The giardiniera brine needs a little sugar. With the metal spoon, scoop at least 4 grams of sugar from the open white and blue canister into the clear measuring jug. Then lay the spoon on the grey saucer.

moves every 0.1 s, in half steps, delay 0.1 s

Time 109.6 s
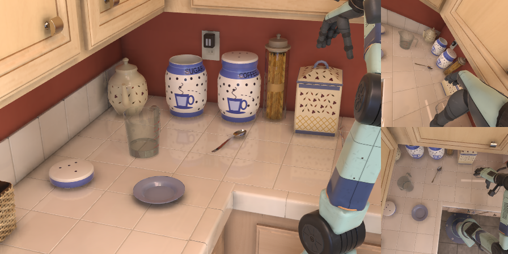C525 R596604598500600500456500590096t515488623i521606624m504606625r487607622l472604602e595600494

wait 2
Ri501500500r500489501l500498501
Ri502500500m501500500r500458494l502476507
Rm502500500r502436467l506446496
Rm502500500r503447447l507438468
Ri501500500r502475452l504460454
hold
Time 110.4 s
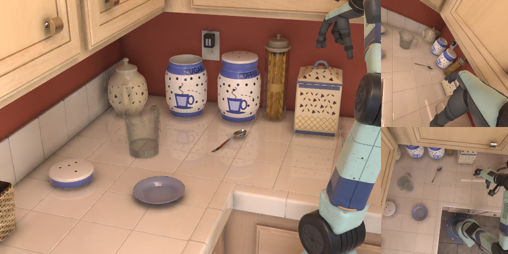C525 R596604598500600500456500590096t515488623i523606624m506606625r490540582l478542588e595600494

Rl501500485
Rt500501500i500499500m500499500r500500497l501500494
R487520513502498502500t500505501i500495501m500495500l501500496
R465548535507494503500t500505501i500494501m500494500e525506490
R444576551509490504500t500508501i500493501e529506492
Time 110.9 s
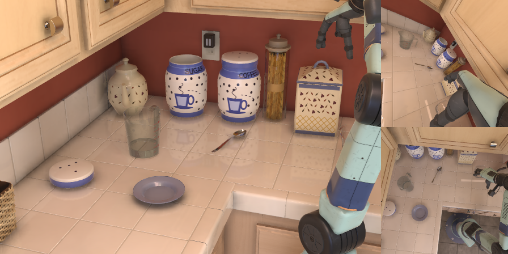C525 R595606599499600501455499589096t515491624i524602625m506604625r490540566l479539560e596600493

R434590562512488506500t500508500i500493500m500494500
R430594563514488507500t500505501i500498500m500499500
R430594565514488507500t500512501i500495500m500493500r500500499l500500499
R430594565514488507500t500506500i500495500r500500501l501500500
R430596565514488507500t500509500i500488500m500488500r500500501
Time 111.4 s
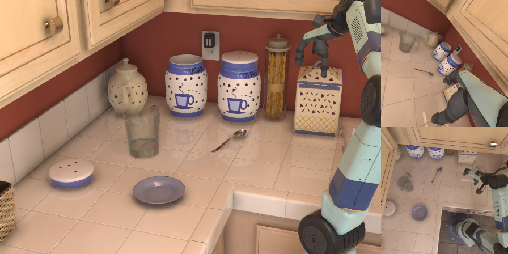C525 R582624612495600508448490585078t515503625i523594626m506596625r490540565l479539559e598600495

R430596565514488507500t500508499i500489500m500488500
R430596565514488507500t500510500i500489500m500488500
R430594565514490507500t500509500i500488500m500488500
R430596565514490507500t500510500i500489500m500488500
R431596567513490505500t500509500i500488500m500488500
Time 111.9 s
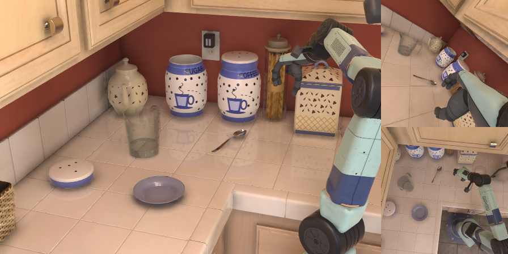C525 R567644626489598517442480579047t515515625i523577626m506579625r490540566l479539560e593598504

R433596566513488505500t500509500i500494500m500489500
R433596566514488507500t500509500i500494500m500495500
R433596566514488507500t500504500i500496500m500495500
R431596567514490507500t500502500i500499500m500499500
R433596566514490507500t501508498i500495499m500494499r500500499l500500499
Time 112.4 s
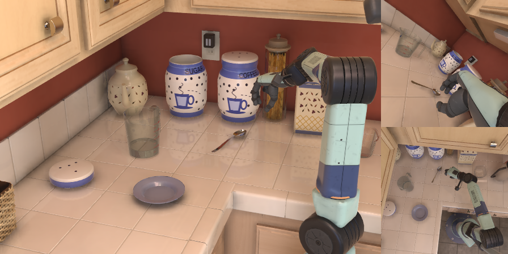C525 R552664640483596524436471571024t515527625i523566626m506566625r490540566l479539560e576597521

R433596566514490507500t500502500i500498500m500499500r500501500l499500500
R433596566514488507500t500507498i500495499m500496499r500500499l500500499
R433596566514488507500t499498500i500501500m500502500r500500501l500500501
R432594564514488507500t500498500l501500500
R446576551e446540582
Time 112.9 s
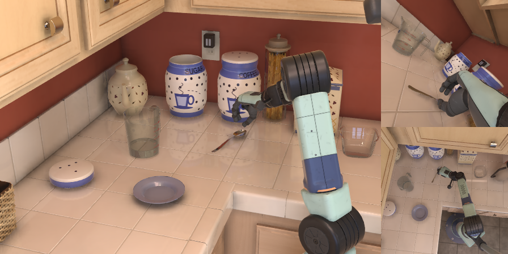C525 R537684654476592531432461562016t515532623i524563625m506563625r490540566l479539560e560604542

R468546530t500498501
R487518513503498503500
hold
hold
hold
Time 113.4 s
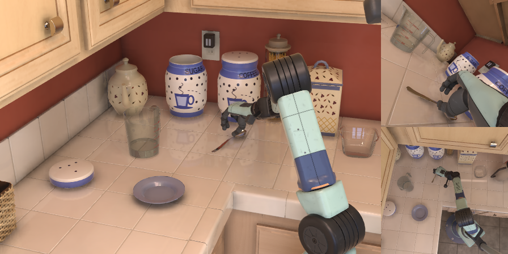C525 R532692660473590534431458559021t515529625i524564625m506565625r490540566l479539560e556607548

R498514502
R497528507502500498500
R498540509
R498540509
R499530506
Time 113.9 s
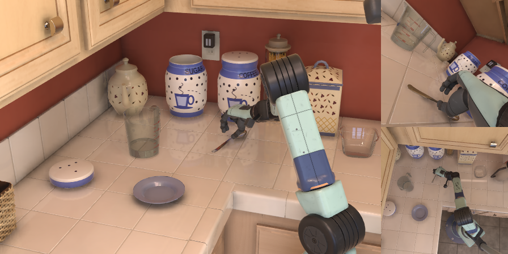C525 R532696661474590534431458558021t515529625i524564625m506565625r490540566l479539560e554609552

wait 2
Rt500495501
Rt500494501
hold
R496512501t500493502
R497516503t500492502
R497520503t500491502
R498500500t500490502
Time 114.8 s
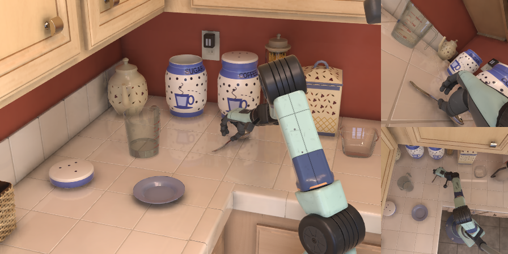C525 R532698661474590534431458558017t515533623i524564625m506565625r490540566l479539560e554610553

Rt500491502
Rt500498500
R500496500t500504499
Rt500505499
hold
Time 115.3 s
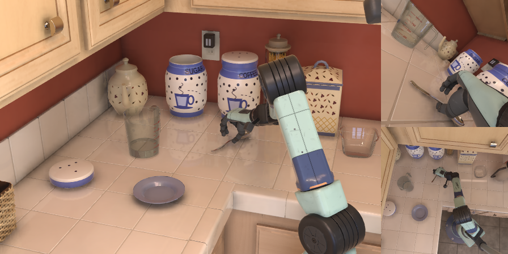C525 R531698661474590534431458558023t515527624i524564625m506565625r490540566l479539560e554609553

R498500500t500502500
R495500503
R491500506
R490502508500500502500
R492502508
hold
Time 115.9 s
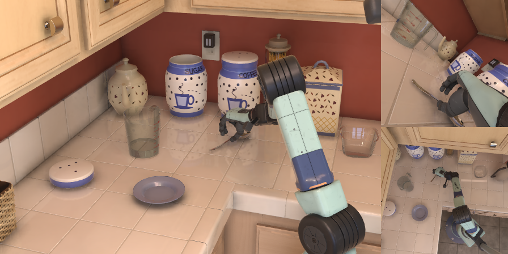C525 R530698662474590534431458558021t515529624i524564625m506565625r490540566l479539560e554610553

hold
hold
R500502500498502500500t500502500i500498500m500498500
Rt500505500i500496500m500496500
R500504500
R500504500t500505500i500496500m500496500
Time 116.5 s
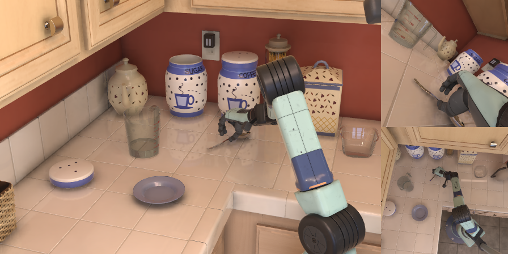C525 R530698663473590534431458559016t515531624i524562625m506563625r490540566l479539560e553610554

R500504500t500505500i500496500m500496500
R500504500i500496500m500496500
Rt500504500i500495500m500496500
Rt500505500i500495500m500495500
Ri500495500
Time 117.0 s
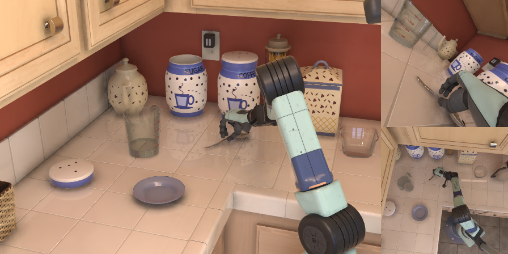C525 R530699663473590534432458559004t515537624i524556625m506557625r490540566l479539560e553610554

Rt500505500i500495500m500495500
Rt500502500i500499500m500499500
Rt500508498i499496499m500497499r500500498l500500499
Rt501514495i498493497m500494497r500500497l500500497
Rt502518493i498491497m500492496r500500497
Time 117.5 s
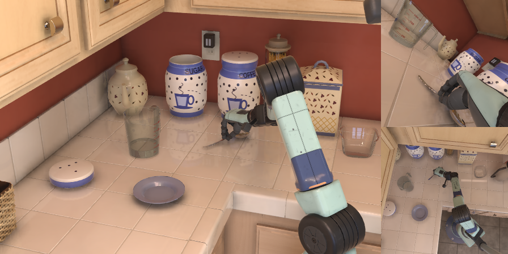C525 R530699663473590534432458559000t515543624i524551626m506552625r490540565l479539559e553611554

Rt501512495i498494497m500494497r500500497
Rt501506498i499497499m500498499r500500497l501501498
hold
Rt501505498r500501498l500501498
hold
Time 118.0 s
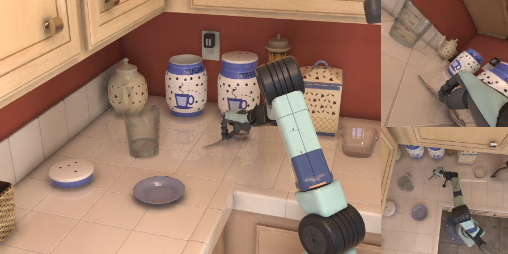C525 R530699663473590534432458559000t515544624i524552626m507552625r490541561l479540555e553610554

hold
R500490500r500501500l500500501
R500480500500502500500t500501499i500500499m500501499r500500502
R498476500500512500500t500493500i501507500m500507500r500499503l500500503
R498478498500522500500t500493501i501508501m500506501r500498504l500500502
R497484497500532500500t500488501i500510500m500510501r500499503
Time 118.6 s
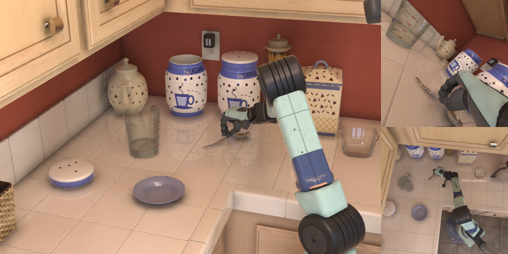C525 R530696663475590535435458563002t515539624i524556626m507557625r490540563l478540557e554609551

R499488496500538498500t500493501i499505500m500505501l500500502
R499492496502542498500t500492500i499506499m500506500r500501501
R501494496502540498500r500501501
R501496496500530500500i500503500l501499501
R502500498t500499500
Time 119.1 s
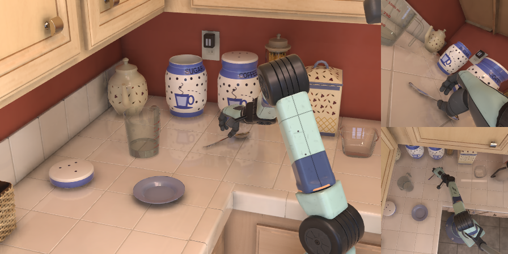C525 R530694662486590541454458578020t515529624i523565625m507564625r490540566l478540559e553606542

R500500500500506500500
hold
hold
hold
R498510502
R497518505
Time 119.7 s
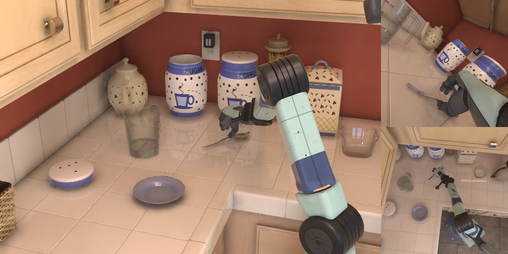C525 R530694662487590541456458579021t515529624i524565625m507564625r490540566l479539559e552606542

R495526507
R495528507
R495520505
hold
hold
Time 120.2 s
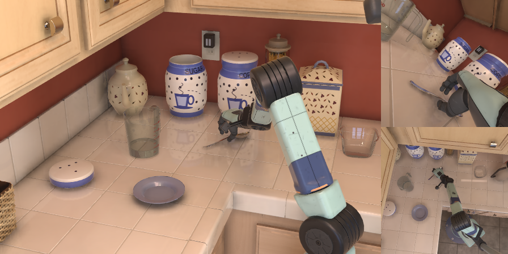C525 R529699664487590541456458579021t515529624i524565625m507564625r490540566l479539559e549608545

hold
hold
R500504502
R500510502
R502514502
R502514500
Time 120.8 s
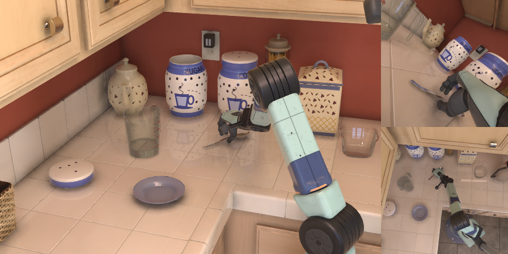C525 R529700664487590541456458579020t515530624i524565625m507564625r490540566l479539559e548609545

R500516500
R498498500
Rt500496501
Rt500495501
R500500500t500496501
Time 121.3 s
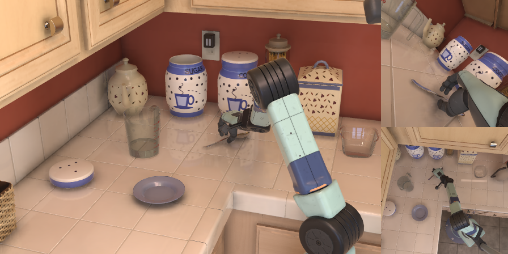C525 R529700664487590541456458579020t515530624i524565625m507564625r490540566l479539559e548609545

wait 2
R498502502
R495502507
R494502512t500497500
R494504512t500497500
R496504509
R497504505
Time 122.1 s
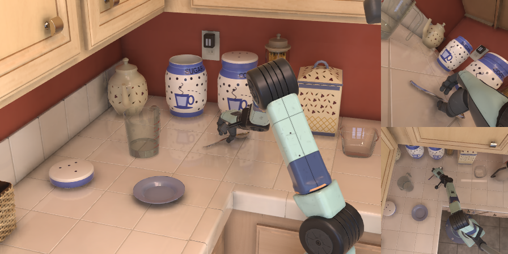C525 R528700665487590541456458579021t515528624i524565625m507564625r490540566l479539559e547610546

hold
hold
R498506502t501503500i500495500m500495500
R498508502t501504500
R498510502i500495500m500495500
R498510502t500503501i500495500m500495500
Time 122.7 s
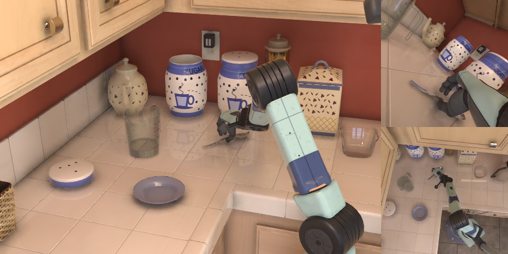C525 R528700666487590541456458579013t515532624i524561625m507560625r490540566l479539559e547610547

Rt500502501i500495500m500495500
Rt500501501i500495500m500495500
Rt500502501i500494500m500495500
Rt500499500i500499499m500499499
Rt501505498i499496498m499496498r500500499l500500499
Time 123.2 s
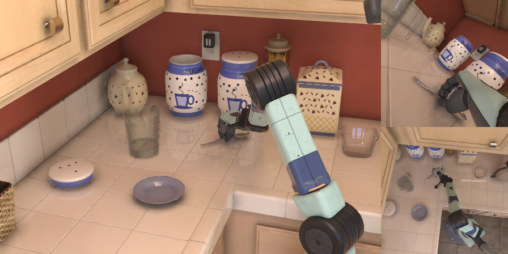C525 R528701666487590541456458579003t515537624i524555626m507555626r490540566l479539559e546610547

Rt501512495i498494497m499494496r500500497l500500497
Rt502515494i498492497m499492496
Rt502514495r500500497
R500498500m499492496r500500497l501501498
R500486500i499492497l501501498
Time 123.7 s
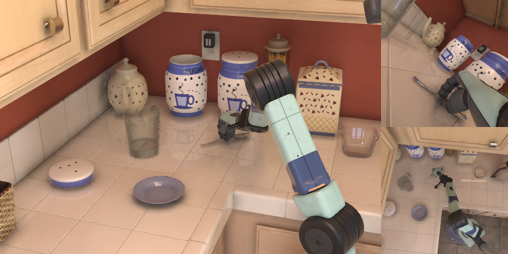C525 R528701666487590541456458579001t515539623i523555625m506555625r490540563l479539557e546610547

R500472498r500500497l501501498
R500456498502498500500i498492497m500492496r500500497l500500498
R500440500
R500424500t501511496r500501497l500500498
R496428493500492500500
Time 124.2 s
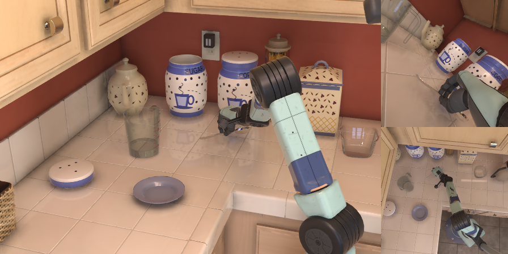C525 R528693666487590542455457579000t515541623i523554625m506553625r491540559l479540553e552607543

R493450479498480502500
R485476458497466503500r499501499l500501499
R475492434497458503500
R467498417497454503500
R464498412497452503500t500511496r500501499l500501499
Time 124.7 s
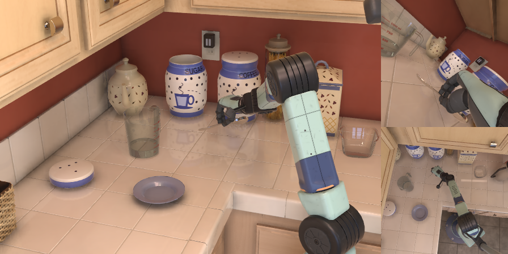C525 R525685658478590537442458569000t515541623i523554625m506553625r490542557l478541552e560603539

R465500416497452503500
R466498420497452503500
R467500423495452503500
R469498425495452505500
R469500425495452505500
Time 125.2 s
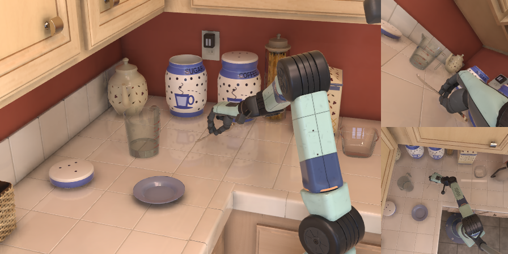C525 R517685640466590525422458546000t515541623i523554625m506553625r490542556l478542551e564601536

R469500425497452503500
R467500425497450503500
R467498425497450503500
R467498427495452503500
R467498427495452503500
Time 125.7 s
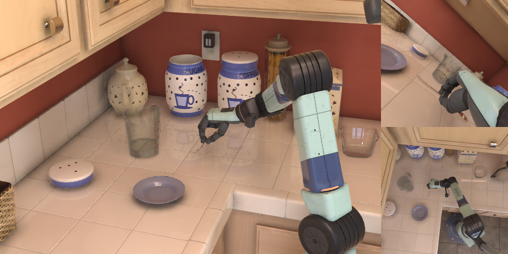C525 R510685624457590510412456518000t515541623i523554625m506553625r490542556l478542551e564601537

R465500426495452503500
R465500426497452505500
R465498426497452505500
R465498426497452503500
R465500428497452503500
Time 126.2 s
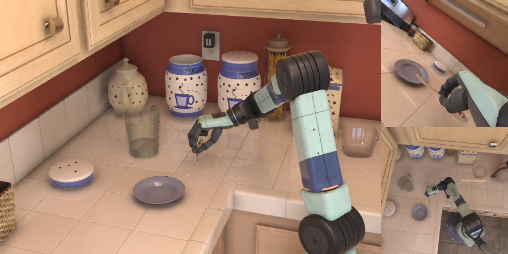C525 R502685608455589492412454488000t515541623i523554625m506553625r490542556l478542551e562602539

R465500426497452503500
R465498428497452503500
R465498426497452503500e474510510
R463498426495452503500
R463500426495452503500
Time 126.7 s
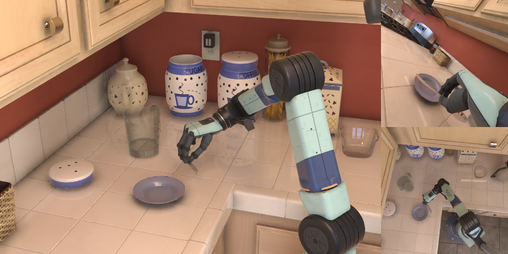C525 R495684592459588475422452460000t515541623i523554625m506553624r490542556l478542551e558604541

R463500426497452503500
R465500426497452503500
R465498424497454503500
R463498426497454503500
R470498439497462503500
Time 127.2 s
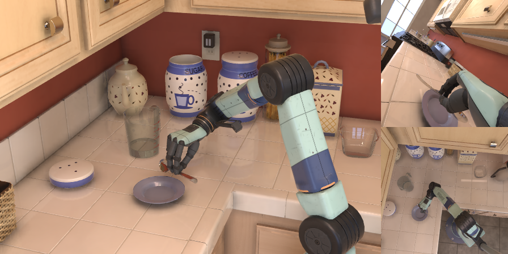C525 R487684575469586460441449437000t515541623i523554625m506553624r490542556l478542551e553606543

R481498461498476502500t499511496i499492497m499494497r500501500
R492500483
hold
hold
hold
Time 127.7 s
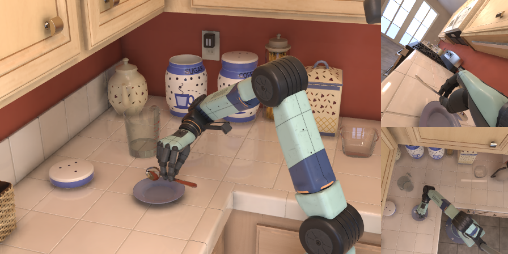C525 R484684569473586456451448430000t514540623i523553625m505553625r490543556l478542551e551607543

R510524506498500500500
R517546511
R517556513
R510550508e480516519
R505538503
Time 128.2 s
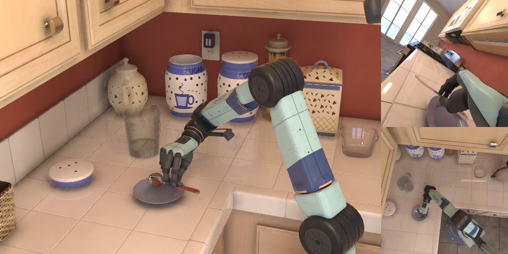C525 R487692570473585455451447430000t514540623i523553625m505553625r490543556l478542551e549609547

R502528500
R500518500
R500508500
hold
hold
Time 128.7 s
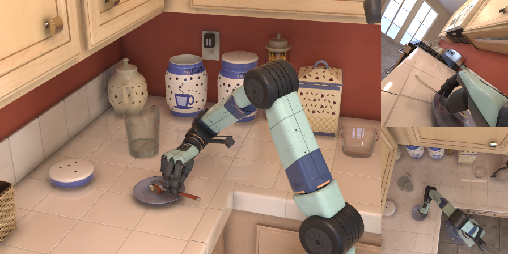C525 R487696570473585455451448430000t514540623i523553625m505553625r490543556l478542551e547610548

Rt500508497i499494498m500495498
Rt500503499i500498499m500498499
Rt500499500i500501500m500501500
Rt500497500i500503500m500503500
Rt500495500i500505500m500505500
hold
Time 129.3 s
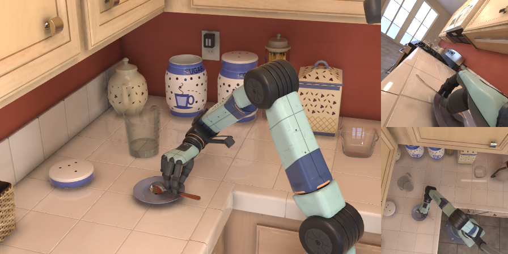C525 R487695570473585455451448430004t514537623i524556625m506556625r490543556l478542551e547610548

hold
Ri500503500m500503500r500499502l500499501
Rt501498501i500503500m500503500r500498506l501498505
Rr500499504l500498503
Rt501498501m501502500r500497504l501498506
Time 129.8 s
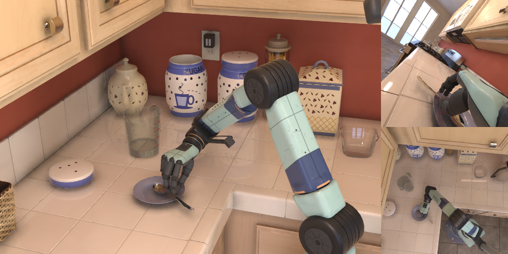C525 R487695570473585455451448430013t515533624i524561625m506561625r490541560l479540554e547610548

Rr500498504
Rt500498500
Rl500500502
Rr500501501
R500498502t500496501i500502500m500501500r500501501
R501490506t501496501r500501501
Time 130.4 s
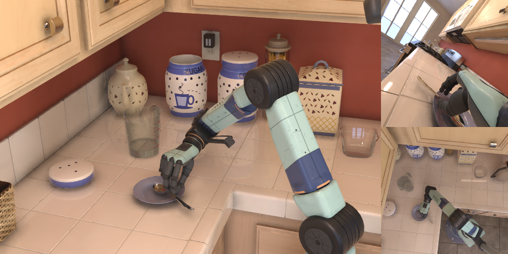C525 R487695570473585455451448430015t515532624i524562625m507562625r490540565l479539559e547610548

R505478511t501495501i500503500m500502500r500500501
R508462517
R512442524t500497500i500504500m500504500r500500501
R518420533l500500501
R520418543501508496500m500503500
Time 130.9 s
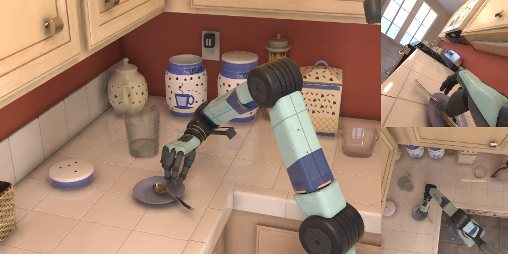C525 R489686574473585455451448430025t515527625i524567625m507566625r490540566l479539559e550608547

R520432553504520489500
R515454560504532483500t500499500i500501500m500501500
R509470570508538480500
R505478577508540480500m500501500e503496493
R502482582508540480500
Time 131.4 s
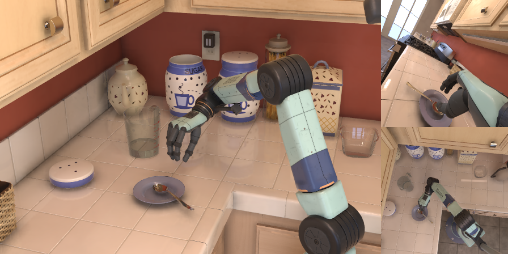C525 R492676588475590464432457441028t515526624i524568625m507568625r490540566l478539560e554606545

R502482582508540480500t500499500i500501500
R503482579508542482500
R505480579508544482500m500501500
R505480577507544484500
R505478577507544486500t500499500i500501500
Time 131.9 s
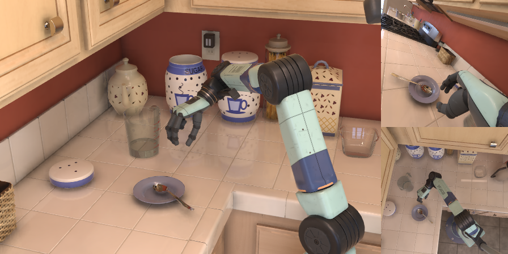C525 R493672605478594475412470463029t515525624i524569625m507569625r490540566l478539560e554606544

R505478577507544486500
R505478579509544486500m500501500
R505478579508544488500t500499500
R505478579508544490500e489502498
R507478578508544492500
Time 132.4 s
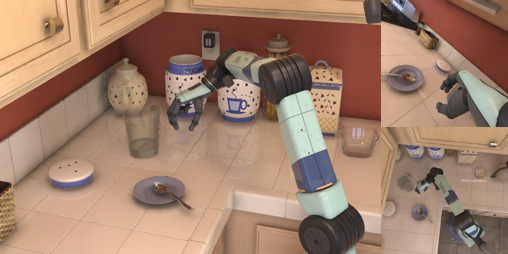C525 R494668622481597486402480492031t515524624i524570625m507570625r490540566l478539560e554606544

R505478579508544492500t500499500i500501500m500501500
R506478581509546494500
R506478581509546494500t500499500
R506476583509546496500
R506476583512544497500t500499500i500501500m500501500
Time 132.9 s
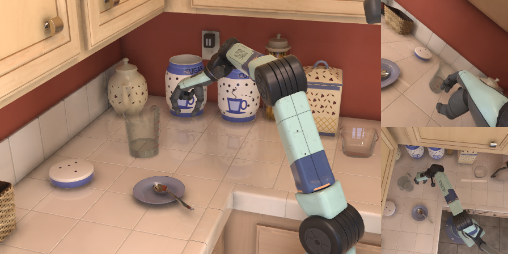C525 R495663639484599498404485523033t515523624i524571625m507571625r490540566l478539560e551607545

R507476585512544499500
R506478583513544501500t500499500
R507478585513546503500t500499500e475512506
R507476585513544505500t500499500i500501500e471514507
R505476587516544507500
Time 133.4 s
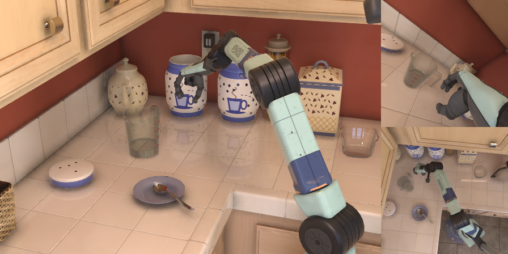C525 R497658658484598511416481551035t515522624i524572625m507572625r490540566l478539560e547610547

R507476587516544509500
R505478587519542510500
R507478589519540512500
R508476590519540512500
R508476592520540514500
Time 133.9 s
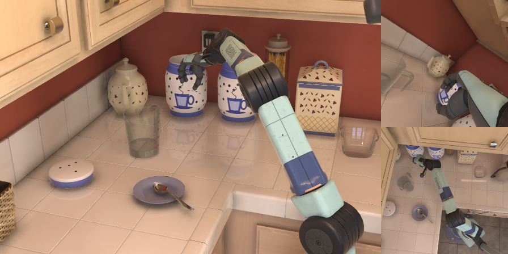C525 R498653677483595528437468571036t515522624i524573625m507572625r490540566l478539560e542614551

R506476593522538516500
R507478595524536517500
R507478595527534519500
R509478596527532521500e470544541
R509476596528532523500
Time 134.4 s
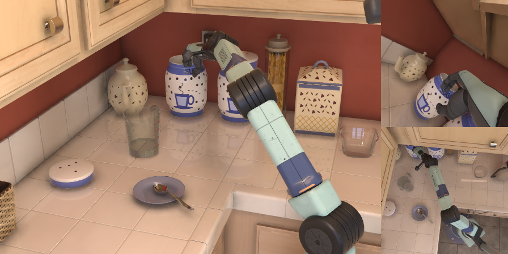C525 R500648698482586547462449577036t515522624i524573625m507572625r490540566l478539560e536622559

R508480580523526520500
R503488549
hold
R499498506504502501500
hold
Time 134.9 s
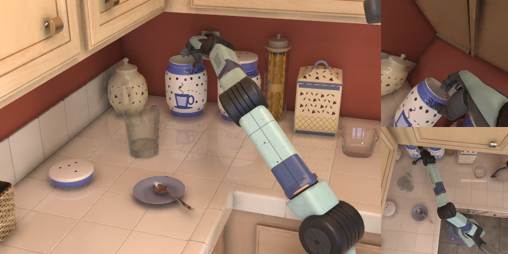C525 R501645709481579558475439575036t515522624i524573625m507572625r490540566l478539560e533628564

hold
hold
R495500524487500497500
R489502543474500492500
R487512550467500489500
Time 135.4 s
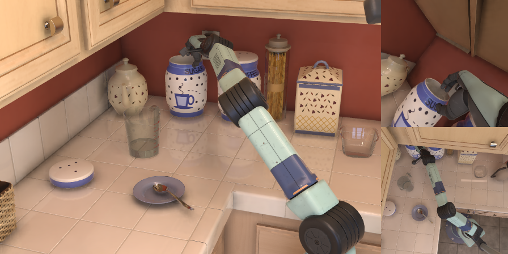C525 R500645712482582554474443578036t515522624i524573625m507572625r490540566l478539560e533633570

R489520535469502490500
R493530522480502494500
R495534513
R498540509496500499500
R499542504
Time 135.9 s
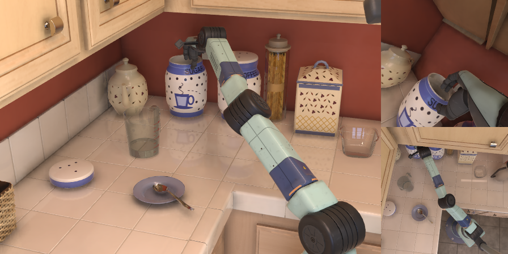C525 R499651717486590542473456586036t515522624i524573625m507572625r490540566l478539560e537644583

R498534502
hold
hold
hold
hold
Rt500505500i500496500m500495500
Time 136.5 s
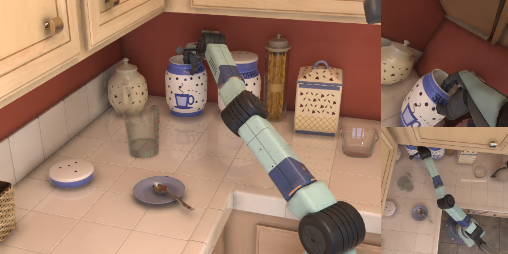C525 R499655717486590541473457586036t515522624i524573625m507572625r490540566l478539560e536644582

hold
Rt500505500i500496500m500495500
Rt500504500i500496500m500495500
Rt500504500i500496500m500495500
Rt500504500i500496500m500495500
Rt500504500i500496500m500495500
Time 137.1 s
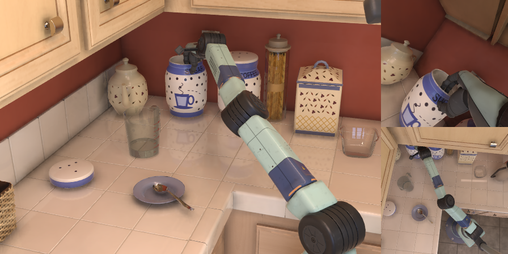C525 R499655717486590541473457586021t515529624i524566625m507564625r490540566l478539560e536644582

Rt500504500i500496500m500495500
Rt500504500i500496500m500495500
Rt500505500i500496500m500495500
Rt500499500i500496500m500495500
Ri500496500m500499499
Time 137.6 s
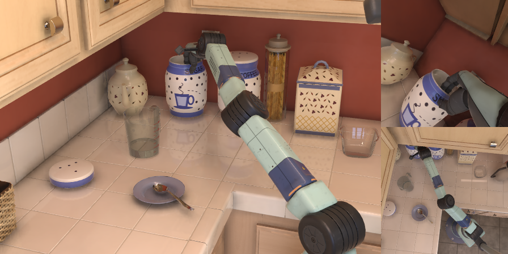C525 R499655717486590541473457586011t515533625i524560625m507557626r490540566l478539560e536644582

Rt500499499i500495500
Rt500503499i499500500m499497499
Rt501511497i499497498m499493498r500500499l500500499
Rt502518495i498494497m499490496r500500497l501500497
Rt502520493i498491496m499489494
Rt502518494m499488494r500500497
Ri499491497r500500497l501500497
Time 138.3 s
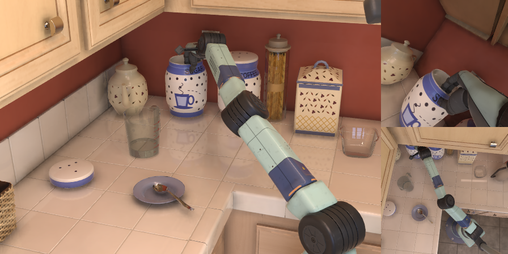C525 R499655717486590541472457586005t515537623i523557625m506556626r490540563l479539557e536644582

hold
Rr500500497
Rt501515494r500500497l500500498
hold
Rm499487493r499501497l500500498
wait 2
Rr500501499l500501499e507488496
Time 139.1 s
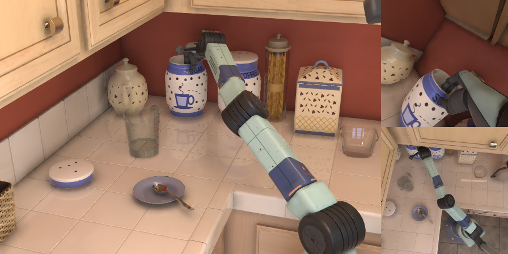C525 R499655717487590541472457586004t515538623i524557625m507556626r490541557l479539553e536644582

Re516482497
Re520478498
Rt501514495r500501499l500501499e520480500
R500500500e520478496
R504502483e508456470
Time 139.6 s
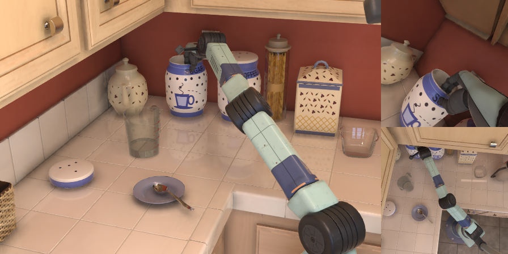C525 R499655717487590541472457586004t515538623i524557625m507556626r490542556l478541551e540641582

R512502461504500501500
R518506443504498499500
R520510434
R522514434
R520518434
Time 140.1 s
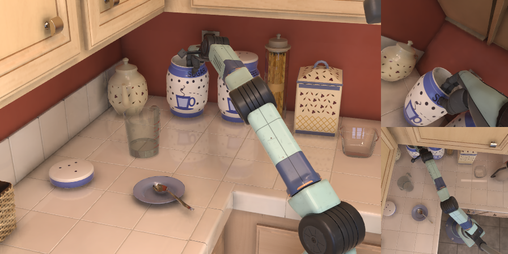C525 R502656708486590542472455585002t515538623i524556625m507554625r490542556l478541551e540626569

R521522436498500500500
R521526436
R521532438498500498500t501515494i499495498r499501500l500501500
R519534440
R518538445
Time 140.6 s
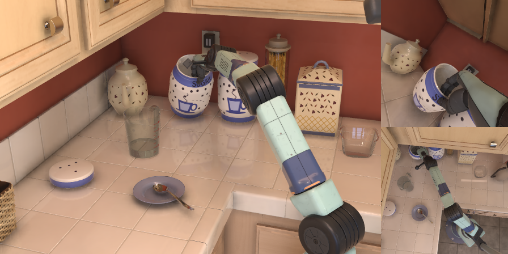C525 R506661695486590542472456585002t515536624i523554624m506553624r490542556l478542551e544616556

R517540447t500517494i499497499m499491496
R517542449500500500500
R518546451504500501500
R518552453509500504500t500513496i500501501m500495498
R519556455513502505500
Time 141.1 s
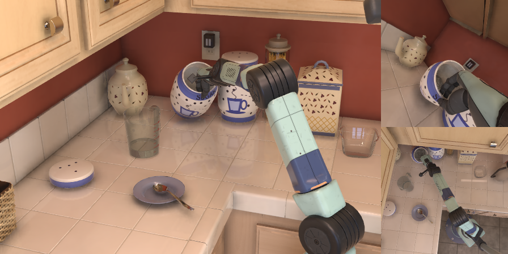C525 R509670684486589543472454584003t515535624i523553623m506551624r489543556l478542551e552609550

R515558458516502507500t500515495
R514558460518500506500t500517494i500498499m499495498
R512560462520500506500t500519493i499495498
R509562465520498506500t500520492m499494497
R506560470518498506500
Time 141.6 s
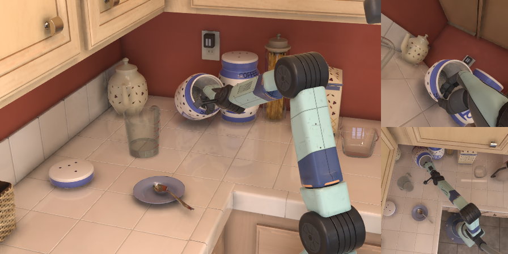C525 R513682675483582555475442578004t515535624i523556625m506552623r489543556l478542551e569606554

R505556476516498507500t498514495i500497499m500496499
R504548481513500505500i500498499
R503540485512500506500m500496499
R503536487512500506500
R503536487509498504500
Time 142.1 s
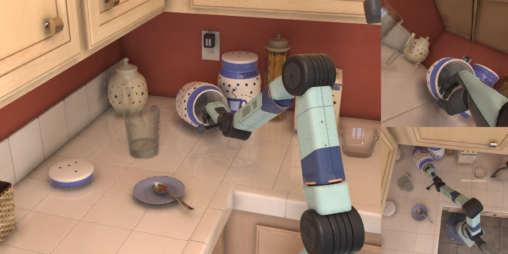C525 R514692671480573565477432569007t515533624i523557625m506552623r489543556l478542551e571609560

R504536489507498503500t498518494i500496499
R503528493504498501500t498520493i499493498m500495498
R502524498502500502500t498522492i499492498m500494498
R500518500500500500500
Rt497523492i499493498
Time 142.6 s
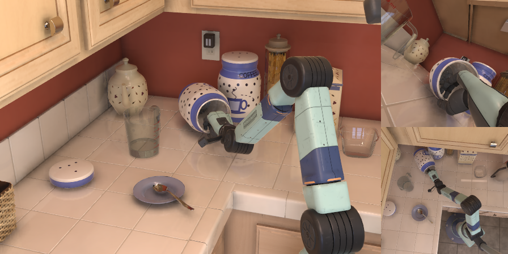C525 R514698670478568570479427565008t516532625i523558625m506553623r489543556l478542551e571612565

Rm499495499
hold
hold
R498502502
Rt497517494i500496498m500497499
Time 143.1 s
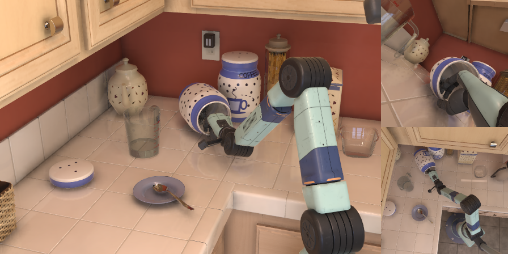C525 R514699670478568570479427565009t516531625i523557625m506553623r489543556l478542551e571612565

Rt499505499i500499500m500499500
Rt500499500i500501500m500501500
Rt500497500i500504501m500504501
Rt500496499i500506500m500508501
Rt500495499i500508500m500513502r500498504l500500503
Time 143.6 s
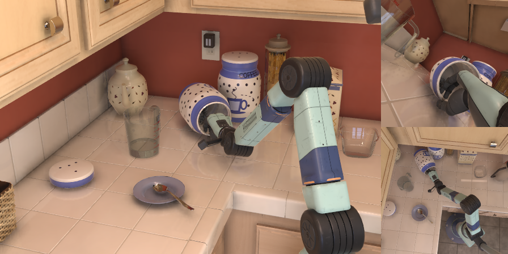C525 R514699670478569569479427565013t516529625i523560625m506555623r489543556l478542551e571612565

Rt499496499i500505499r500499504l501498505
Rt499496500i500503500m500506501r500498507l501497506
Rl501499503
Rr500499505l500500502
Rt498498500r500500502l500500502
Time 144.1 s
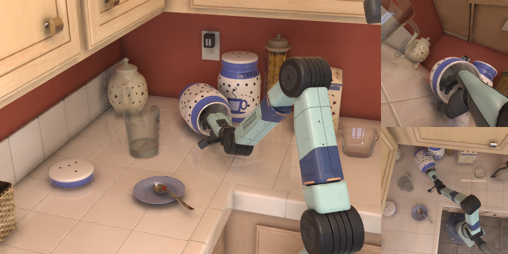C525 R514699670478569569479428566025t516526624i523566625m506566625r490540563l478540557e571612565

Rr500500502l501499503
Rl501499502
Rt499498501
hold
Re512502506
Re523504511
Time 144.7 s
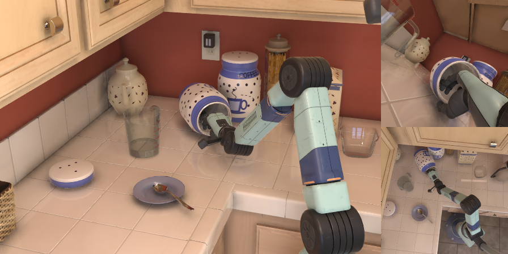C525 R514699670478569569479428566025t515526624i523566625m506566625r490540566l479539559e571612565

Re530506516
R502502498t499498501
R506500482
R513496464
R516490451
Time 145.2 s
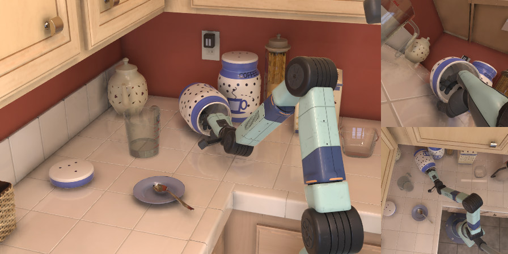C525 R515699668478569569479428566024t515527625i523566625m506566625r490540566l479539559e575612565

R518480445498500500500
R520448442t500501500
R519420440t501502499
R519418438493500506500
R517438437486500511500
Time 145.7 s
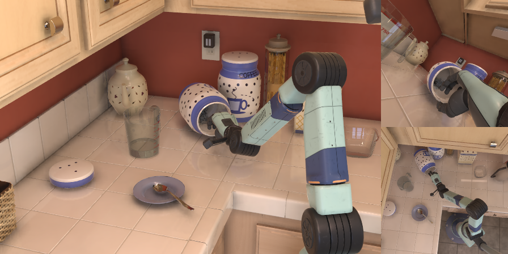C525 R518689656477569568479428566025t514527625i523566625m506566625r490540566l479539559e578603549

R510464434478500519500
R503482432471500525500
R497494431468500530500
R495498431466502530500
R491500430464502531500
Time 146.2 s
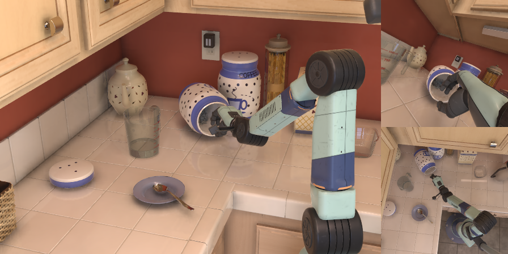C525 R519683642466576555490438578024t515527624i523566625m506566625r490540566l479539559e581598532

R493498430464502531500
R495498430463504529500
R496500429463504529500
R496500427461504527500
R495502430461504527500
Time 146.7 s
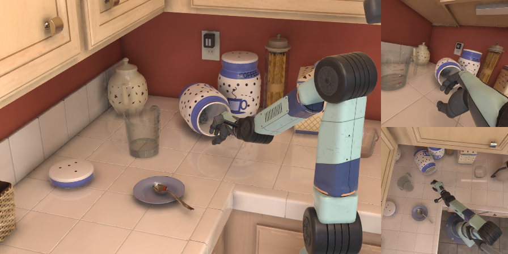C525 R517683626449578536503460592024t515527624i523566625m506566625r490540566l479539559e583597516

R496500435466504522500
R498502445469506517500
R497500451472506514500
R497500458476506513500
R497500460478506511500
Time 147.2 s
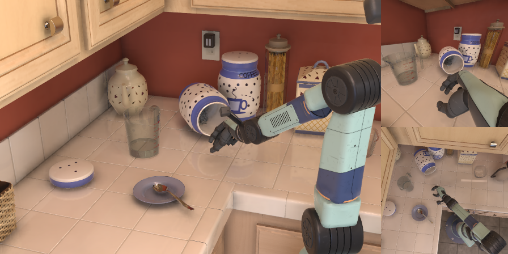C525 R516683613439577520511483598024t515527624i523566625m506566625r490540566l479539559e585597506

R498500464480504511500
R496502464479504509500
R495502458476506512500
R494502444470508513500e549508483
R495500430464510514500e554510476
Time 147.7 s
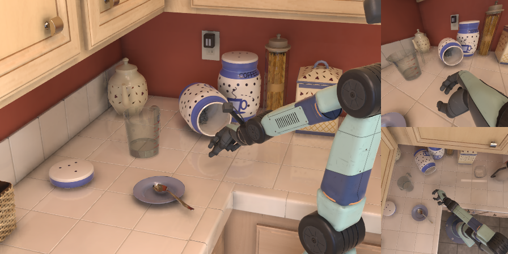C525 R515684604433574511516500599024t515527624i523566625m506566625r490540566l479539559e593598502

R493500422460512513500
R492500420457516512500
R492502418455516510500e548514477
R492502418457518510500e553514488
R492502420457518508500
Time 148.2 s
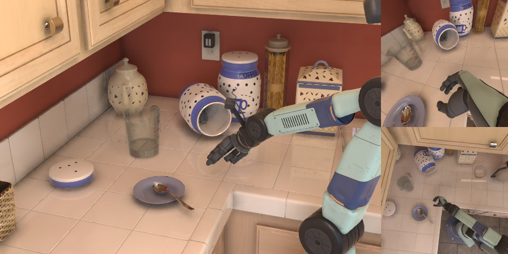C525 R513684587427568497525530592024t515527624i523566625m506566625r490540566l479539559e604601497

R492500420458520503500
R492500420457520501500
R492500420459522499500
R493500422458522497500
R492500420460524495500
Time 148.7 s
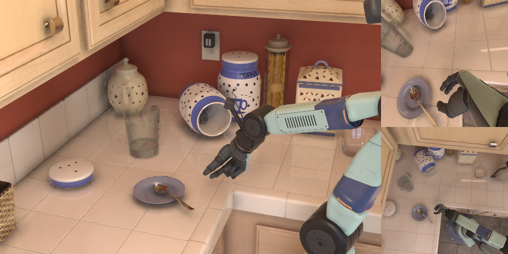C525 R512684570424564489537556574024t515527624i523566625m506566625r490540566l479539559e610603494

R491500416461526492500
R491500412463526490500
R492500410463528490500e509502502
R492500420465528489500
R491498434465526489500
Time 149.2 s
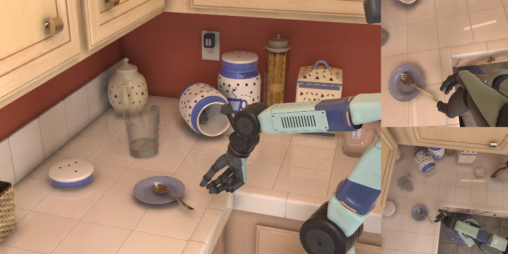C525 R510684552425565486553571547024t515527624i523566625m506566625r490540566l479539559e612604492

R490508457471520490500
R491526477482512494500
R490550494
R489572507
R492570510
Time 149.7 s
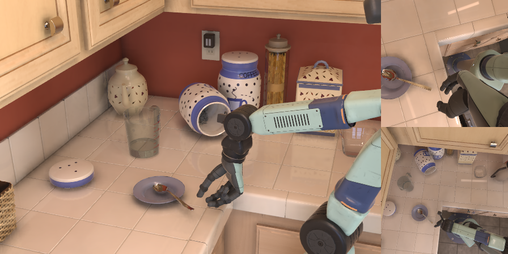C525 R508689545427566485561574530024t515527624i523566625m506566625r490540566l479539559e606602496

R496546509
R499520504
hold
R500502500
hold
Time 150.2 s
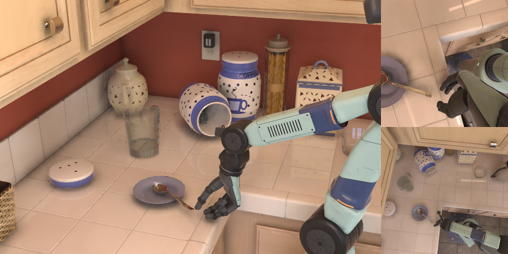C525 R507696546427566485561574530024t515527624i523566625m506566625r490540566l479539559e603600499

R498502500500500498500
R484506510499496496500t501505499i500498499m500498499
R467510520498492492500t500499500i501500500m500501500
R459512526500490490500t500505499i500497500m500498500
R459510526500490492500t501511497i499495499m500495499r500500497l500500498
R462506523t502519494i498491497m500491497l501500497
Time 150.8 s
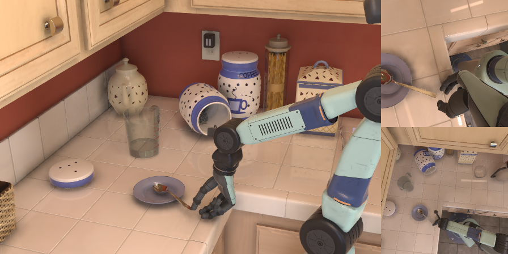C525 R503698549430569482563571532020t515530624i524565625m506565625r490540566l479539559e594598506

R466502520500498500500t500496501i500501500m500501501r500500501l500500501
R473500516501500504500t499490503l500500502
R480500513498502509500t498486504i501506502r500500502l500500502
R492498508494502520500t499495502i501502501r500500501
R499496504488504529500m501502500
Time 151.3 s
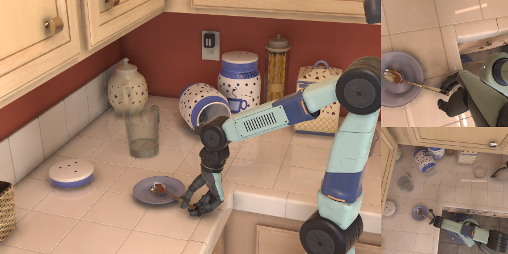C525 R496698553429568480561572532020t515529624i523565625m506563625r490540566l479539560e590597509

R505494503483504535500
R505492505479506535500t500501500
R506490507476506532500
R506488509472506531500
R506490509470504529500
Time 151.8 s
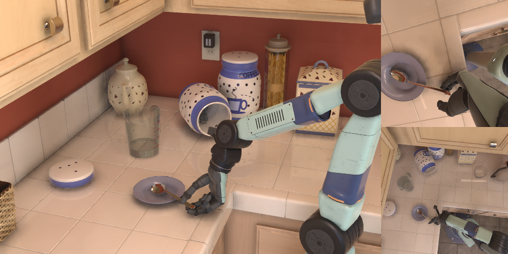C525 R497696553415547476543588519021t515529625i524565625m507565625r490540566l479539560e592598506

R506490507470506529500
R506492507469506527500
R505494505471506527500
R503496505478504519500
hold
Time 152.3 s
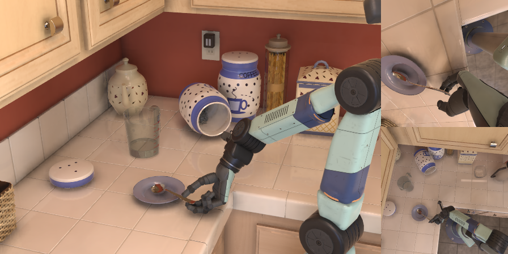C525 R497693555407523472525597497021t515529625i524565625m507565625r490540566l479539560e589597509

hold
hold
hold
hold
Rt500507499i500495500m500496500
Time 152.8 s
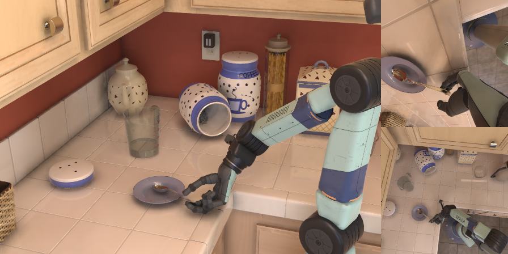C525 R498693555406519472522597494021t515529625i524565625m507565625r490540566l479539560e588597509

hold
Rt500506500i500494500m500495500
Rt500504500i499494500m500495500
Rt500503500i499494500m500495500
Rt500504500i500494500m500495500
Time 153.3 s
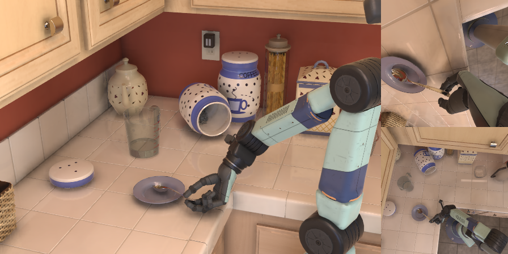C525 R498693555406519471522597494007t515536624i524558626m507559625r490540566l479539560e588597509

Rt500504500i500494499m500495500
Rt500504500i500495499m500495500
Rt500505500i500498500m500495500
Rt501505498i499497499m499499499r500500499
Rt501511495i498493497m499497497r500500497l500500498
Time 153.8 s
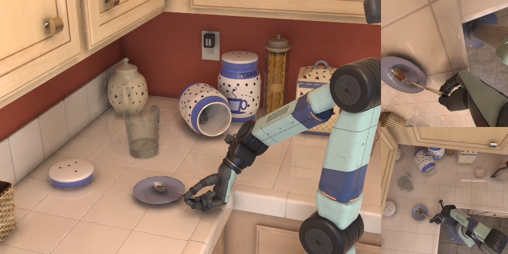C525 R498693555406519471522597494000t515540625i524554626m507552625r490540566l479539560e588597509

Rt502516493i497490495m499495496l501500497
Rt502515494i498491497m500494497r500500497
Rr500500497l501501497
Rt502513495l500500498
R503502497t501510496i498494497m499496498
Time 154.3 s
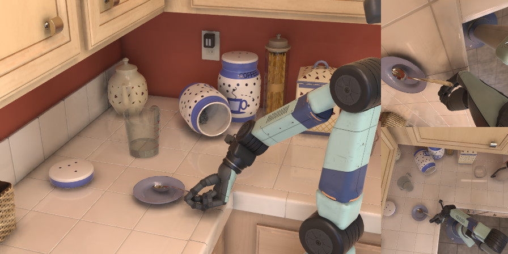C525 R498693555406519471522597494000t515545623i524550625m507551624r490540562l479540556e588597509

R508504492t500503499i499499499m499500500r500500502l500500502
R514504489t500492501i501508501m500506501r500501504l500500504
R517504486502498500500t500494501i500505500m500504501
R521502485505496497500t500489501i500510500m500508501r500500502
R525498482509494494500t500496501i499503500m500503501r500500501
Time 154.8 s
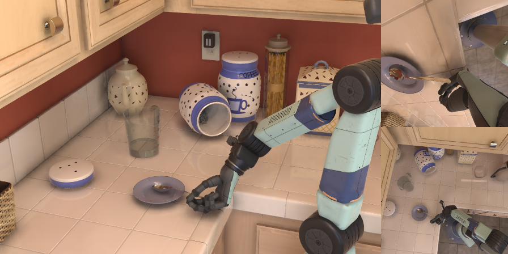C525 R500694553406519471522597495002t515539624i524556625m506556625r490541565l478539559e591597507

R527496484512492489500t500493500i500506500m500507500r500500501
R531494485515490486500t500497500i500502500m500503500
R536494486520484481500t500495500i500504500m500505500
R538492485526482478500t500497500m500502500
R538494494527480475500t500497500i500503500m500503500
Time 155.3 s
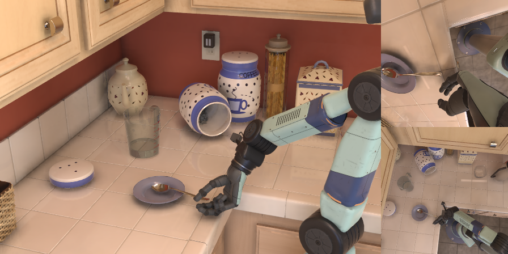C525 R506693549411531467531595507016t515531624i524562625m506563625r490540566l478539559e598599500

R533494503529480475500t500498500i500502500
R528500514529478475500t500498500i500502500
R521504522531478475500t500498500m500501500
R515512531529478473500i500501500m500501500
R510516537529480475500
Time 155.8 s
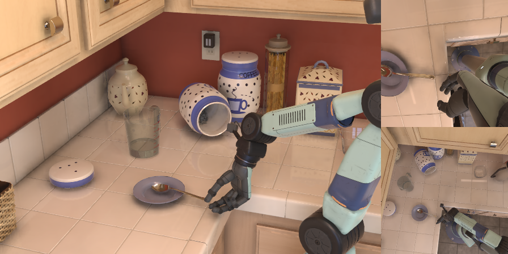C525 R513694551424554463544584532022t515528624i524565625m506565625r490540566l478539559e600600497

R505514532522484481500
R502508520514490489500
hold
hold
hold
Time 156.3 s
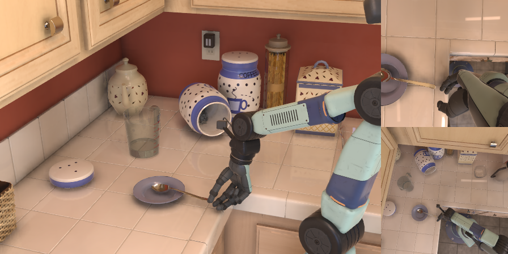C525 R515697556434566464549574546023t515528624i524566625m506566625r490540566l478539559e598599499

R494506520501492496500t500501500i500499500m500499500
R486510538502482491500m500499500
R480510549504476491500t501505499i500497499m500498499r500500499
R479508542504476491500t501500500i500499500m501500500r500499500
R474504528503484495500m500500501r500500501
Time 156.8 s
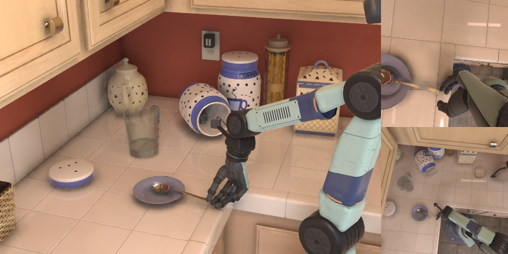C525 R513698562441569459547571552019t515530624i524564625m506565625r490540566l478539559e590597507

R469502517502492500500t500498501m500500501r500500501
R469502507498498502500
R472502504495500507500
R484500502489502515500
R493496504480504521500m500502500
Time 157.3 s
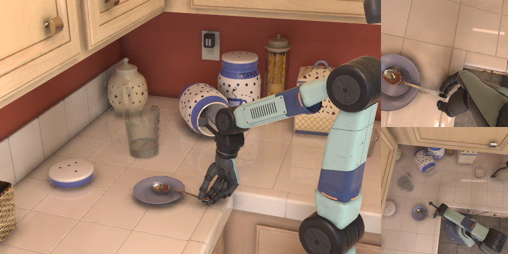C525 R507698564443569455544572554020t515528625i524564625m506563625r490540566l478539559e586597511

R499494504473504525500
R501492506467504526500
R504490507464504522500
R502488510461506519500
R503488512461506517500
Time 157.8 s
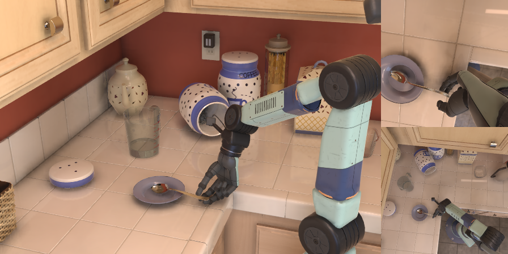C525 R507696565431548445532588535021t515528625i524564625m506565625r490540566l478539559e582597516

R502490510460506515500
R504492509460506515500m500499500
R504494507460506513500
R503496505472504510500
hold
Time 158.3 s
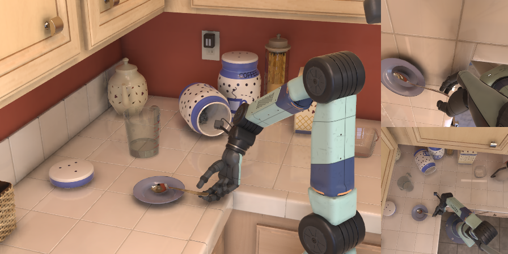C525 R507693567425523438524597507021t515528625i524564625m506565625r490540566l478539559e575598525

hold
hold
hold
R498500502490498502500
R499498504480498504500
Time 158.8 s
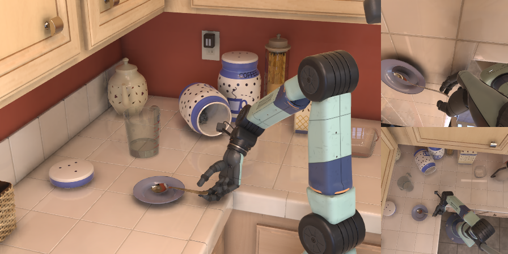C525 R507693567424518437522598502021t515528625i524564625m506565625r490540566l478539559e574598527

R499496506475498506500
R499496504473498506500
R499498504480498504500
hold
hold
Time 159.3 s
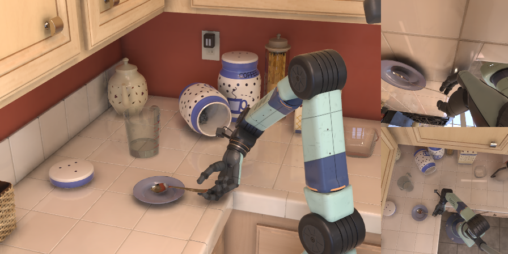C525 R507692568425506434518598487021t515528625i524564625m506565625r490540566l478539559e570600534

R500500500
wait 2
Rt500506500i500495500m500495500
hold
Rt500506500i500495500m500495500
Rt500505500i500494500m500495500
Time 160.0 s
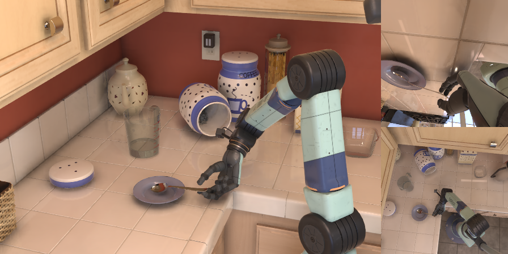C525 R507692568425505434518597487011t515534625i524560626m506560625r490540566l478539559e570600535

Rt500505500i500495500m500495500
Rt500505500i500494500m500495500
Rt499505500i500494500m500494500
Rt499504500i500496500m500497500
Rt500505498i499498498m500498498r500500499
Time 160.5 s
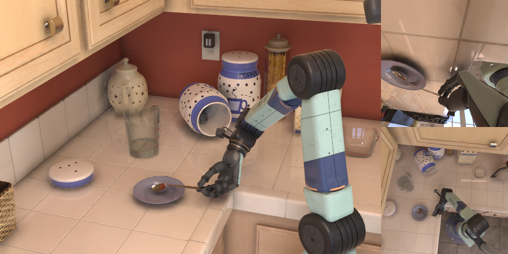C525 R507692568425505434518597487000t515539625i525553626m506553626r490540566l478539559e570600535

Rt501510496i498497498m500498498r500500497l501500498
Rt501511495i498496497m500497497
Ri499493498m499495498r500500497l501500497
Rt501509497r500500497
Rr500500497l500500498
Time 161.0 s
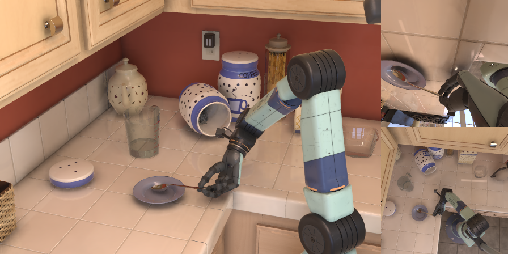C525 R507692568425505434518597487000t515541624i524553626m506553625r490540563l479539556e570600535

R502498498501500504500t501512496i498493497r500500497l500500498
R505494493509500512500t502517494i497491496m500494497r500500497l500500498
R510486488517500523500l500501498
R508476490521500530500i497490496r500501497l500501498
R507470492522502534500l500501498
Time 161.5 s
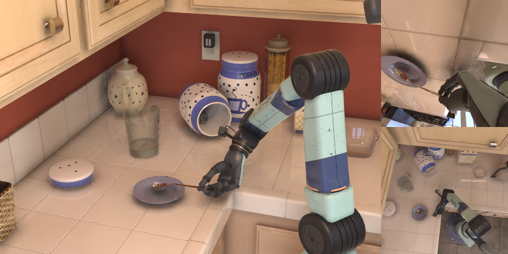C525 R508690566424502435508600494000t516541624i524554626m506552625r490540559l479540553e573599531

R502460498523502538500
R502454500522500536500
R500466500516500525500r500501499l500501499
R500480500
hold
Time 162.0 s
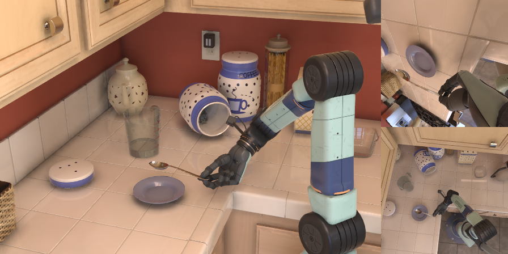C525 R508682566424495435487599508000t516541624i524554626m506552625r490541557l478541551e577597525

Rt501516494r499501499
R500500500500500502500
hold
hold
hold
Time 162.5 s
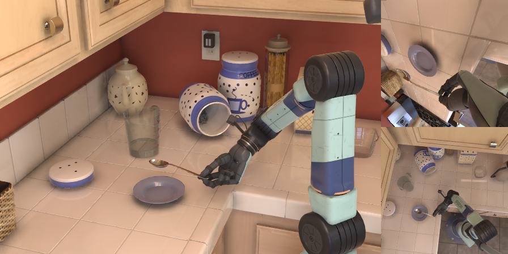C525 R508682566424495435486599508000t516541624i524554626m506552625r490542556l478542551e577597525

R514502528498516498500
R527504556493530497500
R538506578491542498500
R541508583491544498500
R542506585491546498500
R541506583491546496500
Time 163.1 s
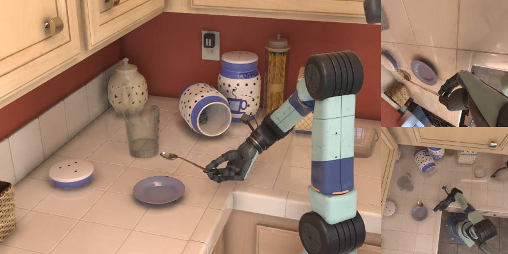C525 R514683579411493454489599506000t516541624i524554626m506552625r490542556l478542551e577598526

R541506583491546496500
R539506583491546496500
R539506583491546498500
R539506583491546498500i498489495m500495498r500501500
R539506583493546497500
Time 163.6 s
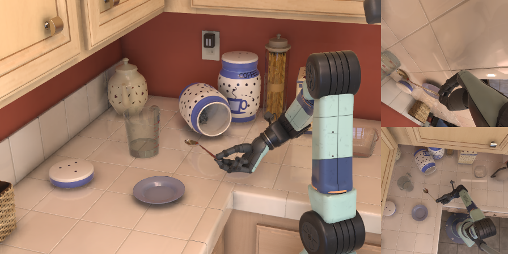C525 R522684598401494486493600502000t516541624i524554626m506552625r490542556l478542551e577598529

R537506584493546495500
R537506584491546496500
R534504580491544496500
R525504556493532497500
R513502530498518498500
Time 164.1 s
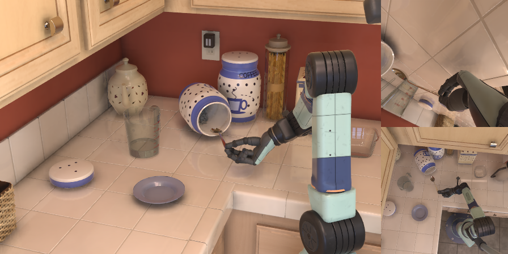C525 R529686617402497519496600498000t516541624i524553625m507553625r490543556l478542551e577598531

hold
hold
hold
R482504537492500502500e477510536
R465508573486500501500e461520574
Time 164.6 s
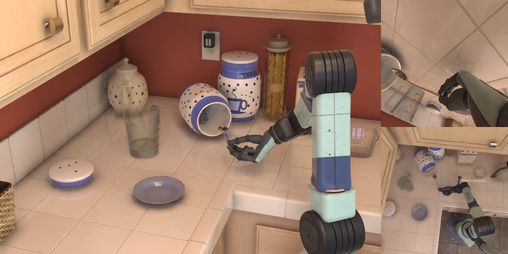C525 R530686619403497524496600497000t516541624i524553625m507553625r490543556l478542551e576599532

R455512600480500502500
R453510603478502503500
R457510600478502501500
R460508595478502501500
R463506590477502499500
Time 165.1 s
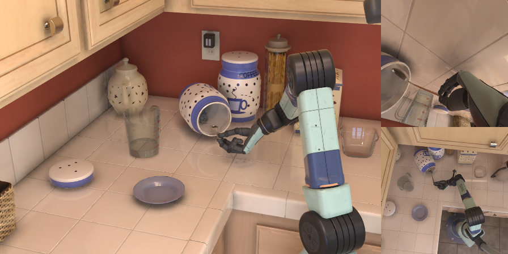C525 R522688639403500525495598482000t516541624i524553625m507553625r490543556l478542551e567606552

R465504584478504501500
R469502574482506502500
R474502567487506507500
R476502559492508510500
R479504552495510513500
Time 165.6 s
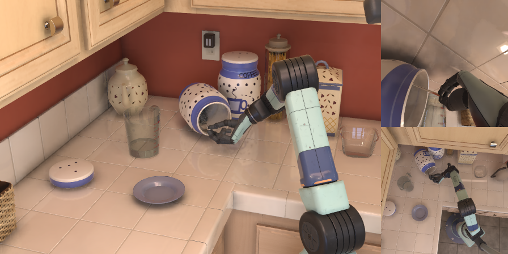C525 R515689656404502527493595469000t516541624i524553625m507553625r490543556l478542551e563614565

R479502546499508515500
R483500545501506512500
R489496543
R491494543503500503500
R489494541504500501500
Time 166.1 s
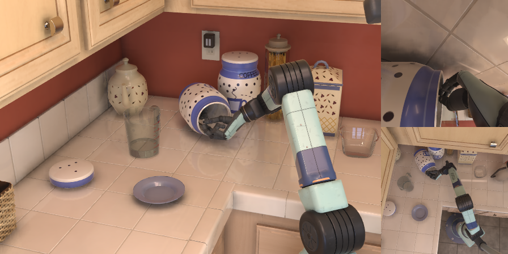C525 R512689666405495531484594469000t516541624i524553625m507553625r490543556l478542551e563619572

R486496538504502501500e488520519
R481498535504506501500
R476498532506510501500
R479498525508510500500
R483498516512508497500
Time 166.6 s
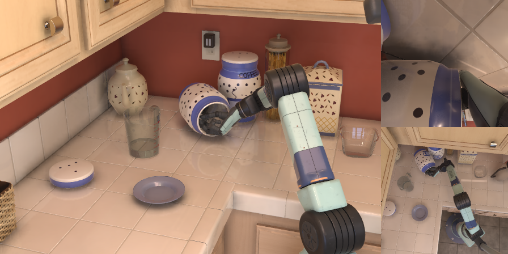C525 R508688674406493534483595472000t516541624i524553625m507553625r490543556l478542551e561622575

R491498504518502490500
R499498494529496481500
R502500491534492476500
R507502492538492475500
R507502492540494477500
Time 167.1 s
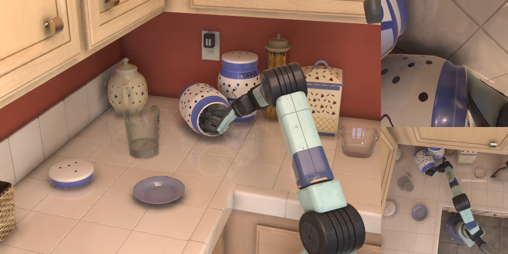C525 R507688674405497533493599489000t516541624i524553625m507552625r490543556l478542551e559619571

R508502490541496483500
R513500483535496490500
R517502476526494496500
R525502464516492500500
R530506452513492501500
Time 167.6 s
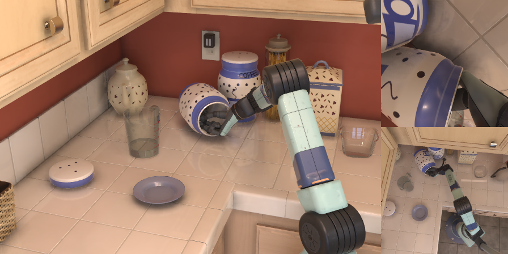C525 R509688670404499528502599513000t516541624i524553625m507552625r490543556l478542551e560615565

R534506439511492502500
R534512431508494500500
R532512423508496500500e517472455
R531512417508496500500
R532508413
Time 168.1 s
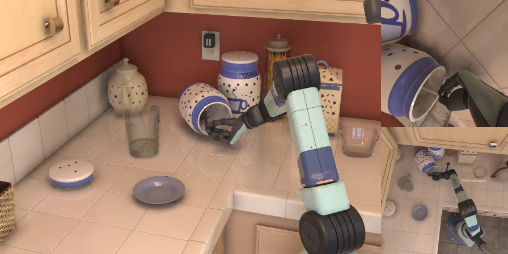C525 R516690657403496524501598520000t516541624i524553625m507552625r490543556l478542551e565609557

R536504412504496501500
R538502412
R540500411
R539500407500496500500t502517493i497490496m499495497
R541498407
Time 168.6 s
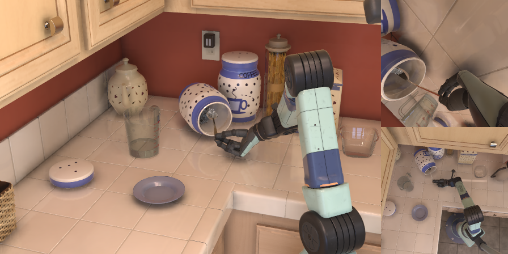C525 R523691638403495522500597523000t516541624i524553625m507552625r490543556l478542551e571602544

R542498405
R541496407
R528498432500498500500
hold
hold
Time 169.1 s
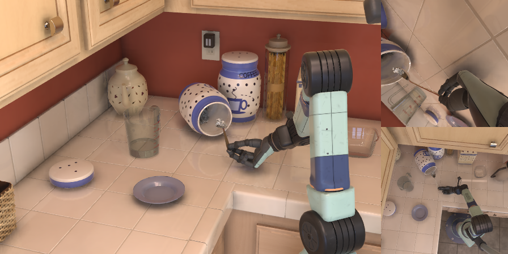C525 R531690620402495521500597523000t516541624i524554626m506552625r490543556l478542551e576599532

R502500498
hold
hold
hold
hold
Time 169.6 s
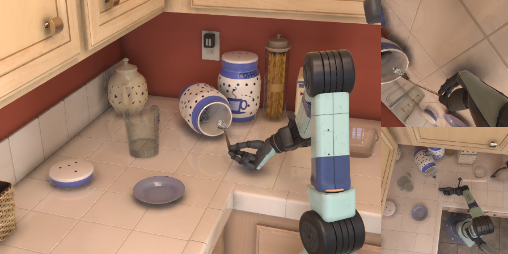C525 R531690619402495520500597522000t516541624i524554626m506553625r490543556l478542551e576599532

R484466493
R468432485500498502500
R452406478
R446406477
R441414476500500502500
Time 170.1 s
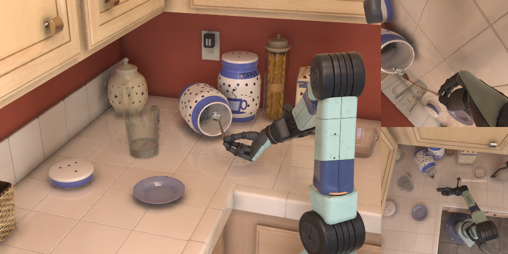C525 R525678617402494520499597522000t516541624i524554626m506553625r490543556l478542551e580597520

R439428475498500502500
R435448474
R427464475498498502500
R413478476
R399486479498500500500
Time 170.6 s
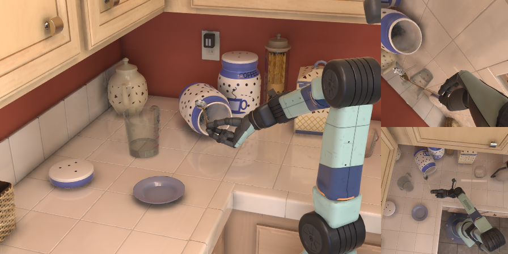C525 R510667611402493519498598521000t516541624i524554626m506553625r490543556l478542551e584597512

R385490481496500501500
R376492485
R372494488496500501500
R371494492496500499500t501516493i497488495m499496498
R376494495496500499500
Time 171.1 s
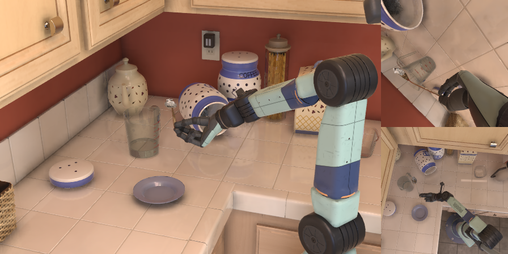C525 R485665609402494519498598518000t516541624i524554626m506553625r490543556l478542551e580597518

R385494499496500499500
R404492503
R421492505496500501500
R448488507488502503500
R467484509480502502500
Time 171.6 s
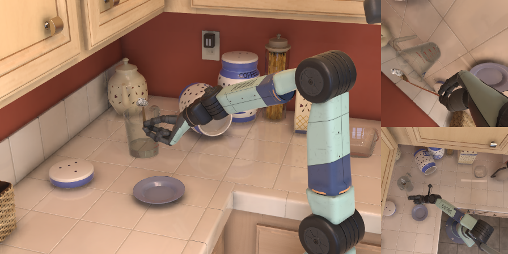C525 R465664609402495520498599514000t516541624i525553625m506553625r490543556l478542551e572598526

R483476508470502505500
R492468508462502506500
R497458507459504507500
R500452508457504508500
R499448506454504506500
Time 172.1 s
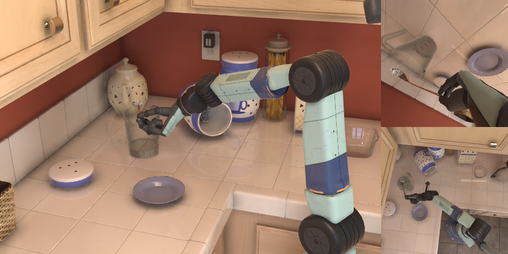C525 R463656611403496523493599488000t516541624i525553625m506553625r490543556l478542551e570599528

R499448506455502508500
R500448508455502508500
R498452511455504508500
R497454513454506506500
R495460515454506506500
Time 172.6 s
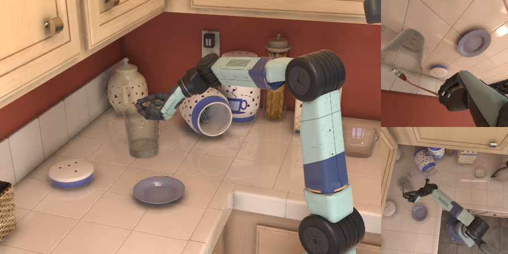C525 R463646613404500527488589456000t516541624i525553625m506553625r490543556l478542551e568599532

R495464522456508504500
R496464530456508504500
R496466536456510504500
R495468540456510504500
R494470544456510504500t500516494i496488495m500495498
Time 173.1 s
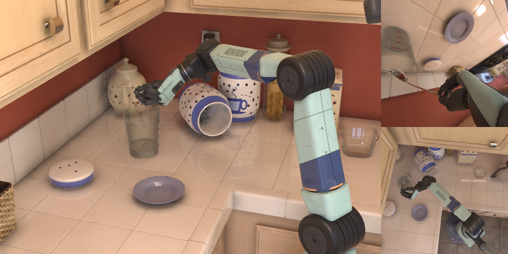C525 R462639619406507532482570431000t516541624i525553625m506553625r490543556l478542551e564602539

R492470549455510502500
R491472553455508502500
R494474555458508503500
R494482538470506503500
R498490521
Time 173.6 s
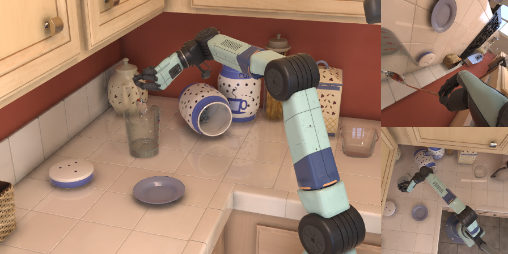C525 R460634630408517534476545414000t515541624i523552625m506553625r490543556l478542551e558607551

hold
hold
hold
hold
hold
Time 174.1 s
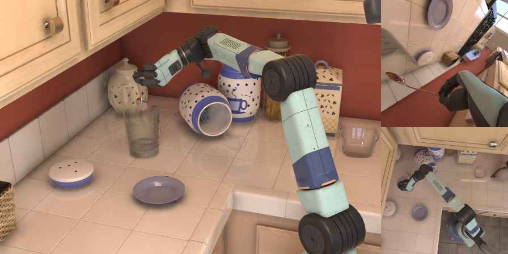C525 R460633631408517535475543413000t514541624i523552625m506553625r490543556l478542551e558608552

hold
hold
R495502479514496499500e497490476
R491502459528492498500t503516494i498489496
R494504444538488498500
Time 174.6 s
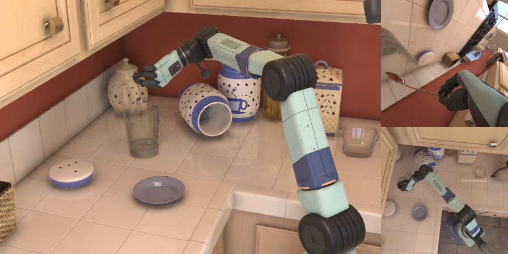C525 R460634628407515534477549416000t515541624i524552625m506553625r490543556l478542551e558607549

R500504445540488497500
R507506447542488497500
R511508450542488495500
R519510455542488495500
R521512456542488495500
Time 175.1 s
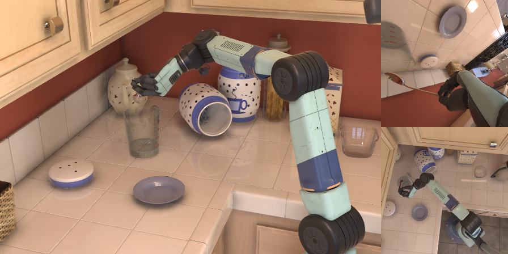C525 R461635617405508529485573433000t515541624i525552626m506553625r490543556l478542551e563602538

R530516460544492494500
R539522465544494494500
R557530471544496496500
R571538478544496496500
R586546483544498494500
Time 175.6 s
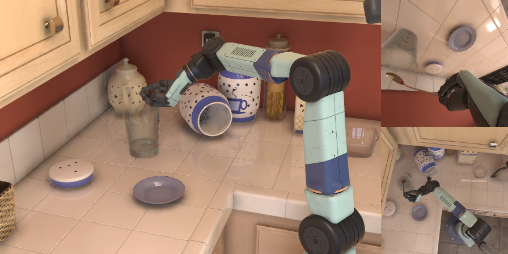C525 R470639610403502526490591459000t515541624i525552626m506553625r490543556l478542551e573598526

R595552487544498494500
R605558493544498494500
R608564498544496494500
R612568506542498495500
R610570508542498495500
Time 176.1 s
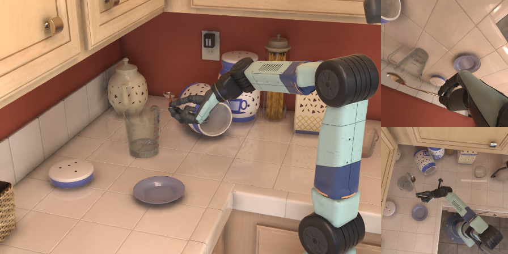C525 R492652608403497524494599489000t515541624i525552626m506553625r490543556l478542551e583597514

R610572514542498495500
R604574518542496495500
R599576523532498497500
R592578525518498498500
R586580528496500501500i496489495
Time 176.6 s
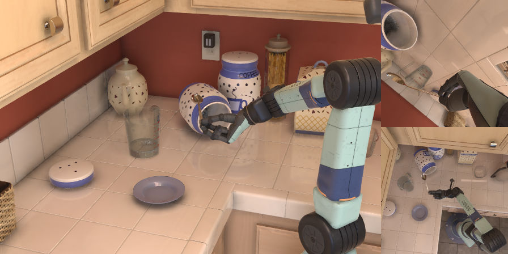C525 R513667612402493521496599514000t515541624i525552626m506553625r490543556l478542551e584597513

R583584531479500505500
R583590533465500508500
R577588534463500508500
R557564524472500504500
hold
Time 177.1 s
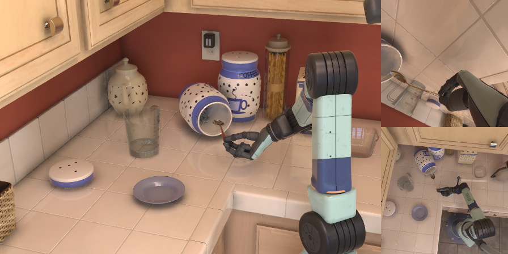C525 R530685618403494522492600494000t515541624i523553626m506553625r490543556l478542551e575599532

hold
hold
hold
R486506538496500499500
R471512574489500496500
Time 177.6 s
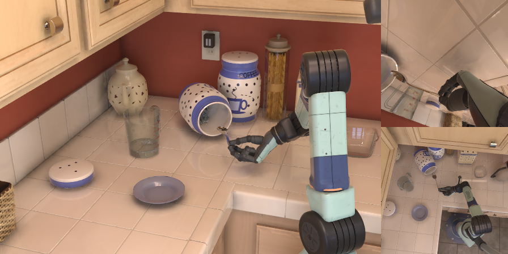C525 R531686620403495522493599492000t515541624i523553626m506553625r490543556l478542551e574599535

R461518601484500493500
R459516601482500494500
R461514599482500494500
R462510595481500496500
R462508588481502496500e461544574
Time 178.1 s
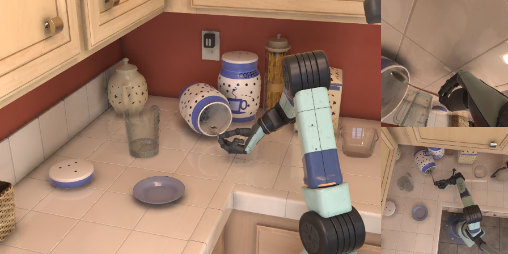C525 R523689641402502522497598479000t515541624i523553626m506553625r490543556l478542551e566607553

R463506582481502496500
R466504575482504500500
R472502568484506503500
R476502559488508509500
R479502552493508514500
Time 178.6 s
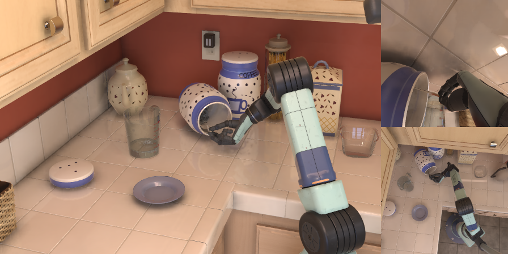C525 R516691656403504524496594466000t515541624i523552625m506553625r490543556l478542551e561615566

R482502547497508515500
R483500545499506515500
R489498543
R489496543501502506500
R491494541502500502500
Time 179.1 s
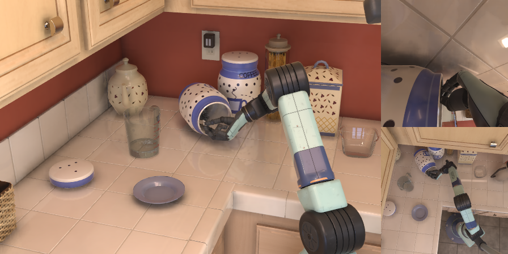C525 R513690666404497528487593465000t515541624i523552625m506553625r490543556l478542551e561621574

R488494538504500501500
R484496536504504501500
R479498533505508503500
R476498530505510503500
R475498524505510503500
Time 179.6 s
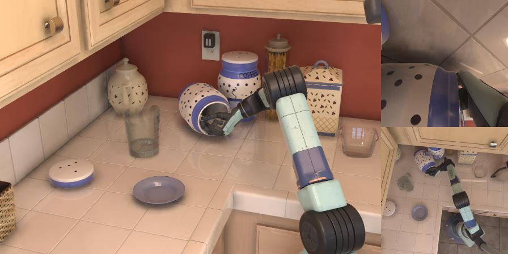C525 R509689674405495531485594468000t515541624i523552625m506553625r490543556l478542551e560624577

R481496515510508498500
R487492505516504490500
R493492497525500482500
R498494492532496477500
R507500492535494474500e480480466
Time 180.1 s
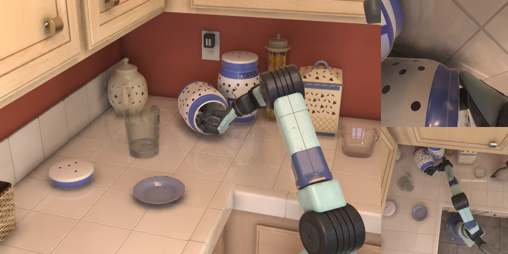C525 R507688675405498533491598481000t515541624i523552625m506553625r490543556l478542551e558622573

R508502492538492475500
R508504492538494479500
R508500490540496487500
R512500481529496493500
R522498470518494500500
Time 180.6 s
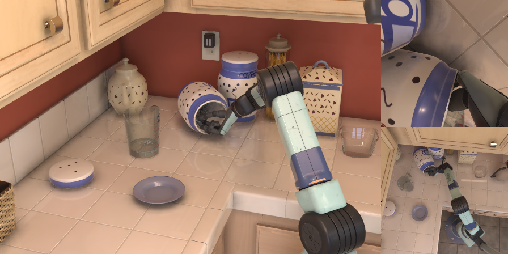C525 R508689673404502529505600508000t515541624i523552625m506553625r490543556l478542551e556617567

R530500459511492502500
R533502447507492503500
R531506438507492503500t501516494
R534508431507494503500
R534512425509494502500
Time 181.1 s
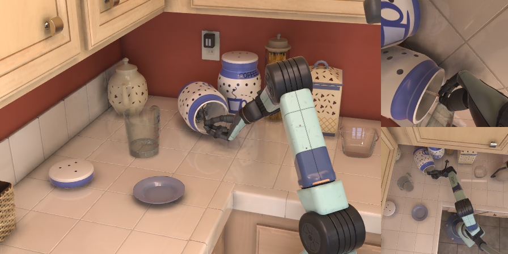C525 R515689661403499524503599514000t515541624i523552625m506553625r490543556l478542551e561612561

R536512420508494500500
R535508416
R536504414
R538500414
R538500414
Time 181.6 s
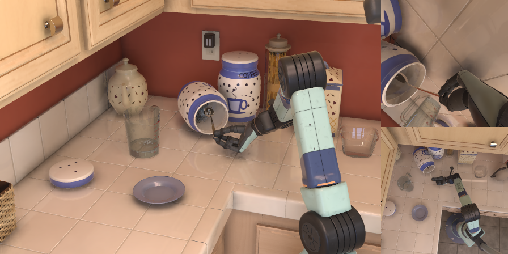C525 R522691644402498522502598518000t515541624i523552625m506553625r490543556l478542551e567605550

R540500411
R541500409
R543498406
R540496411
R527498437500498500500
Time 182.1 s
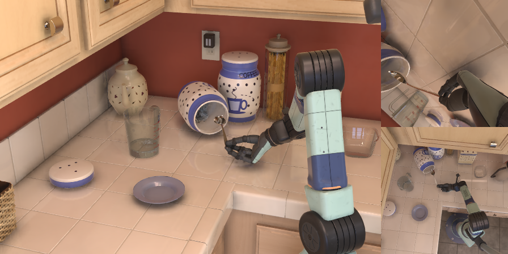C525 R531690625402498522502598518000t515541624i523552625m506553625r490543556l478542551e574600535

R513498466
hold
hold
hold
hold
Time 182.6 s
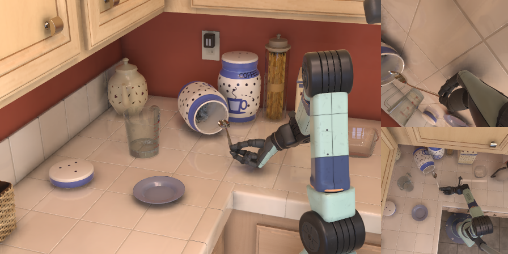C525 R533690620402498521502598518000t515541624i523552625m506553625r490543556l478542551e575599532

hold
hold
R497500505498500500500
R485494532486502503500
R467490565470504505500
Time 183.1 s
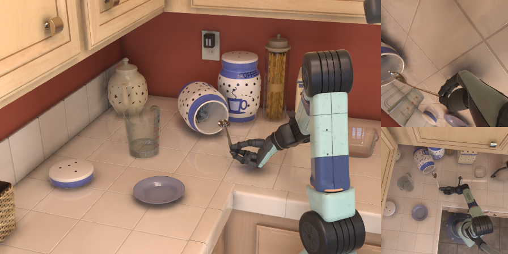C525 R532690622402498521502599515000t515541624i523552625m506553625r490543556l478542551e575599533

R456488586460506503500e456522571
R451488593456506504500
R451490591454508504500
R455494590456508504500
R458500589462506504500
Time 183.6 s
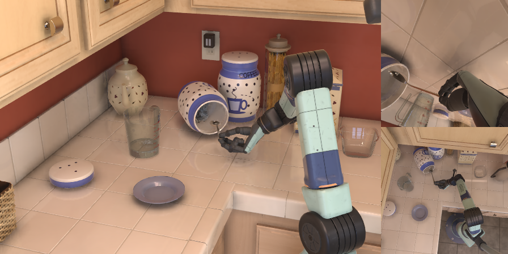C525 R523688641403503526499599484000t515541624i523552625m506553625r490543556l478542551e566605549

R465502590470504505500
R470506587474504504500
R475506581479502505500
R479506572485504505500
R481502564491504506500
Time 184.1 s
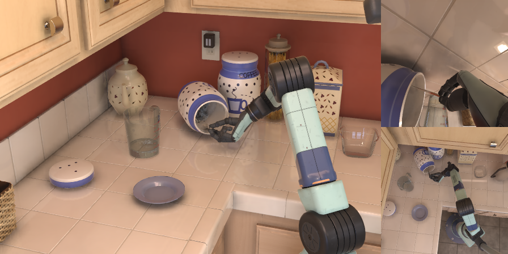C525 R516689658404505527495594465000t515541624i523552625m506553625r490543556l478542551e561615566

R479498554495506505500
R483496551497506505500
R484496547497506505500
R484494547499504506500
R481494541501506506500
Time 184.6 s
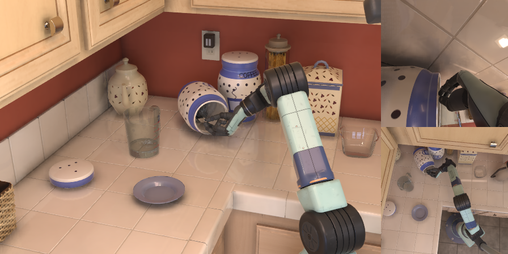C525 R513688669405503530491592463000t515541624i523552625m506553625r490543556l478542551e560621574

R478494538504510507500
R474496532504514507500
R474496528504518509500
R471496527504518509500e485504499
R473496526504516507500
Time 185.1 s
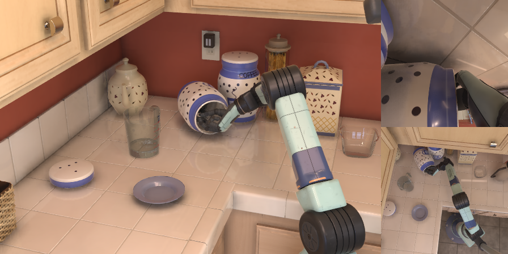C525 R508687677408497540482592466000t515541624i523552625m506553625r490543556l478542551e559623576

R479498523506510501500
R487498515511506493500
R495502503519498485500
R503504493528492479500
R506506490533490472500
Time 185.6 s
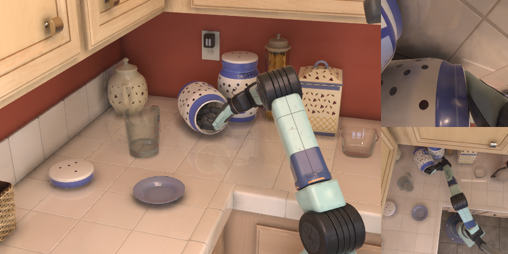C525 R505687679409497542486596476000t515541624i523552625m506553625r490543556l478542551e556623574

R508504488534492470500
R506500488537494473500
R508502488538496479500
R509502484536496488500
R513504477529496493500
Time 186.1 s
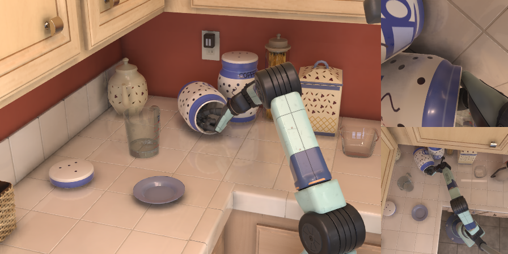C525 R506688677407503537504600502000t515541624i523552625m506553625r490543556l478542551e555618568

R523504464522492499500
R532506452515490501500
R541508444510488500500
R543510435508486500500e522476470
R537510426508490500500
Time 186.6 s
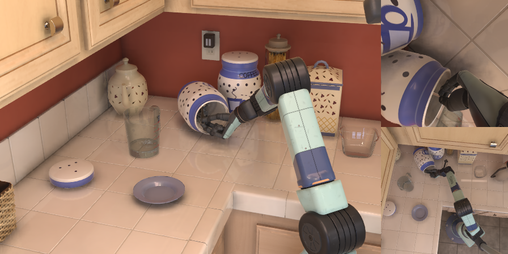C525 R513689667405499531504599514000t515541624i523552625m506553625r490543556l478542551e560613562

R531510419508494500500
R528508414
R527504412
R529502408
R529500408
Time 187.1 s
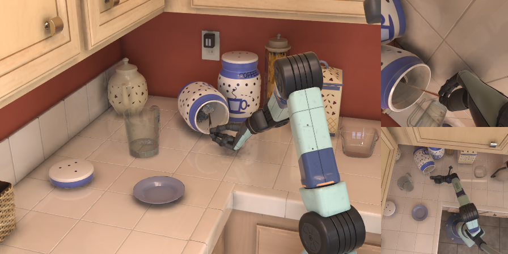C525 R519691649404498528503598518000t515541624i523552625m506553625r490543556l478542551e565606551

R530500405
R532498403
R535498400
R534498402
R526498431
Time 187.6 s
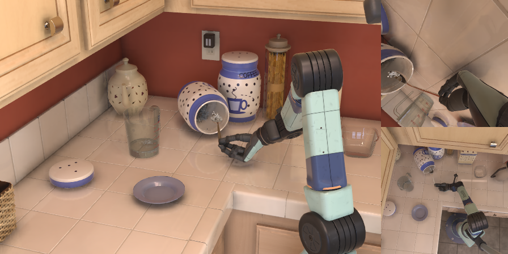C525 R526690628404498529503598518000t515541624i523552625m506553625r490543556l478542551e573600535

hold
R504500489
hold
Rt502515495
hold
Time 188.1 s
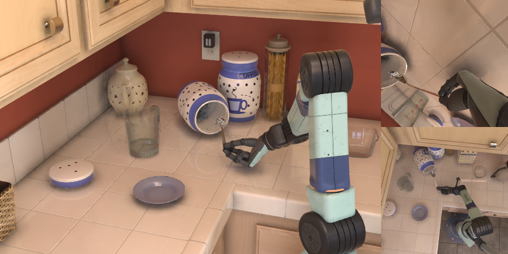C525 R528690623404498528503598518000t515541624i523552625m506553625r490543556l478542551e574599531

hold
hold
hold
hold
hold
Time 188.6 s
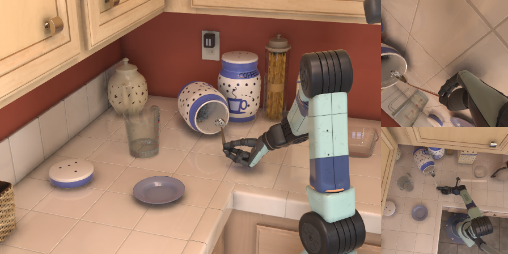C525 R528690623404498528503598518000t515541625i523552625m506553625r490543556l478542551e574599531

hold
R486464493500498502500
R470430484501496504500
R456406479499496506500
R450406476497496507500
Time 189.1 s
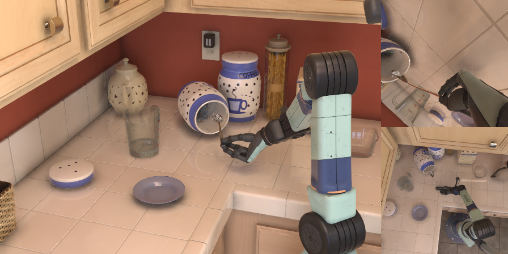C525 R524682621404497527501598518000t515540625i523552625m506552625r490543556l478542551e577597525

R446416477
R439428475497496505500
R435448476497496505500
R429464475
R416478474497498503500
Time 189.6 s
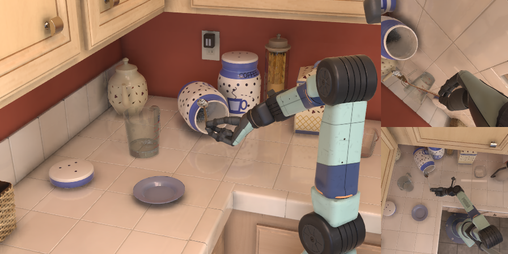C525 R511667616403494525498599515000t515540625i523552625m506552625r490543556l478542551e582597516

R402486475
R388490476496500501500
R380492476
R374492477496500501500
R374494479
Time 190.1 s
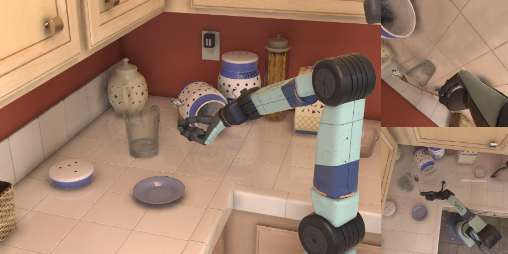C525 R488665611403494524497599513000t515540625i523552625m506552625r490543556l478542551e579597518

R380494484496500499500
R391494488
R410492493496500499500
R430490497494500501500
R456486504486502503500
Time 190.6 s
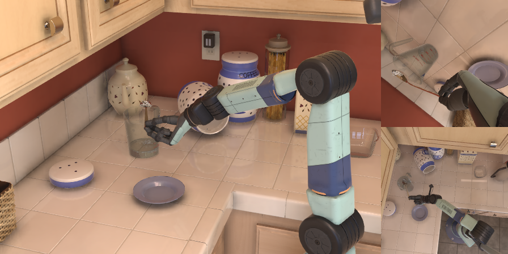C525 R466664609403495525497600509000t515540625i523552625m506552625r490543556l478542551e572598525

R473482506479502505500
R487474507468502505500
R493466508461502507500
R499458506457502508500
R499452506457504508500t502516494m500496498
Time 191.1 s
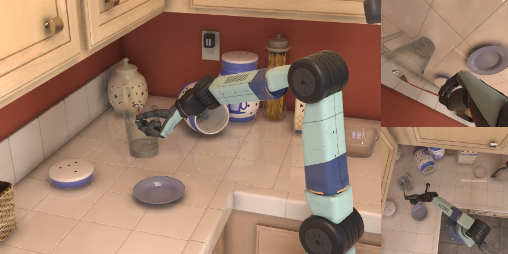C525 R462658611404497527493599487000t515540625i523552625m506552625r490543556l478542551e569599527

R499450506457504508500
R499448506455504508500
R500450508455502508500
R498452509455502508500
R497458513457504508500
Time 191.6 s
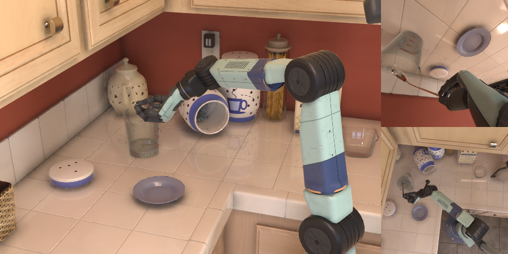C525 R462648612405501530487589455000t515540625i523552625m506552625r490543556l478542551e567599530

R496462517456508506500
R495464524456508506500e475510524
R496466530456510504500
R495468534456508504500
R495468540456510504500
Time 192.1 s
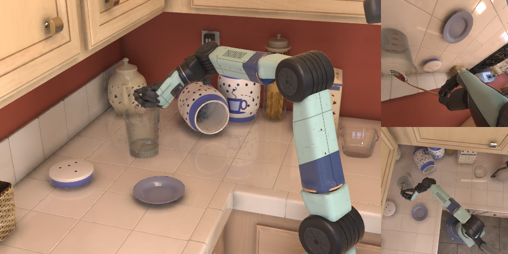C525 R461640617407509535481569430000t515540625i523552625m506553625r490543556l478542551e562601536

R494470546456510506500
R494470548456510504500
R495472552456508504500
R493474551460508503500
R496484538472506504500
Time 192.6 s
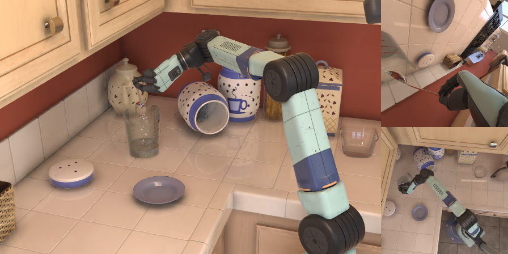C525 R460634628409518537474543414000t515541625i523552625m506553625r490543556l478542551e557606547

hold
R499496506
R498500502498500500500
hold
R500500500
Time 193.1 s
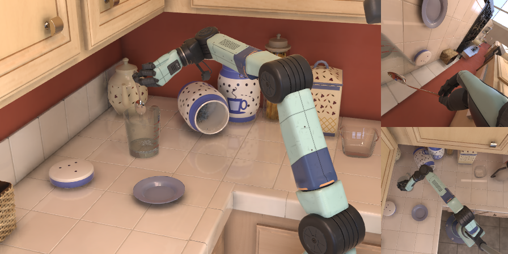C525 R460633630409520537472537411000t515541625i523552625m506553625r490543556l478542551e556608550

hold
hold
R495502479514496499500
R493502459528492498500
R493504442538490496500
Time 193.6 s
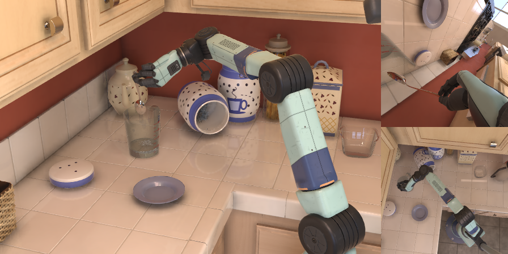C525 R459634627408518536474543413000t515541625i523552625m506553625r490543556l478542551e556607548

R500504445542488495500
R507508447542488495500
R512508452542488495500
R515510456542488495500
R520512461544488494500
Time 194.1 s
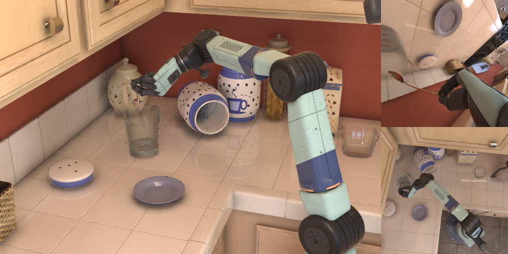C525 R460635617406510533483568429000t515541625i523552625m506553625r490543556l478542551e562602537

R527516465543492492500
R538520469544494494500
R552528476544496494500
R568538483544496494500
R582546490544498494500
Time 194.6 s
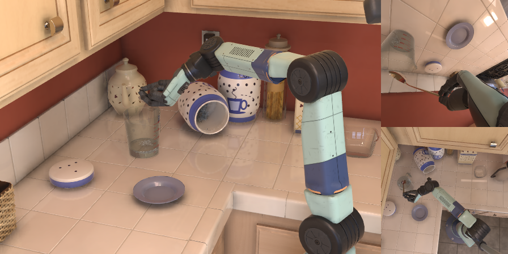C525 R469640610405504530489588453000t515541625i523552625m506553625r490543556l478542551e571598526

R591552496544498494500
R601560502544498494500
R604564508543496492500
R607568513543496492500
R608570517544498494500
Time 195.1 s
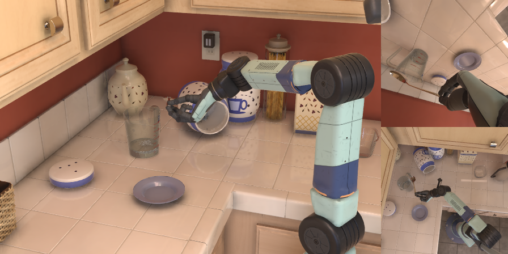C525 R490652611404498528493598483000t515541625i523552625m506553625r490543556l478542551e581597516

R605574522544498494500
R602574526542498495500
R593574532530498495500
R587576534516498498500
R582580537497500503500
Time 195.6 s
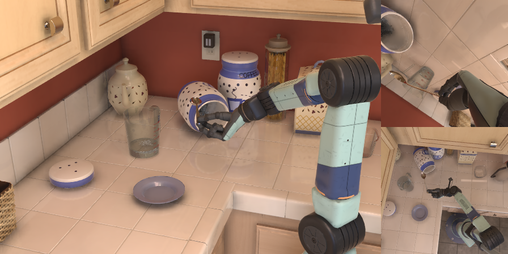C525 R511667616404494526496600508000t515541625i523552625m506553625r490543556l478542551e581597516

R582584537480500504500
R581588539469500507500
R576586538467500507500
R555564527477502505500
R530534514
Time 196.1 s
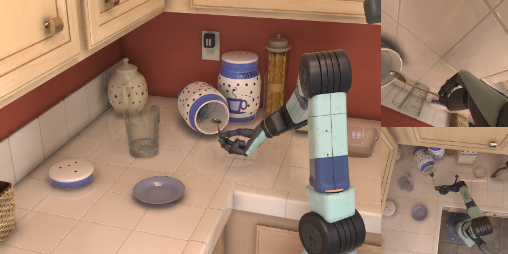C525 R527684624404495527492599490000t515541625i523552625m506553625r490543556l478542551e573599535

R509510504496500501500
hold
hold
R500500500
R492502520498498498500
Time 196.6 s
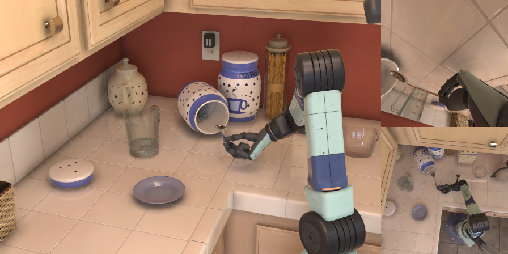C525 R528686624404495527491599488000t515541625i523552625m506553625r490543556l478542551e572600537

R480504558490496494500e468518550
R469508589486496491500i498490495e454532578
R464508604483494487500
R464510604481496490500
R467510600482496494500
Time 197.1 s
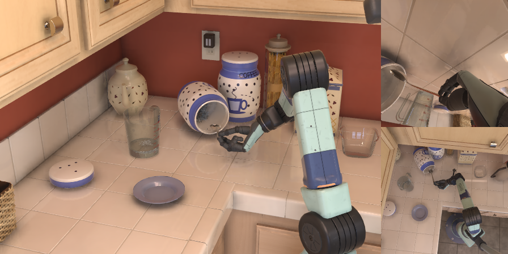C525 R522687641403503524498598479000t515541624i524553625m506553625r490543556l478542551e564606551

R472510594481500498500
R473510588482500500500
R475508579482502502500
R477506571484504503500
R479502560489504505500
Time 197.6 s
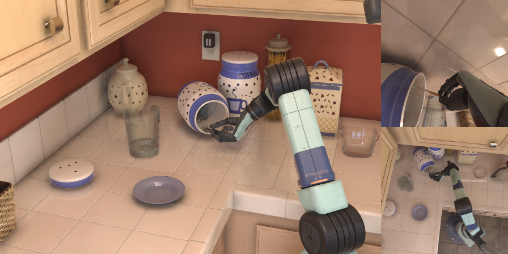C525 R517689659403507523498594466000t515541624i524552625m506553625r490543556l478542551e559617568

R481500553493506506500
R482498547497506507500
R481496545497506507500
R483494545499506506500
R483494543501506506500
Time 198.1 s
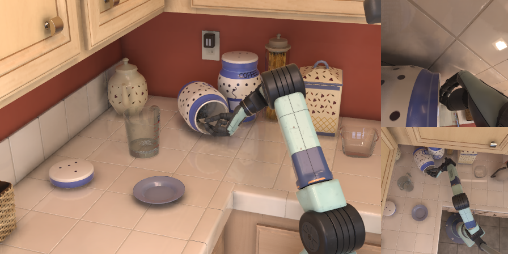C525 R513689669404504527493592462000t515541624i524552625m506553625r490543556l478542551e559623575

R480492537502510508500e491518516
R474494532502514510500
R474494528501518514500
R475494526500520518500
R477498524502518516500
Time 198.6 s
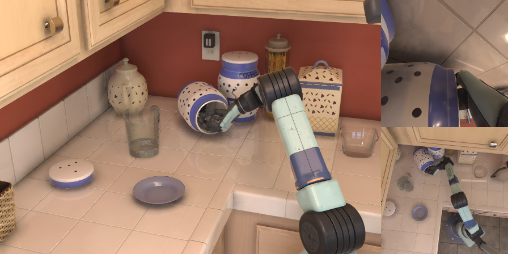C525 R508687677407496536482592464000t515541624i524552625m506553625r490543556l478542551e558625577

R477504526506512509500
R480506521513506495500
R484498512519502483500
R490492500523498474500
R497492495528496469500
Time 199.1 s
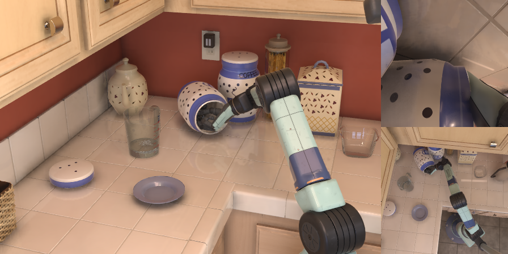C525 R504687680408496540484595474000t515541624i524552625m506553625r490543556l478542551e555625576

R505498493530492469500
R508504492532490468500
R510508492535490474500
R510506490539494483500
R515506484537494492500e500478471
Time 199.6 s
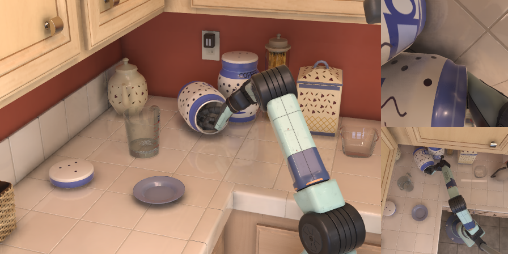C525 R506688679406505535505600497000t515541624i524553625m506553625r490543556l478542551e553621570

R517504474528492496500
R527504465518490498500
R535506455512488499500t502516493i498491496
R539506444510488500500
R541510434508490500500
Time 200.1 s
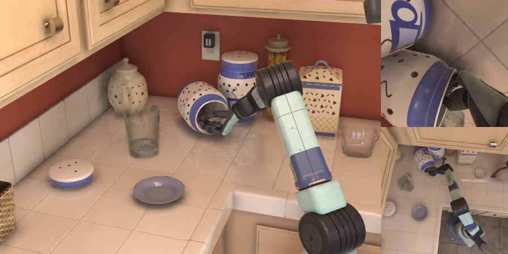C525 R511689671404502529506599513000t516541624i525553625m506553625r490543556l478542551e556616565

R537510426508492500500
R532510421506494501500
R527508418506496501500
R526504416
R527502412
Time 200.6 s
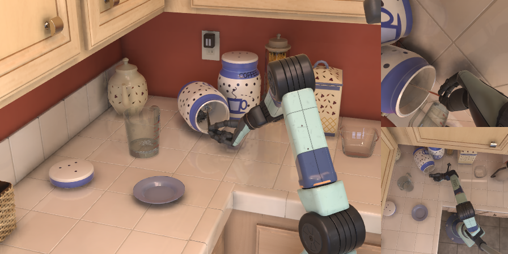C525 R518691654403500525505598518000t516541624i525553625m506553625r490543556l478542551e562608555

R529500410
R531500407500500500500
R534498406
R536498404
R537498401
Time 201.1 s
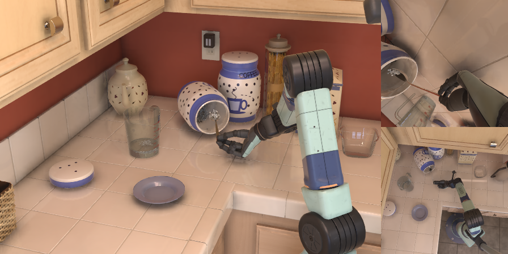C525 R525690635403500525505598518000t516541624i525553625m506553625r490543556l478542551e569601541

R531498419
R520498451
hold
hold
hold
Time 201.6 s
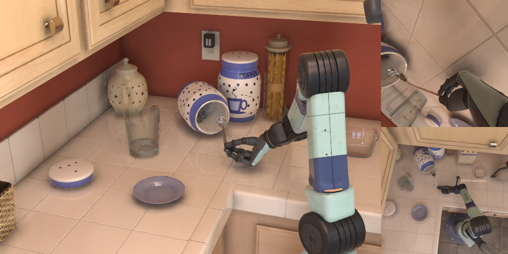C525 R529690624403500525505598518000t516541624i525553625m506553625r490543556l478542551e573599532

R500500500
hold
hold
hold
Rt502515494i496490496m499494497
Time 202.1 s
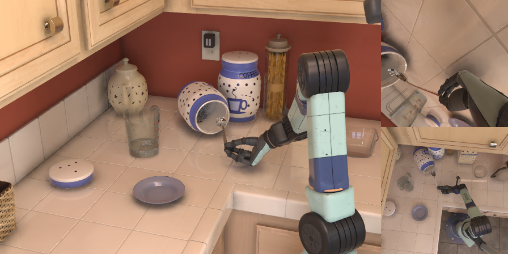C525 R529690624403500525505598518000t516541624i525553625m506553625r490543556l478542551e573599532

hold
R496492499
R484462491500498502500
R467430483i498487495m500497498
R456410477501496504500
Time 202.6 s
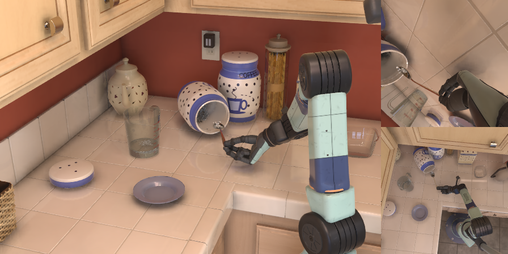C525 R526685623403500524504598518000t516541624i523554626m505552625r490543556l478542551e575598528

R451406474499496504500
R447416473499496504500
R442430472499496504500t501516494i497489495m500495498
R438450469
R429466469498496502500
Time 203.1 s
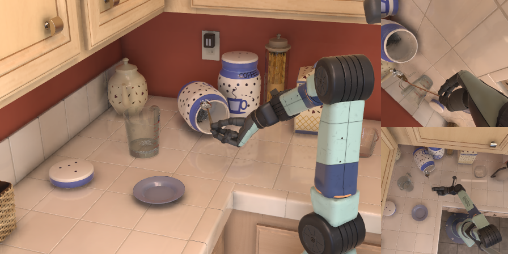C525 R515669617402497522501599517000t516541624i524553625m506552625r490543556l478542551e581597516

R418478471
R404486472496498501500
R390488473
R378492478496500501500
R373494481
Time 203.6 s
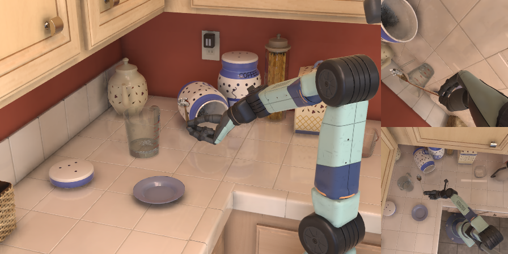C525 R494665612402497521500599515000t516541624i524553625m506552625r490543556l478542551e581597516

R373494483496500499500
R380494486
R390494492496500499500
R405494497
R424490500494500501500
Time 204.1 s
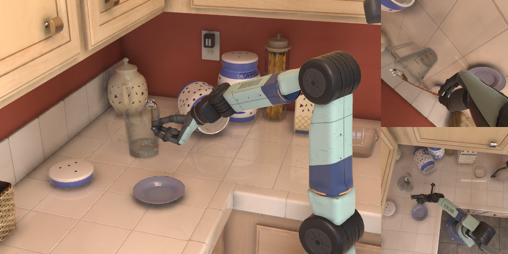C525 R470664609402499521501599512000t516541624i524553625m506552625r490543556l478542551e573598524

R449488503488502503500
R471482507480502504500
R488476509470502505500
R494466510462502506500
R498458509457504508500e485504507
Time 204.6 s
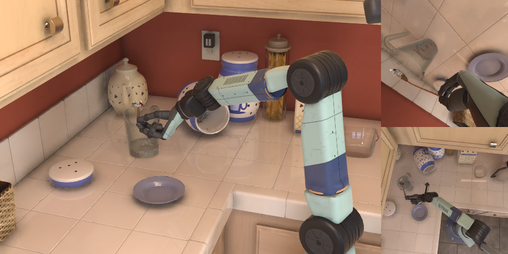C525 R463660611403499522498600496000t516541624i524553625m506552625r490543556l478542551e568599527

R499454506455504508500
R499450504455502508500
R499448506457502508500
R500448508457502508500
R498452509457504508500
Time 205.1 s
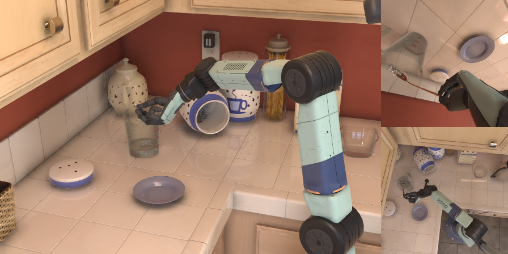C525 R462650612403502525492593464000t516541624i524553625m506552625r490543556l478542551e566600530

R497458513455506508500
R496462517456508506500
R495464524456508504500
R496466528456508504500
R495468534456508504500
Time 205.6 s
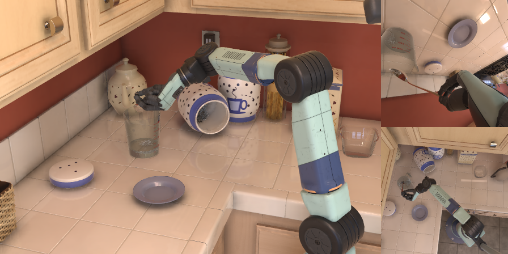C525 R462642616404507529486576437000t515541624i524553625m506552625r490543556l478542551e562601535

R497470540456510504500
R494470544456510504500
R494470548456510504500
R493472551456510506500
R495476550460508505500
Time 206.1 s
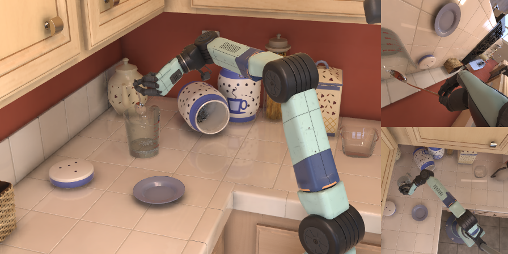C525 R461636626406515532479551417000t515541624i524552625m506553625r490543556l478542551e556606546

R495484534472506504500
R498492519
hold
hold
hold
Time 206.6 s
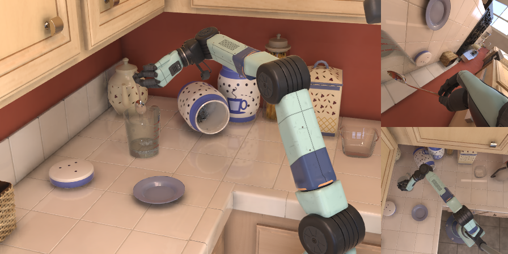C525 R460634630407517533476540412000t515541624i524552625m506553625r490543556l478542551e555609551

hold
hold
hold
hold
hold
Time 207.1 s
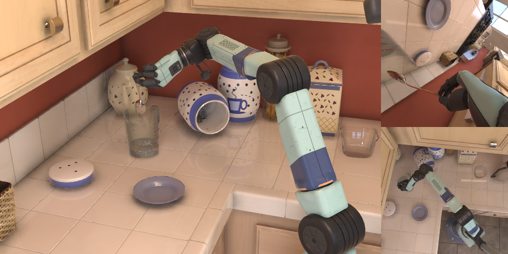C525 R460634630407517533476540412000t515541624i524552625m506553625r490543556l478542551e555609551

hold
R495500477514496497500
R492502455530492495500
R495502440540488495500
R501506442544486494500
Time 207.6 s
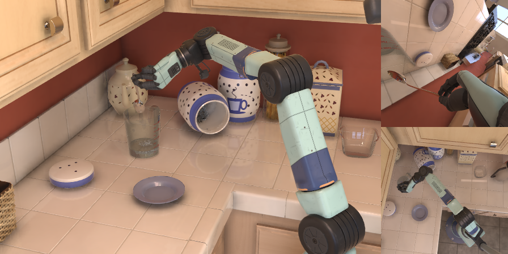C525 R459634624406514531480552417000t515541624i524552625m506553625r490543556l478542551e556606546

R511508446544484494500
R515508449546486494500
R521510454546488494500
R526512459546490494500
R540522467546492494500
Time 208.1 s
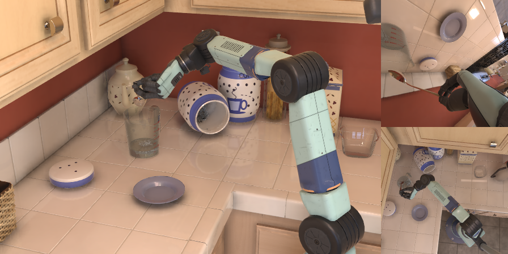C525 R462636614404509526490577437000t515541624i524552625m506553625r490543556l478542551e563601534

R555530471548494493500
R575540479548496493500
R589548486548496493500
R601556494546496494500
R609562500546496494500
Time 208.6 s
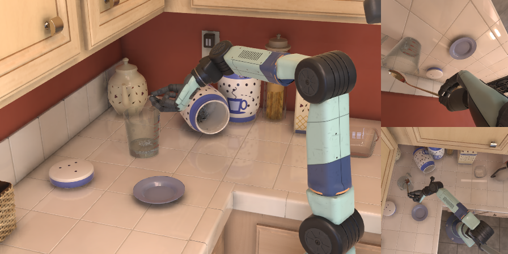C525 R478644610403504525495594467000t515541624i524552625m506553625r490543556l478542551e575597522

R614568507546498494500
R618574515548498493500
R617576519548498493500
R614578526546496494500
R607580529538496496500
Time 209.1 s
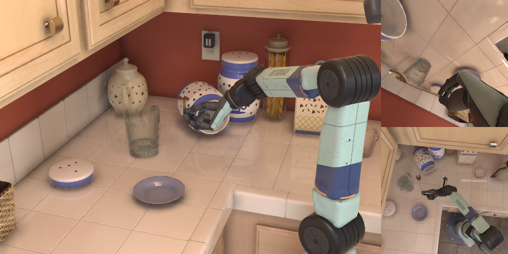C525 R502659612403499523499600500000t515541624i524552625m506553625r490543556l478542551e583597514

R600580533528498498500
R592584537504500501500
R589588540482500504500
R587596542469500507500
R582594539465502508500e439522614
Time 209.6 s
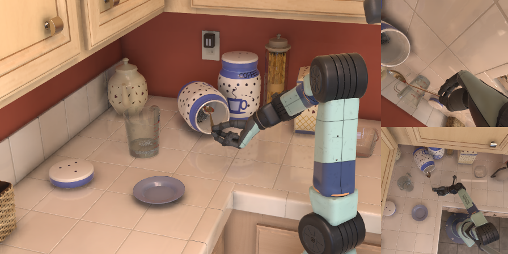C525 R522677620402498522498600501000t515541624i524552625m506553625r490543556l478542551e576598525

R559568528475502506500
hold
hold
hold
hold
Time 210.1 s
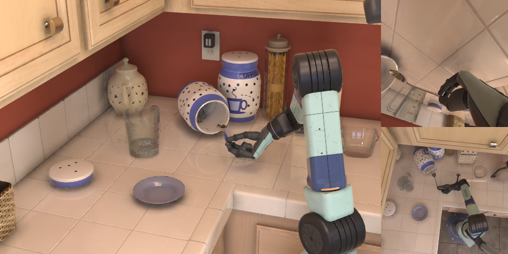C525 R529685623403497523495599490000t515541624i524552625m506553625r490543556l478542551e571600536

R489506541492498500500
R477510581484496500500
R469514609480494500500
R469512609478494501500
R468512605478496503500
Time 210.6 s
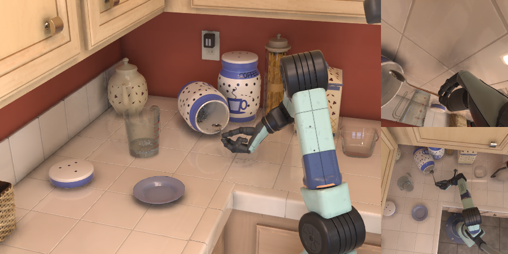C525 R525687638402500520496598480000t515541624i524552625m506553625r490543556l478542551e564606552

R469512599478498503500
R471512592478500503500
R472510586480502502500
R474506577482504504500
R476504569487506505500
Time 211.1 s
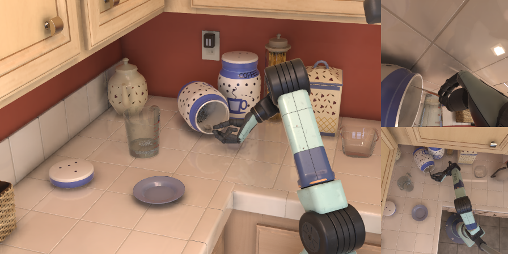C525 R519689658402502520494593465000t515541624i524552625m506553625r490543556l478542551e560618570

R478502558491506506500
R479500552495506505500e489534535
R482496547497506505500
R481496545499506504500
R481494543499506506500
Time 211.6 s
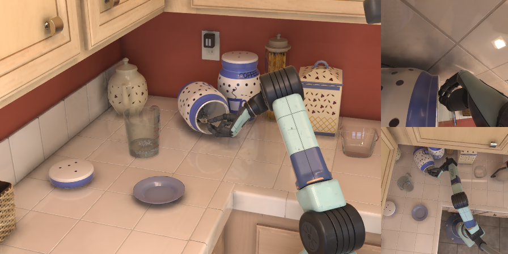C525 R515689669403499524490591461000t515541624i524552625m506553625r490543556l478542551e558625578

R478494540501510506500
R472494533501514506500
R469492527502518508500
R466492524499520513500
R470490521497522515500
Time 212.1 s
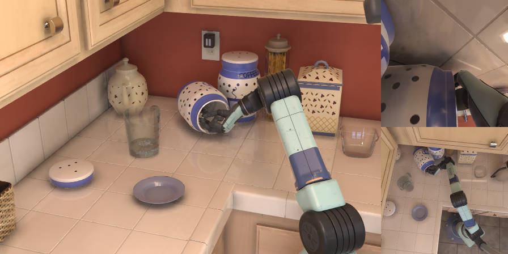C525 R509688677406494533481591463000t515541624i524552625m506553625r490543556l478542551e557627579

R474496520501518512500
R478502521506514507500
R482504518514508497500
R484502512518502488500
R490496502524498478500
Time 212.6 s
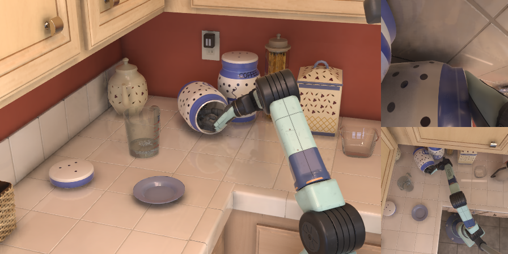C525 R505687681409489541475592469000t515541624i524552625m506553625r490543556l478542551e556627578

R497494495528494471500
R502500491532492468500
R508508490534490470500e477484470
R512508491537492473500
R513502487538492479500
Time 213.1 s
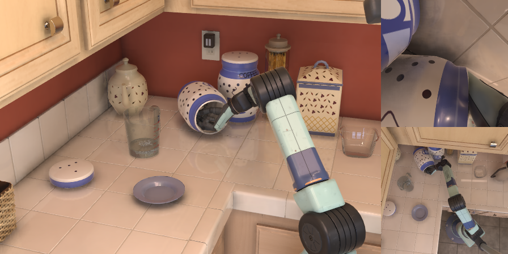C525 R505688679406500534496599491000t515541624i524552625m506553625r490543556l478542551e552623573

R520502481532490489500
R527504475525488494500
R535508465518486500500
R541510456515486501500
R545510443513484501500
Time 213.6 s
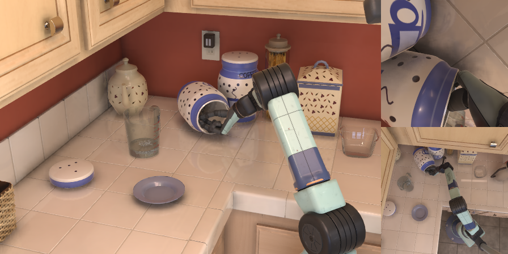C525 R511689673404499527501600509000t515541624i524552625m506553625r490543556l478542551e554619568

R545510435511486502500
R541510427508490500500
R534510421506494501500
R526506414e515464447
R526504412504498501500
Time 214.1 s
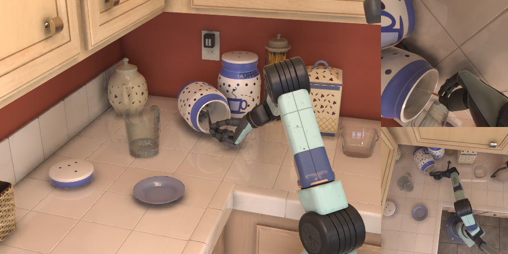C525 R519691657402497520500599515000t515541624i524552625m506553625r490543556l478542551e560612561

R527500410
R531500407
R530498403
R531498401
R533498398
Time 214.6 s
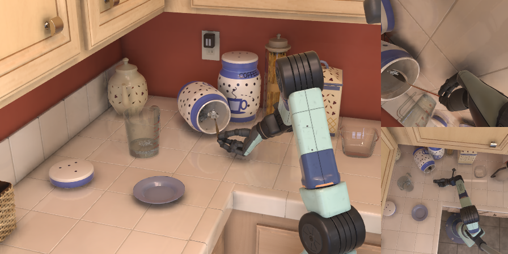C525 R525691638402496520500599516000t515541624i524552625m506553625r490543556l478542551e565604547

R532498403
R522498432
R512498462
hold
hold
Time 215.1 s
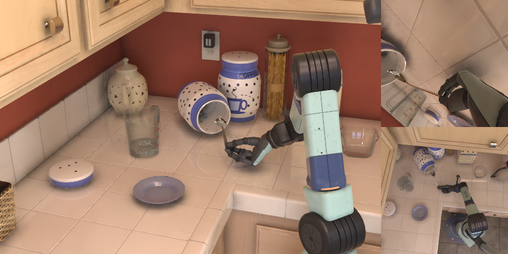C525 R529690624402496520500599516000t515541624i524552625m506553625r490543556l478542551e571600537

hold
hold
hold
hold
hold
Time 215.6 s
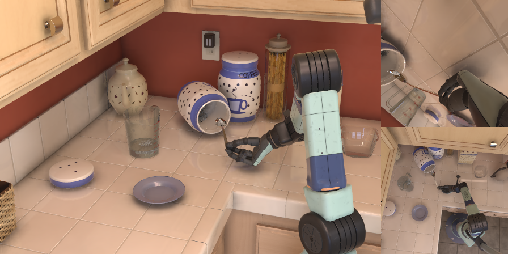C525 R529690624402496520500599516000t515541624i524552625m506553625r490543556l478542551e571600537

R486464493500498498500
R472428486498498498500
R460402478
R456402475498498498500
R451412474498496498500
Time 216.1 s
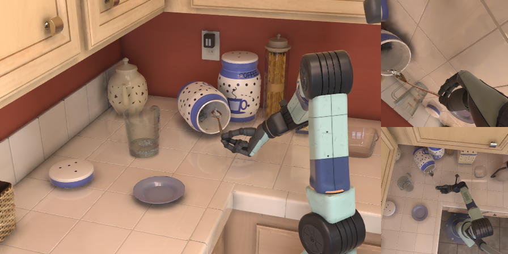C525 R524677621402498519500599515000t515541624i524552625m506553625r490543556l478542551e576598525

R447428473
R438448471
R432466470498498498500
R416480472
R404488472496500499500
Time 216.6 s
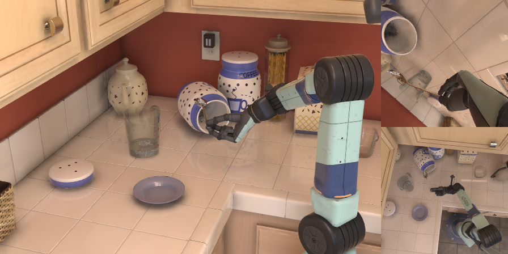C525 R511667615401499517501599513000t515541624i524552625m506553625r490543556l478542551e581597517

R388490474496500501500
R378492476496500501500
R372494479
R371496484498500498500
R378494486496500499500
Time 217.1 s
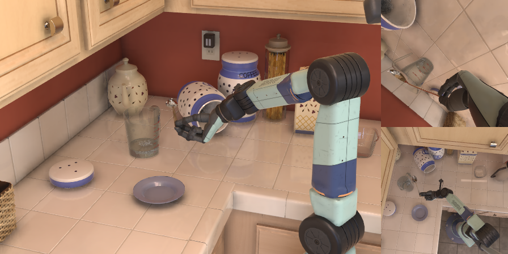C525 R485665611401500517501599510000t515541624i524552625m506553625r490543556l478542551e577597520

R387494490
R405492495496500501500
R422492499496500501500
R446490504490500502500
R467486507482502502500
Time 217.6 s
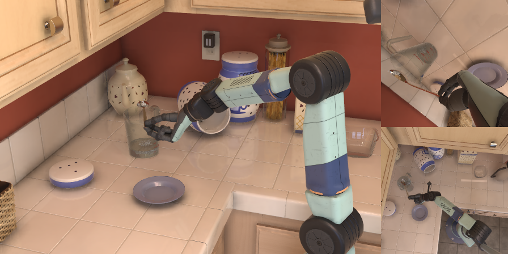C525 R466664610401501517502600506000t515541624i524552625m506553625r490543556l478542551e568599526

R486476509470502505500
R493470508462504504500e480504511
R497460507456504506500
R497454505456504506500
R497450507457504508500
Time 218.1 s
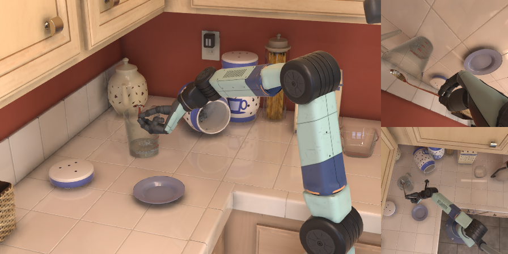C525 R464657612402502519498598480000t515541624i524552625m506553625r490543556l478542551e565600529

R500448508457504508500
R498448509455502508500
R498452511454502506500
R497458513454504506500
R497460515456506504500
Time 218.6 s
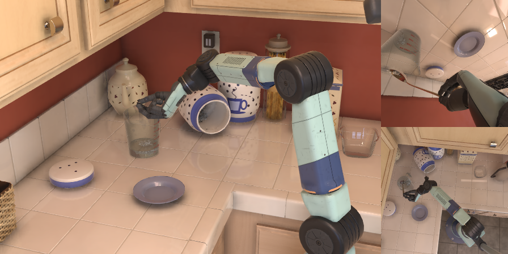C525 R463647614402504521493586449000t515541624i524552625m506553625r490543556l478542551e562601533

R494464520456508504500
R494466526456510504500t500516494m500494497
R493468534456510504500
R494468538455510502500
R494470544455510502500
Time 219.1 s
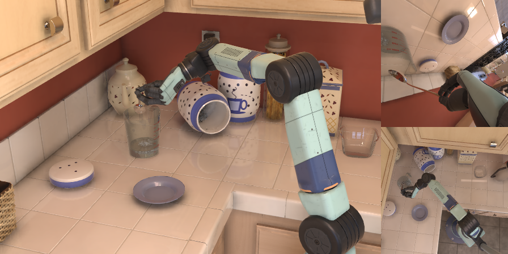C525 R462640620404510526487565425000t515541624i524552625m506553625r490543556l478542551e557604541

R492472547455510502500
R491474551456510504500
R493476551460508503500
R494484538472506502500
hold
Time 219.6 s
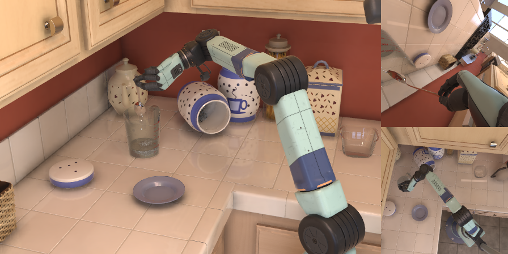C525 R461635630405517528481539410000t515541624i524552625m506553625r490543556l478542551e553610553

hold
hold
R500500500
hold
hold
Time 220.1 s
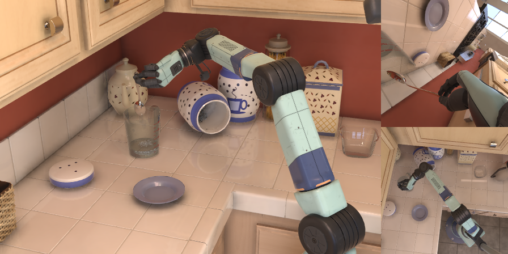C525 R461634631405517528480537409000t515541624i524552625m506553625r490543556l478542551e552611554

hold
R497500478512496499500t502516494i497490496
R497500458526492498500
R498500443538488498500
R504502444542488497500
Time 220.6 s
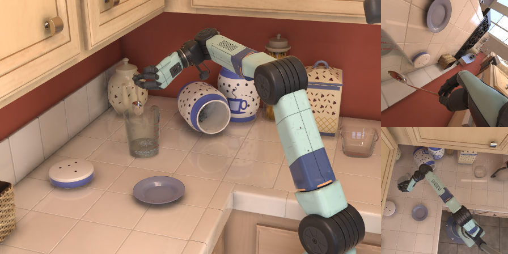C525 R460634625405514526483548414000t515541624i523552625m506553625r490543556l478542551e554608549

R509504449542486497500
R514506452542486497500
R519506457542488497500
R521508458542490497500
R531512464542492495500
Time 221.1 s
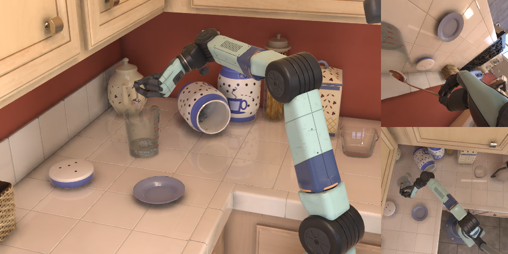C525 R463635615403509521491572432000t515541624i523552625m506553625r490543556l478542551e560602537

R542520468542494495500
R560528476544496494500
R574538482544496496500
R588546491544496496500
R598552497544498496500
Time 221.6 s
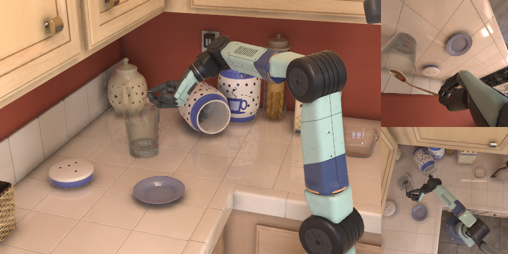C525 R475641610402505520496590457000t515541624i523552625m506552625r490543556l478542551e571598526

R605558503544498496500
R610564506542498497500
R611568512542498495500
R610570516542496495500
R607572521542496495500
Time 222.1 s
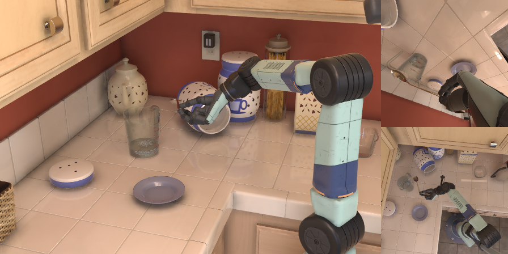C525 R498654611402501519499599488000t515541624i524553625m506552625r490543556l478542551e581597517

R602574526540496497500
R595574532532498497500
R590576535518500500500
R584580537497500503500
R582584537479500505500e445512586
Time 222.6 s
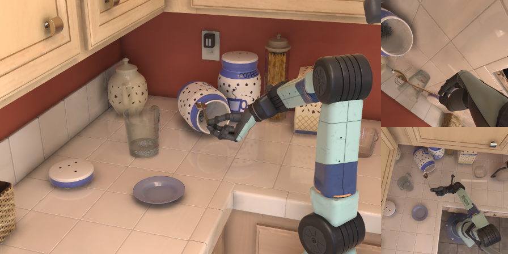C525 R518670618402498517499600506000t515541624i523553625m506552625r490543556l478542551e578597521

R580588537468500505500
R574586537466502505500
R553564527476502503500
R528534514
R511512504496500501500
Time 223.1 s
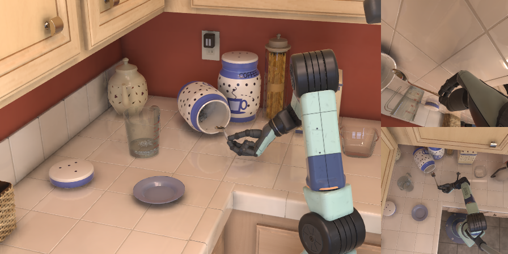C525 R532685624402498518496599487000t515541624i524553625m506552625r490543556l478542551e569601539

hold
R500500500
hold
R490500521498498498500
R476504557495494497500
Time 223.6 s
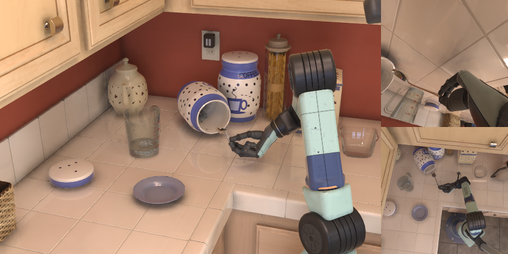C525 R532686625402499518496599486000t515541624i524553625m506552625r490543556l478542551e569601541

R462508588492490493500
R456508604492488493500
R456508604490488494500
R459508599488490494500
R463510592485494497500e466560587
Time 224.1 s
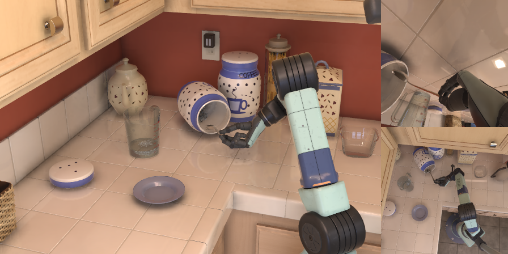C525 R523687645401504510502598479000t515541624i524553625m506552625r490543556l478542551e561611559

R466508587484496500500
R471508580482500500500
R473504572484500502500
R475502561488502503500
R477500554493506504500
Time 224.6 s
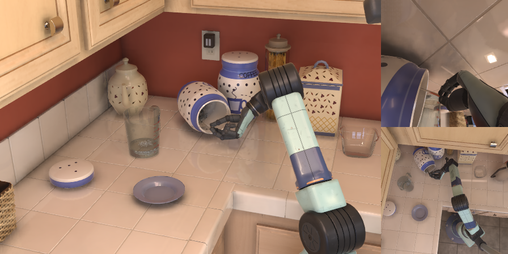C525 R517689661400506508503595468000t515541624i523552625m506552625r490543556l478542551e557623575

R478498548495508505500
R479498546497508505500
R483498543498510509500
R483496543497514513500
R482496539498520517500
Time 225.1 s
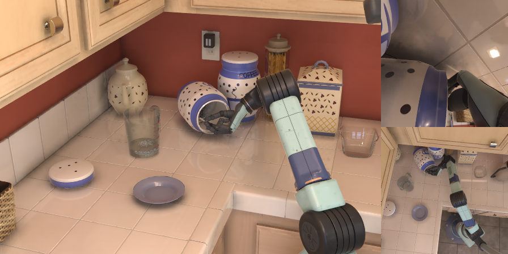C525 R513688671401501514496594465000t515541624i523552625m506552625r490543556l478542551e558628581

R477494534497524521500
R476492528498526519500
R473492525497526513500
R472494523501522506500
R477504524506518499500e477498489
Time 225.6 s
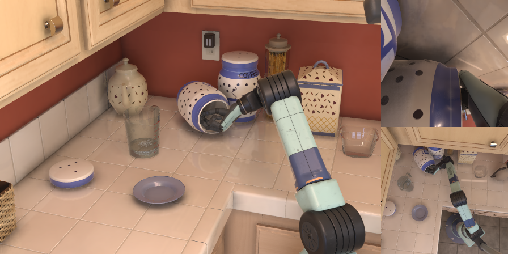C525 R508686678405491531480592466000t515541624i523552625m506552625r490543556l478542551e557628580

R480506521512512489500
R487504513518506482500
R488498503523500474500
R495494495528496471500
R500496492532494470500
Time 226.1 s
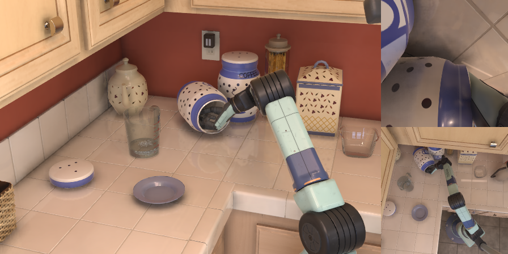C525 R505687680406499534491597479000t515540624i524553625m506552625r490543556l478542551e552626576

R506502490535492472500
R510506492538492477500
R512506489542492485500t500517494m500496498
R515506486539492491500
R518504480530492497500
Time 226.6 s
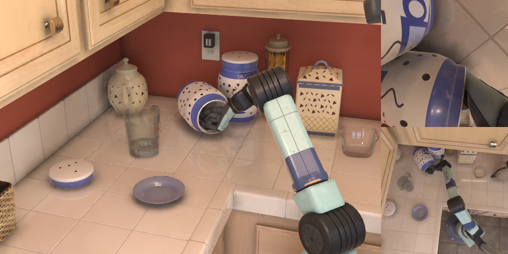C525 R507688678404504529506600506000t515541624i524553625m507552625r490543556l478542551e551621570

R526504470520490500500
R536504457513490501500
R541506446511488502500e519476475
R541508436508490500500
R539512428508492500500
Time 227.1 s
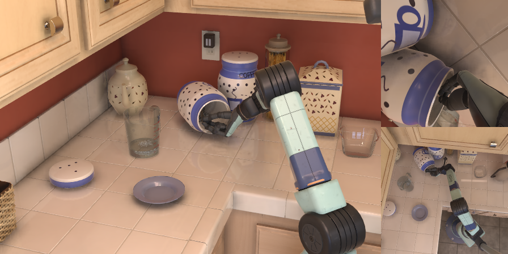C525 R514689668403501523505598518000t515541625i524553625m507552625r490543556l478542551e555616565

R534510423508496500500
R531508419506498501500
R531504417
R534502415
R536500412
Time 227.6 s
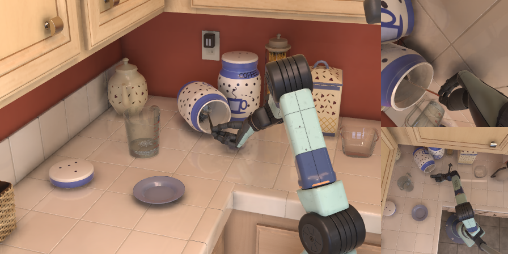C525 R521691651402500521504598522000t515541625i524553625m507552625r490543556l478542551e560608554

R537500410
R539500407
R540498405
R542496405
R536496420
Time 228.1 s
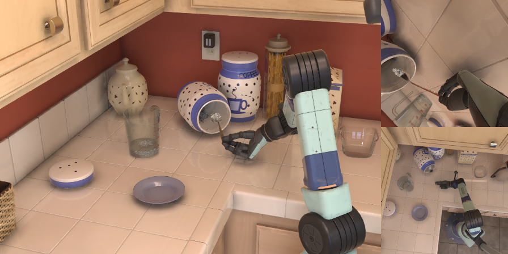C525 R529690632402500521504598522000t515541625i524553625m507552625r490543556l478542551e568601540

R522498450
hold
hold
hold
R500500500
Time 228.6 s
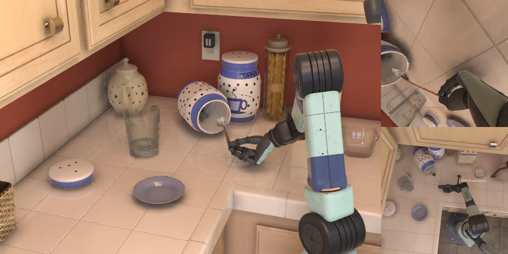C525 R532690625402500521504598521000t515541625i524553625m507552625r490543556l478542551e571600535

hold
hold
hold
hold
hold
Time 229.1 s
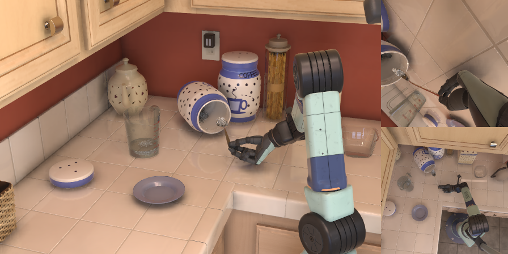C525 R532690625402500521504598521000t515541625i524553625m507552625r490543556l478542551e571600535

R486464493500498502500
R472430484501496504500
R457406475499496504500
R451406472499496504500
R446416471499496504500
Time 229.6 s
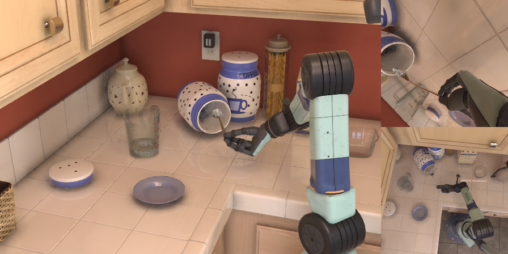C525 R526677622402498519502598521000t515541625i524553625m507552625r490543556l478542551e576598525

R442430472499496504500
R438448469497496505500
R429466469
R417478469497498503500
R401486471
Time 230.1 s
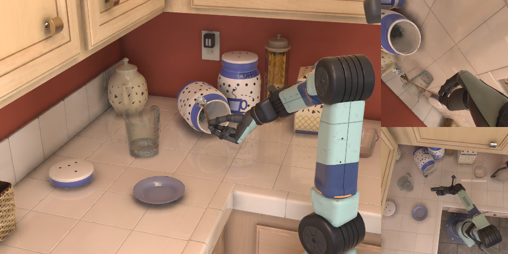C525 R512667616401496517499598519000t515541625i524553625m507552625r490543556l478542551e581597516

R388490474496500501500
R378492476
R372494479496500499500
R372494479
R376496485496500499500
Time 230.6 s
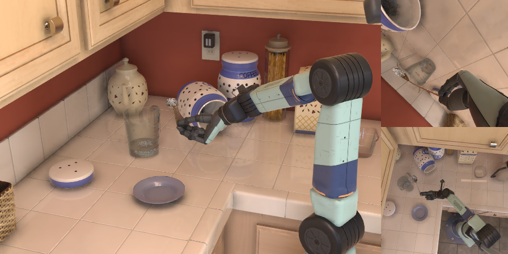C525 R487665611401497517499599516000t515541625i524553625m507552625r490543556l478542551e578597519

R385494489
R402494493496500501500
R420492497496500501500
R445488502490500502500e466506514
R464484506484502502500
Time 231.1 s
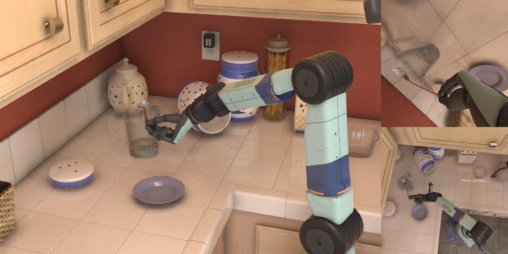C525 R467663610401497517499599513000t515541625i524553625m507552625r490543556l478542551e569598525

R483478506472502502500
R491470506464502504500
R498462509458504505500
R497456507456504506500
R499450506454504506500
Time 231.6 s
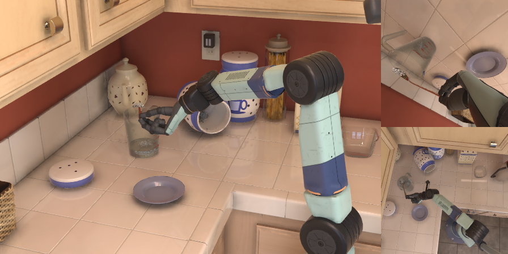C525 R464657611402499520496599487000t515541625i524553625m507552625r490543556l478542551e566599527

R499448506454502506500
R500448508454502506500
R498450509454504506500
R496456511456506504500
R495460515456506504500
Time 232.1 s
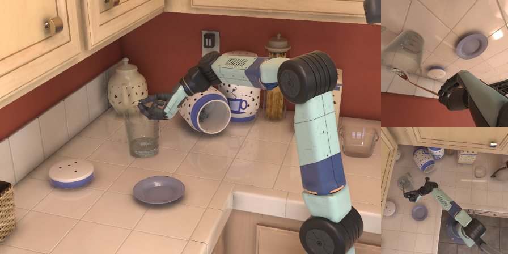C525 R464647613403502523491589455000t515541625i524553625m507552625r490543556l478542551e563600531

R495464522455508502500t501517493i498490496
R494464526455508502500
R493466532455510502500
R492468539455510502500
R491470543455510502500
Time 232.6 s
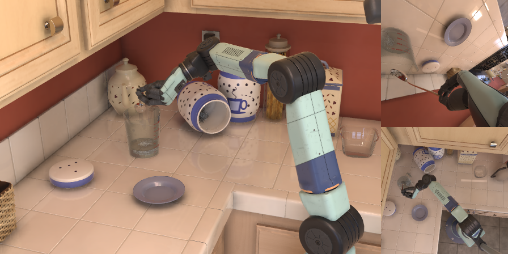C525 R463639619404509527487570430000t516541624i524553625m507553625r490543556l478542551e558603538

R492472547455508502500
R491472551456510504500
R491474551458510503500
R492482539470506503500
hold
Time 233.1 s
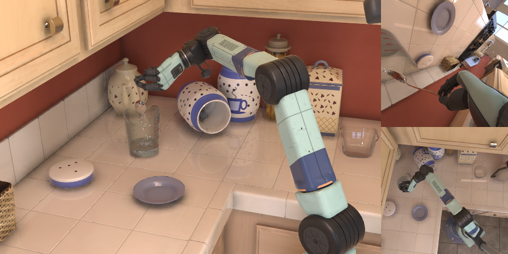C525 R461634629406517530481545413000t516541624i524553625m507553625r490543556l478542551e553609550

hold
hold
hold
hold
hold
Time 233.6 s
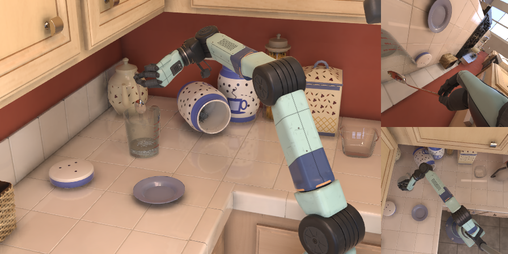C525 R461634630406517529480543412000t516541624i524553625m507553626r490543556l478542551e552610552

hold
hold
hold
R498500482514496499500
R496502464530492497500
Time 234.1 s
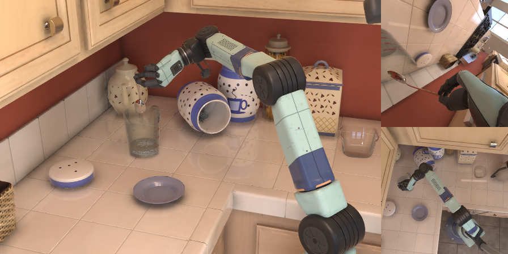C525 R461634630406517529481544412000t516541624i524553625m507553626r490543556l478542551e552609551

R499504451540488497500
R505506448544488496500
R513508446544486496500
R516508445544486496500
R523510446542482497500
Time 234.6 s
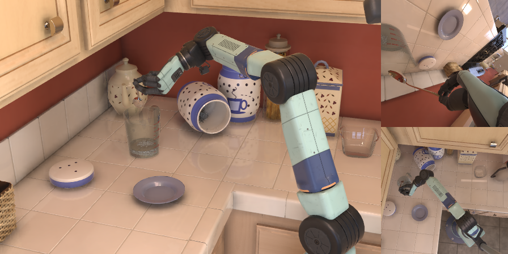C525 R462635619404510525489569429000t516541624i524553625m507553626r490543556l478542551e558604539

R529510446540478497500
R539512446535472500500
R548516448531466501500
R550522450529464502500
R550528448529462502500
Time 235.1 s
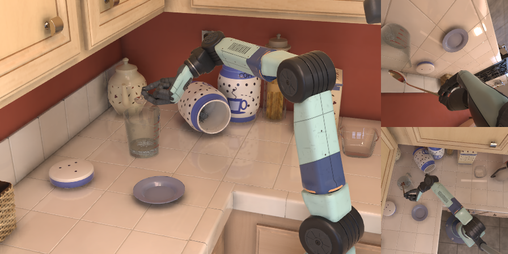C525 R470638607400506507501586448000t516541624i524553625m507553626r490543556l478542551e565600531

R548536448529462502500
R548540448529462502500
R548546448529462502500
R548550448529462502500
R548554448529462502500t502516494m499493497
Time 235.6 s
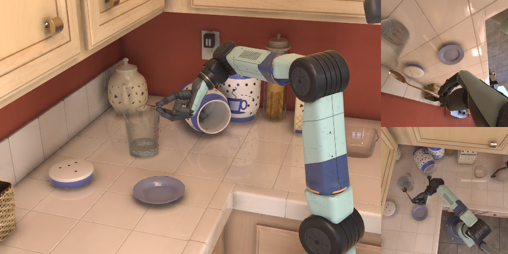C525 R480646595402505481511595470000t516541624i524553625m507553625r490543556l478542551e571598527

R546556447529462502500
R546562447529462502500
R546564447529464502500
R548570448529464502500
R548572448529462502500
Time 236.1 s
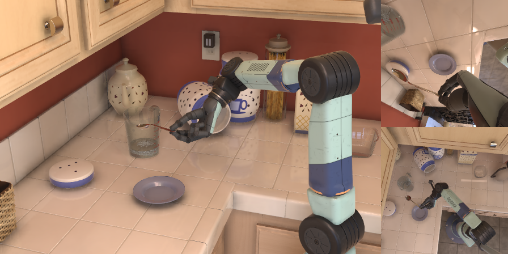C525 R490660583410510457514599494000t516541624i524553625m507552625r490543556l478542551e575597522

R547578446529462502500
R547584444529462502500
R549592442529464502500
R547596442529466500500
R536588457530470495500
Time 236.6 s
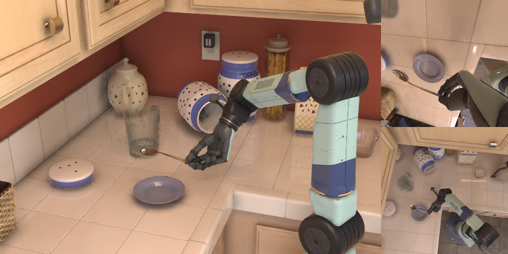C525 R501678570424520438511598518000t516541624i524553626m507552625r490543556l478542551e578597519

R523574474534476488500
R512556489537484483500
R503544497538492479500
R500536500538496477500
R498532502538498475500
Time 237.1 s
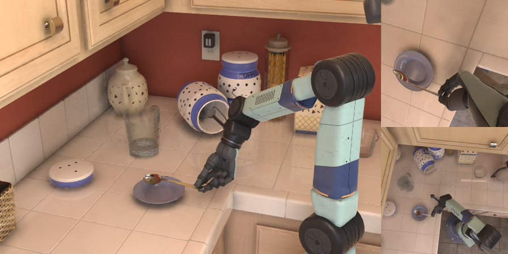C525 R504692567436544438519588543000t516541624i524553626m507552625r490543556l478542551e581597516

R498530502534498476500
R498528500528498479500
R498518500517498486500
hold
hold
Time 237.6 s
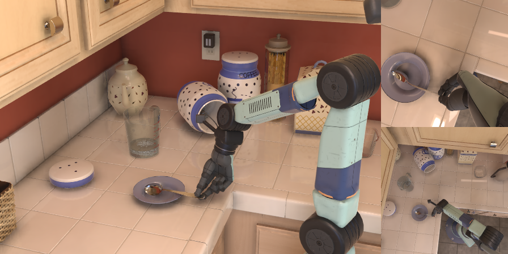C525 R504697567444563446529576558000t516541624i524553625m507552625r490543556l478542551e582597515

hold
hold
Rt500508497i498495498m500497498
R500502500t500501500i500499500m500499500
Rt500498500i500502500m500502500
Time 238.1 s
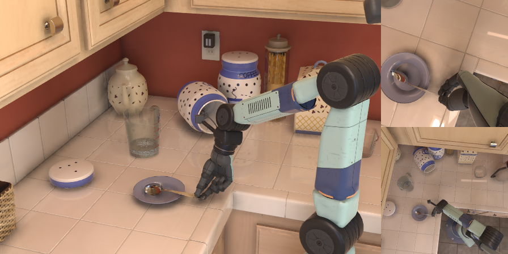C525 R504697568444563446529576559000t516540625i524553626m507553625r490543556l478542551e582597515

Rt500496500i500504500m500504500
R500500500t500490499i501510499m500511499r500499502l500499501
Rt499488499i500512499m500511499r500498504l500500503
Rt499492500i500508500m500508500r500499503l500499503
Rr500499506l501498506
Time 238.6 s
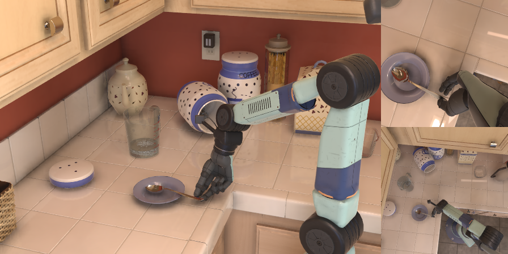C525 R504698568444563446529576559021t515529624i524565625m507564625r490541559l478541553e582597515

Rr500499505
Rt500501500r500499505
Rr500500502l500500502
Rr500500502
hold
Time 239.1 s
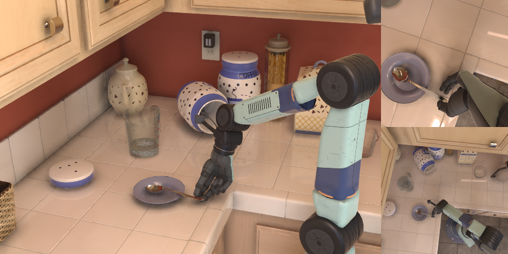C525 R504697568444563446529576559021t515529624i524565625m507565625r490540565l478539559e582597515

Rl501500501
hold
hold
R507498511
R511494522
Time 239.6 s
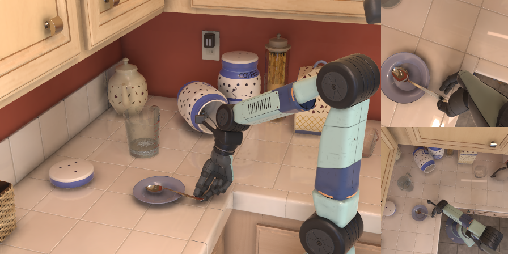C525 R504697568444563446529576559021t515529624i524565625m507565625r490540566l479539560e582597515

R518486533
R518474537t500499500m500501500
R520442536
R518412537502500500500i499501500
R519410541508498500500
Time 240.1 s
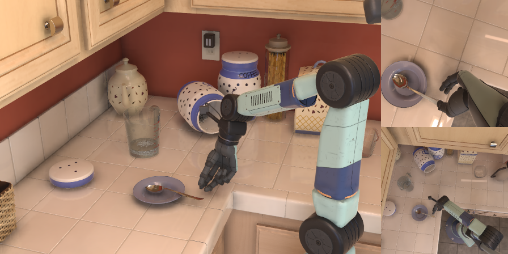C525 R508689575444563446529576559022t515528624i524565625m507566625r490540566l479539560e583597514

R519430547515496501500
R517462558525492503500
R514484564534490505500
R513498569540488505500
R511502569544486505500
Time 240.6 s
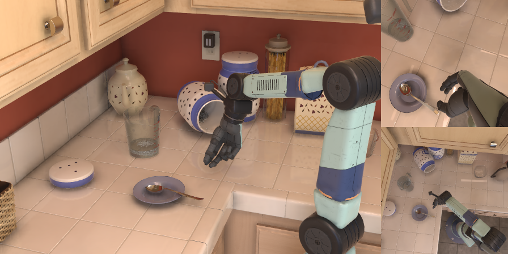C525 R512680587445571456524564573023t515528624i523566625m507566625r490540566l479539560e585597512

R511504569546486502500
R511502569546486502500
R513502567545486500500
R513504567545486498500
R512504565544486496500
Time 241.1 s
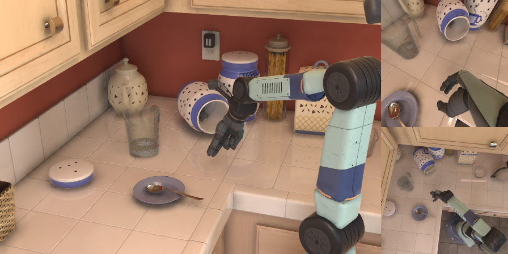C525 R515681603449582475514537592023t515528624i523566625m507566625r490540566l479539560e585597512

R510504565544488496500
R510504565544488494500
R512504565543488492500
R512504565545488492500
R512504563545488490500
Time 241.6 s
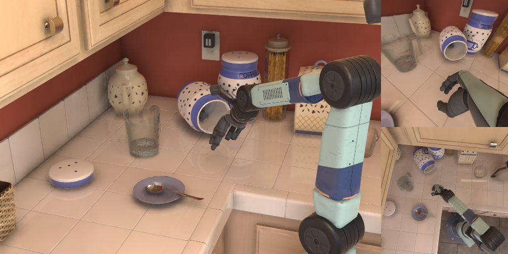C525 R517682617454589497506506600023t515528624i523566625m507566625r490540566l479539560e583597514

R510506563545488490500
R510506563543488488500
R510506563543488488500
R512506563542490487500
R512508565544490486500
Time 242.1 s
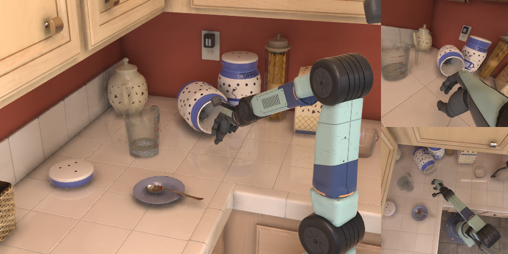C525 R520684632461590522496475597023t515528624i523566625m507566625r490540566l479539560e578597519

R512506565544490486500
R512508565544492484500
R512508565544492484500
R512508565544494484500
R515506568544494484500
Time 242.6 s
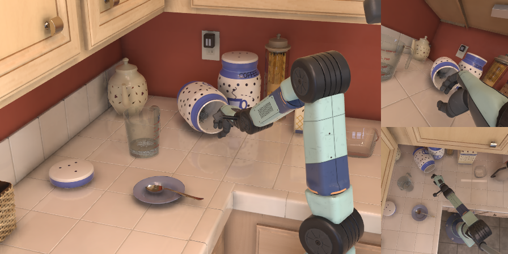C525 R523685646469583547485447584023t515528624i523566625m507566625r490540566l479539560e568599528

R515508566544496484500
R512510565542496485500
R503520559532498489500
R494530555521498491500
R487552550511500495500
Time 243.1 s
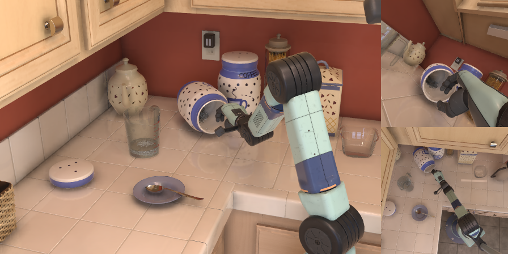C525 R524687660475571566477430567023t515528624i523566625m507566625r490540566l479539560e556605541

R485566544
R489556531
hold
hold
hold
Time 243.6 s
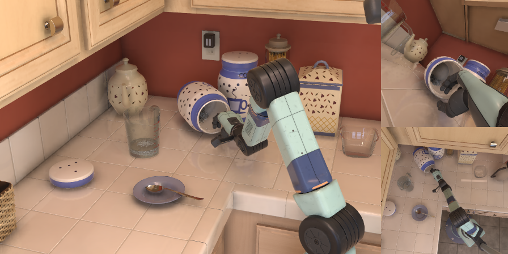C525 R522696667476570568476428565023t515528624i523566625m507566625r490540566l479539560e549611550

hold
R490506510500498500500
R480512521
R476514530
R480508531
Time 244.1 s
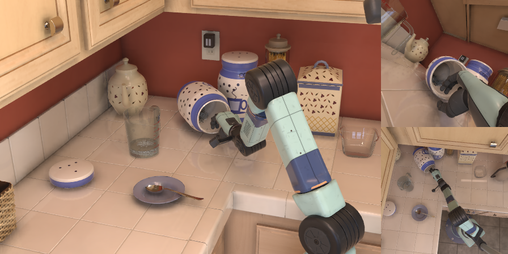C525 R520698669475570567476428565023t515528624i523566625m507566625r490540566l479539560e547612553

R485504532
R489502531
R493502522
hold
hold
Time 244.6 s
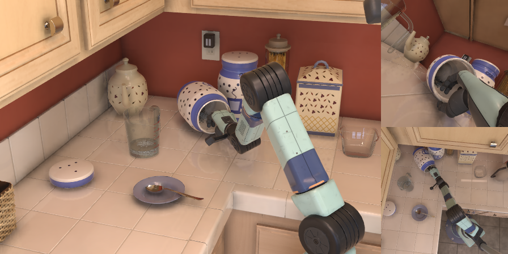C525 R518699675475570567476428565024t515527624i523566625m507566625r490540566l479539560e545615556

hold
Ri500495500m500495500
hold
Ri500495500m500495500
Ri500495500m500495500
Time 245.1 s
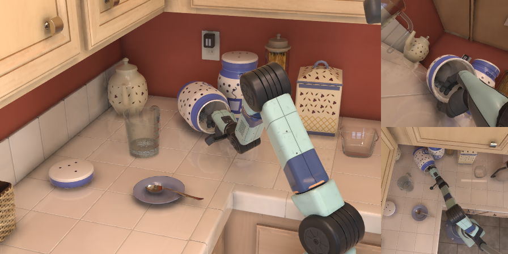C525 R518698675475570567476428565019t515527624i523562625m507561625r490540566l479539560e545615556

Ri500495500m500495500
Ri500495500m500495500
Ri500494500m500495500
Ri500494500m500495500
Rt500502500m500497500
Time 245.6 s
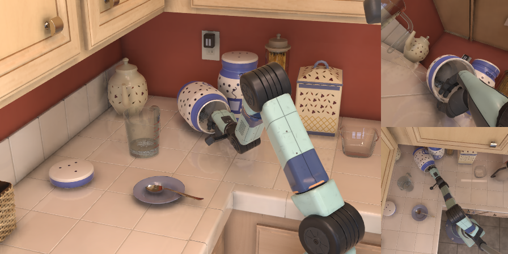C525 R518698675475570567476428565012t515527625i524554626m507554626r490540566l479539560e545615556

Rt501508498i500498498m499498498r500500499l500500499
Rt501516496i499496497m499496497r500500497l500500498
Rt502523493i498493496m499492495l500500497
Rt502521494i498492497r500500497
Rr500500497l501501497
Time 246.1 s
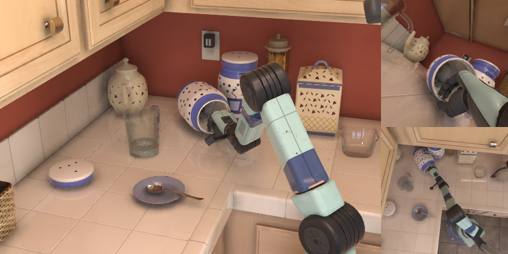C525 R518698675475569568476428565008t515530624i523552625m506553625r490540563l479539557e545615556

Rm499491496r500500497
Rr500500497l501501498
Rr500500497l500500498
hold
Rr500501497l500500498
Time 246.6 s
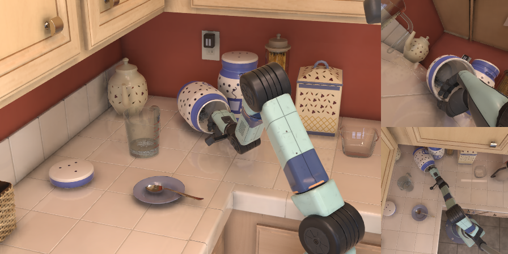C525 R518698675475569568476428565008t515530624i523552625m506553625r490540559l479540553e545615556

R499488504496500499500
R499468506489500496500
R498450511485500495500t502521493r500501499l500501499
R498438511480500494500
R497436513478500493500
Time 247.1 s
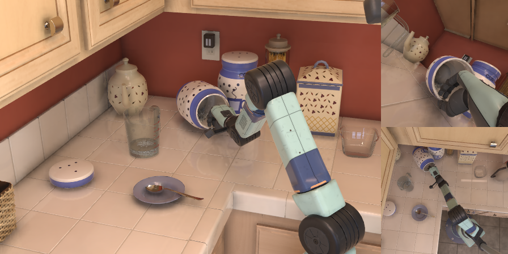C525 R517692676476574563474433570006t515532624i524552625m506553625r490542557l478541552e549612553

R497434513480500492500t501517494m499490494r499501499l500501499
R495434515480500492500
R494434518480502492500
R493436522480502492500
R491438525480500492500
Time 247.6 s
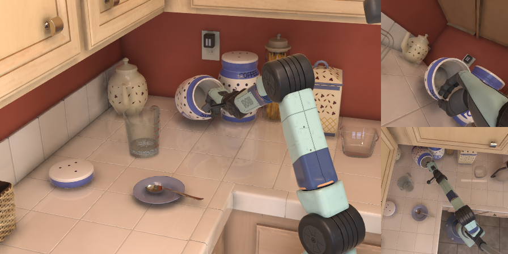C525 R516680679481584551471446579004t515533623i523552625m506552624r490542556l478542551e560607551

R492438528482500492500
R491438533484500493500
R489440535487500495500t501516495i498491497m499491496r500501500
R488446539489500496500
R485452542
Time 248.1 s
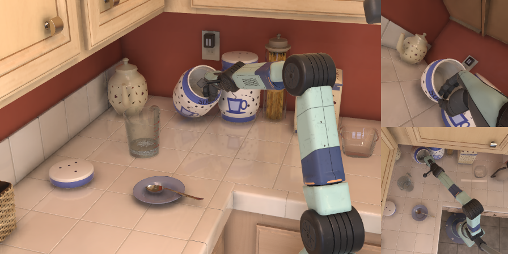C525 R514669686485590541469457585002t514535623i523551625m506552625r490543556l478542551e573609559

R483456545t502516495i498491496m500488494
R484460547
R484464549500498500500
R480470549500494500500
R481474551500492502500t502517494i498493497
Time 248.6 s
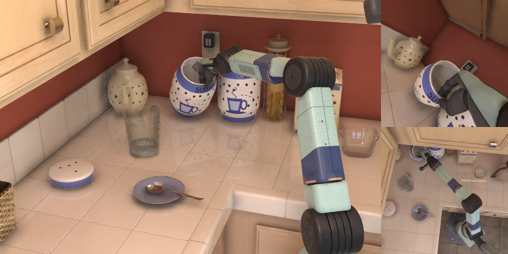C525 R510661696485591539468458585000t514535623i524549624m509551625r490543556l478542551e573614569

R479478554500490502500
R482480557500488502500
R482486555500488500500
R483492553502490500500
R485496544502492500500
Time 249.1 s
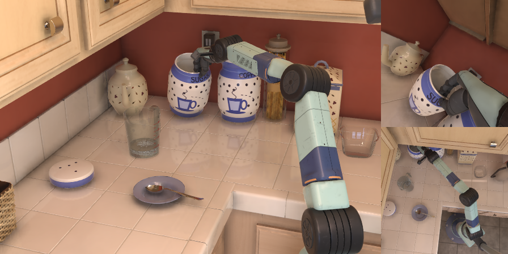C525 R506656707482591538461458582000t515536623i525550625m509551625r490543556l478542551e574625581

R487500536500492502500t503514495m496488493
R490504529
R491506525500494500500t502514496i496490496
R491506523
R491508523
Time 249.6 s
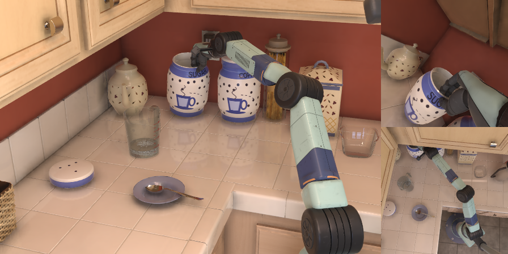C525 R504654713480590538458457580000t514537623i524551625m504552626r490543556l478542551e571633588

R489508523
R491510523
R490510521500500500500t503512496i497488495m501486492
R491510516
R494510512
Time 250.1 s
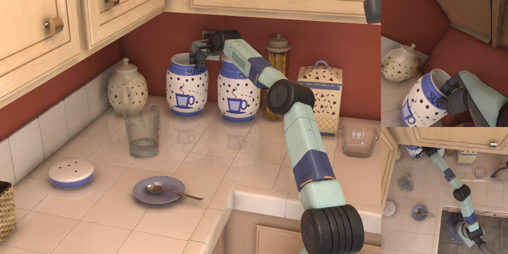C525 R503654717479590538458457580000t516538623i524552626m508552626r490543556l478542551e567639592

hold
hold
hold
hold
R500500500
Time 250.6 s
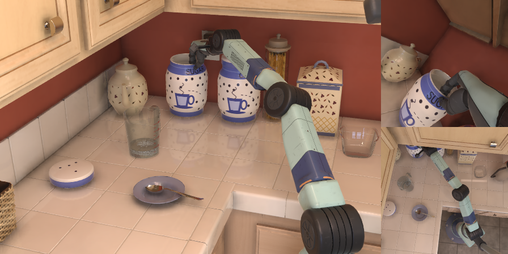C525 R503654718479590538458457580000t516538623i524552626m509552626r490543556l478542551e566641593

hold
hold
hold
R500498500t501511496m496486491
hold
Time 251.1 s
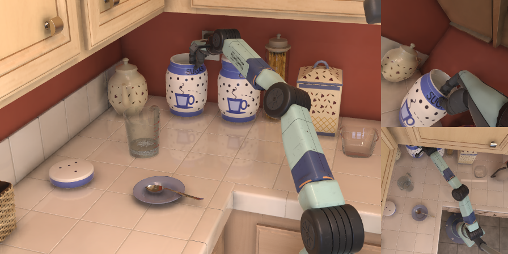C525 R503653718479590538458457580000t516538623i524552626m508552626r490543556l478542551e566641593

hold
hold
R502500500t501510497i498490495m500488492
Rt501504499i499496498m500495497
Rt500499500i500501500m500501500
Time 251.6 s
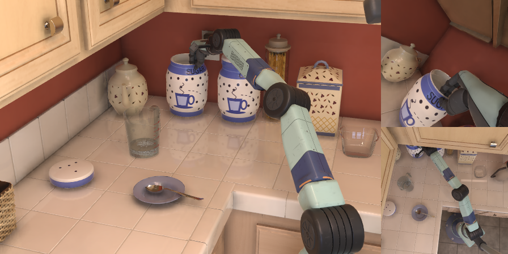C525 R503653718479590538458457580000t515537623i524552625m507552626r490543556l478542551e566641593

R500500500t500497500i499503500m499502500
Rt500495501i499504500m499504500
Rt500484501i500513499m499516499r500498503l500499503
Rt500488501i500518499m500519498r500497504
Rt500493501i500518498m501516497r500498507l501498506
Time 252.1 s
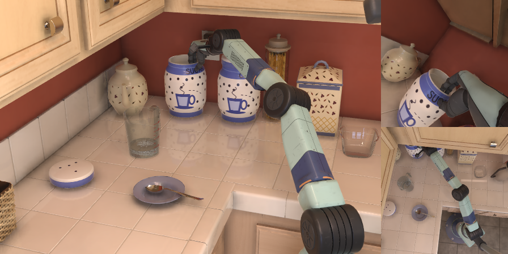C525 R503654718479590538458457580026t515525624i524565625m505568626r490541558l478541553e566641593

Ri500507500m501505499l501499503
Ri500499500m501497500r500500504
Rt500499500l500500502
Rt500499500r500500502
Rr500500502
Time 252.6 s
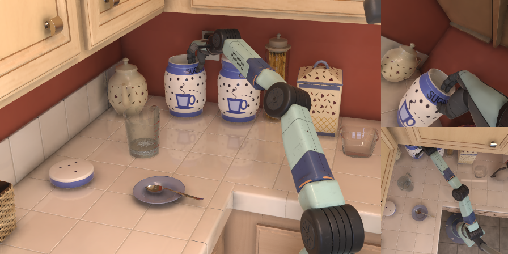C525 R503653718479590538458457580032t515524624i523571625m506570625r490540564l478540557e566641593

Rl500500501
hold
Rl501500501
hold
hold
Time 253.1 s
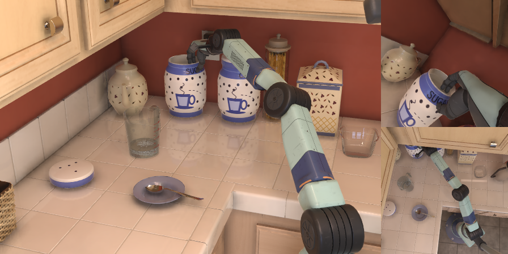C525 R503653718479590538458457580032t515523624i523571625m506570625r490540566l479540559e566641593

R499490496507500505500t500498500i500501500m500502500l500499501
R499480488516500509500i500502500
R508470472521500512500t500498500
R516470453521500512500
R527472428521500512500
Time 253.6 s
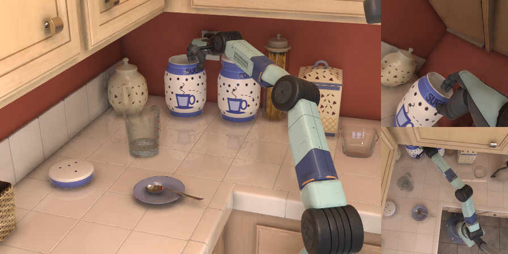C525 R504649715475585547461447575036t515521624i523572625m506572625r490540566l478539560e573631587

R535476408519500510500t500498500i500501500m500502500
R539482397
R538486395t500497500i500503500m500503500
R538488395
R538488395t500497500i500503500m500502500
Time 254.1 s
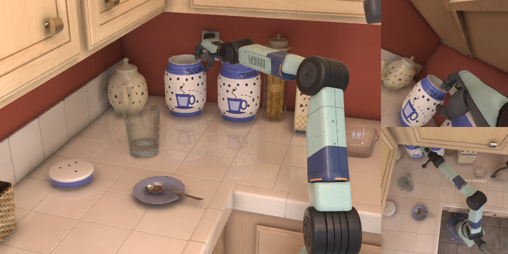C525 R511645695471579554463439570041t515519624i524575625m506575625r490540566l478539560e584612565

R540490393t500498500
R539492389t500498500i500502500m500502500
R541494388
R538496393
R528498424
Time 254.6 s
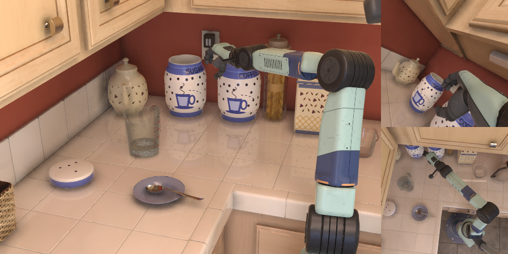C525 R520643672471579554464439570046t515517624i524577625m506577625r490540566l478539560e592602543

R513500458
hold
hold
hold
hold
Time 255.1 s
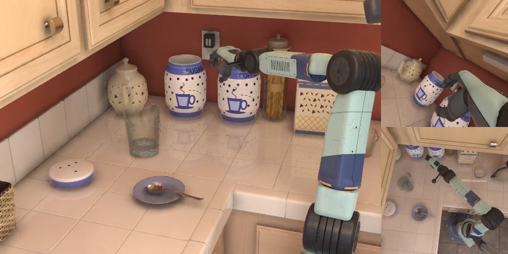C525 R521643666471579554463439570046t515517624i524577625m506577625r490540566l478539560e593600538

hold
hold
hold
hold
hold
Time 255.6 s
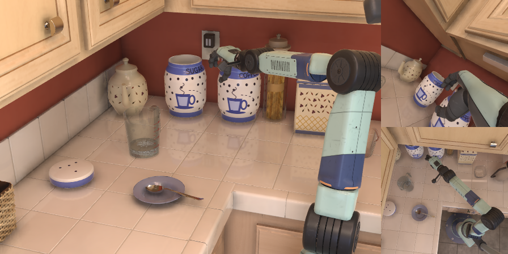C525 R521643667471579553463439570046t515517624i524577625m506577625r490540566l478539560e593600538

hold
hold
hold
hold
hold
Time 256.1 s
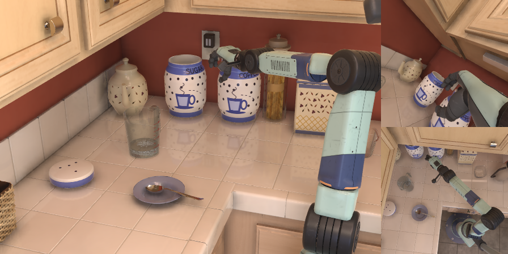C525 R521643667471579553463439570046t515517624i524577625m506577625r490540566l478539560e593600538

done
